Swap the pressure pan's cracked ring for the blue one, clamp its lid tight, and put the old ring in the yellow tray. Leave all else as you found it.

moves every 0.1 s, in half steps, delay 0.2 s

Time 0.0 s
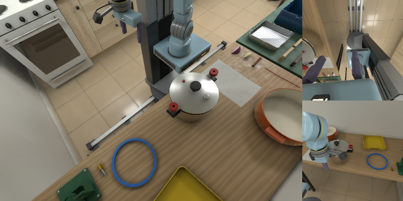C562 R466595374491600498423494563072e523549437

hold
B500497500
B500488500
B500476500
B500464500
B500454500
B500446500
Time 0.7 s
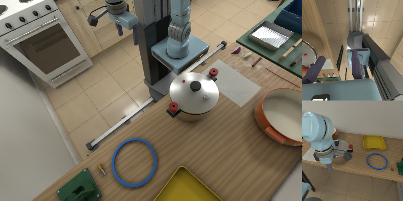C562 R463595371491600498423494563072e519549433

B500441500
B500438500
B500437500
B500440500
B500445500
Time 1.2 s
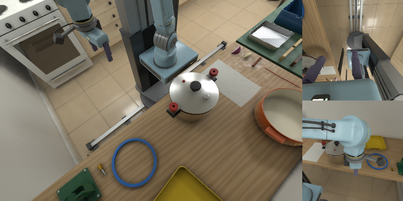C562 R440595352491600498423494563072e497549415

B500451500
B500460500
B500470500
B500482500
hold
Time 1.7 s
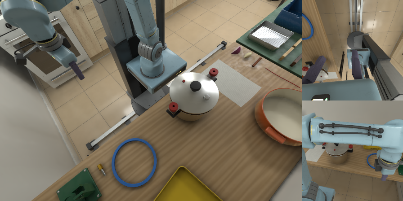C562 R416595333491600498423494563072e474549396

hold
hold
hold
hold
R502500499
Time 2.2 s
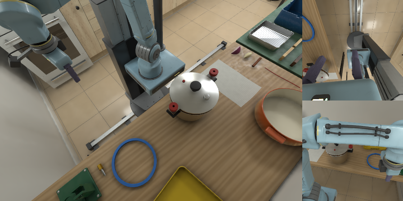C562 R414595331491600498423494563072e471549394

R515504495500494500500
R535510490500488498496
R560516481500480498500
R578522475503474497494
R593524473503470497500
R598526470501468496497
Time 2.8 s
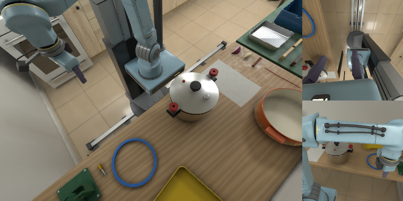C562 R422597329492600498418495556068e473549395

R598526470501468496500
R598528470501468496497
R598528470501468496500
R598526470503466497496
R598526468503466497500
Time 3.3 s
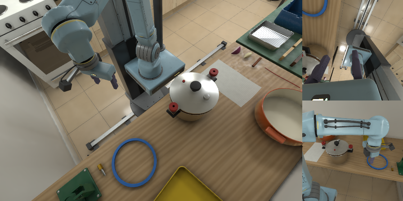C562 R445604321495600498405496532060e478548397

R600528468501468496500
R600528470500468498497
R600528470500466498494
R598528468500466498500
R596526469500468498500
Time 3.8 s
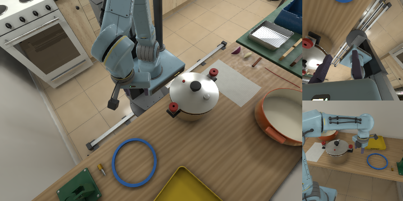C562 R475612312498600499400498499052e480549393

R588524474500470498500
R580522476500474498497
R558516483500480498500
R536510488500488498500e497506477
R515504495500494500500
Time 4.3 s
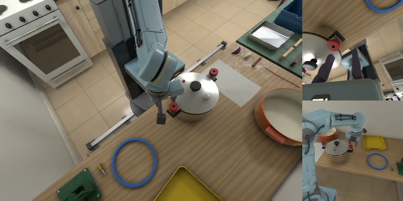C562 R497618305499600500404499472047e482551382

hold
hold
hold
R503508505
R508520510
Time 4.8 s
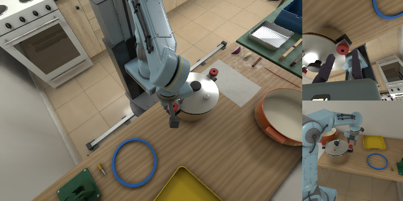C562 R504620303500600500407500464046e482552379

R510530511
R507536506
R501530502
R501522502
R503512503500500498500
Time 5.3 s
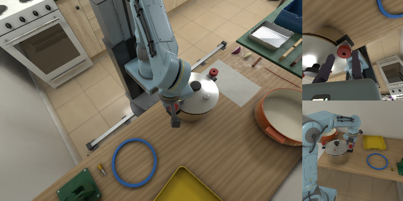C562 R506626305500600500407500464046e482552379

R506504501
R504500501
hold
R500500500500500500460
R500500500500500500460
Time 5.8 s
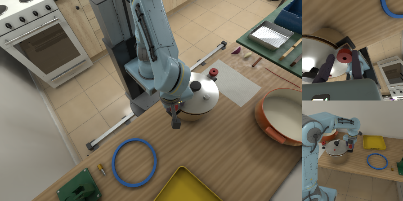C562 R507629305501600500407501464046e483552378

R500500500500500500460
R500500500500500500465
hold
R500500500
hold
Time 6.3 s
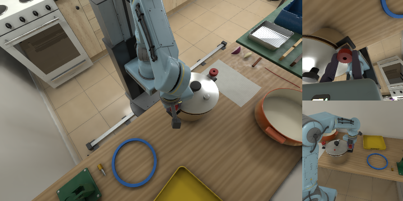C562 R507629305501600500407501464033e483552378

hold
R501500496500478500500
R504500493500452500500
R506500491500424500500
R511500490500402498500
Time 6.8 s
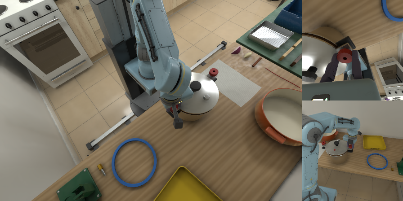C562 R507629305500600500411500455033e483552378

R512500493500392498500
R514500495500390498500e487506487
R515500497500392498500e485506486
R516500502500394498500
R516500504502392499500
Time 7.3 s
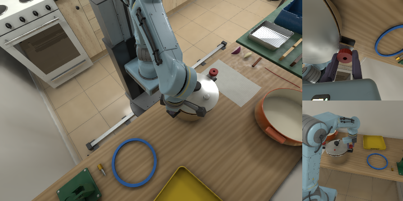C562 R510629302499600500482500402033e481553374

R517500508502392499500
R514500510502394499500
R511500513502394499500e486500497
R511500515502392499500e484500498
R506500518504392499500e485500501
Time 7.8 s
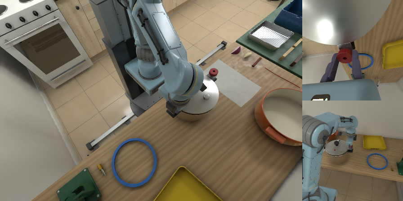C562 R514629303499600499573500432033e479554373

R504500517504394499500e487500503
R500500518502396500500e486500505
R496500518502398500500
R494500517502400500500
R490500514502398500500
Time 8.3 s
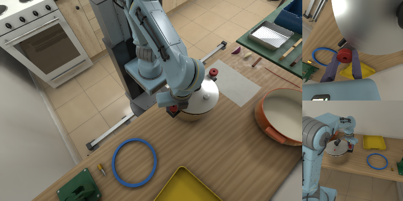C562 R515629307500600499597500525033e475553374

R489500512502398500500e477500503
R487500509502398500500e473502500
R486500507502398500500e472504497
R485500505502396500500e468506495
R483500502502392500500e462510489
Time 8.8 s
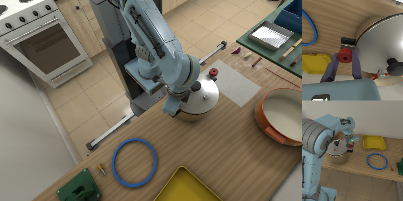C562 R512629310500600499535501594033e470553376

R484500498500390500500e457514482
R485500494502390499500
R487500493502406500500
R491500494500428500500
R495500495500456500500
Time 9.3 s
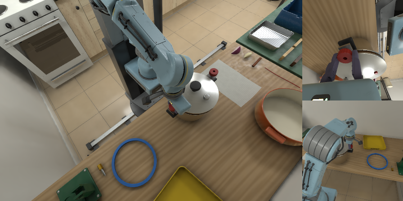C562 R509629310500600499447501585033e460556372

hold
hold
R500500500500504500510
R499500504500518500500
R501500506500540500500
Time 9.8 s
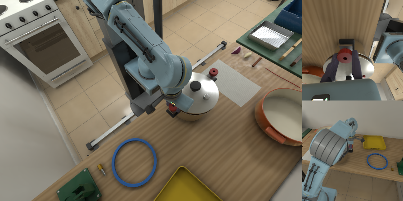C562 R508629309500600499420501561033e456558370

R506498510500572500500
R514498511500596500500e541482526
R516500510502604500500e542484522
R518500504500604500500e541488516
R518500500500604502500e539490509
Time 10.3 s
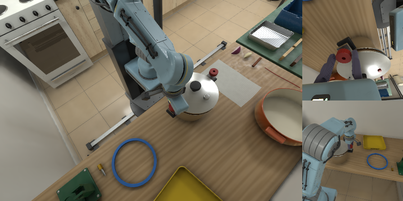C562 R509629311500600499459501591043e462555374

R517500496500602502500e532494504
R516500492500602500500e525498498
R514500491500600500500e522500495
R513500489500600502500e519502490
R510500486501600502500
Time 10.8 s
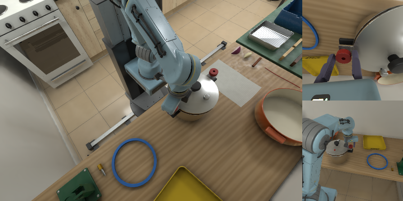C562 R514629311500600499553500585043e471553376

R508500483502604500500
R504500482500604500500
R500500482500602502500
R496500481500602502500
R494502482500604500500e506502491
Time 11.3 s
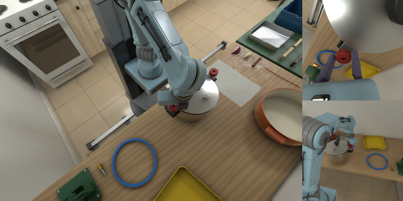C562 R516629306500600500600500495043e476554374

R491502486500606500500e504502493
R485500486500608502500e507500497
R484500488500610502500e508500502
R483500494500608500500e507498506
R482500498500608500500e506498508
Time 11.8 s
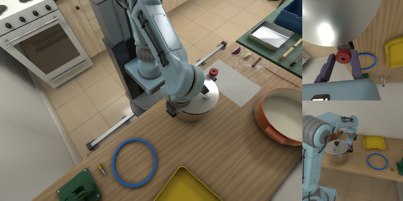C562 R513629302499600500550501414043e479554372

R481498502500608502500
R481500504500608502500
R484500506500606500500
R485500511500606500500
R487500513500598500500
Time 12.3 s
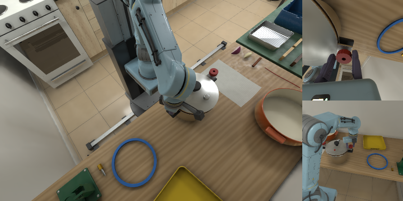C562 R509629302500600501462500408043e481553374

R493500513500576502500
R498500508500550502460
R503500505500524500460
R503500503500508500460
hold
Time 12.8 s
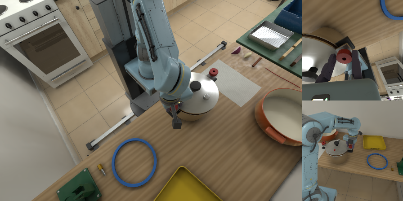C562 R506629305500600500407500463036e483552378

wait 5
R501500502
hold
hold
R502500499500476500500
R505500495500452500500e492502492
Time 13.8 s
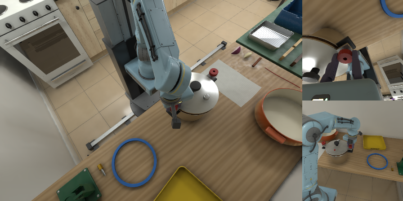C562 R507629305500600500406500465033e483552378

R508500494500424498500
R512500493500404498500
R514500493500394498500
R515500495500392498500
R517500498500392498500e489504487
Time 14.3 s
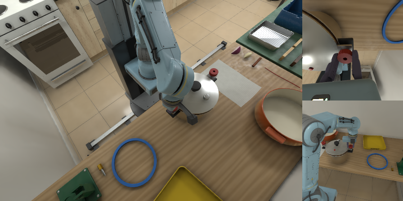C562 R508629303500600500437500423033e482553376

R518500502502392499500e486504489
R518500504502392499500e490502491
R517500508503394497500e491502494
R514500510502394499500e491502496
R514498511502392499500e488502497
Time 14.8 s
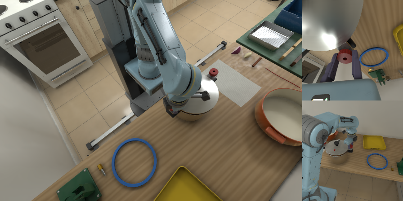C562 R512629303499600499532500405033e480553373

R511498513502394499500
R506498516502392499500
R505498515502392500500
R502498517502396500500
R498498516502396500500e483500504
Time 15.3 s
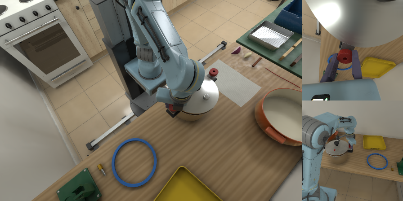C562 R515629306500600499597500476033e477553374

R496498516502398500500
R492498515502396500500
R491498512502396500500
R489498510500400500500e477502503
R488498507500400498500
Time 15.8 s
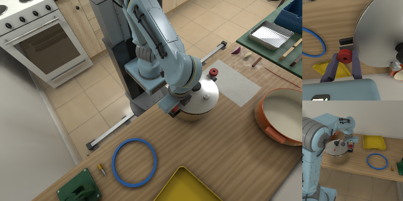C562 R513629310500600499567501574033e474553376

R486498505502398499500
R487498503500396500500
R488498499500396498500
R489498495502396499500e454516477
R491498494500402498500e453518472
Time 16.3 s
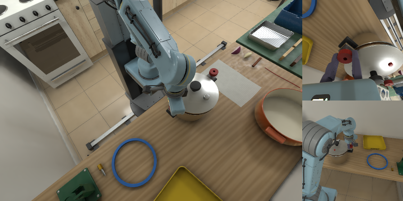C562 R510629311500600499478501597033e467554376

R493498496500424498500e462516477
R497498497502450500500
R500498500502476499500
hold
R501498502
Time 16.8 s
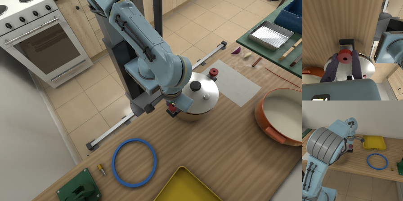C562 R507629309500600499421500561033e457557371

hold
R501498502500510500510
R503498507500528500500
R506498510502552500500
R508500510502582500500
R512500511500602500500
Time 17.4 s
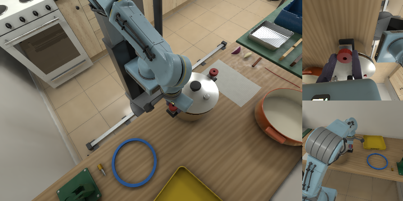C562 R508628310500600499426501567043e458557372

R517500508500604500500
R518500502500602500500e533492510
R517500498500602502500e526496502
R515500495500600502500e525498500
R516500492500598500500e522500495
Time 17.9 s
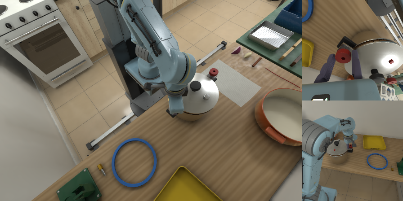C562 R511628312500600500505500600043e469553377

R515500489500598500500e518502492
R511500488500600502500e515502489
R510500486500602502500
R506500483500602500500
R502500482500600500500
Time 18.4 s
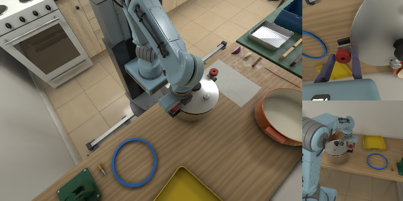C562 R515628310500600500584501555043e474553376

R498500481500602500500
R496502483500604500500
R494502482500606500500e505504489
R490500483501608502500
R485500486501608502500
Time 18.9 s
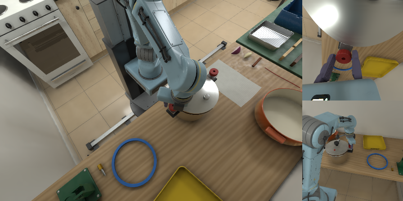C562 R516628305500600500592500462043e478553373

R485500492500608500500
R481500495498608500500
R480500497500606502500
R481500502500608500500e502498509
R483498504500610500500e501496513
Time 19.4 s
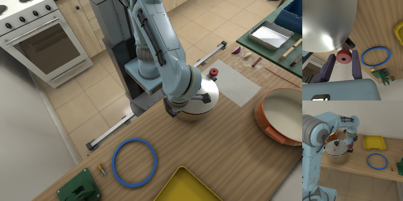C562 R512628302500600500525500403043e481554373

R484498508500606502500e505494515
R487500511500604502500
R489500514500592500500
R495500511500568500500
R500500508500542500460
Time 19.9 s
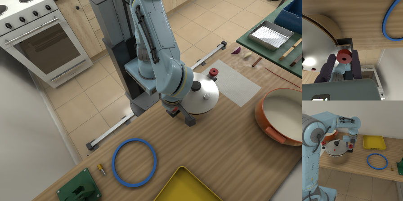C562 R507628303500600500425500434043e482552376

R503500505500518500460
R503500503500504500460
R502500500500500500466
hold
hold
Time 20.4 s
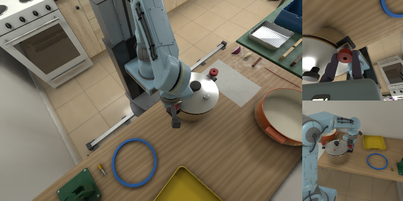C562 R507628305500600500406500465034e483552378

hold
hold
R502500499500478500500
R505500495500452500500
R508500492500426500500
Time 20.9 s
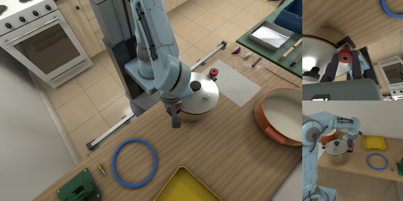C562 R507628305500600500406500465033e483552378

R511500490500408498500
R514500493500396498500e489506485
R516500494500392498500e487504485
R517500498500394498500e491504487
R516500500500392498500e492504490
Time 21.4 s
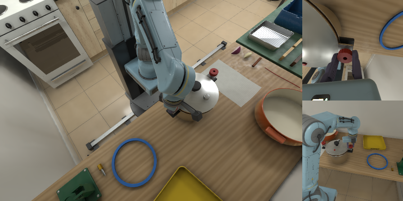C562 R509628303500600500461500408033e482553376

R518502504502392499500e492504492
R517502506502394499500e491502494
R514502510502392499500e491500496
R512502511502394499500e490500500
R511502515502392499500e489500502
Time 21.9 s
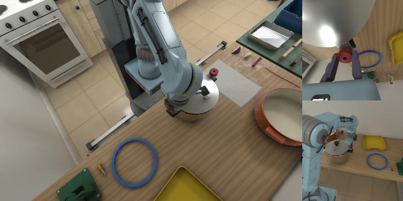C562 R513628303499600500557500418033e480553373

R506502516502392499500e489500504
R505502515502392499500e488500505
R500502516500396500500e488498507
R498502516500396500500
R496502516502396499500
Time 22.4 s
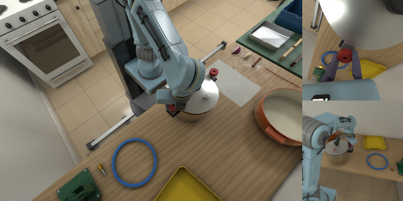C562 R515628307500600500600500504033e477553374

R493502513500396498500
R491502512500398498500
R489502510500398498500e477502503
R488502507500398498500e471504499
R487502503502396499500e470506495
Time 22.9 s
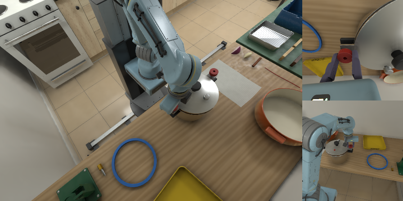C562 R513628310499600499554501584033e474552377

R485502501502398499500e469506491
R486502499502398499500e462510487
R487502495502394499500e456514479
R489502493502402499500e457516475
R491502494502420499500e462516477
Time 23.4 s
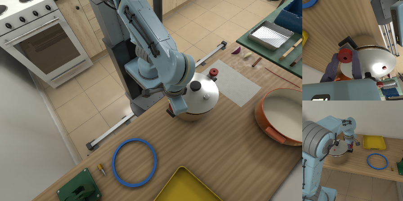C562 R510628311500600499470501595033e466554376

R495502495502448499500e474514481
R499502498502474500500
hold
hold
R501500504502520500510
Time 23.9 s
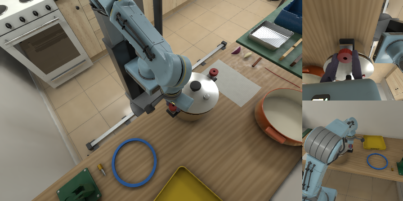C562 R507628309500600499420501560033e459557372

R502500509502544500500
R505500512502572500500
R511500513500596500500
R516500510500604502500e540486522
R518498504500604502500e533492510
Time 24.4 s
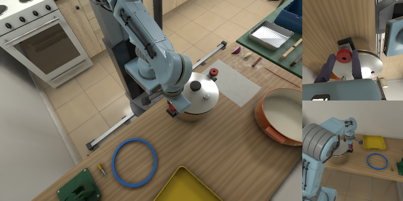C562 R508628311500600500450500587043e463555375

R517500498500604500500
R517500496500600500500
R516500494500600500500
R514500491501600502500
R513500489501598502500
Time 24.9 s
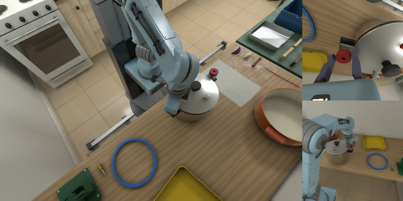C562 R513628311500600499544500590043e472552378

R512500484500600500500e510504486
R508500483500602500500e508504485
R504500482500604502500e510504486
R500502482500604502500
R496502483500602500500
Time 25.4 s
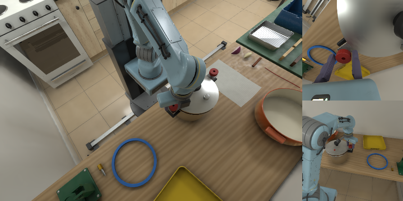C562 R516628308500600500596500527043e476553375

R494500482500604500500
R492500484500606502500
R487500487500606502500
R484500490500610500500e503500497
R483500494500608500500
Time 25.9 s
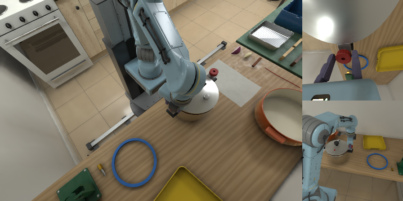C562 R514628303499600500568500427043e480554373

R481500495500608500500
R482500500500608500500
R483500504500608500500
R482500508500608502500
R485500511500604502500
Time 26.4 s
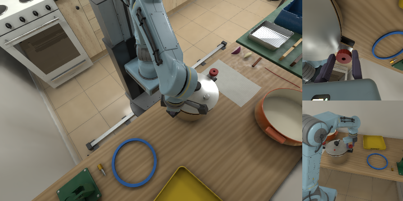C562 R509628302500600501473501404043e481553374

R487500511500600500500e500496516
R493498511500578500500e497496514
R496500509500554500460
R503500507500528500460
R505500503500508500460
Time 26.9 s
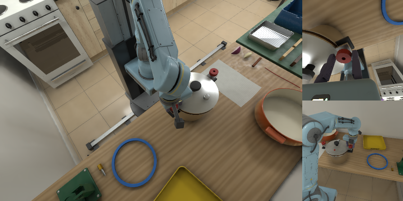C562 R506628305500600500409501458043e483552378

hold
R502500500
hold
hold
R502500499500478500500
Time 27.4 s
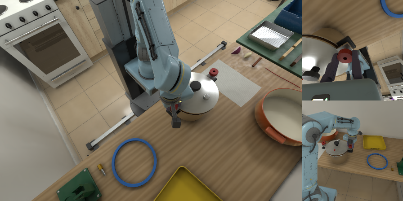C562 R507628305501600500406501465033e483552379

R505500495500452500500
R508500492500426500500
R511500490500408500500
R514500493500398498500
R516500494500392498500
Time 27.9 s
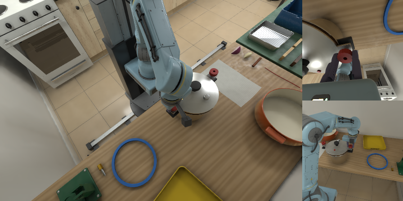C562 R508628304500600500428500430033e483552377

R517500498500390498500e489504487
R516500500500390498500e486504489
R518500504500394498500
R517500506500394498500
R514500510502394499500
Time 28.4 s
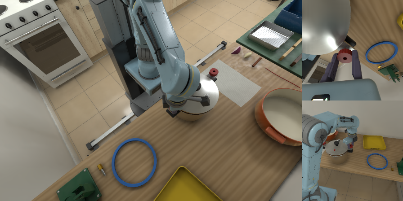C562 R511628303499600500511500401033e481553374

R514500511502392499500
R511500515502394499500e485500501
R508500516502390499500
R505500515502394499500
R502500517502394499500
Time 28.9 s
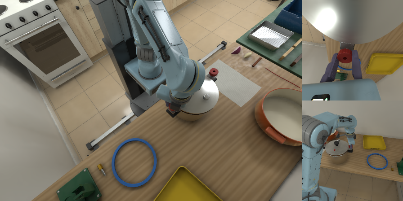C562 R514628305499600499593500465033e479553374

R498500516502396499500
R496500516502398499500e485500505
R493500513502398499500e481500504
R491500512502398500500e481500504
R489500510502398500500
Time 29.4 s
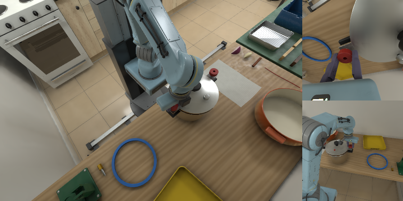C562 R514628309500600499587501550033e476553376

R488500507502396499500
R486500505502398499500
R485500501502398500500e471506493
R486500499502396500500e462510485
R487500495502394499500e460514480
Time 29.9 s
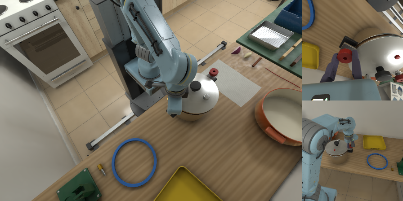C562 R511628311500600499499501600033e471553378

R489500493502402499500e460514478
R493500494502424500500e466514478
R495500497502448499500
R499500498502474499500
hold
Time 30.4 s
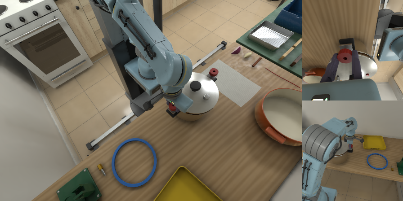C562 R508628309500600499424501565033e461556374

hold
R501500504502520500510
R502500509502542500500
R507500512500572500500
R511500513500596500500
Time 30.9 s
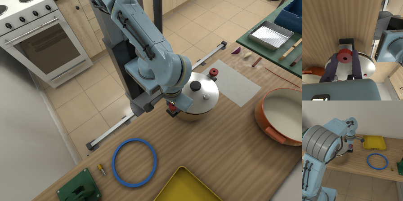C562 R507628309500600499424501565034e460556373

R516498510500604500500
R518500504502602500500
R517500498501602502500e523498499
R517500496500600502500e517500496
R516500494500600502500
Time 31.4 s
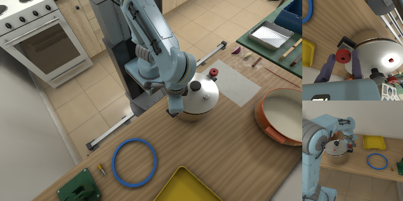C562 R511628312500600500506500600043e471552379

R514500491500600500500
R513500487500600500500
R510500486500600502500
R508502483500602502500
R504500482500602500500e506504483
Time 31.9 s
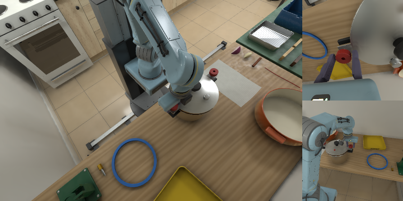C562 R515628309500600500585500553043e476552377

R500500482500604500500e504504484
R496500483500602502500e507504487
R495500485500604502500
R492500484500608500500
R487502487500608500500
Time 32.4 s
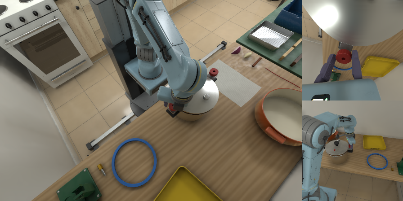C562 R515628305499600500592501460043e478553374

R484500488500606500500
R483500492500606500500
R481500495500608500500
R481500502500608500500e500498508
R481500504500610502500
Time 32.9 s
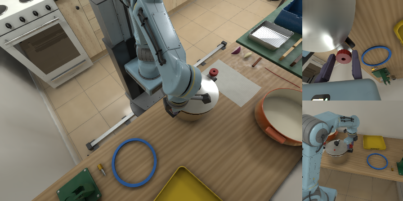C562 R512628302500600500524500403043e481553373

R482500506500608502500
R487500511500604500500
R487500513500600500500
R491498512500578500500
R498498510500554500460
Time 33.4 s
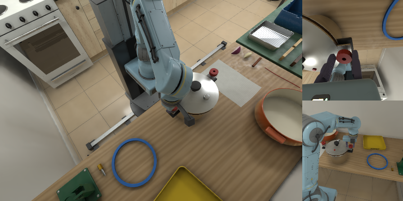C562 R507628304500600500424501435043e483552376

R503500507500528500460
R505502503500508500461
hold
hold
R503500497500478500500
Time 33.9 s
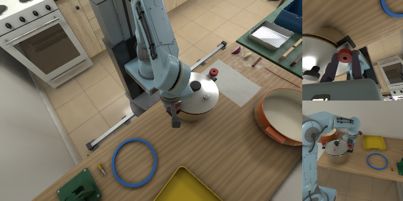C562 R507628305501600500406501465033e484552379

R505500495500452500500
R508502492500426500500
R511502490500406500500e490504483
R514502491500396500500e487504485
R516502494500394498500
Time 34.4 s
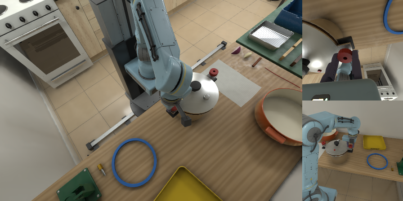C562 R507628304500600500422500437033e483552378

R517502498500392498500
R518502500500390498500
R518502504500390498500
R517502506500392498500
R516502510502392499500e487502495
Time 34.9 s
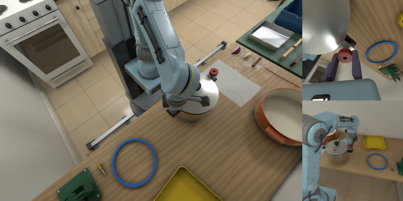C562 R511628303499600500520500402033e481553374

R513502513502390499500e484502498
R511502515502394499500
R508502516502396499500
R506502518502394499500
R502502517502396499500
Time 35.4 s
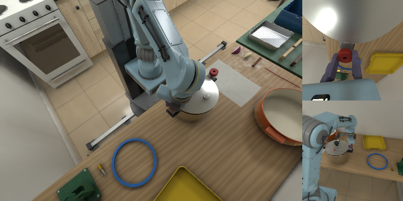C562 R514628305499600499593501464033e479553374

R498502518504396499500e485498505
R496502518504396499500e483498504
R492502515502396499500e482500506
R490502514502396499500e482500506
R489502512502400500500e483500504
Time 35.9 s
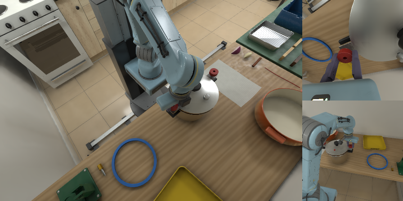C562 R514628309500600499583501556033e476552377

R487502509502398499500
R486500505502400499500
R485500503502398500500
R485498501502396500500e467506490
R486498497500396498500
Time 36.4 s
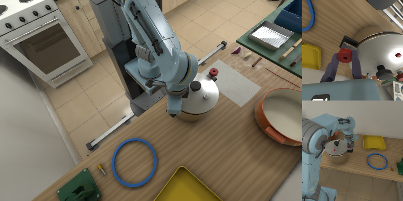C562 R511628311500600499503501600033e472552378

R487498495500398498500
R491498494500418500500
R493498494500442500500
R497500497500470500500
hold
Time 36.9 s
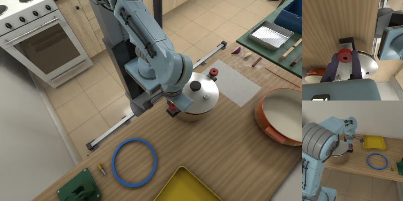C562 R508627310500600499425500567033e463555375

hold
R500496500
R500482500
R498468500500504500500
R494466499500520500500
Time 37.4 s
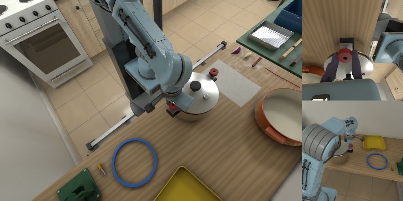C562 R508626309500600500420500561033e462555374

R491472496500542500500
R486490497502568500500e516494512
R484504496502588500500e516494510
R481512493500594500500e518494510
R481514493500596500500e518494510
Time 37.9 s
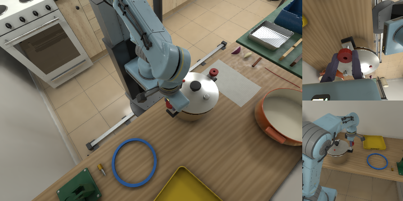C562 R505621309500600500450500587033e465553378

R481514495500598500500e515496508
R481514495500598502500e513498505
R481514495500598502500e512498503
R482514496500598500500
R481512495500596500500
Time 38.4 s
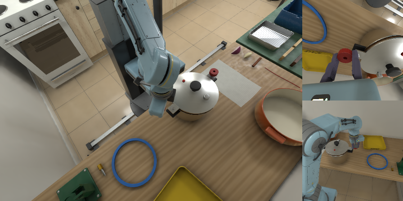C562 R500624307500600500539500592033e469552380

R481512495500596502500
R481514493501598502500
R481514493502596500500
R481514493500598500500
R481512495500598502500e499502498
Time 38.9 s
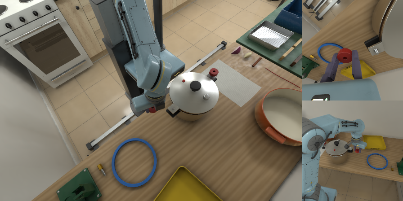C562 R495627306500600499594500534033e472552380

R481512495500598502500e497502495
R479514495500598500500
R482514496500598500500
R483514494500596500500
R481514495500596500500
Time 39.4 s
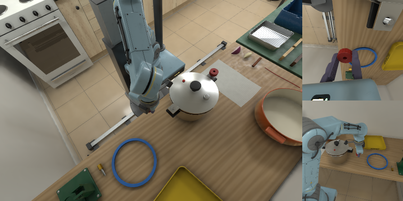C562 R489632304500600499579500438033e473552379

R481512495500596500500
R481512495501596502500
R481518493501596502500e495504488
R481538493500592500500
R482558496500584500500
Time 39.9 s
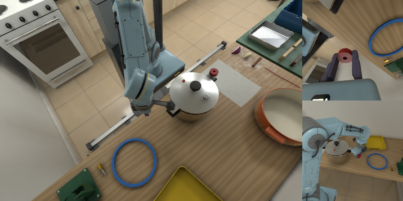C562 R484635303499600500499500400033e474552377

R492580498500552500500
R498592501500518500500
R498590501
R500570500
R500546502e490514473
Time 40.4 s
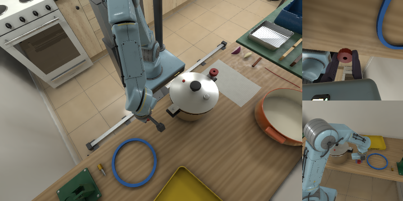C562 R481655302500600501451501413033e472556368

R501528502e492508484
R500512500e496504493
R500504500500502500513e499502498
hold
R500500500
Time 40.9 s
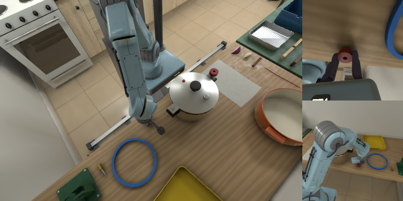C562 R481664302500600501451501413033e470559361

hold
hold
hold
R499486496
R496470493
R497448495
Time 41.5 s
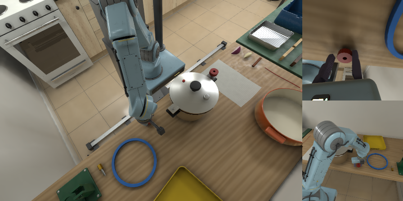C562 R481664302500600501451501413046e470559361

R500430498
R504410501
R507402504
R525406514
R545412525
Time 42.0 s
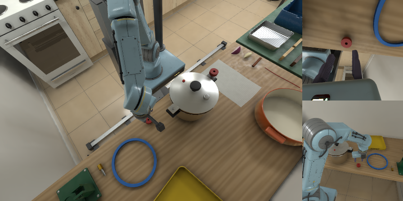C562 R481648301500600501451500413046e472555370

R560420533500502502500
R564426534
R571434537500502500500
R577442541
R582458544500502500500
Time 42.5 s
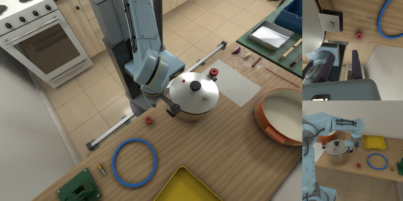C562 R495623309499600500450500413046e480550384

R585470547500504500500
R589484550
R593494551500502500500
R591502548500502500500
R591506550500502498500
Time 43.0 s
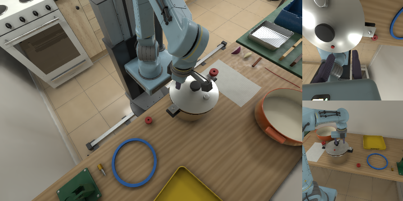C562 R518614322499600500448499415046e485548394

R591512550500502498500
R589514548500502500500
R582514544500502500500
R569514539500502500500e508504475
R551510529
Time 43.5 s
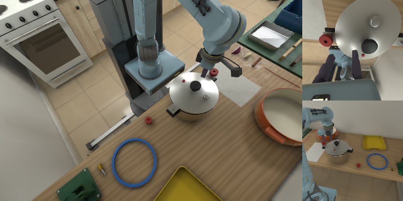C562 R543617336499600500446499416046e489549394

R531506516500502498500
R516504510
hold
hold
hold
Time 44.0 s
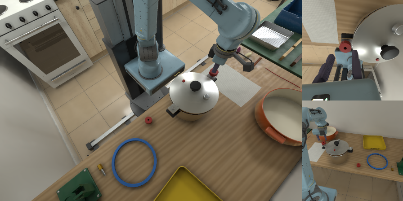C562 R553619341500600500445500417046e490549390

R500512500
R500524500
R500534500
R500538502
R500534502
R500524500
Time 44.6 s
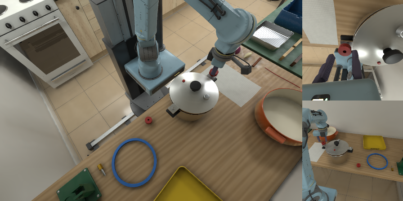C562 R553624341500600500445500417046e491550388

R501512502
R503504505
R503500505
hold
hold
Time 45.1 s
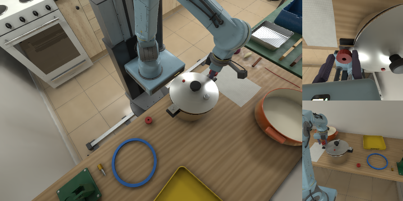C562 R553629342500600500445500417046e491550386

R500500500500500500460
R500500500500500500460
R500500500500500500460
R500500500500500500466
hold
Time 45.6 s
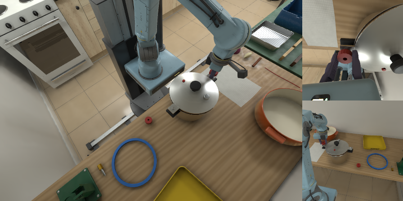C562 R553629342500600500445500417034e491550386

hold
hold
hold
R502500499500478500500
R507500497500452500500
R511500496500422500500
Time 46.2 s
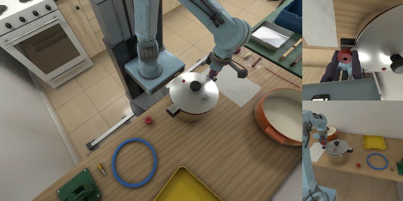C562 R553629342500600500445500417033e491550386

R513500497500402498500e495506476
R515500499500392498500
R516500502500388498500
R515500506500388498500
R515500508502390499500e491506475
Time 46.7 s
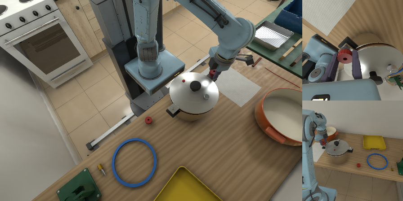C562 R557629342500600500525500403033e491551382

R512500511502388499500e488506472
R509500513502388499500e487506476
R505500514502388499500e487506478
R503500515502390499500e483506475
R498500516502388499500e480508473
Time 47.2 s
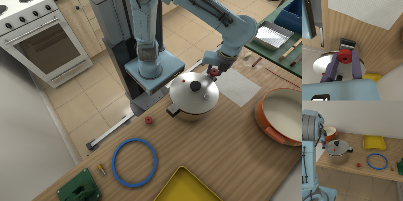C562 R560629344500600499593500464033e489553376

R494500515502388500500e476510470
R493500513502386500500e473514465
R489500512502384500500e471516458
R487500509502384500500e468520451
R486500507502384500500e468526445
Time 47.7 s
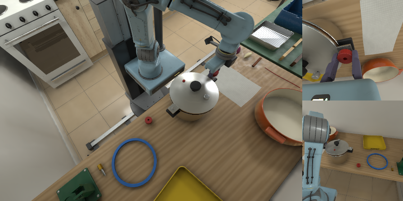C562 R559629349500600499570501572033e483555369

R485500505502386500500
R485500501502388500500
R486500497504392501500
R487500495502396500500e481534448
R489500493502396500500e483536449
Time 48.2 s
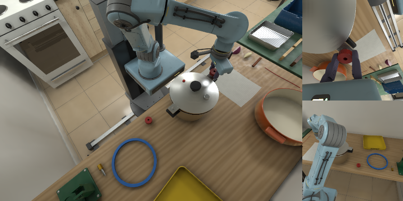C562 R555629349500600499471501596033e475561357

R490500491502396500500e488534454
R492500490502396500500e493532459
R496500491501408502500e498526467
R498500491501430502500
R499500496501454502500
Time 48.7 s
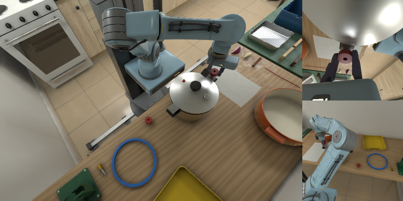C562 R552629347501600499408501538033e470570344

hold
R500500502501496502500
hold
hold
R497500505501518502510
R496500509501542502500
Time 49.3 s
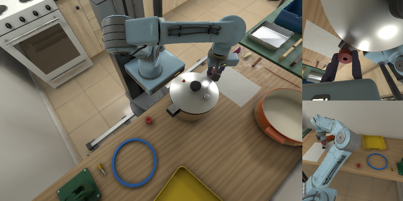C562 R552629345501600499400501503033e470573341

R499500512501568502500
R503500515500588500500e506478528
R506500516500598500500e509474533
R509498513500602500500e515470541
R514498511500604502500e520468544
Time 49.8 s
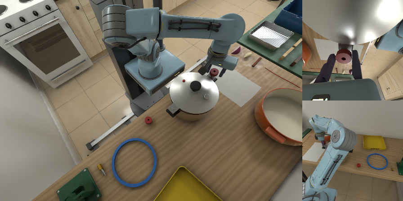C562 R552629349500600500417500556043e470569346

R517500508500606502500e526468547
R519500505500608500500e527468550
R520500501500610500500e529470550
R519500498500612502500e533474551
R518500492500616502500e536476550
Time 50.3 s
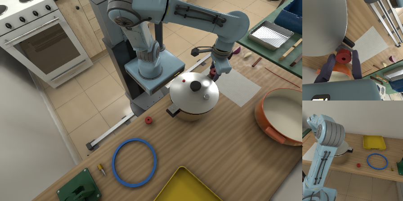C562 R556629351500600500502500600043e476561358

R517498488498618500500e534480545
R514500485498616500500e530484538
R510500484500614502500e528490531
R507500481500614502500e525492526
R503500480500612500500e520494521
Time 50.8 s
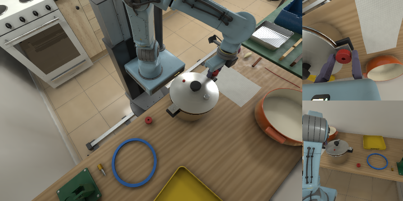C562 R560629348500600500584500554043e485555370

R497500479500614500500e514494520
R492500480500614500500e512494517
R490500483500612502500e510494519
R487500487500614502500e508494520
R484500490500612500500e505494524
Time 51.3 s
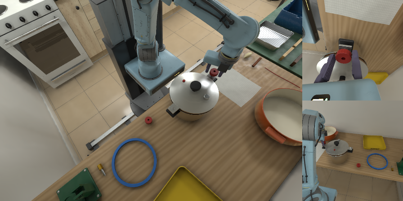C562 R560629343500600500582500443043e490553376

R481500493498612500500e502494525
R481500495500612502500
R482500500500608500500
R483500502500598500500
R488498507500574500500
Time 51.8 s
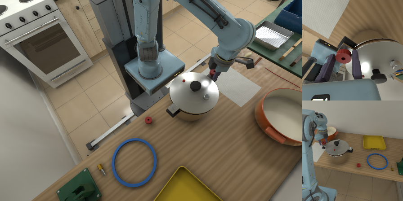C562 R555629340500600500490500400043e491551382

R494500507500546500460
R499500506498520500460
R501500504500506500460
R502500500500500500466
hold
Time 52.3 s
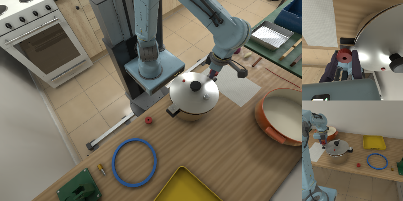C562 R553629342500600500444500417034e491550387

hold
hold
hold
R502500499500478500500
R507500496500452500500
R511500496500424500500
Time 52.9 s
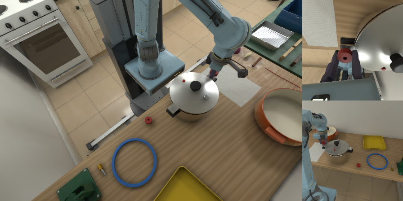C562 R553629342500600500445500417033e492550387

R515500497500404500500e496504474
R516500500500396500500
R516500504500392498500
R515500506500392498500
R514500510502390500500e493506476
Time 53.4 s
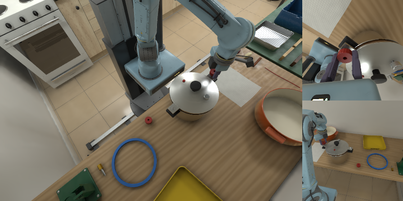C562 R556629341500600500514500401033e491551382

R511500513502388499500e490506475
R509500514502388499500e489506479
R506500516502386500500e488506481
R502500517502388499500e486506480
R498500516502390499500e481506477
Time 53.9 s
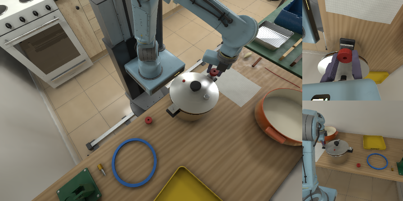C562 R560629344500600499592500462033e489552377

R496500516502390500500e479508475
R492500515502386500500e474510469
R489500514502384500500e470514462
R485500511502382500500e467518455
R484500508502382500500e467522449
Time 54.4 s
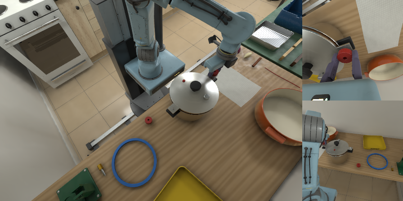C562 R559629348500600499585500553033e484554371

R483500504502386500500e468528445
R484500500502386500500e470532444
R484500496502388500500e474532445
R485500492502390500500e478534445
R488500491502394500500e481534450
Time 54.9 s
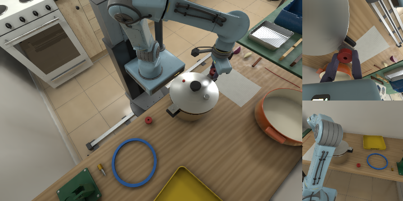C562 R555629350500600499481501598033e475561358

R491500487502394500500e486534454
R493500486502396500500e490532456
R495500488502412500500e494526466
R496500491502430500500e498520475
R499500494502456500500
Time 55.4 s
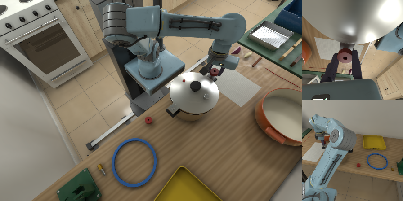C562 R552628347500600499407501537033e470569345

hold
hold
R500500500501504502510
R497500503501518502500
R496500507502540500500
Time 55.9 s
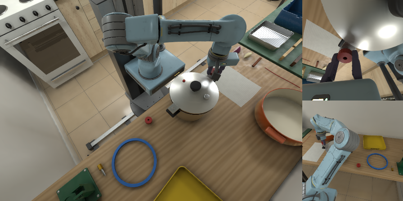C562 R552628346501600499400501503033e470572342

R499500512500566500500
R503500515500588500500e505476532
R506500516500600502500e510474535
R509500513500602502500
R516500512500604500500
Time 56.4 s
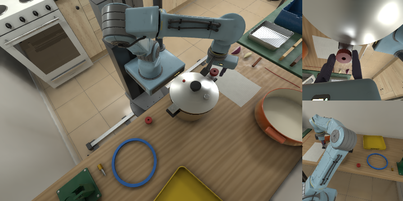C562 R552628348500600500412500548043e470568347

R517500508500604500500
R518500504500610502500e529468550
R520498501498612501500e533472551
R521500497498614500500e535474551
R520500492500616500500e536478550
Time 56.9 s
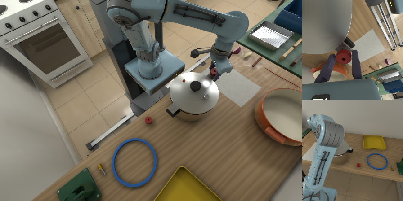C562 R555629351500600501493499600043e476559360

R517500488500614500500e533482541
R512500484500614502500e529488534
R510498484500614502500e527492527
R507500481500614500500e522494522
R503500480498610500500e516494518
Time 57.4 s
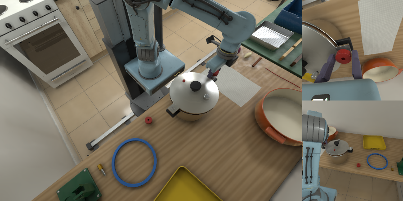C562 R560629348500600500584500554043e486554372

R497500479500612502500e515494516
R494500482500614502500e512496517
R490500483500614500500e508496518
R485500484500614500500e506494520
R482500488500612500500e503494521
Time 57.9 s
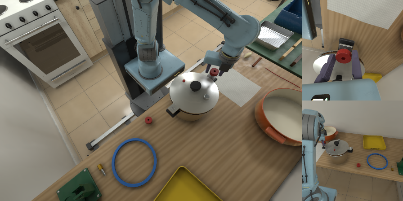C562 R560628343500600500588500452043e490553377

R481500493500610502500e501494523
R480500497500610502500e500494525
R482500500500610500500e500494525
R485500505498600500500e498494524
R488500505498574500500
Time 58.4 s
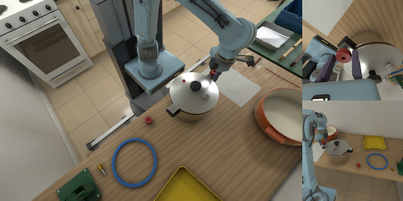C562 R556628341500600500512500401043e491551383

R494500507500546500460
R499500506500522500460
R501500504500506500460
R501500502500500500464
hold
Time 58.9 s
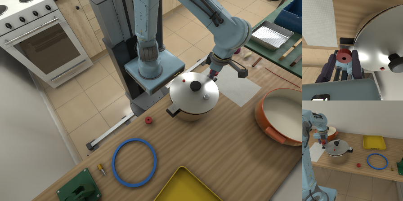C562 R553628342500600500445500416041e491550387

hold
hold
hold
R502500499500476500500
R507500496500450500500
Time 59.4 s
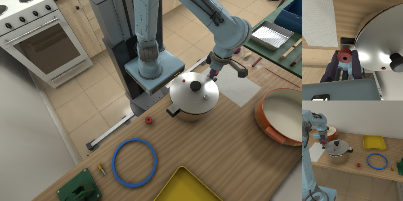C562 R553628342500600500444500417033e491550387

R511500496500426500500
R513500497500404500500
R516500500502394500500
R516500504502394500500e496506474
R515500506500394498500e493506476
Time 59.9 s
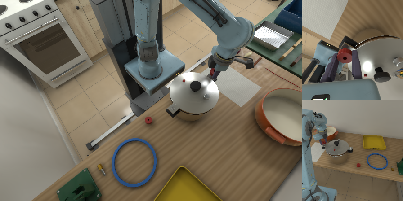C562 R556628341500600499505500400033e492551384

R514500510502392499500
R511500513502388500500
R509500514502386499500
R505500515502390499500e488504481
R502500517502388500500e485506478
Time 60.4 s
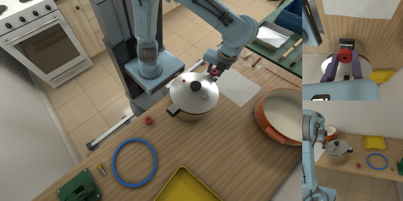C562 R559628343500600499588500452033e491552379

R498500518502390500500e482506479
R494500517502388500500e480506479
R492500517502386500500e477506474
R489500514502388500500e472510469
R487500511502388500500e468516462
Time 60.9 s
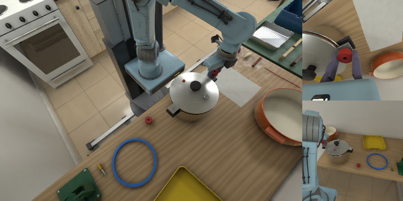C562 R560628347500600500590500543033e486553374

R484500506502386500500e466520453
R483500504502384500500e466524445
R484500500502384500500e467528441
R484500496502388500500e471532442
R485500492502388500500e474534445
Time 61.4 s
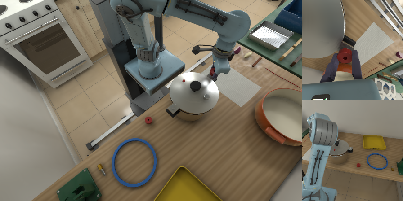C562 R556628350500600500495500600033e478557364

R488500491502394500500e480534448
R490500489502396500500e483534451
R493500488502398500500e488532456
R495500488502408500500e492528463
R496500489502428500500e496522472
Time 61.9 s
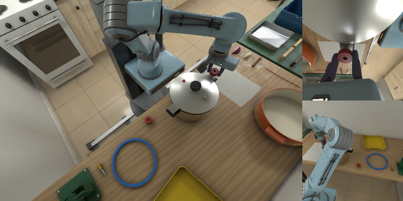C562 R552628348500600499412500547033e471566350

R499500494502456500500
R499500498502482500500
hold
R500500500
hold
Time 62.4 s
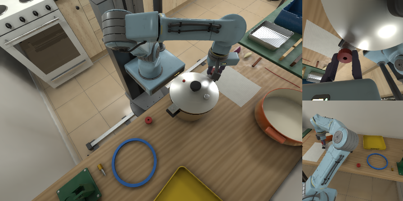C562 R552628346500600499400500503033e470571344

R500500502502510500510
R497500503502528500500
R496500509502554500500
R501500515500580502500e504478528
R504500517500594502500e510472535
R509500514500598500500e515468543
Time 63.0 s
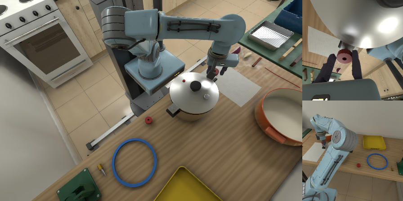C562 R551628347500600500403500524043e469569346

R511498513500602500500e518468547
R516498510500606500500e525468551
R519500507500612500500e530468554
R520500503500614502500e536470556
R521500499500618502500e538472556
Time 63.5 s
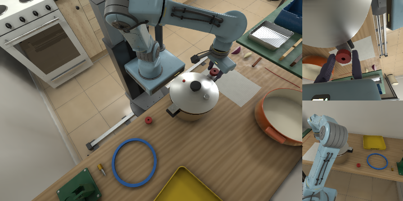C562 R554628350500600500462500593043e474561358

R520498494498618500500e537476552
R517500490498616500500e535484541
R516500485500614500500e533490533
R512500482500612500500e529492523
R507500481500614502500e524494518
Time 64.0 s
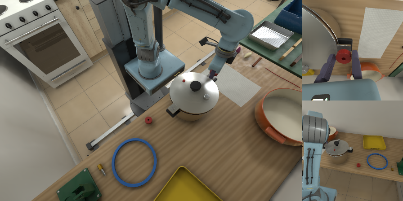C562 R559628350500600500565500576043e484554371

R503500480500612502500e519496515
R500500482500608500500e515498514
R496500483500608500500e511498513
R492500482500612500500e509496514
R489500485500612500500e506496516
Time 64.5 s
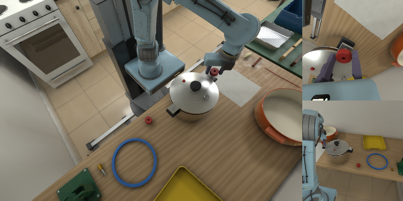C562 R561628345500600500598500482043e490553376

R484500488500612502500e504496517
R482500490500610502500e503494521
R481500493500608500500e501494523
R482500500498608500500e498494524
R481500502500608502500
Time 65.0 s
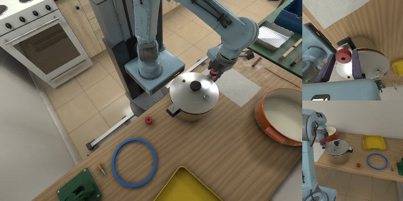C562 R557628341500600500533500406043e492551381

R485498505500588500500
R490500506500562500460
R496500507500536500460
R501500504500514500460
R500500500
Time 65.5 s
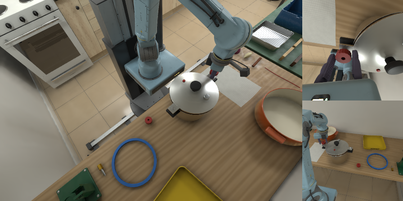C562 R553628341500600500454500411043e492550387

hold
hold
R504500499500478500500
R507500496500452500500
R511500496500424500500
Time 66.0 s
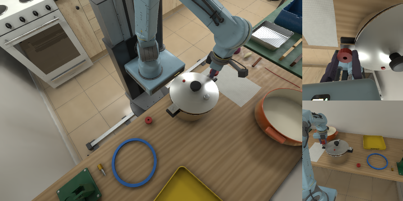C562 R553628342500600500445500417033e492550388

R515500497500402498500
R516500500500394498500
R516500504500394498500e495506476
R515500508500392498500
R514500510502392499500
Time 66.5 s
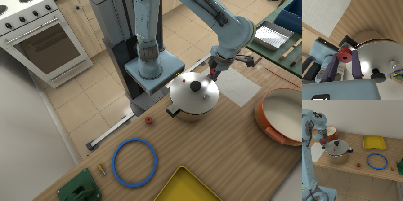C562 R556628341500600500514500401033e492551384

R512500511502394499500
R509500514502396499500e492502484
R506500516502394499500e488504481
R502500517502392499500e487504485
R500500516502394500500e487504487
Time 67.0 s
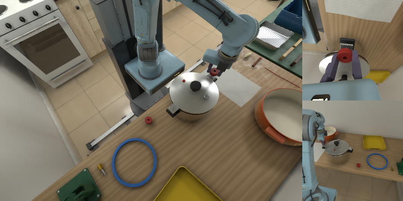C562 R559628343500600499587500450033e491552379

R496500518502392500500e483504484
R494500515502392499500e480504481
R490500514502392500500e477506476
R487500511502390500500e472510469
R486500509502386500500e467516459
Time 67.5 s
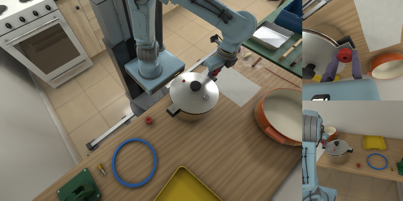C562 R559628348500600499583500555033e486553375

R482500506502384500500e464520450
R483500502502386500500e466524445
R482500498502386500500e467530441
R485500494502388500500e471534440
R486500490502392500500
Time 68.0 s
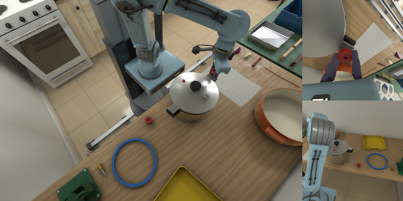C562 R556628350500600499492501600033e478557365

R488500489502394500500
R491500487502398500500
R493500486502402500500
R496500489502422500500e495528462
R498502491502444500500
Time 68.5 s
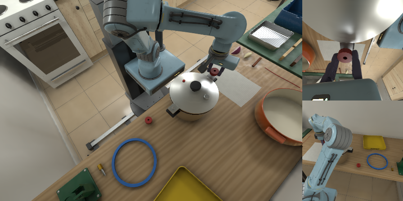C562 R552628348500600499411501545033e471566351

R499502494502470500500
hold
hold
R500502500501506502510
R498500501501520502500
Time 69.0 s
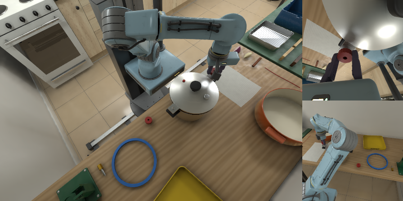C562 R552628346501600499400501502033e470570345

R497500505502540500500
R499500512500568500500
R502500517500588502500e508472537
R508500518500600502500e513470542
R511500513500606500500
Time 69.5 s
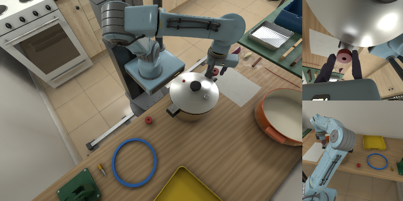C562 R551628347500600500405500532043e470567349

R516500512500610500500
R517500508500612500500
R519500505500612502500e534470555
R520498501500616502500e539474552
R522500495500618500500e537478550
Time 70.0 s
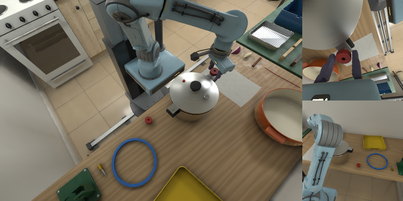C562 R555628350500600500475500597043e476558362

R519500490498616500500e535484541
R515500487500612502500e532490530
R511498486500610502500e527494523
R510500484500608502500e521496515
R507500481500608500500e518498510
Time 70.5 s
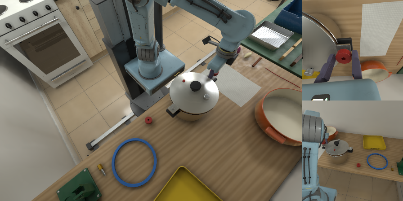C562 R560628349500600500574500567043e486553374

R503500480500606500500e514498510
R496500481500606502500e512498511
R494500482500608502500e509498513
R492500484498608500500e507496514
R487500485498612500500e505496515
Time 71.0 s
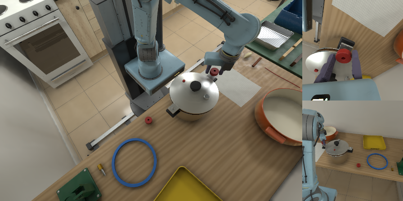C562 R561628345500600500598500482043e491552378

R482500488500612500500e502496517
R481500493500608500500
R480500497500608502500
R482500500500606502500
R483500502500602500500
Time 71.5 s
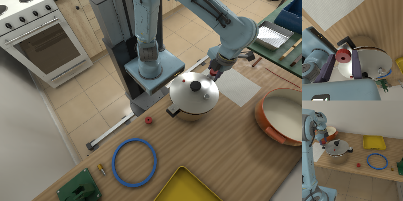C562 R558628341500600500534500406043e492551382

R488500505500580500500
R494500507500552500460
R499500506500526500460
R501500506500508500460
R501500502500500500463
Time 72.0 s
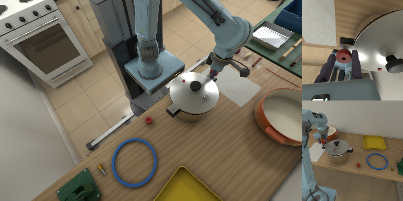C562 R553628341500600500447500415043e492550387

hold
hold
hold
hold
R502500499500478500500
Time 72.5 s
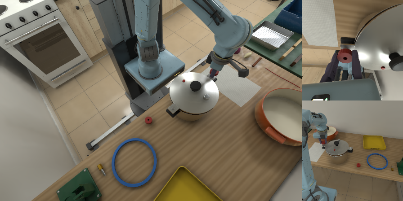C562 R554628342500600500444500417033e492550388

R505500497500452500500
R509500496500424500500
R513500497500404500500e497504477
R515500499500394498500e496504474
R516500504500394498500
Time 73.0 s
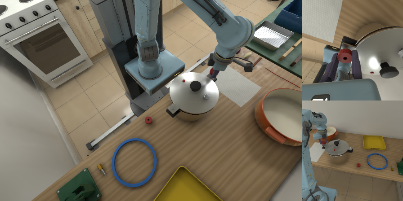C562 R555628341500600500484500401033e492550386

R513500505500394500500
R512500509502394500500
R510500511502394499500
R507500512502392499500e492504484
R505500514500394500500e488506481
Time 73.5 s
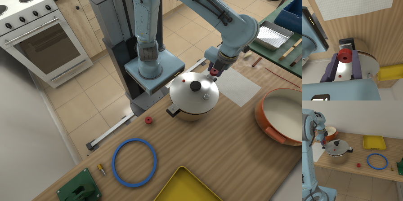C562 R559628343500600500575500434033e492551382

R503500515500394500500
R501500515500394500500
R497500514500394500500
R495500513502392500500e481502485
R491500512500392498500e476504478
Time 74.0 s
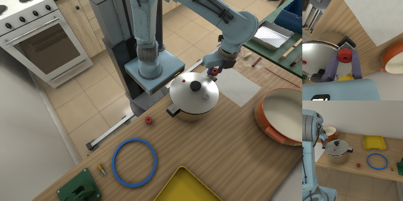C562 R560628347500600500596500528033e489552378

R489500510500388498500e471508475
R486500507500386498500e469512466
R485500505502382499500e465516457
R484500500502382499500e463522446
R484500498502382499500e463528438
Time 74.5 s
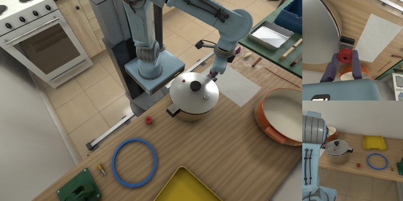C562 R557628349500600500535500594033e482554373

R485500494502386499500e466532434
R487498493502390499500e472534438
R490498489502394500500e477536443
R493498488500396500500e483534449
R495498488500404500500
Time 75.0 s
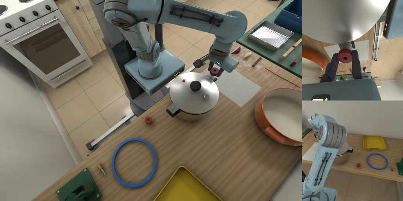C562 R553627348500600500426500568033e473561358

R496498489500422500500
R499500494500446500500
R501500496500472500500
hold
R500500500
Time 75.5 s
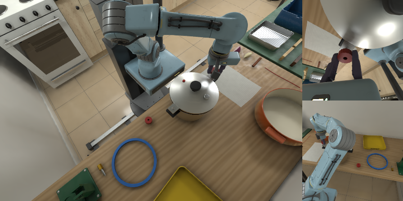C562 R552627346500600500400500504033e470568348

hold
R500494500
R500480500
R499466498500504500500
R493458488500520500500
R488460474500540500500
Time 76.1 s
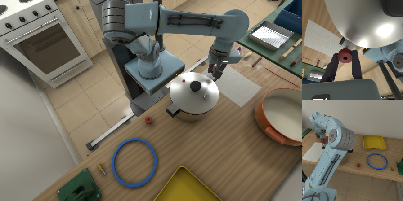C562 R552624346500600500400500503033e470567348

R479470460500564500500e486486523
R471480448500584500500
R468484443500594500500
R470486444500594500500
R471488442500594502500
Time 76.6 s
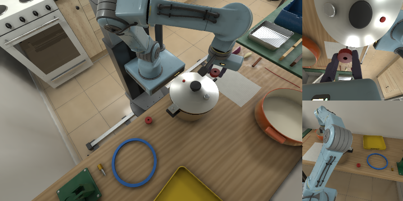C562 R546616336500600500417500555033e467563355

R467490441500596502500e505490522
R468492443498594501500e505494514
R469494441498594501500
R471496442500594500500
R471498442500594500500
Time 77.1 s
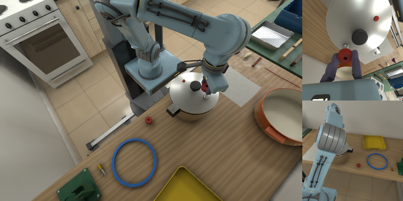C562 R538613320500600500492500600033e468560362

R469502441500594502500e510502492
R471506442500596502500e508506485
R469514441500596502500e506508483
R469522441498596501500e505510479
R470530444498594501500e504514474
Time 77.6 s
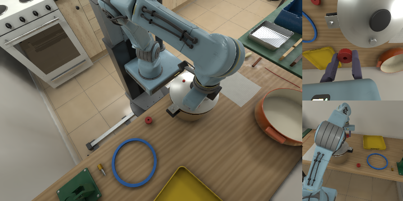C562 R529613304500600500573500568033e471559361

R469538441500596500500
R469548441500594500500
R469558441500594502500
R470564444498596501500e501526461
R472572446498590500500e496530458
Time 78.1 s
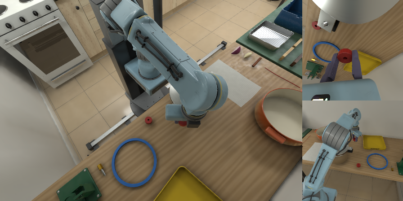C562 R521624288500600500599500486033e472563354

R475582457500572500500e497530460
R485592470500552500500e497530460
R493598486500526502500e494530466
R497596497e493528470
R500582502e494526474
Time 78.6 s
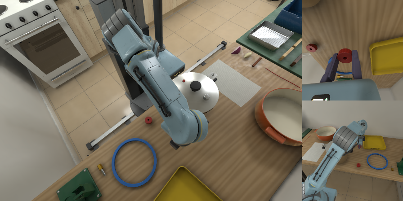C562 R515646276500600500569500427033e472571342

R500562502
R500540500
R500522500
R500508500
R500502502500500500513
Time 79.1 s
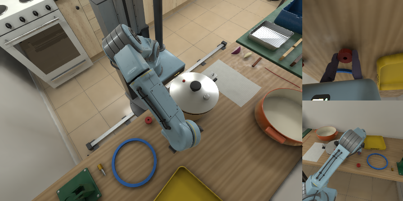C562 R515664276499600500568501427033e471578335

hold
hold
hold
hold
hold
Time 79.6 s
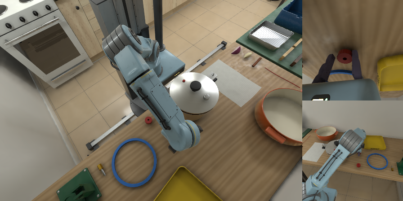C562 R514664276499600500568501427046e471578335

R503488497
R505474495
R505452495
R502434499
R500416500499502498500e499474529
R501406504500504498503e498472533
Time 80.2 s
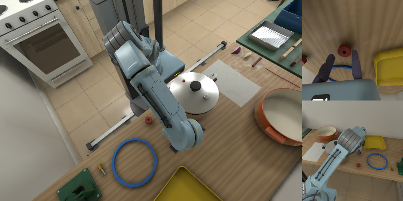C562 R515659276499600500568501427046e472577337

R502404519505514495500e499468537
R506410534509526490507e500466543
R505412547510538486500e493462554
R509418558510546482503
R512430571512552476500
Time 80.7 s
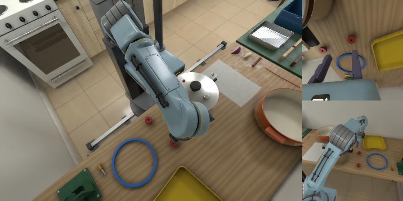C562 R516632281505600503557500418054e472568346

R512444579511560472500
R512462581507564469500
R514478579504564468500
R513486575501562469500
R510488568498556473500
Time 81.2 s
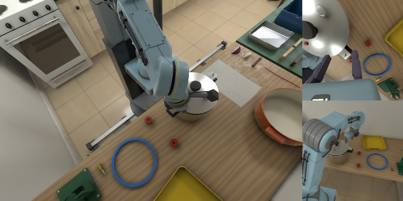C562 R519617301531595502508499400057e471555370

R508490562496552474500
R506488561491554475500
R508484562489554477500e584506633
R506484553491546479500e563514614
R501486537493530486500e543514578
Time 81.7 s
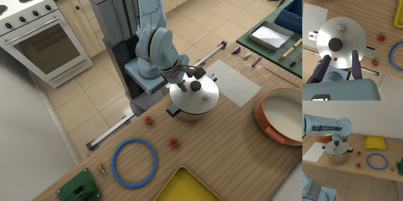C562 R522614317548585479461499408057e489548405

R502492519496518493500
hold
hold
hold
hold
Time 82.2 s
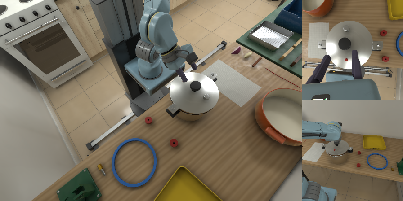C562 R523611326549578461439500421057e501551424

R507512497
R512524493
R519536488
R522540487
R524540485500500498500
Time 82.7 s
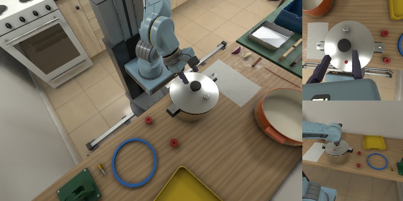C562 R525615324549578462439500421057e500550422

R522534485
R517526488
R514518493
R510510500
R507504504
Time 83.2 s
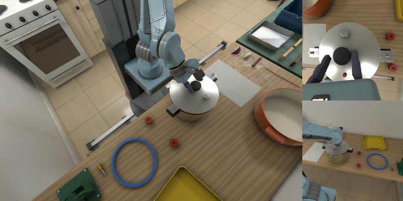C562 R530624321550578462439500421057e494549413

R503500505
hold
hold
R500500502500500500460
R500500502500500500460
R502500500500500500460
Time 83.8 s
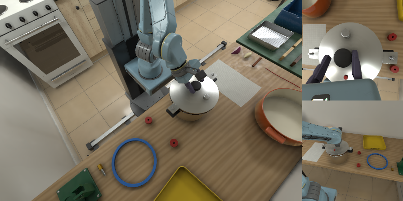C562 R532625321550578462439500421057e494548412

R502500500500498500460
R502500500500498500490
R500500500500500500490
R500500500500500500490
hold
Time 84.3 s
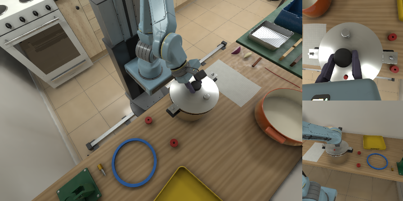C562 R532625321550578462439500421041e494548412

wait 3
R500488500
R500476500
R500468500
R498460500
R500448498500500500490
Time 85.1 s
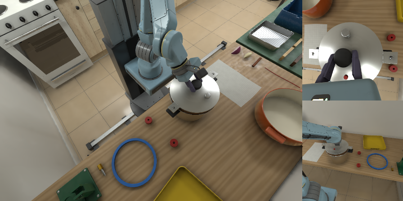C562 R532622321550578462439500421041e495549414

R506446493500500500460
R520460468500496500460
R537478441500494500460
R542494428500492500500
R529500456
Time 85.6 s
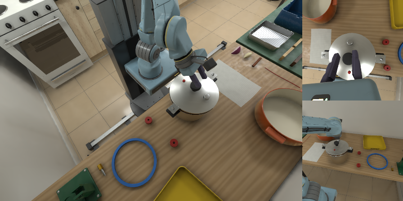C562 R534610319550578462440500420032e496549415

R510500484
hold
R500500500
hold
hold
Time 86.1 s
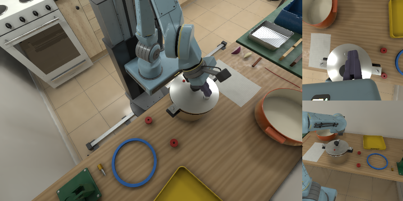C562 R539609309552578464443500418000e487548401

R489502512500502500540
R476504525500502500540
R459506542500502500540
R449508552500504500540
R445506557500506500531
R450506554
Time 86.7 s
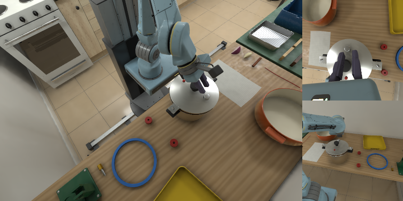C562 R534610313551578463442500419026e492548409

R462506538502502500500
R476506525502502500500
R487504511
hold
hold
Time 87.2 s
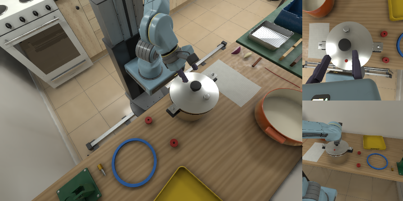C562 R524611325550578462439500421057e500550423

hold
hold
hold
R499500498
hold
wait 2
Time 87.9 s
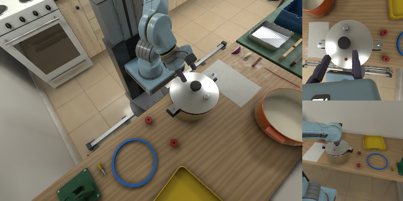C562 R522612326550578462439500421057e500551423

R507512496
R516522492
R522532487
R524538485
R526538486
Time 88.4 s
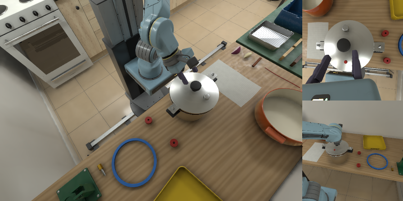C562 R525615324550578462439500421057e499550422

R524534487
R519526490
R513520491
R509510498
R507502506
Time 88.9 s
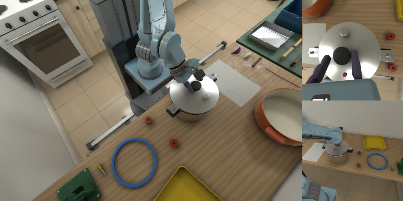C562 R531624321550578462439500421057e494549413

hold
hold
hold
R500500500500500500460
R500500500500500500460
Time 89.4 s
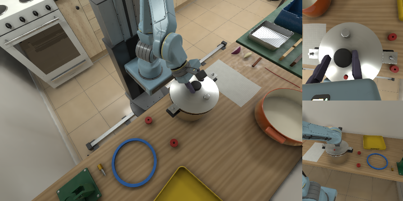C562 R532625321550578462439500421057e494548412

R500500500500500500460
R500500500500500500460
R500500500500500500490
R500500500500500500490
R500500500500500500490
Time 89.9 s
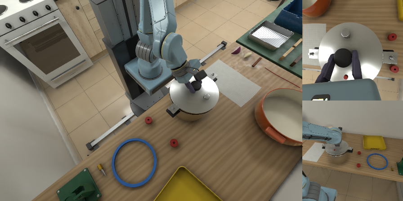C562 R532625321550578462439500421041e494548412

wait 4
R500488500
R500476500
R500468500e518504519
R498462500
R500448498
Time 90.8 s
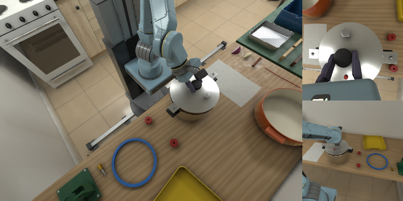C562 R532623321550578462439500421041e495549414

R504440493
R520454468498498500500
R537474441500494500500
R544492428500492498500
R544498428500492498500
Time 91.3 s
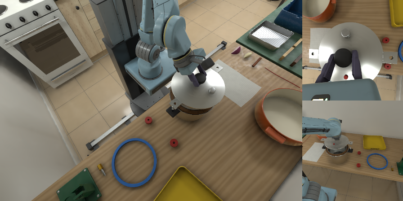C562 R534610318549578462440499420041e497549415

R546502429500492498500
R551502426500490498500
R554504420500490498500
R557506417500490500500
R558508413500490500500
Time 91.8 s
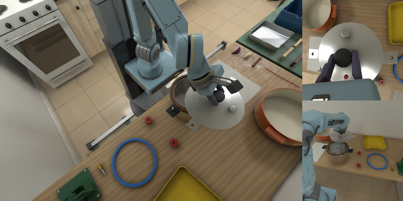C562 R546610299552578466446500416041e478551384

R558508413500490500500e521552388
R555518416500490500500e525556395
R549536425499492498500
R543560440499492498500
R527582463
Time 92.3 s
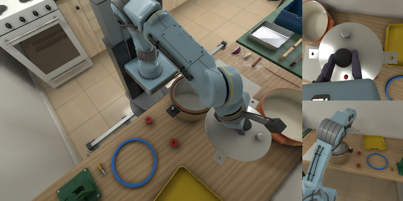C562 R560612275555578471453500412041e481563353

R512594484
R504600499e496532464
R501602502
R499598504
R499588504
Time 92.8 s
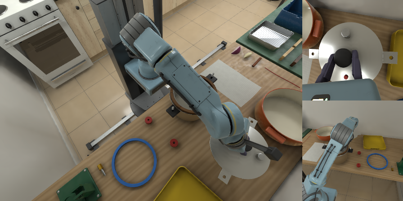C562 R567635266556578472456500410041e484575338

R499572504
R497548503
R499530504
R500516502
hold
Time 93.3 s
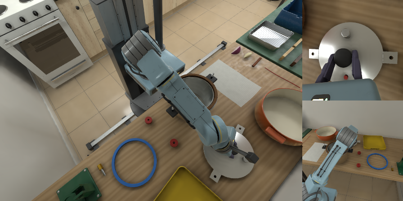C562 R566656266557578472456500410041e485582331

R500510500501500502515
hold
hold
hold
hold
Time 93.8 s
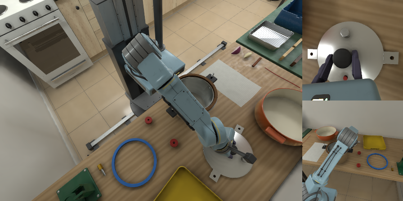C562 R567659266557578473456500410053e485583330

hold
R497490495
R496476493
R495458495
R498446500500500500494e490482516
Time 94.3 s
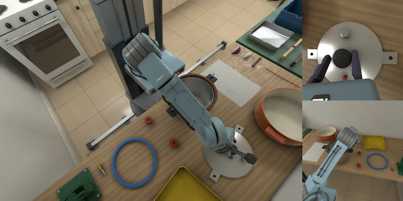C562 R566657265556578473456500410056e485582331

R497440514
R491440531500500500483
R487438554499502498500
R479436569499504498483
R478436583
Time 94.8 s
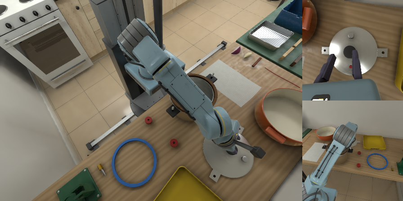C562 R565642270557578473456500410038e483576337

R478444585500502500490
R474458591500504500500e475448587
R473468596
R472480600500504498500
R474490599
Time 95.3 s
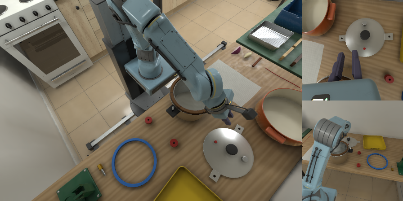C562 R558628293556577470453499412021e477560359

R481496572500502500500
R487498544
R492498533
R490496533502502499500
R490496533
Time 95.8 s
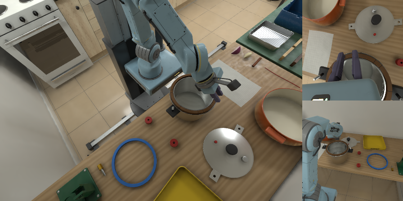C562 R553626312556577468451499413021e474551381

R491498531
R492498533e491496531
R493496531498502500500e483498527
R491496531e478500524
R492496533e475500519
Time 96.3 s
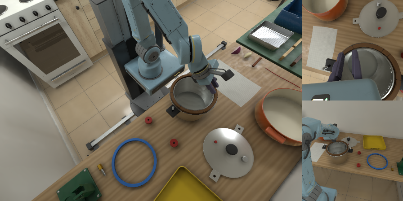C562 R551625322556577468450500413021e474549391

R492494533e471502518
R491494531e472502516
R490494535500502500500e469504519
R486492552e456504529
R483490564500502500500e452506538
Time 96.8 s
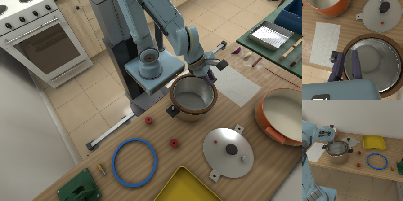C562 R548624330556576467450500414020e467549396

R486492552500502500500
R492494535500502500500
R498498518
R499500506
hold
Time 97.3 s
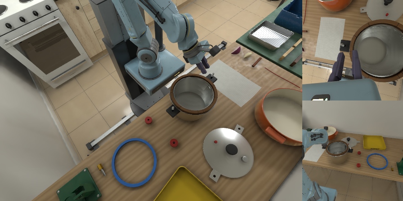C562 R545622343555576466448500415021e457551405

hold
R500514500
R500532500
R500540500
R500540502
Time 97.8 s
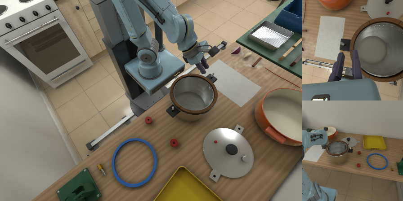C562 R545624343555576466448500415021e457551405

R500534502
R501526502
R501514504
R503504505
hold
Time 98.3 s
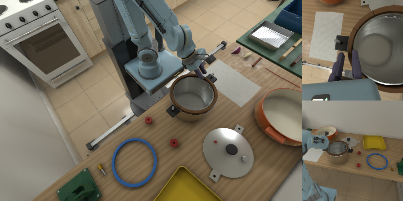C562 R545633343555576466448500415021e461550402

hold
R500500500502500500479
hold
hold
hold
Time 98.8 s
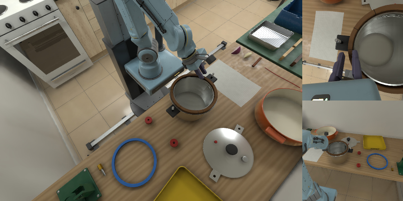C562 R545633344555577467448500415016e462550402

hold
hold
hold
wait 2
Re504500507
hold
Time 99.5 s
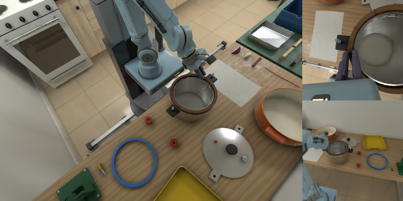C562 R546633344555577467448500415009e462550402

Re509498513
hold
Re511496513
R500496500
R501484502
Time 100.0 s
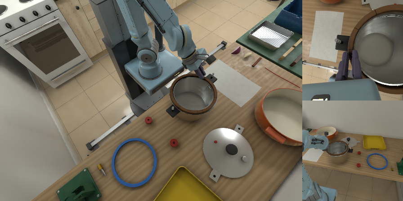C562 R546633344555577467448500415009e464550404

R500466500e476504507
R499448498e458508502
R499440487498502500500e458510494
R496452456498508500500e486504482
R492472422500512500500e519496474
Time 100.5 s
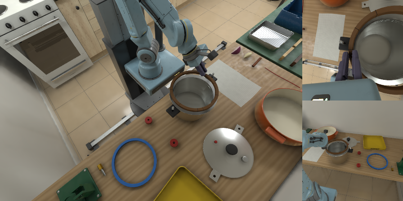C562 R546627344555577467448501415009e460550406

R491490407500512500500
R491498407500514500500
R492500420498512500500
R495500441498508500500
R494500455500506500500
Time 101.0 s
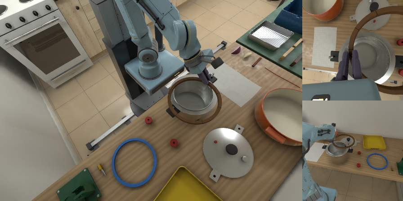C562 R544619325552577462440501420009e464550399

R496502456500508502500
R496502456500508502500
R497500460500506500500
R497498462498504500500
R496500464498504500500
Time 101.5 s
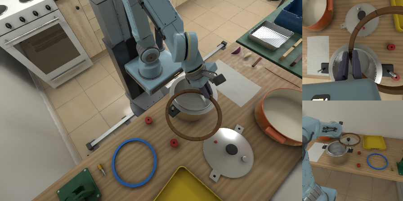C562 R542620311548577458434501425009e473549394

R496500464500506500500e495506468
R496502464500506500500e492508465
R496500466500506502500e493508468
R497500454500506502500e492510457
R494500431500510500500e495516441
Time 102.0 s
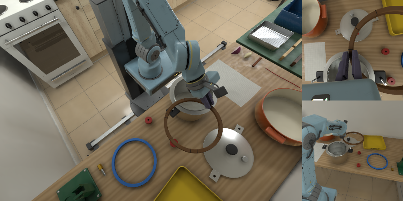C562 R541619302547576456431501428009e474550386

R493504410500514500500e502522431
R492504397498516501500e512526425
R489506390498516501500e518530424
R489512392500514500500e518534424
R490522395500512500500
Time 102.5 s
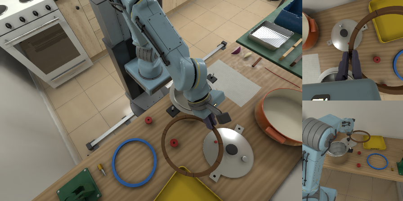C562 R540620281542577451423500436009e474555369

R490534397498510500500e528542426
R491546401498510500500e535544430
R493556408e535548432
R493564416498504501500e532552434
R492574422e532556436
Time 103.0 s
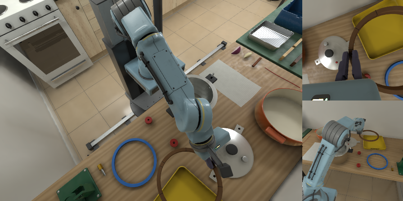C562 R537627253536577447417501445009e480566348

R492580428e529560439
R493574435e520562443
R495562445
R497544462
R495528476
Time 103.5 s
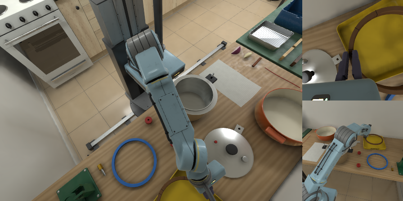C562 R535647232535577446416500446009e488582331

R496512489
hold
hold
hold
hold
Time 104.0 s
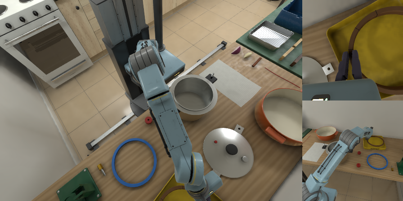C562 R534654226535576446416500446009e488589325

R511504498
R521512497
R522526495
R515532497
R508532500
R502526500
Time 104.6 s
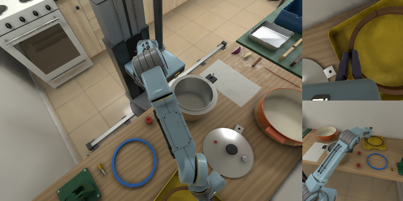C562 R538657225535576446416500446009e491591324

R500520500
R500514500
R500510500
R500510500502500500510
R500510500502500500508
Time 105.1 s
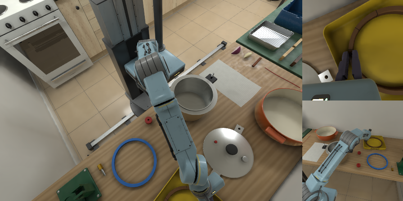C562 R539662225535576445416500446009e492594323

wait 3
R500500500
hold
hold
R498486500
R497472497
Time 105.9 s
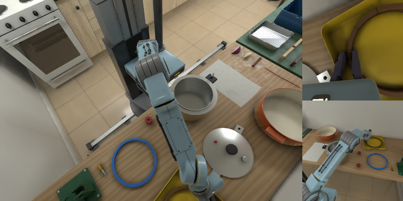C562 R539664225535577446416500446017e492594322

R492456498
R485452503500502500500
R460464513500506500500
R431484523500508500500e453462524
R411496528502510500500
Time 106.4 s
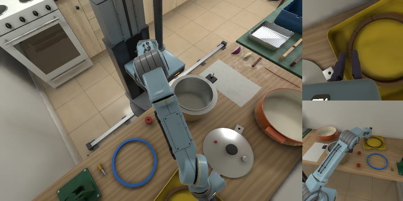C562 R537656225534576446416500446017e491591325

R406498531502510500500
R406498533500510500500
R402498532500512500503
R402498532502512500500
R404498533502510500500
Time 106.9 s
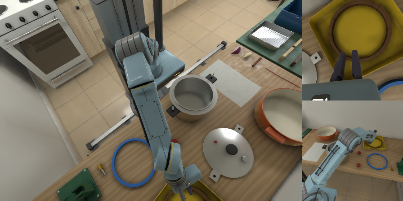C562 R517653232530577443412500453017e478580332

R399498534502510500500
R404498533502510499500e441484531
R406500531502512499500e443486532
R404498531502512500500e449488533
R406498531502510500500
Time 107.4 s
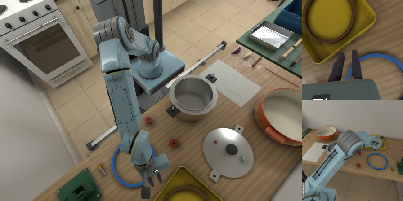C562 R488653242523577441407500464020e463574342

R404498533500510500500
R404498533500512500500
R404500533502512500500
R413500529502510500500
R426500526500508500500
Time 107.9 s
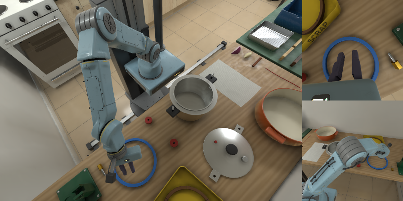C562 R462652251517578439404501474020e450571351

R449498517500506500500
R465500510
R485500505
hold
hold
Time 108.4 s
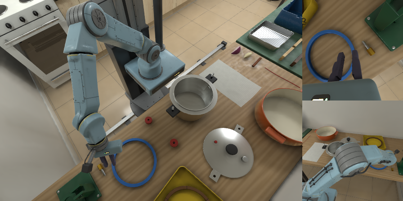C562 R444652256513578439402501480020e442570357

R500500500
R498502500
R501514496
R501530494502502500500
R504540493
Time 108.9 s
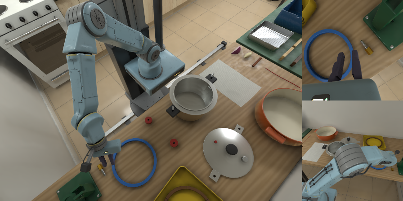C562 R444653257513578439402500480020e441571357

R503542495
R503536497
R502526499
R504514501
R505504503
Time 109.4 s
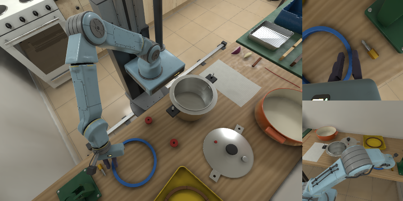C562 R444662255512579440402501481020e440575352

hold
hold
R500500498500500500480
hold
hold
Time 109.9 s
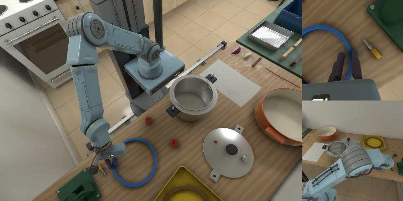C562 R445663255512579440402501481020e440575352

hold
hold
hold
hold
hold
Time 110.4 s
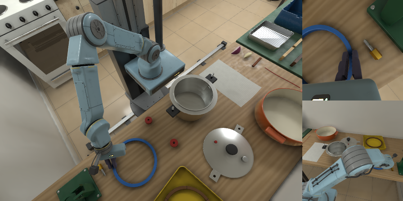C562 R445663255512579440402500481010e440575352

R500482500
R500462500e504484517
R500436500
R498418500
R500402500
R500394500
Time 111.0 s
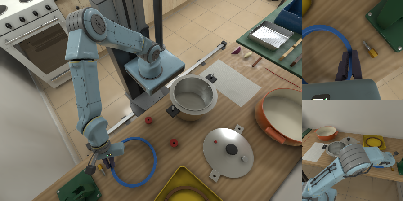C562 R445656255512579440402500481009e442572355

R500394500e525472533
R508398502500498500500e522476530
R532420520500490500500e520474536
R561444537500480500500
R581472550500474500500
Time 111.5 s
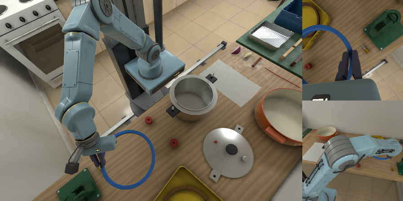C562 R446628256512579440402500480009e449564363

R589492556500472498500
R593500559500470498500
R595500560500470500500e517482541
R591500559500470500500
R592500561500470498500
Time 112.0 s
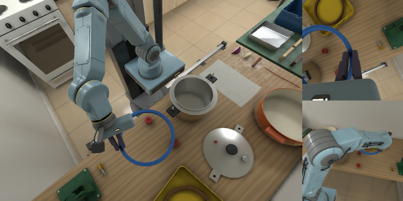C562 R464621267524579443408500461009e456556375

R594500561500470498500
R591500559500470498500
R593500559500470498500e522488528
R591500559500470498500e523490526
R591500559500470498500e529490523
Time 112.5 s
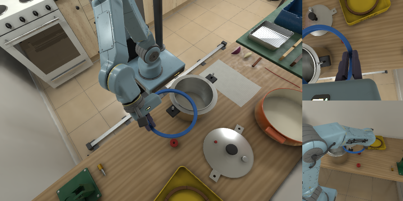C562 R490621283539579452422499437009e463552385

R591498559500470500500e532492522
R582500554500474500500e528494519
R567506545500478498500e518496510
R544520529500486498500e499500496
R523532516500492500500e481504483
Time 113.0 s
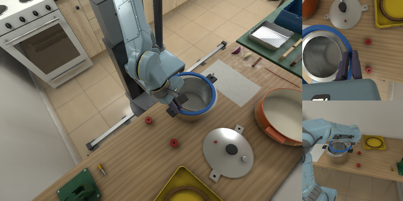C562 R516621301551579465444499417009e471550391

R507534506
R502528500
R500516500
hold
hold
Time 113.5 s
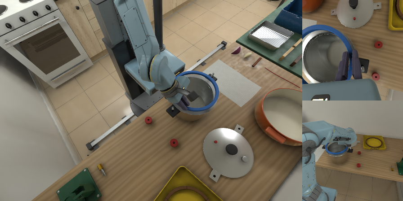C562 R523628305554578469451499413009e468550388

hold
R500502500
R500506498502500499500
R500510498
R500510498
R500508500
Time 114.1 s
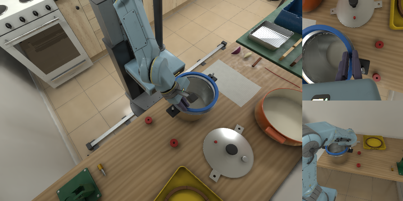C562 R523630305554578469451500413009e467551387

R500510500
R500510500
R500510500
R500510500
R500510500
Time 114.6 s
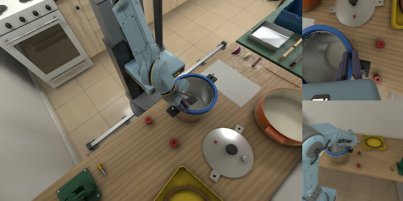C562 R523633304554578469451500413009e465552384

R500500500
hold
hold
hold
hold
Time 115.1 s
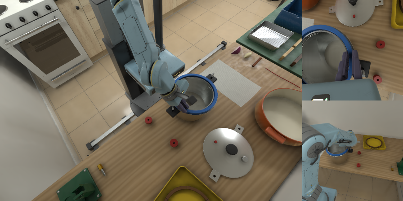C562 R523633304554578469451500413009e465552384

hold
R500500500502500500510
hold
R500500500500500500500
hold
R500492500
R499480498
R501468494500500500506
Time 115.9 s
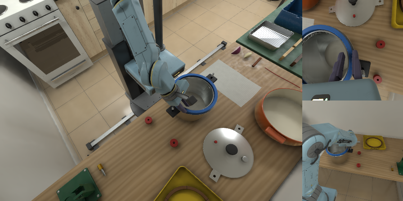C562 R523633304554579470450501413020e465552384

R507462487
R520472476500498500525e498504483
R535498463e482516446
R549514448500496500525e482526420
R562516439e490534405
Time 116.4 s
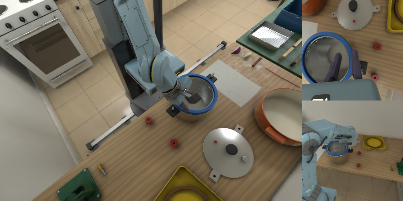C562 R525625302554579470451500413032e468551385

R570516430500496500500e505538400
R570520428500496500500e525540405
R570528430498496500500
R562544437498496500500
R557556444
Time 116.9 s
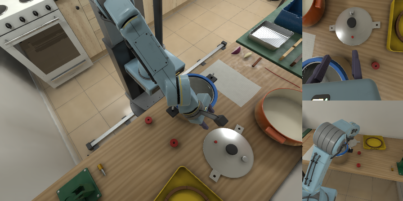C562 R541629285555579472454501411057e468560360

R546560453498498500500
R535552465498498500500
R522538476
R513522487500498500500
R503510495
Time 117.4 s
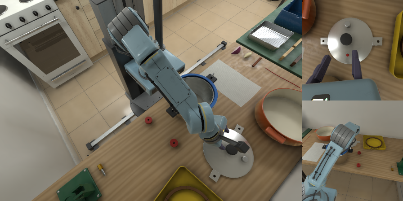C562 R555643271556578473457500410057e477572342

R500502498
hold
hold
R509510498
R518520494
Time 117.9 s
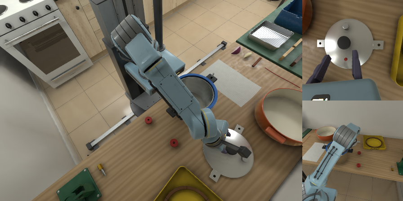C562 R557646269557578474457500410057e478574339

R525528490
R529532489498502500500
R529534490
R525534491
R518526492
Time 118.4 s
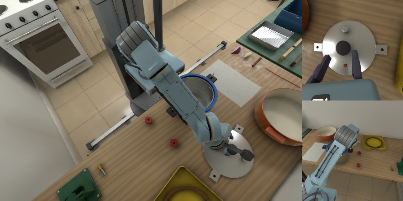C562 R562651267557578473457500410057e483577335

R514518495
R510508502
R505502505
hold
R501500502
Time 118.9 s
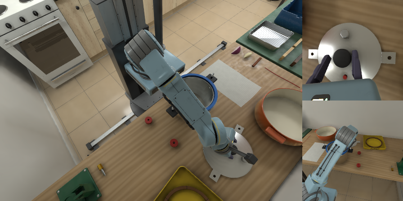C562 R567657266557578473456500410057e487581332

R501500502500500500460
R501500502500500500460
R500500500500500500460
R500500500500498500460
R500500500500498500490
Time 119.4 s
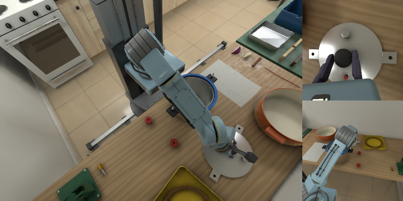C562 R567657266556578472456500410046e487581332

R500500500500500500490
R500500500500500500490e493504496
hold
hold
hold
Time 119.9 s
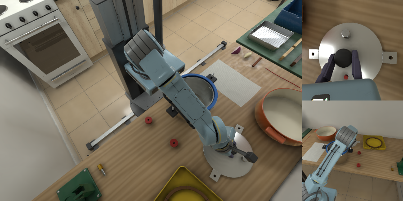C562 R567657266557578473457500410041e487581332

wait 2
R500482500
R500458500
R500428500500500498500
R500406500
R499392498
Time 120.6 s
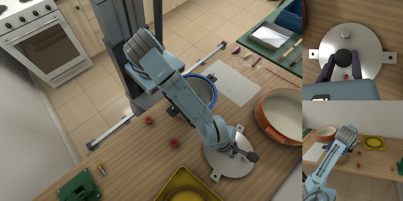C562 R567654266556578473457499410041e486580333

R500388500
R500390502e501474529
R496392507500502500500e499474531
R478410532500506500500
R461436559500508498500
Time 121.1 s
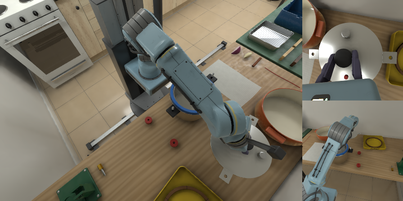C562 R567626267557578473457500410041e487571342

R448464580500508498500
R442488589500510500500
R439496590500510500500
R439496592502510499500e480458610
R439498590502510499500e495464618
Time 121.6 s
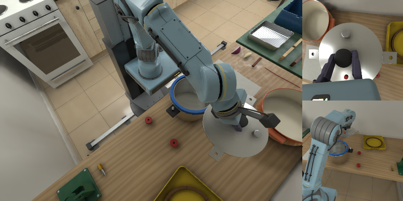C562 R558612280555578470452500412041e481557363

R442498589500510500500
R444500587500510500500
R447500584502510500500e570490630
R451502575502508500500
R460504563500506500500
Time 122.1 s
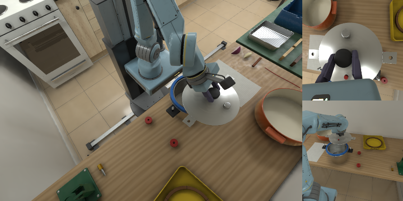C562 R542612305552578465444500417041e485548397

R472514541500506500500
R485522519
R495518503
R498508500
hold
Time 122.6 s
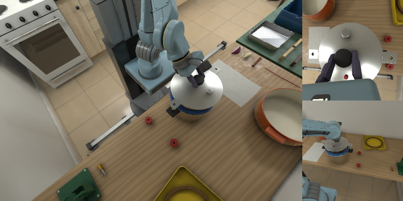C562 R532615321549578462439500421041e495549416

R498498501500500498500
hold
hold
hold
R500500500
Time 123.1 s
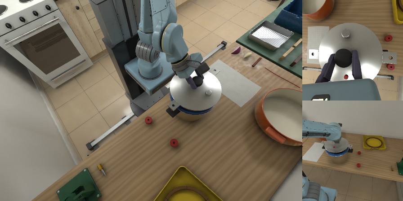C562 R532617321550578462439500421041e495549416

R502504500
R502508500
R500508500
R498508500
R500508500
R500508502
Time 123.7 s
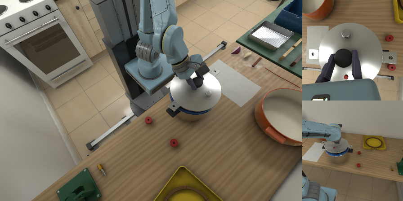C562 R532618321550578462439500421041e494549415

R500508502500498500500
R500510500
R500508500
R500508500
R500508500
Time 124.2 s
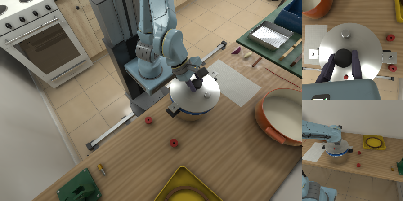C562 R532622321550578462439500421041e493548413

R500508500
R500508500
R500506500
hold
hold
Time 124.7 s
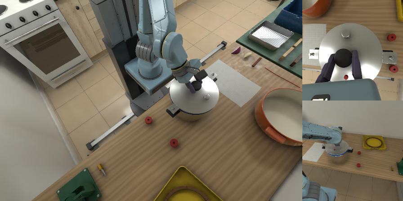C562 R532624321550578461439500421041e492548412

R500498500500500498500
hold
hold
hold
hold
hold
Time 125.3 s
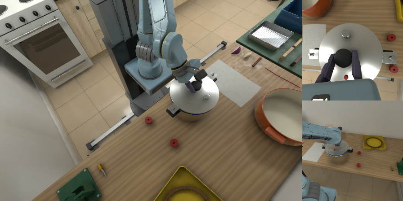C562 R532624321550577461439499421041e492548412

hold
hold
R500500500500500500513
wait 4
R499494498
R495486495502500500500
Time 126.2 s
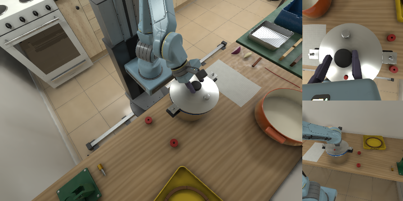C562 R532624321550577461439499421054e492548412

R494470492504498501500
R496456493504496501495
R493462476506478510500
R488482454512454519495
R480498436512442526500
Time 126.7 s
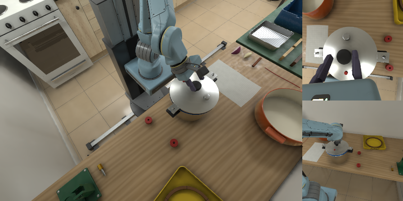C562 R531618320550578463440501420051e493548413

R477502433510438529500
R477506433507436530500e460528367
R471510423504430534500
R472518419499428537500
R468536416493428537500
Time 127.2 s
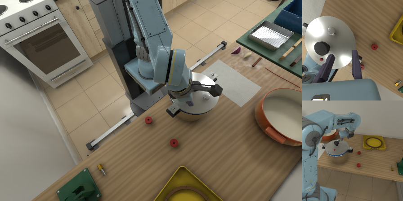C562 R525616302538592498494500400046e478551381

R473558422490430533500
R479572433488440526500
R479582442487450521500
R484590455488462518500
R489594469491470512500e498530458
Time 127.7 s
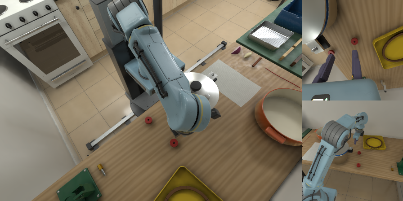C562 R518629281507600505553501415046e477564352

R494590482494482507500e492528465
R497578495
R501556502
R501534502
R500518502
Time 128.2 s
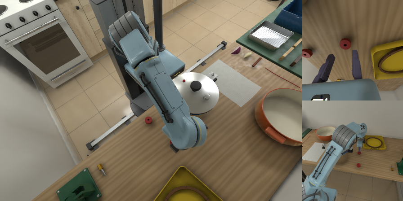C562 R515652275499600500568501427046e477572341

hold
hold
hold
R500510500500500498500
R498522501500498498500
R498532501500498498500
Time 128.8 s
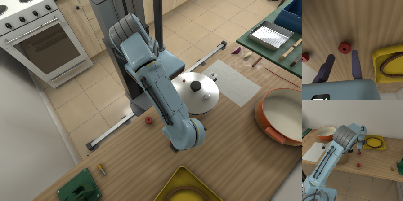C562 R515656275499600500568501426046e477573340

R498534501
R498528500
R500520502
R499510504
R495502505
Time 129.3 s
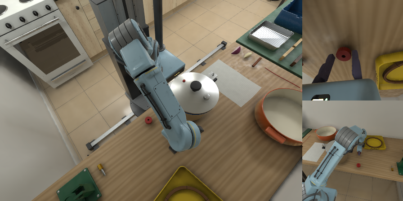C562 R515663275500600500568500427046e476576337

hold
hold
hold
R500500500500500500460
R500500500500500500460
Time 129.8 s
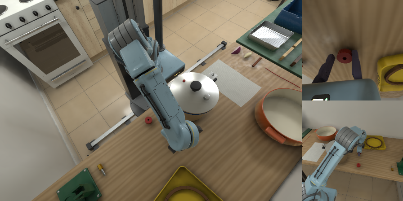C562 R514664276500600500568500427046e476576337

R500500500500500500460
R500500500500500500466
hold
hold
hold
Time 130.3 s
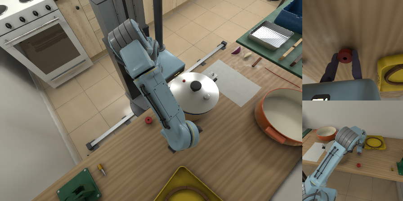C562 R514664276500600500568500427033e476576337

hold
R500482500
R500462500
R500436500e495480521
R500418500e495476528
R501404502500494500500e500472533
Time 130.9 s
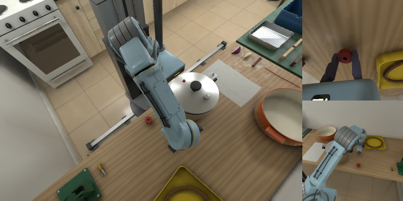C562 R514662276500600500568500427033e476574339

R506400508500484500500e504472534
R515404524500458498500e501472539
R523414542500432498500e498470543
R528420554500414500500e498470545
R531428559500406500500
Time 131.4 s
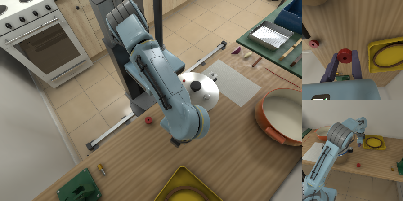C562 R515638278500600500575500434033e476567348

R532442557500406500500
R531450559502404500500
R531460559502402500500e496484532
R531468559500404498500e493486529
R531478559500404498500e493486529
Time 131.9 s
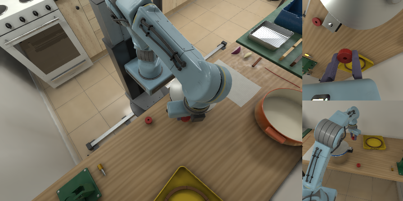C562 R524617294500600500598500520033e476559360

R531486559500404498500e496488526
R531492559500402500500e494490523
R531496559500404500500
R531500559500406498500
R531504559502404499500
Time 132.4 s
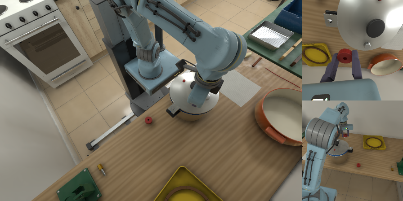C562 R532612309500600500552500585033e475556367

R531506559500404500500e488502499
R531510559500404500500
R529512558500404498500
R531516559502404499500
R531518559502406500500e491516467
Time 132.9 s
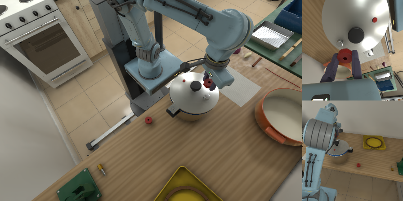C562 R541613327499600500456500590033e472555369

R532520557500408500500
R527520550500418498500
R521518540500434498500
R514520526500456498500
R506520516500476500500
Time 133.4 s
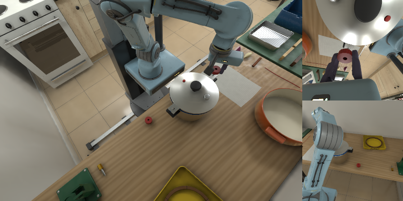C562 R549618342499600499403499525033e471559362

R503514505
hold
R500500500
hold
hold
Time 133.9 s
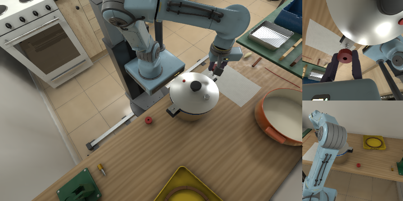C562 R552622346500600499400500503033e472561358

hold
R500502500
R502506500
R502508500
R502510500
R500510500
R500510500
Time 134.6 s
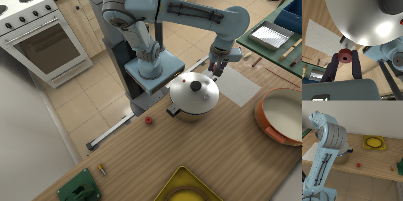C562 R552623346499600499400500504033e472561358

R500508500500500498500
R500508500
R500510502
R501510502
R501510502
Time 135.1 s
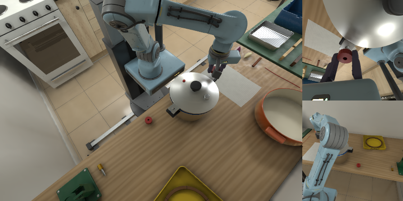C562 R552626346500600500400500504033e472562357

R501510502
R501508502
hold
hold
R501502504502522500500
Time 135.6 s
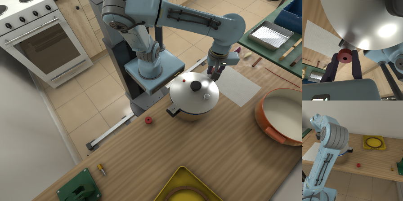C562 R552628346501600499400501504033e472562356

R503502507502548500500
R504500511502578500500
R507500514502600500500e521472550
R509500513502614500500
R512500511502614500500
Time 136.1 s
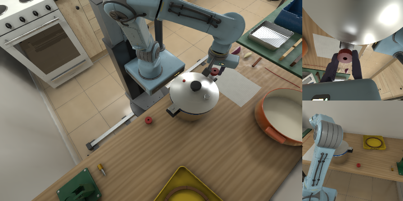C562 R552628348501600500411501546033e473559362

R515500508501616502500
R515500506501612502500
R514500501501608502500
R513500499501604502500e527496517
R513500497501602502500e519500505
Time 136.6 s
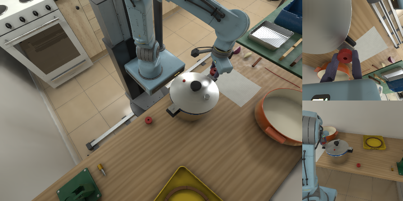C562 R556628350501600499487501599033e483552379

R512500495501602502500e518500500
R510500492501604502500e517502498
R509500490501604502500e515502497
R507502487501602502500e514502495
R503502486501604502500e511502496
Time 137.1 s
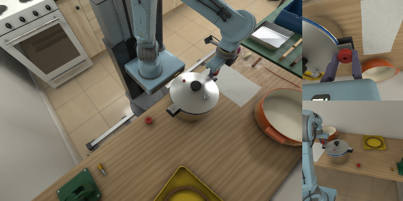C562 R559628348500600499581500559033e489551382

R501502486501604502500e509502496
R497502487501606502500e509500498
R495502486501606502500e506500499
R493502488501606502500e506500501
R490502489501608502500e503500505
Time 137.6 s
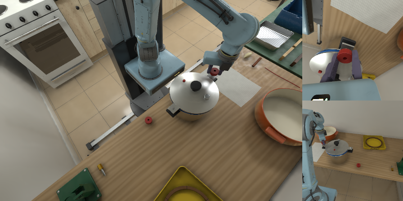C562 R560628344500600499594500465033e492551382

R488502491501606502500e503498507
R487502495501606502500e502498509
R486502497501606502500e500498510
R485502501501608502500e499498512
R485502503501604502500
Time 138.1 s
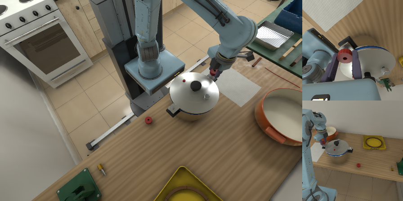C562 R557628342500600500521500402033e493551384

R489502504501588502500
R493502504501564502500
R495502503501536502500
hold
hold
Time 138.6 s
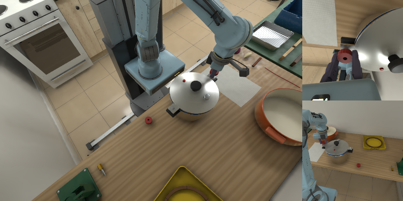C562 R554628342500600500449500414033e493550388

R501502496502480500510
R504502493500458500500
R510500492500428500500
R516500494500404500500
R517500496502394500500
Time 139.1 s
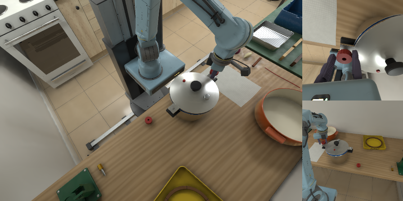C562 R554628341500600500463500407043e493550388

R518500500500392500500e500506475
R517500506500392498500
R516500510500394500500
R515500514500392500500
R511500515502392500500
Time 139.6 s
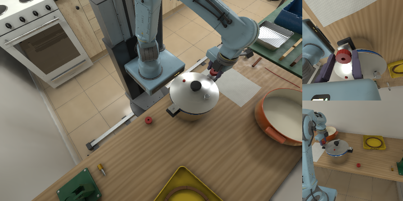C562 R558628341500600500549500413043e493551382

R506500516502392500500e492502490
R504500519500394498500e489500493
R500500518500392498500e488498497
R495500519500394500500e487498501
R494500517500396500500e487498503
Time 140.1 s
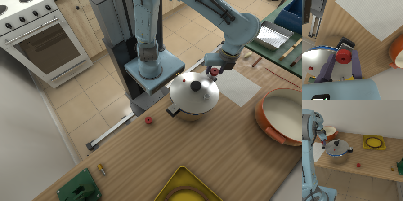C562 R561628346500600500600500506043e492552380

R490498514500396498500e485498505
R487500513500398498500e483498504
R485500511500398500500e480500499
R484500508500396500500e477500494
R483500504500394500500e473502485
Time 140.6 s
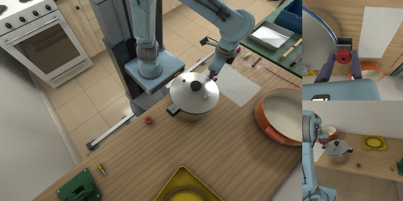C562 R558628350500600500550500586043e488551381

R482500500500392498500e466508471
R481500495500388498500e460516453
R480500491500384500500
R482500488500384500500
R487502485500386500500
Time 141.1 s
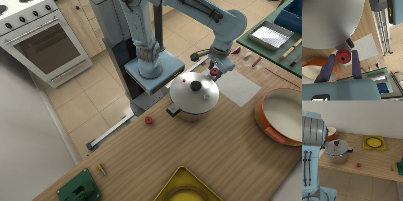C562 R554628351501600500462500592043e479553374

R492502484502392500500
R497500485502414500500
R501500488500438498460
R503500495500468500460
R504500499500490500460
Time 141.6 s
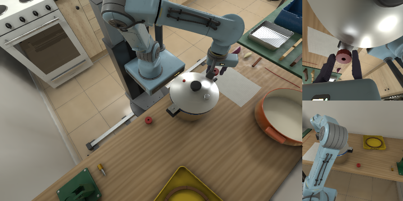C562 R551628347500600500402500518043e471561357

hold
R502500500
hold
hold
R502500500500500500500
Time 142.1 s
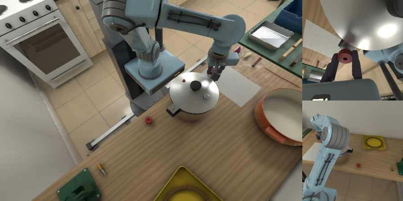C562 R552628346500600500400500504033e471563355

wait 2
R501500502500522500500
R503500507500548500500
R504500511500578500500
R507500514500600500500e520470554
R511500513500612502500e529470560
R514500511500616502500
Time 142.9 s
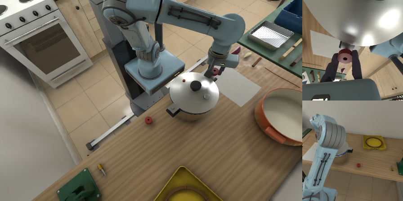C562 R552628347501600500407501536033e473559360

R515500508500616502500
R515500506500612502500
R514500501500610502500
R515500499500604502500e528494521
R514500495501604502500
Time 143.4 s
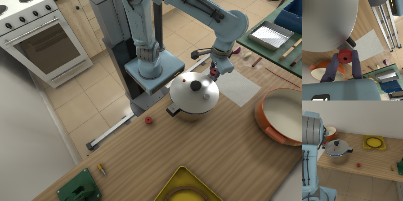C562 R556628350501600500487501599033e482552377

R512500493501604502500
R511500490501604502500
R509500490501602502500
R507502487501602502500e513504491
R503502486501602502500e511504490
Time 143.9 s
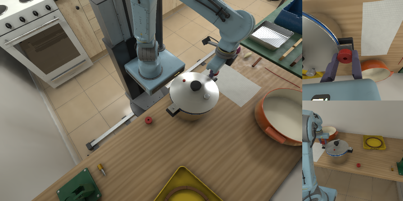C562 R559628348501600499575500566033e489551382

R501502486501606502500e510502494
R497502485501608502500e509500498
R495502486501606502500e508500500
R491502486501608502500e506500501
R488502489501608502500e505500505
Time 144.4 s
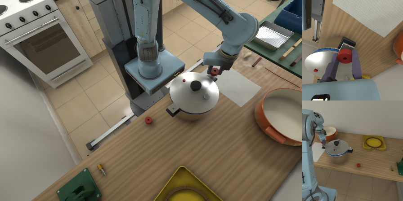C562 R560628345500600499599499485033e492551382

R488502491501608502500e503500507
R485502494501608502500
R484502496501606502500
R484502500502608500500
R485502503502604500500
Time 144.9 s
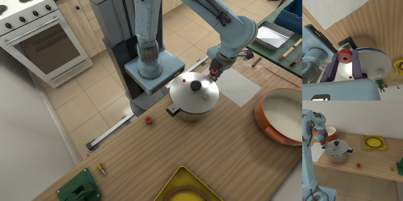C562 R557628342500600499530499405033e493551384

R487502503502586500500
R491502504502564500500
R495502503502534500500
R498502501502512500500
hold
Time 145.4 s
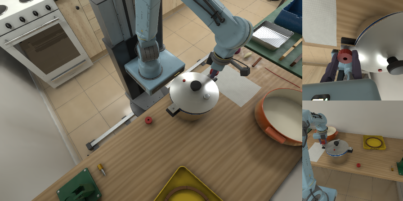C562 R554628342500600500448500414033e493550388

hold
R501502496502480500510
R504502493502456500500
R510500492502428500500
R514500493500404500500e500504473
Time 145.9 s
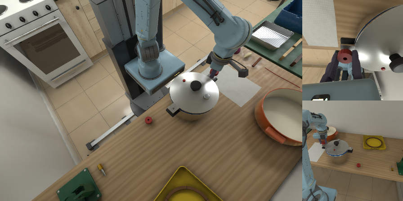C562 R554628342500600500448500415036e493550388

R517500496500392500500
R518500500500390500500
R519500509502394500500
R516500510502392500500
R516500512500392498500
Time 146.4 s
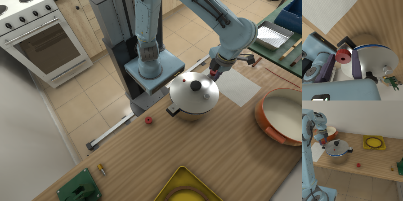C562 R558629341499600500531500405043e493551383

R513500515500392498500e493504488
R506500518500392500500e490502489
R502500517500392500500e491500496
R501500521500392500500e490498500
R496500518500396500500e487500501
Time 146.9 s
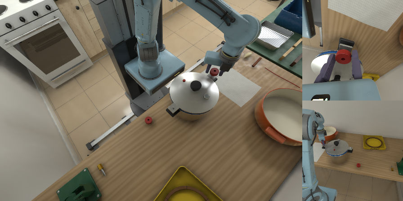C562 R561629344500600500597500476043e492552380

R494500517500396500500e485498503
R490498516500396498500e483498502
R487500513502398499500
R484500508500398500500
R484500506500396500500
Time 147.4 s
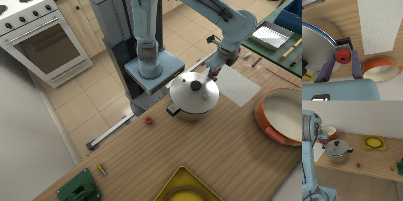C562 R560628349500600499572500569043e489551380

R482500506500396500500e471504483
R482500500500392498500e463510465
R481500495500388498500e458516451
R481500491500386500500e459524439
R482500488500388500500e461530431
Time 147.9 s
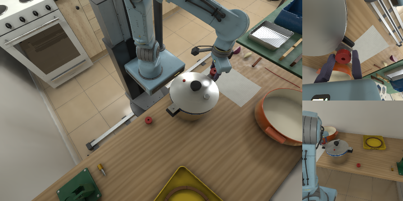C562 R556629351500600500493500600043e482552376

R487500485500390500500
R492502484500392500500
R497502487502410500500
R500500490502438500460
R504500493500464500460
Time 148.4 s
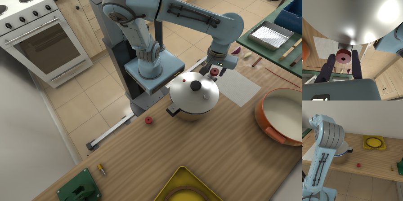C562 R551629347500600500406500534043e472560359

R505500497500488500460
hold
hold
R501500502500522500500
R503500507500548500500
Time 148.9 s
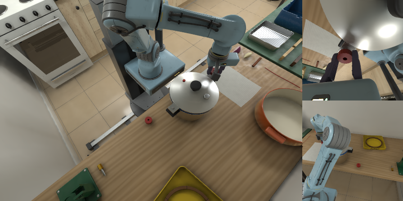C562 R552628346500600500400500503033e472563354

R504500511500576500500
R507500512500596500500
R509500513500610502500e527470560
R512500511500616502500
R515500508500614502500
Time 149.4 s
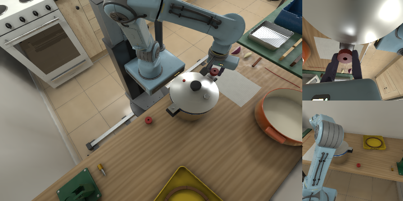C562 R553629348501600500415500553033e474558362

R515500506500614502500
R514500501500610502500e535486543
R515500499500608502500e531492526
R514500495500606502500e527496517
R512500493501604502500e523498507
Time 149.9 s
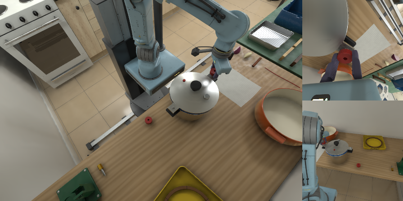C562 R556629350501600500506500600033e484552378

R510500492501604502500e520500503
R509500490501604502500e517502498
R507500487501602502500e515502495
R503500486501604502500e513502497
R501500486501606502500e511502498
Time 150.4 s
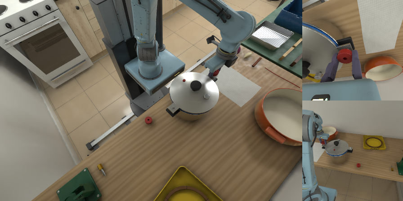C562 R560629348501600499586500551033e489551381

R497500485501606502500e510502500
R495502486501606502500e508500500
R493502488501608502500e506500501
R490502489501606502500e505500505
R488502491501608502500e504498507
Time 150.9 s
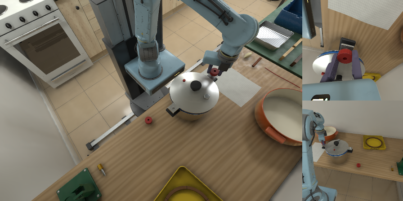C562 R560629344500600499593499464033e492551382

R487502495501608502500e502498509
R486502497501606502500
R485502501502604500500
R485502503502604500500
R489502504502586500500
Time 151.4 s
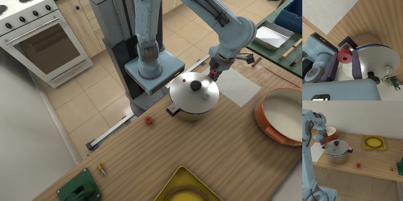C562 R557629342500600499520499402033e493551385

R491500504502564500500
R495500503502534500500
R498500501502512500500
R500500500502502500500
hold
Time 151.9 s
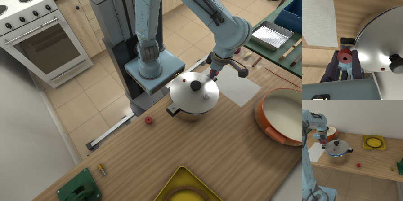C562 R554629342500600500445500417033e493550389

R500500500502498500510
R501500496502482500500
R503500495502462500500
R510502492502434500500
R514502493502408500500
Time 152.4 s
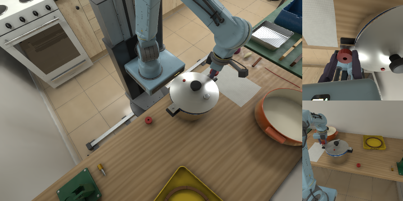C562 R554629342500600500448500414042e493550388

R517500496500394500500e500506473
R518498502500392498500
R518500504500392500500
R519502509500392500500
R515500514502394500500
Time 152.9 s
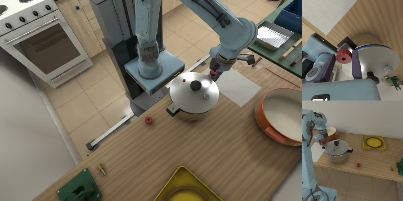C562 R557629341500600500528500404043e493551383

R511500515502392500500e493502486
R508500516500392498500e490502489
R504500519500390498500e489500495
R499500520500394500500
R496500518500394500500
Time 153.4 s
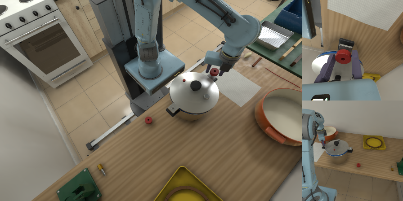C562 R561629344500600500597500475043e492552379

R494500517500396500500
R490500516500396500500e482498500
R487500513500396498500e478500497
R486500509500396498500e477500494
R484500508500396500500e476502490
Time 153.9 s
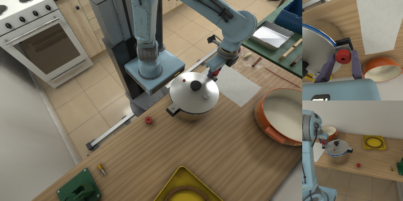C562 R560629349500600499581501559043e489552380

R482500506500396500500e471504483
R480500499500392500500e466510469
R481500495500390500500e460516451
R481500491502388500500
R484500490502388499500
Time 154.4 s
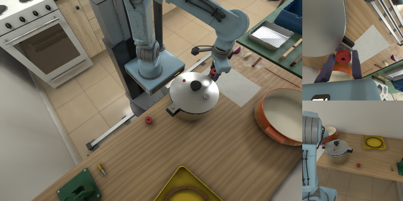C562 R555629351500600499485501599043e481553376

R487500487500388498500
R490500483500392500500
R495502485500408500500
R501502488500432500460
R503500495500462500460
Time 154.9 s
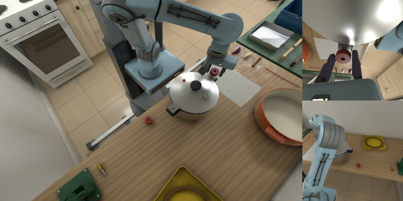C562 R551629348501600500411501546043e472560359

R507500497500484500460
R504500499500498500466
hold
hold
R500500500500506500500
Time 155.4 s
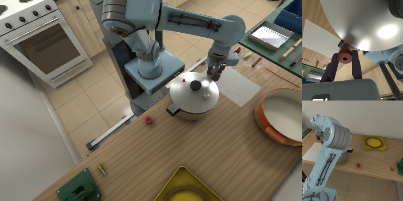C562 R552629346500600500400500503033e471564353

R501500502500524500500
R503500507500546500500
R504500509500574500500
R505500512500596500500e517472549
R509500513500610500500e523470557
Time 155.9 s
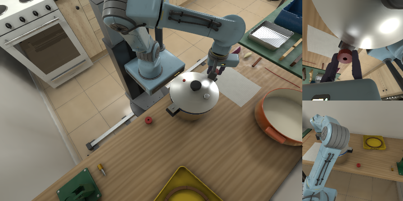C562 R552629347500600500402500521033e472562356

R512500511500614502500
R515500508500616502500
R515500506500618502500
R516500502500616502500e538484546
R515500497500610502500e532492528
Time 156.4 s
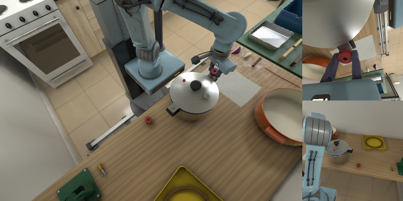C562 R555629350501600500465501594033e479554372

R514500495501606502500e529496517
R512500493501602502500e523500507
R511500490501602502500e520502501
R509500490501602502500e517502498
R507500487501602502500e515502497
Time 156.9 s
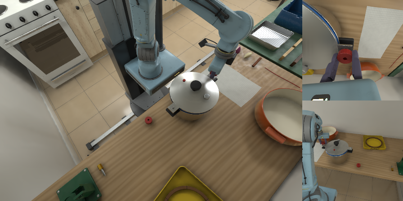C562 R559629349501600499563500578033e488551380

R503500486501604502500e513502499
R501500486501606502500e513500499
R497500487500606502500e510500500
R495500486500606502500
R493500488501606502500
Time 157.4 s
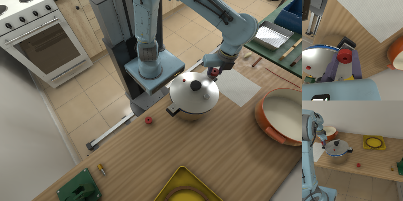C562 R560629346500600499600500502033e492552381

R490500489501606502500
R487500493501606502500
R487500495501606502500
R486500497501606502500
R485500501501606502500
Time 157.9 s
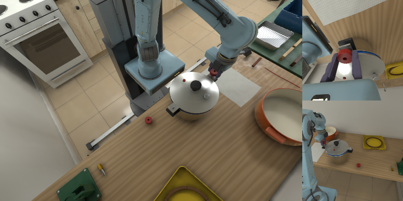C562 R558629342500600499555499417033e493551384

R485500503501602502500
R489500504501584502500
R493500504502562500500
R495500503502532500500
hold
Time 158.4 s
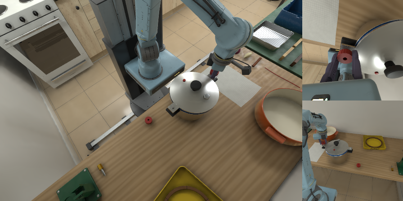C562 R554629342500600500456500410033e493550388

R500500500502502500500
hold
hold
R501500496502480500510e497502487
R504500493502458500500
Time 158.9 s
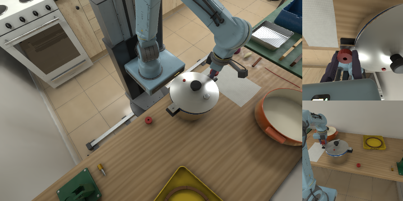C562 R554629342500600500444500417033e493550389

R510500492502428500500
R516502494502404500500
R517502496502394500500
R518500500500392500500
R519500509500392498500e498504481
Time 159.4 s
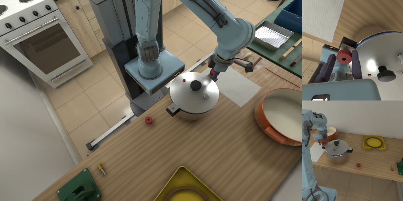C562 R556629341500600500490500400043e493551385

R516500510500392500500e496504481
R514500511500392500500e495504485
R512500517500390500500
R508500518502392500500
R504500517502392500500
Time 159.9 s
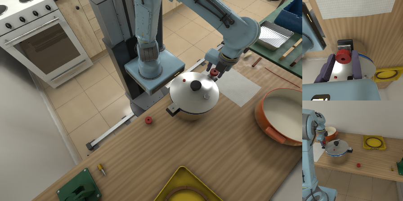C562 R560629343500600499580500440043e493552380

R500500518500392498500
R495500519500394498500e484498498
R494500517500396500500e482500496
R489500514500396500500e482500498
R486498515500396500500e480498499
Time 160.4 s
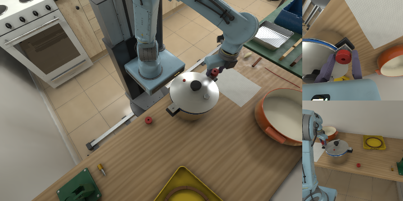C562 R561629348500600499593500536043e491552379

R485498511500398498500e477500494
R484500506500398498500e474504488
R481500504500396500500e470506479
R482500500500392500500e466512463
R481502495500388500500e461520448
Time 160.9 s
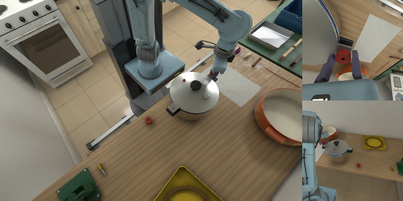C562 R558629351501600500523500597043e485552378

R481502491500388500500
R484500488500388498500
R487500485502390499500
R490500483502390500500
R497500485500410500500
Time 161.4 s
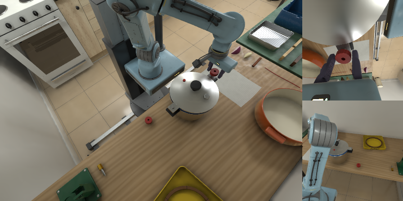C562 R553629349501600500428501569043e474558364

R500500490500436500460
R503502495500466500460
R506502499500488500460
R502500499500498500466
hold
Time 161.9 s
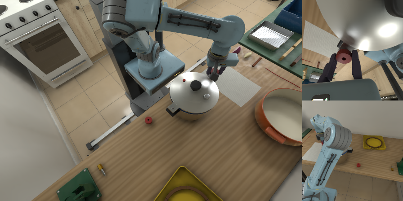C562 R552629346500600500400500505034e471564352

hold
hold
hold
R501500502500524500500
R503500507500548500500
R504500509500576500500e511478533
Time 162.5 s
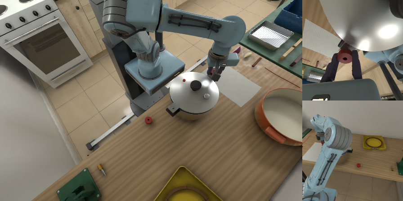C562 R552629346500600500400500503033e471565352

R507500512500598500500e518472547
R509500513500608502500e525466559
R512500511500614502500e532466565
R513500507500616502500e538470567
R515500506500614502500e539476561
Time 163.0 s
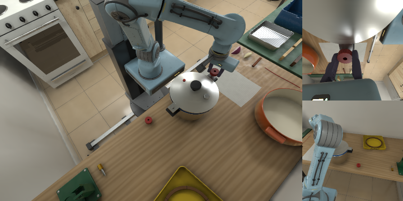C562 R553629348501600500421500562033e475558363

R514500501500612502500e539482550
R515500499501610502500e536488537
R513500497501608502500e531494524
R512500495501604502500e524498510
R510500492501606502500e522500503
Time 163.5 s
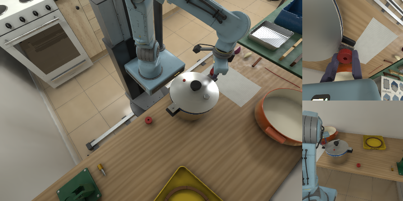C562 R558629350501600499527500596033e485552378

R509500490501604502500e518502500
R505500489501604502500e517502498
R503500486501606502500
R501500488501604502500
R497500487501606502500
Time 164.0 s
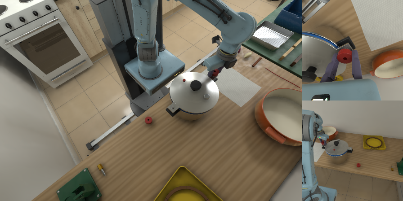C562 R560629347501600499595500531033e490552380

R495500488501602502500
R496500491502584500500
R497500495502558500500
R499500498502528500500
hold
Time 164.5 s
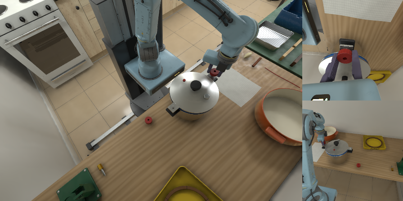C562 R560629343500600499582499443033e493551382

hold
R501500502502500500511
hold
hold
hold
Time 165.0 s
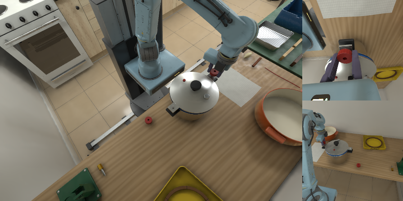C562 R559629343500600499574499433033e493551382

R500498500
R503486497
R501472494
R488462489500506500500
R468458480500516500500
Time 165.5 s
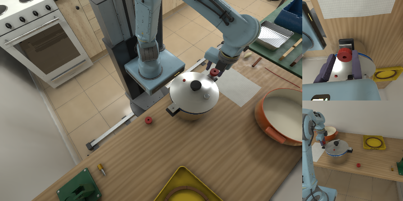C562 R560627343500600500574500433044e493551382

R440464467500530500500
R418474458502540500503
R404480453502546500500
R403482450500548500500
R405488451500546500500
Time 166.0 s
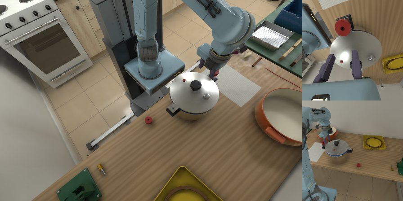C562 R545618335500600501555501417047e490549389

R405494449500546500500
R405498449500546500500
R405502451500546500500
R405514451500548500500
R405526451500548502500
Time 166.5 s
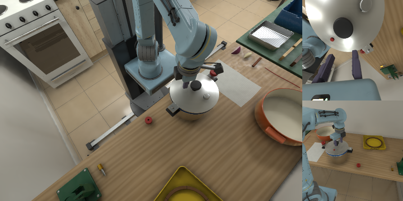C562 R519616321501600501514501401047e486548393

R410538454500544502500e475508465
R416550457500540500500
R419560458500538500500
R429568463500536500500
R436578466500532500500
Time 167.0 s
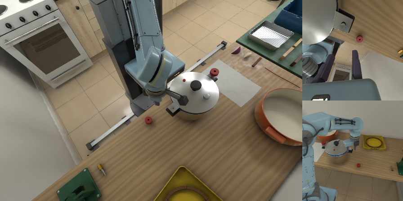C562 R494626308501600501472501404047e480550385

R447586473500526500500
R471588485500514502500
R489582495
R500562500
R502538500
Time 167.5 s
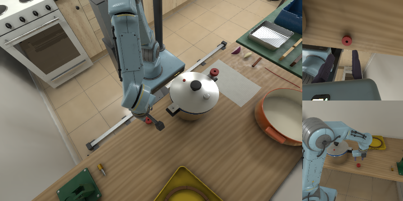C562 R481648301501600501451501413047e474555371

R501516502
hold
R500500500
hold
R498502500e492500498
R498512500500502500500e490504491
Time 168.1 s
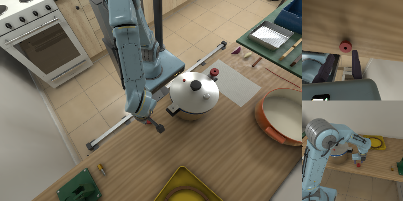C562 R481655301501600500451501413047e473556367

R500526500
R502536500
R500536500
R500532500
R501522502
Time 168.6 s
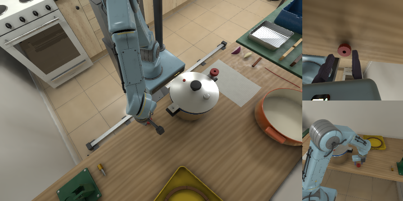C562 R481660301501600501451501413047e471558364

R503510505
R503502505
hold
hold
R500500500500500502460
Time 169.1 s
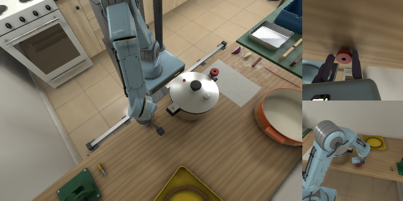C562 R481665302501600500451501413047e471559361

R500500500500500502460
R500500500500500500460
R500500500500500500463
hold
hold
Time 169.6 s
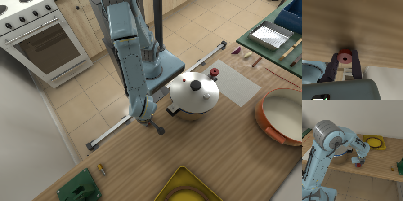C562 R481665302500600500451500413033e472559361

hold
hold
R500482500
R500460500
R500434500
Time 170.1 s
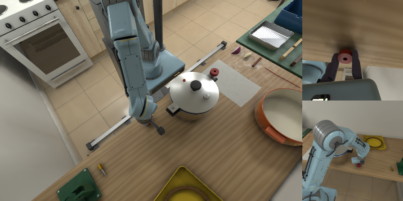C562 R481664302500600500451500413033e472559361

R500416500500498500500
R502404500500484498500
R506406501500466498500
R512428503500438500500
R518456504500414500500e495494519
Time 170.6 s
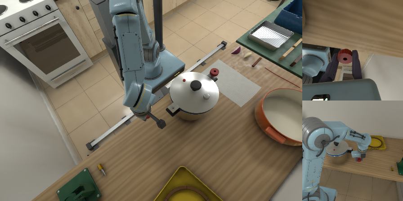C562 R481646302500600500455500411033e474554372

R519476505500404500500
R518484504500402500500
R521486505500400500500
R519488507500402498500
R519488507500402498500
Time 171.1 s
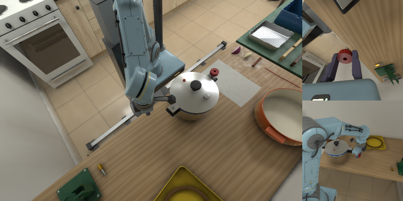C562 R486634303500600500529500404033e474552378

R519488507500404500500
R519486505500402500500e493500504
R517486506500402500500e491500504
R517488506500404498500
R519488505500404498500
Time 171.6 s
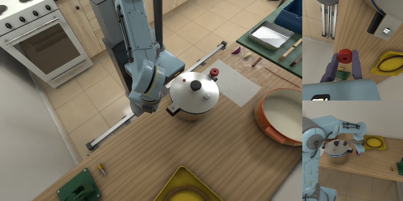C562 R491630305500600500597500475033e474552379

R519486505500402500500
R519486507498402500500
R519486507498400500500
R519488507500402498500e490500500
R519488505500400498500
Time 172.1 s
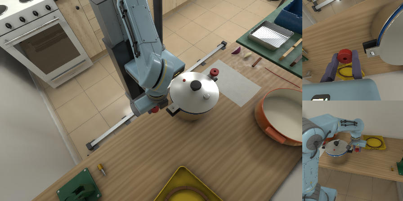C562 R497626307500600500579500562033e473551381

R517486506500402500500
R519486507500402500500
R519486507500402498500
R518488504500402498500e486504497
R518488504498404500500e482504496
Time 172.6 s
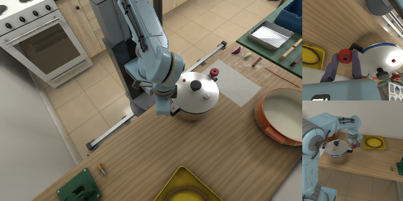C562 R502623309499600500497500600033e472551381

R517488506500410500500
R515492506500422500500
R512504503500446498500
R506512501500468498500
R502510500500486500500
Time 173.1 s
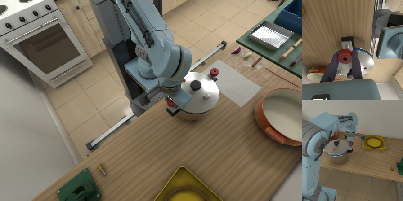C562 R506620310499600499425500567033e468552380

hold
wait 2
R500500500
R502504500
R504506501
R504508499
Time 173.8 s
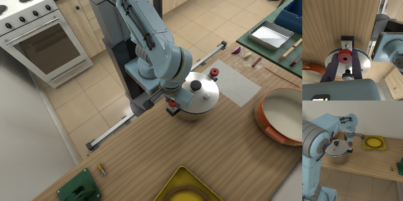C562 R507622310500600499420500559033e467553379

R502510500
R500510500
R500510500
R500510500
R500510500
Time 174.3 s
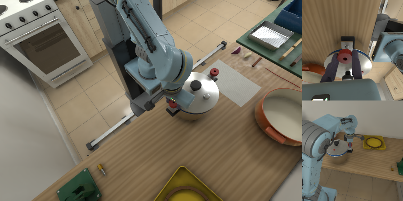C562 R507624310500600499420500560033e467553378

R502510500
R502510500
R502514500
R502512499
hold
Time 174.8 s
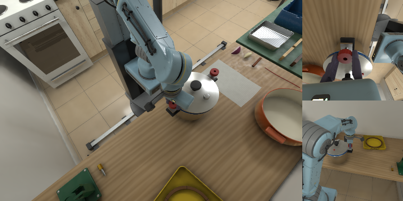C562 R507627310499600499420500560033e466553377

hold
R503502503502522499500
R505502505502548499500
R509500506502574500500
R513500507502592500500
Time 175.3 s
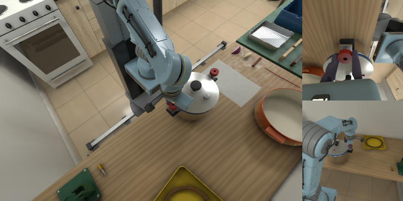C562 R508628310500600499424501564033e467553377

R513502505502598500500e521496507
R516502504502600500500e516498502
R514502501502598500500e515498499
R515502497500598500500e515500497
R514502495500600500500
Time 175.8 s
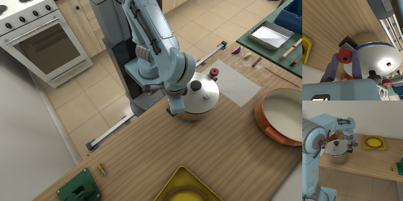C562 R510628311500600499495501600033e473552380

R512502493502598500500
R511502490500596500500
R509502490500598500500
R507502487500602500500
R505502487500604500500
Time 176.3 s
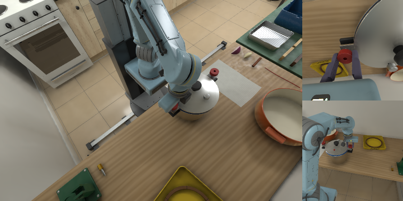C562 R514628310500600499570501571033e477552379

R501502486500604500500e504504484
R499502485500602500500
R495502486502604500500
R493502486502606500500
R490502489500606502500
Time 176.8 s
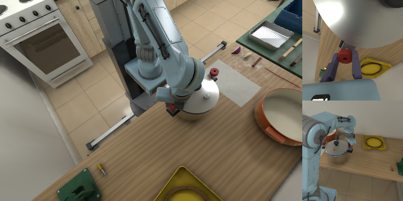C562 R515628306500600499597500474033e480553376

R488502491501608502500
R487502493502606500500
R484502496501606502500e500500498
R485502501501606502500
R485502503502608500500
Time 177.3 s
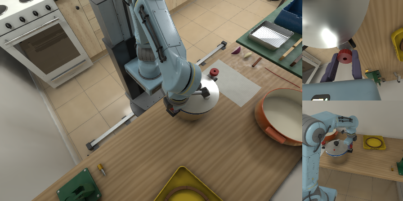C562 R512628303500600500530500405033e482553375

R486502505502606500500
R487502509502604500500
R489502510502602500500
R491502510502584500500
R496502509502564500500
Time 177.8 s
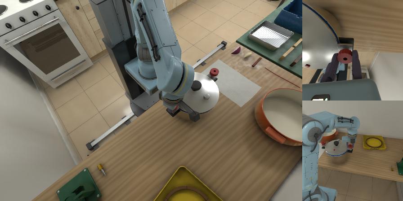C562 R508628304500600500436500423033e484552378

R497502505502538500500
hold
hold
R499502498502480500510
R499502494502456500500
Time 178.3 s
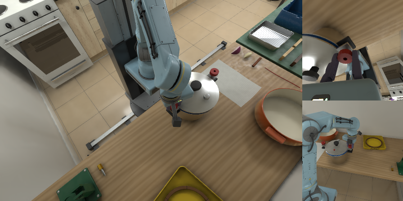C562 R507628306500600500407500464033e484551380

R503500488502430500500e490506483
R508500485500408500500
R511500486500396498500
R517500490500392498500
R518500494500392500500
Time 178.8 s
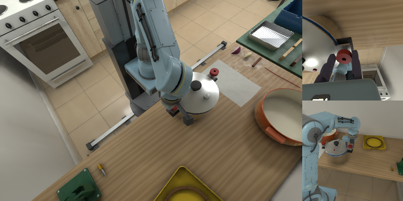C562 R507628304500600500435500424043e483552377

R518500500500392500500
R520500503500394500500
R519500507500392500500e489502493
R517500508500390500500
R511500513500392500500
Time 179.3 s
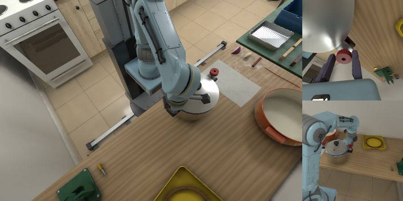C562 R512628303500600500529500404043e482553374

R513500515500394500500
R508500518500394498500
R504500517500396498500
R500500518500398500500e487496509
R498500518500398500500e486496509
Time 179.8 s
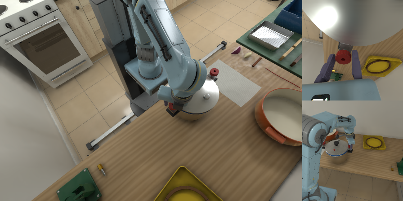C562 R516628306500600499597500475043e480553375

R492500517500402500500e489496512
R492500517500400500500
R489500514500400500500
R487498509500404498500
R486500507500404498500
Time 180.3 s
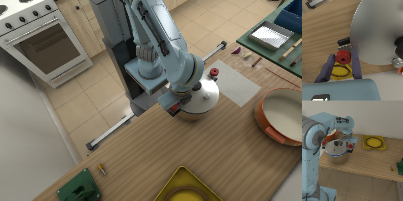C562 R515628311500600499576500564043e477552379

R482500506500404500500
R481500502500404500500e479502501
R482500498500402498500e474504496
R483500494500400498500e473506492
R485500494500396500500e470508489
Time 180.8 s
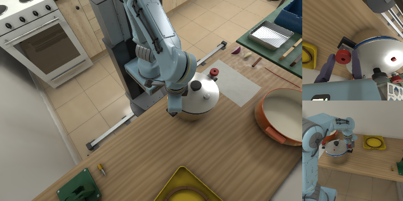C562 R511628313500600500496500600043e474551381

R488500491500412500500e469508484
R492500490500436498460
R500500492500462498460
R503500495500484500460
R502500499500498500465
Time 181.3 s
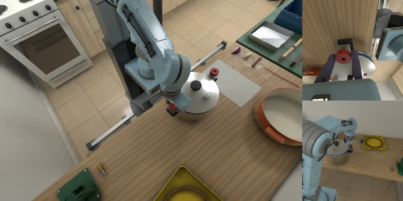C562 R507628311500600500424500565042e466553377

hold
R502500500
hold
hold
R503500503500514500500
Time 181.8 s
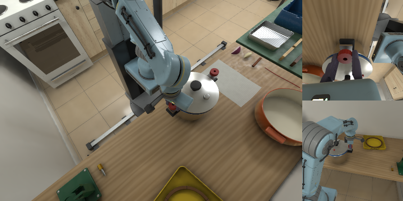C562 R507628310500600500420500559033e465554376

R505500505500536500500
R509500506500562500500
R513500507500586502500
R515500506500598502500
R516500504500600502500
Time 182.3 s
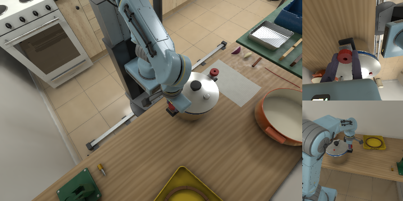C562 R508628311501600500444500583033e468553378

R516500502501598502500
R515502499501600502500e513500497
R515502497501598502500e510502494
R514502495501598502500e511502490
R512502493501598502500e511502488
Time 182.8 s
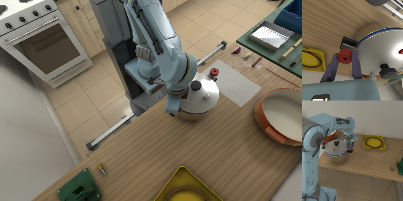C562 R512628311501600499533501594033e475552380

R511502490502600500500e511502488
R509502490502600500500e510504486
R507502487502604500500
R503502486502602500500
R501502486502602500500
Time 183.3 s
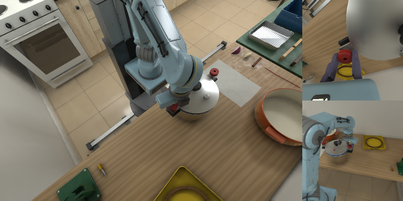C562 R515628309500600499595500530033e478552378

R497502487502604500500
R495502488502606500500
R492502490502608500500
R490502491502606500500e502502492
R487502493502608500500e499502494
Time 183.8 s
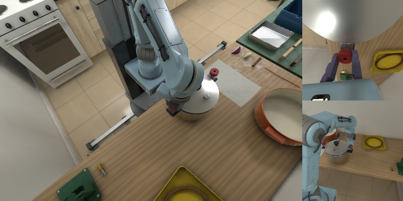C562 R514628305500600499578499437033e481553376

R486502497502608500500
R486502499502608500500
R485502503502608500500
R486502505502608500500
R487502509502606500500
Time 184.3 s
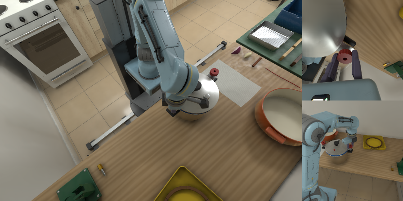C562 R511628303500600499499499400033e482553376

R489502512502602500500
R491502512502592500500
R493502511502572500500
R496502507502548500500
R499502506502522500500
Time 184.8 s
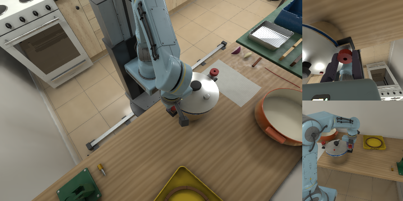C562 R507628305500600500414500450033e484552379

hold
hold
R500502498502480500510e491502494
R499502494502458500500
R503502488502428499500
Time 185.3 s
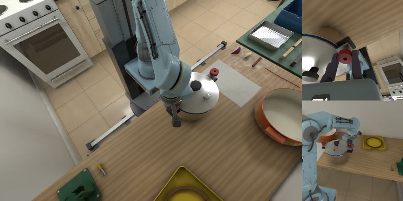C562 R507628306500600500407500463033e485551380

R508500485500406498500
R511500488500396500500
R516500492500394500500
R518500494500392500500
R517500498500390498500e489504487
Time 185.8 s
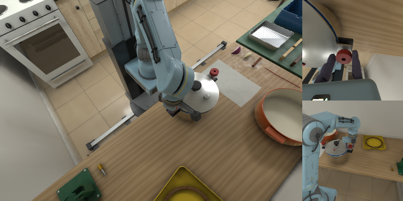C562 R509629303499600500460500408043e483552376

R520500503500390498500
R517500506500392500500
R518500510500394500500
R515500514500392500500
R511500515500392500500
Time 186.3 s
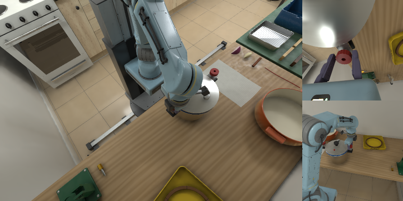C562 R514629304500600500557500418043e481553374

R508500516500392500500e488498507
R504500517500398498500e486498507
R500500518500400498500e489496512
R498498518500398500500e490496514
R494500515500400500500
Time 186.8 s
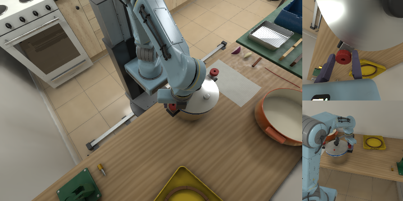C562 R516629308500600500600500504043e479553376

R490500514500402500500
R489500514500404500500
R487500511500404498500
R484500508500404498500
R482500506500404500500e482500506
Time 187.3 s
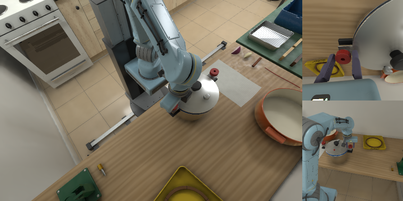C562 R514629312500600500557500582043e477552379

R483500502500402500500e478502499
R482500498500400498500e478502497
R483500494500398498500e477504494
R483500492500398500500e470506487
R488500491500412500500e471508485
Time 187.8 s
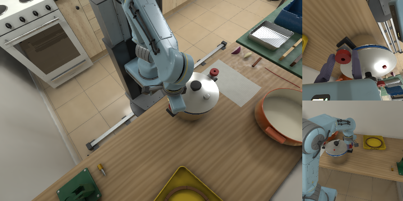C562 R510629313500600500477500597043e472552380

R494500492500436498460e477508486
R499500494500462498460e484506488
R501500494500486500460
R503500497500498500465
hold
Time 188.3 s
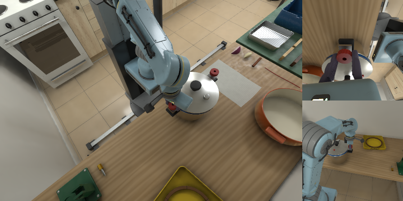C562 R507629310501600500420500560034e466554377

hold
R502500500500504500500
R503500503500522500500
R505500503500546500500
R509500506500574500500
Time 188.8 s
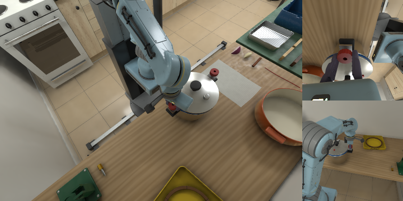C562 R507629310500600500421500562033e466554376

R513500507500592502500
R513500505500598502500
R514500503500598502500
R515500499500600502500
R515500497501598502500e510502494
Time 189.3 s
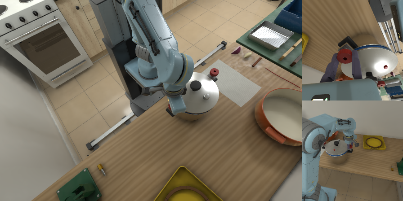C562 R510629312501600500486500599033e473552380

R513500497501598502500e508502492
R512500495501596502500e511502490
R512500493501598502500e511502488
R511500490502600500500e509502488
R507500489502602500500e509504488
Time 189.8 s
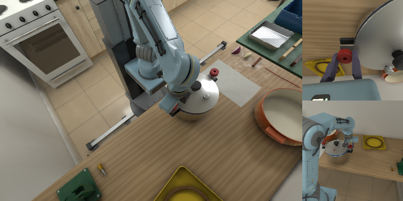C562 R513629310500600499570500571033e477552379

R505500489502602500500e509504488
R503500488502602500500
R501500488502602500500
R499502487502604500500
R496502489502606500500
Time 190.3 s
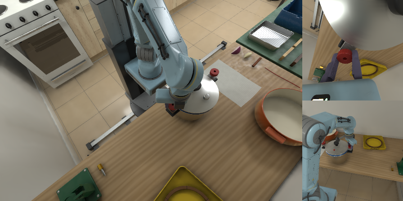C562 R514629307500600499599500484033e479552377

R494502490502608500500
R492502492502606500500
R491502494502610500500e501502494
R490502498502606500500
R487502501502608500500
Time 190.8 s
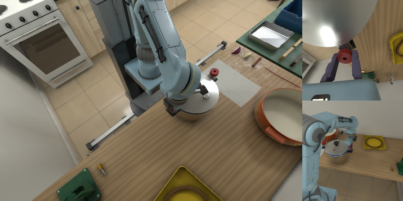C562 R512629304500600499540499408033e482553375

R486502505502608500500
R488502507502606500500
R489502510502604500500
R491502510502602500500
R493502511502586500500
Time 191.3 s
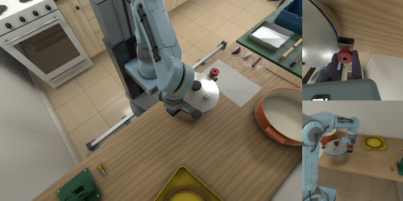C562 R508629304500600499444500417033e483552377

R496500507502564500500
R499500506502538500500
hold
hold
R501500496502480500510
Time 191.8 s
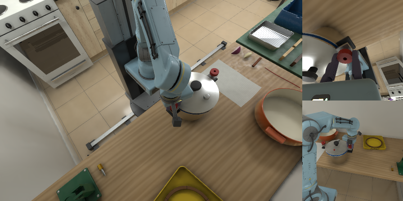C562 R507629306500600500407500464033e485551380

R500500492502458500500e491504487
R503500488502430500500
R508500485500408498500
R513502487500398498500
R514502491500392500500
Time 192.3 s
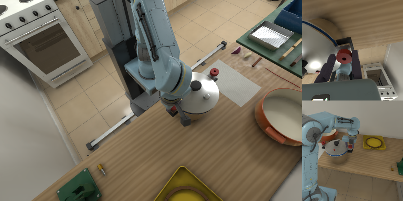C562 R507629304500600500428500431043e484552378

R518500494500392500500
R519500498502394500500
R518500502502392500500e488502489
R517500506500392498500
R514500510500394498500
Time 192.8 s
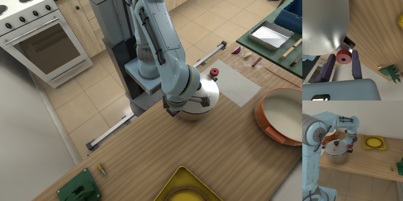C562 R512629303499600500520500402043e483553374

R515500514500394500500
R513500515500392500500
R508500518500392498500
R504500517500394498500e487498511
R500498518500398500500e487498511
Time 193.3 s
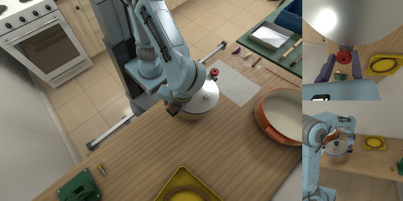C562 R515629306500600500594500465043e481553374

R496500518500400500500e489496514
R496500518500402498500e490496514
R492500515500402498500e490496514
R489500512498402500500e490496514
R485500511498402500500
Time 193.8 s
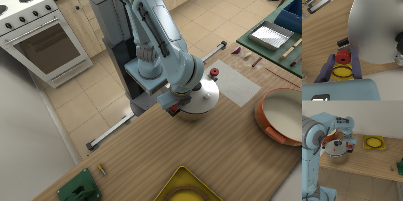C562 R515629311500600500583500556043e478552378

R484500508500404500500
R485500505500404500500
R483500502500402498500
R482500500500402498500e476502496
R482500496500398500500e471506491
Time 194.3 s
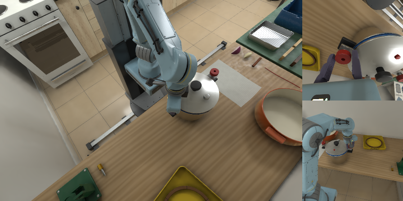C562 R511629313500600499506501600043e475551381

R483500492500400500500e470508487
R488500491500414498500
R492500490500434498460
R500500492500462500460
R503500495500486500460
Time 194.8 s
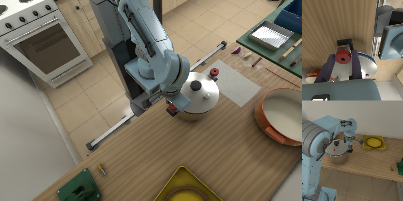C562 R507629311501600500427500569043e468553379

R502500499500498500466
R502500499500500500500
hold
hold
R503500503500522500500
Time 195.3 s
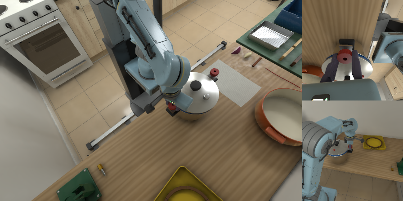C562 R507629310500600500420500560033e466554376

R507500506500548500500
R509500506500574500500
R513500507500592502500
R515500506500600502500
R516500502500600502500
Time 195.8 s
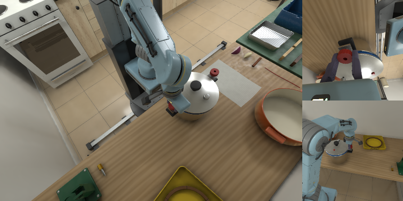C562 R508629311501600500450500587033e470552378

R515500499501598502500e513500497
R515500497501600502500e510500494
R514500495501598502500e512500493
R512500493501596502500e513502491
R512500493501600502500e511504488
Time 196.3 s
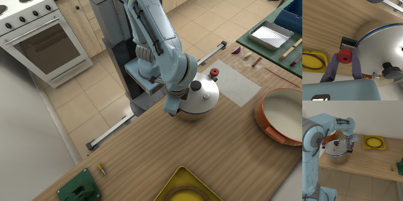C562 R512629311501600499540500592033e475552380

R511500490501600502500
R507500489502600500500
R505500487502600500500
R503502486502604500500
R501502488502602500500
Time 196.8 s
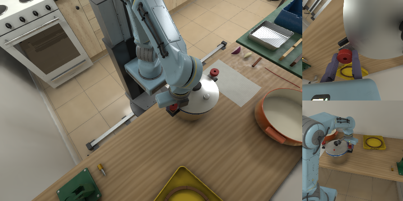C562 R514629308500600499598500522033e478552378

R497502487502606500500
R495502488502606500500e503504486
R492502490502606500500e500504490
R490502491502608500500
R489502495502608500500
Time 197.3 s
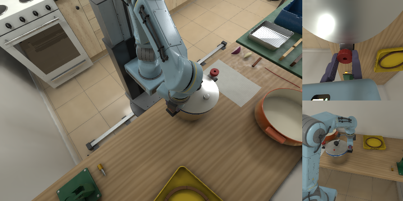C562 R513629305500600499573499431033e481553376

R488502497502610500500
R488502499502608500500
R489502504502606500500
R488502505502608500500
R489502510502604500500
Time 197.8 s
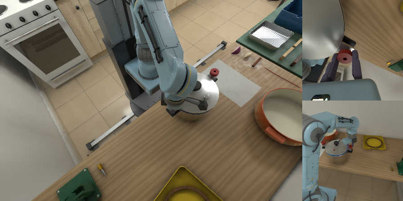C562 R510629304500600499481499402033e483553376

R491502510502602500500
R493502511502586500500e498496508
R496502509502566500500e497498505
R499502506502538500500
R501502502502514500500
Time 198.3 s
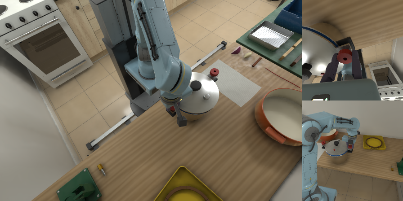C562 R507629306500600500412500453033e484552379

hold
hold
R500502498502480500510
R499502494502458499500
R503500488502430499500
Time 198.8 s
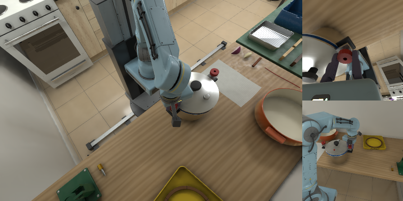C562 R507629306500600500407500464033e484552380

R508500485500408500500
R511500486500396500500
R514500491500394500500
R518500494500392500500e489504485
R519500498500392500500
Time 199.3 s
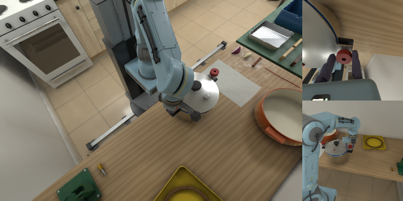C562 R508629303500600500460500408043e483552376

R518502502500392498500
R519500507502392499500
R516500510500392500500
R514500511500394500500
R512500517500392500500
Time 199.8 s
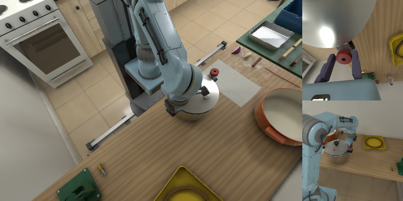C562 R513629303500600500549500413043e481553374

R508500516500394500500e488498507
R504500517500396498500e486498509
R500500518500396498500e487496511
R498500518500400500500
R494498517500402500500
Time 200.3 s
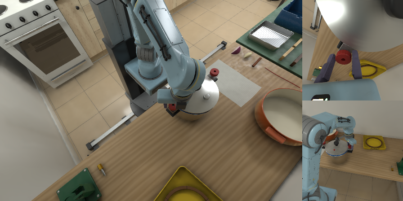C562 R516629307500600500600500494043e479553376

R490500514500402500500
R489500514500400498500
R485500511500402498500
R484500508500404500500e486498509
R485498505498406500500e482500506
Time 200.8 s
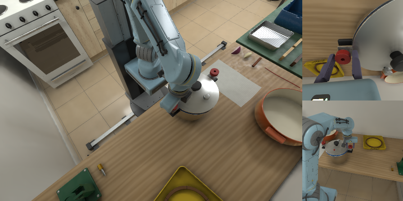C562 R514629312500600500556500583043e477552379

R484500500500402498500
R482500500500400498500
R482500496500400500500
R483500494500400500500
R488500489500412498500
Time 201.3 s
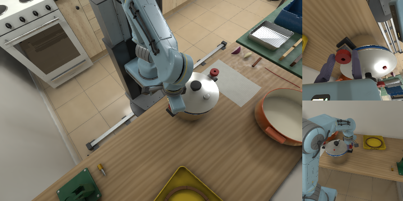C562 R509629313501600500469500595043e473552381

R494500490500436498460e472510481
R499500494500462500460
R501500494500484500460
hold
hold
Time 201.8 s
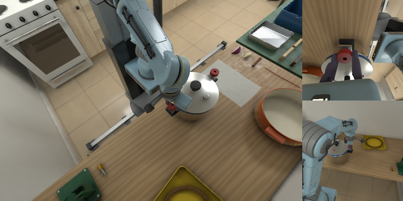C562 R507629311500600500420500560033e466553377

R502500499
hold
hold
R502500500500514500500
R505500503500534500500
R507500504500560500500
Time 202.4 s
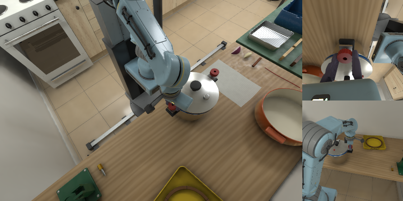C562 R507629310500600500419500559033e466554376

R511500507500586502500
R513500505500600502500
R516500504500602502500
R514500501500600502500
R515500499501598502500e511500496
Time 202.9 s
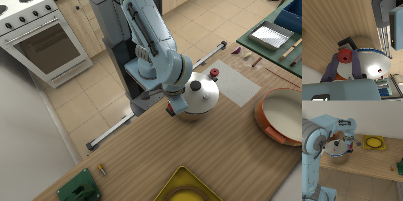C562 R509629312501600500469500595033e472552380

R513500497501598502500
R514502495501598502500
R512502493501600502500
R510502492501600502500
R509502490501600502500
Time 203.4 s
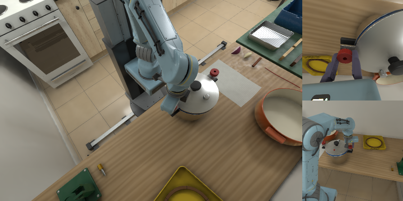C562 R513629311501600499559500581033e477552380

R507502489501600502500
R503502488502602500500e504504484
R501502488502604500500e502504484
R499502487502604500500
R496502489502602500500
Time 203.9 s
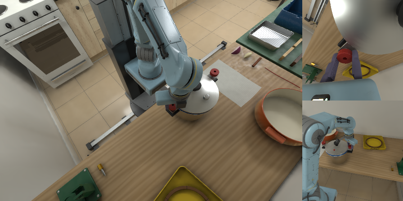C562 R514629307500600498600500501033e479552377

R494502490502606500500
R494502492502608500500
R491502494502610500500
R491502496502610500500
R490502500502602500500
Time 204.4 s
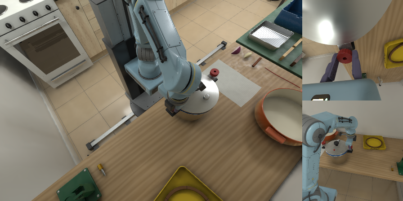C562 R512629304500600499555499417033e482553375

R489502502502594500500e498500500
R491502504502580500500
R493502504502568500500
R495502505502556500500
R497502505502548500500
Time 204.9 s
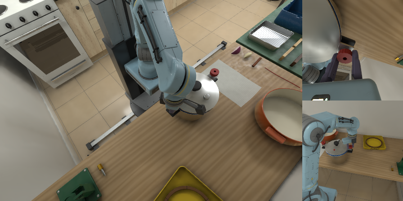C562 R509629304499600499475499403033e483552376

R497502503502540499500
R499502504502532499500
R500502502502524499500
R500502502502514499500
R502502500502510499500
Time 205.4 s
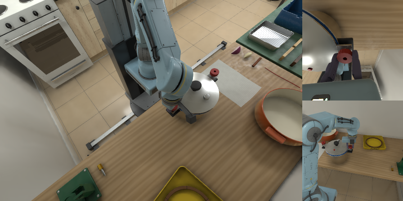C562 R508629305499600500433499425033e484552378

R502502500502508499500
R502502500502508499500
R502502500500508498500
R502502500500508498500
hold
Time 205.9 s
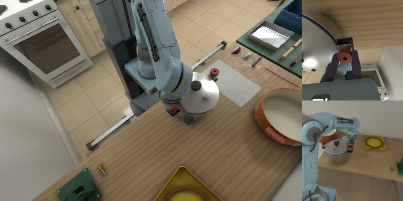C562 R507629305499600500428500430033e484552378

hold
R500500500500500500500
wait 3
R500500500500500500511
hold
hold
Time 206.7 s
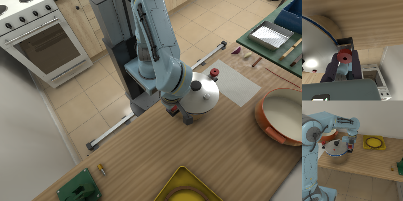C562 R507629305500600500427500432033e484552378

hold
hold
R499490498500502500500
R499478496
R504466501502496499500
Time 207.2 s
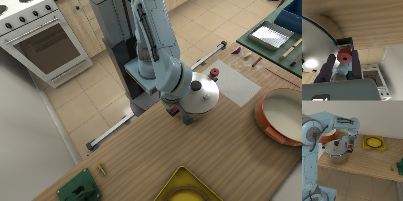C562 R507629305500600500427500432044e484552378

R514456510502486499500
R537456525500468500500
R562464541500448500503
R574472551500438500503
R578476553500432500500
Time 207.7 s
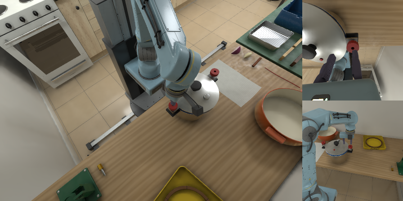C562 R513619308500600500439500421044e485551381

R581484556500430500500
R582492554500430498500
R585500557502430499500
R583508557502432500500
R583516557500430500500
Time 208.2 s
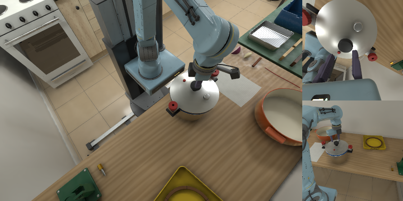C562 R534614323500600500500500400047e488549388

R580518554500432498500
R572520550500438498500
R560522541500448500500
R544518531500460500500e511506478
R528512519502476499500
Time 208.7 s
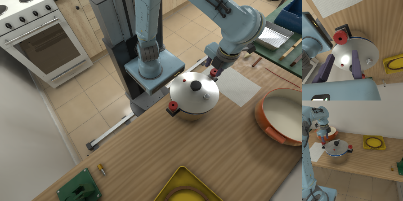C562 R556619338500600500558500418047e493550387

R512506509500490498500
R505502503500496500500
hold
hold
R496516501
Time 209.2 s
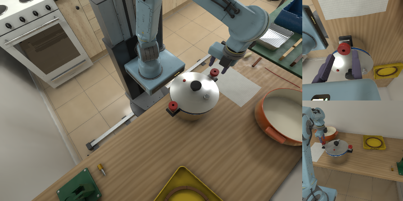C562 R561621341499600501571501429047e495551383

R493532503498498500500
R495538503
R497532503499500498500
R495518503
R495506505
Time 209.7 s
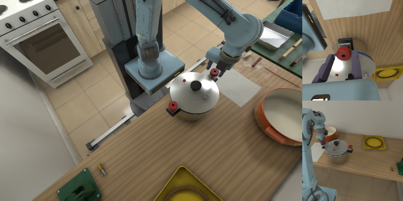C562 R560627342500600500571500430047e495551383

R497500503
hold
R500500500500500500460
R500500500500500500460
R500500500500500500460
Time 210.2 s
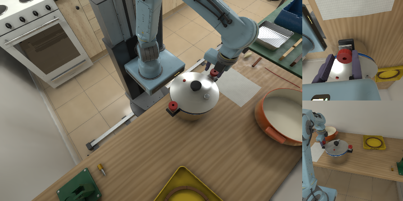C562 R559629342501600500571499430047e494551384

R500500500500500500466
hold
hold
hold
hold
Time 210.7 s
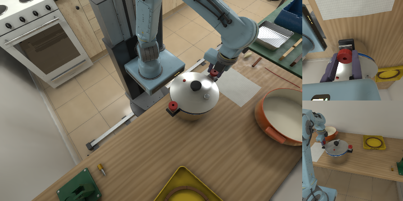C562 R559629343501600500571499430033e494551384

R499500498500520500500
R495500495500540500500
R493500494500558500500
R491500494500572500500
R491500496500570500500
R492500498500560502500
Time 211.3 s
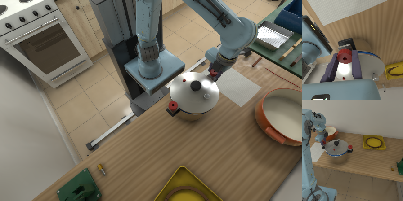C562 R558629342501600499550499413033e494551385

R492500498500548502500
R494500499500540500500
R496500499500528500500
R496500499500518500500
R498500500500512500500
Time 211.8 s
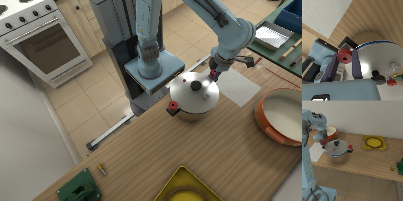C562 R557629341500600499505499400033e495550386

R498500501500512500500
R498500501500512500500
R496500501500512500500
R498500501500510500500
R498500501500508502500
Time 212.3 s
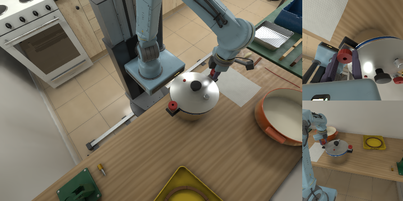C562 R556629341501600499491499400033e495550387

R498500501500508502500
R498500501500508500500
R498500501500508500500
hold
R498500501500506500500
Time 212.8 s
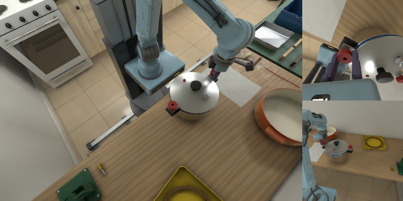C562 R556629341500600499486499401033e494550387

hold
hold
R500500500500500500500
hold
hold
hold
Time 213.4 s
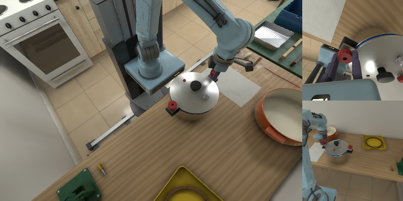C562 R556629341501600499485499401033e494550387

R500500500500500500511
hold
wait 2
R500496500
R499484498501504502500
R497468495500504500500
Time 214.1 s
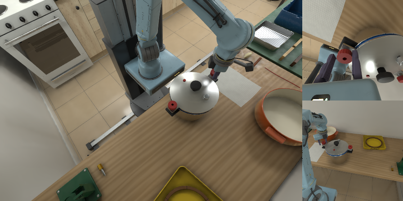C562 R556629341501600499484499401044e494550387

R497452497499502496500
R495446505498500489507
R494448509497500479500
R489454514495500468514
R486456517495500462500
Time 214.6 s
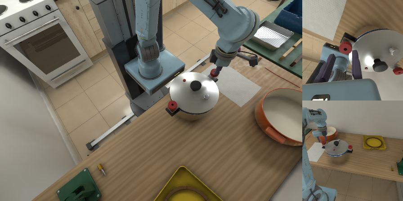C562 R555620341504600499483500401045e492549392

R486456517495500460508
R486458517495500460500
R488458518495500462505
R489464514495500468500
R491472510496500474500
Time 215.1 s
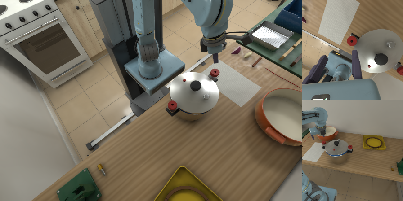C562 R552608345537593495483501401066e485548412

R494480509496500481500
R497488505498500489500
hold
R500500500
hold
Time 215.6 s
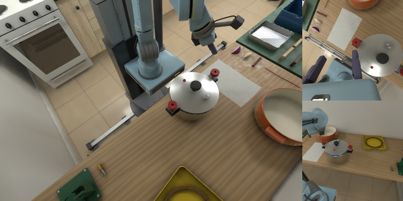C562 R549601348556582491483501401070e481549423

hold
hold
hold
hold
hold
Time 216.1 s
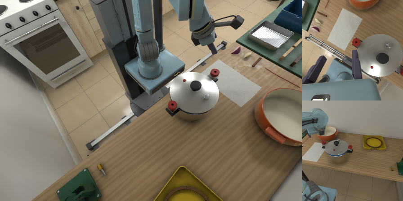C562 R549601348556582491483501401070e481549423

hold
hold
hold
hold
hold
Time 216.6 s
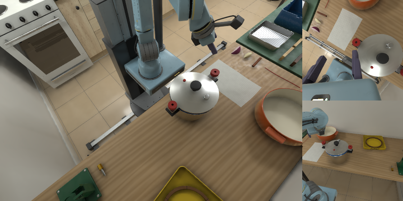C562 R549601348556582491483501401070e481549423

done
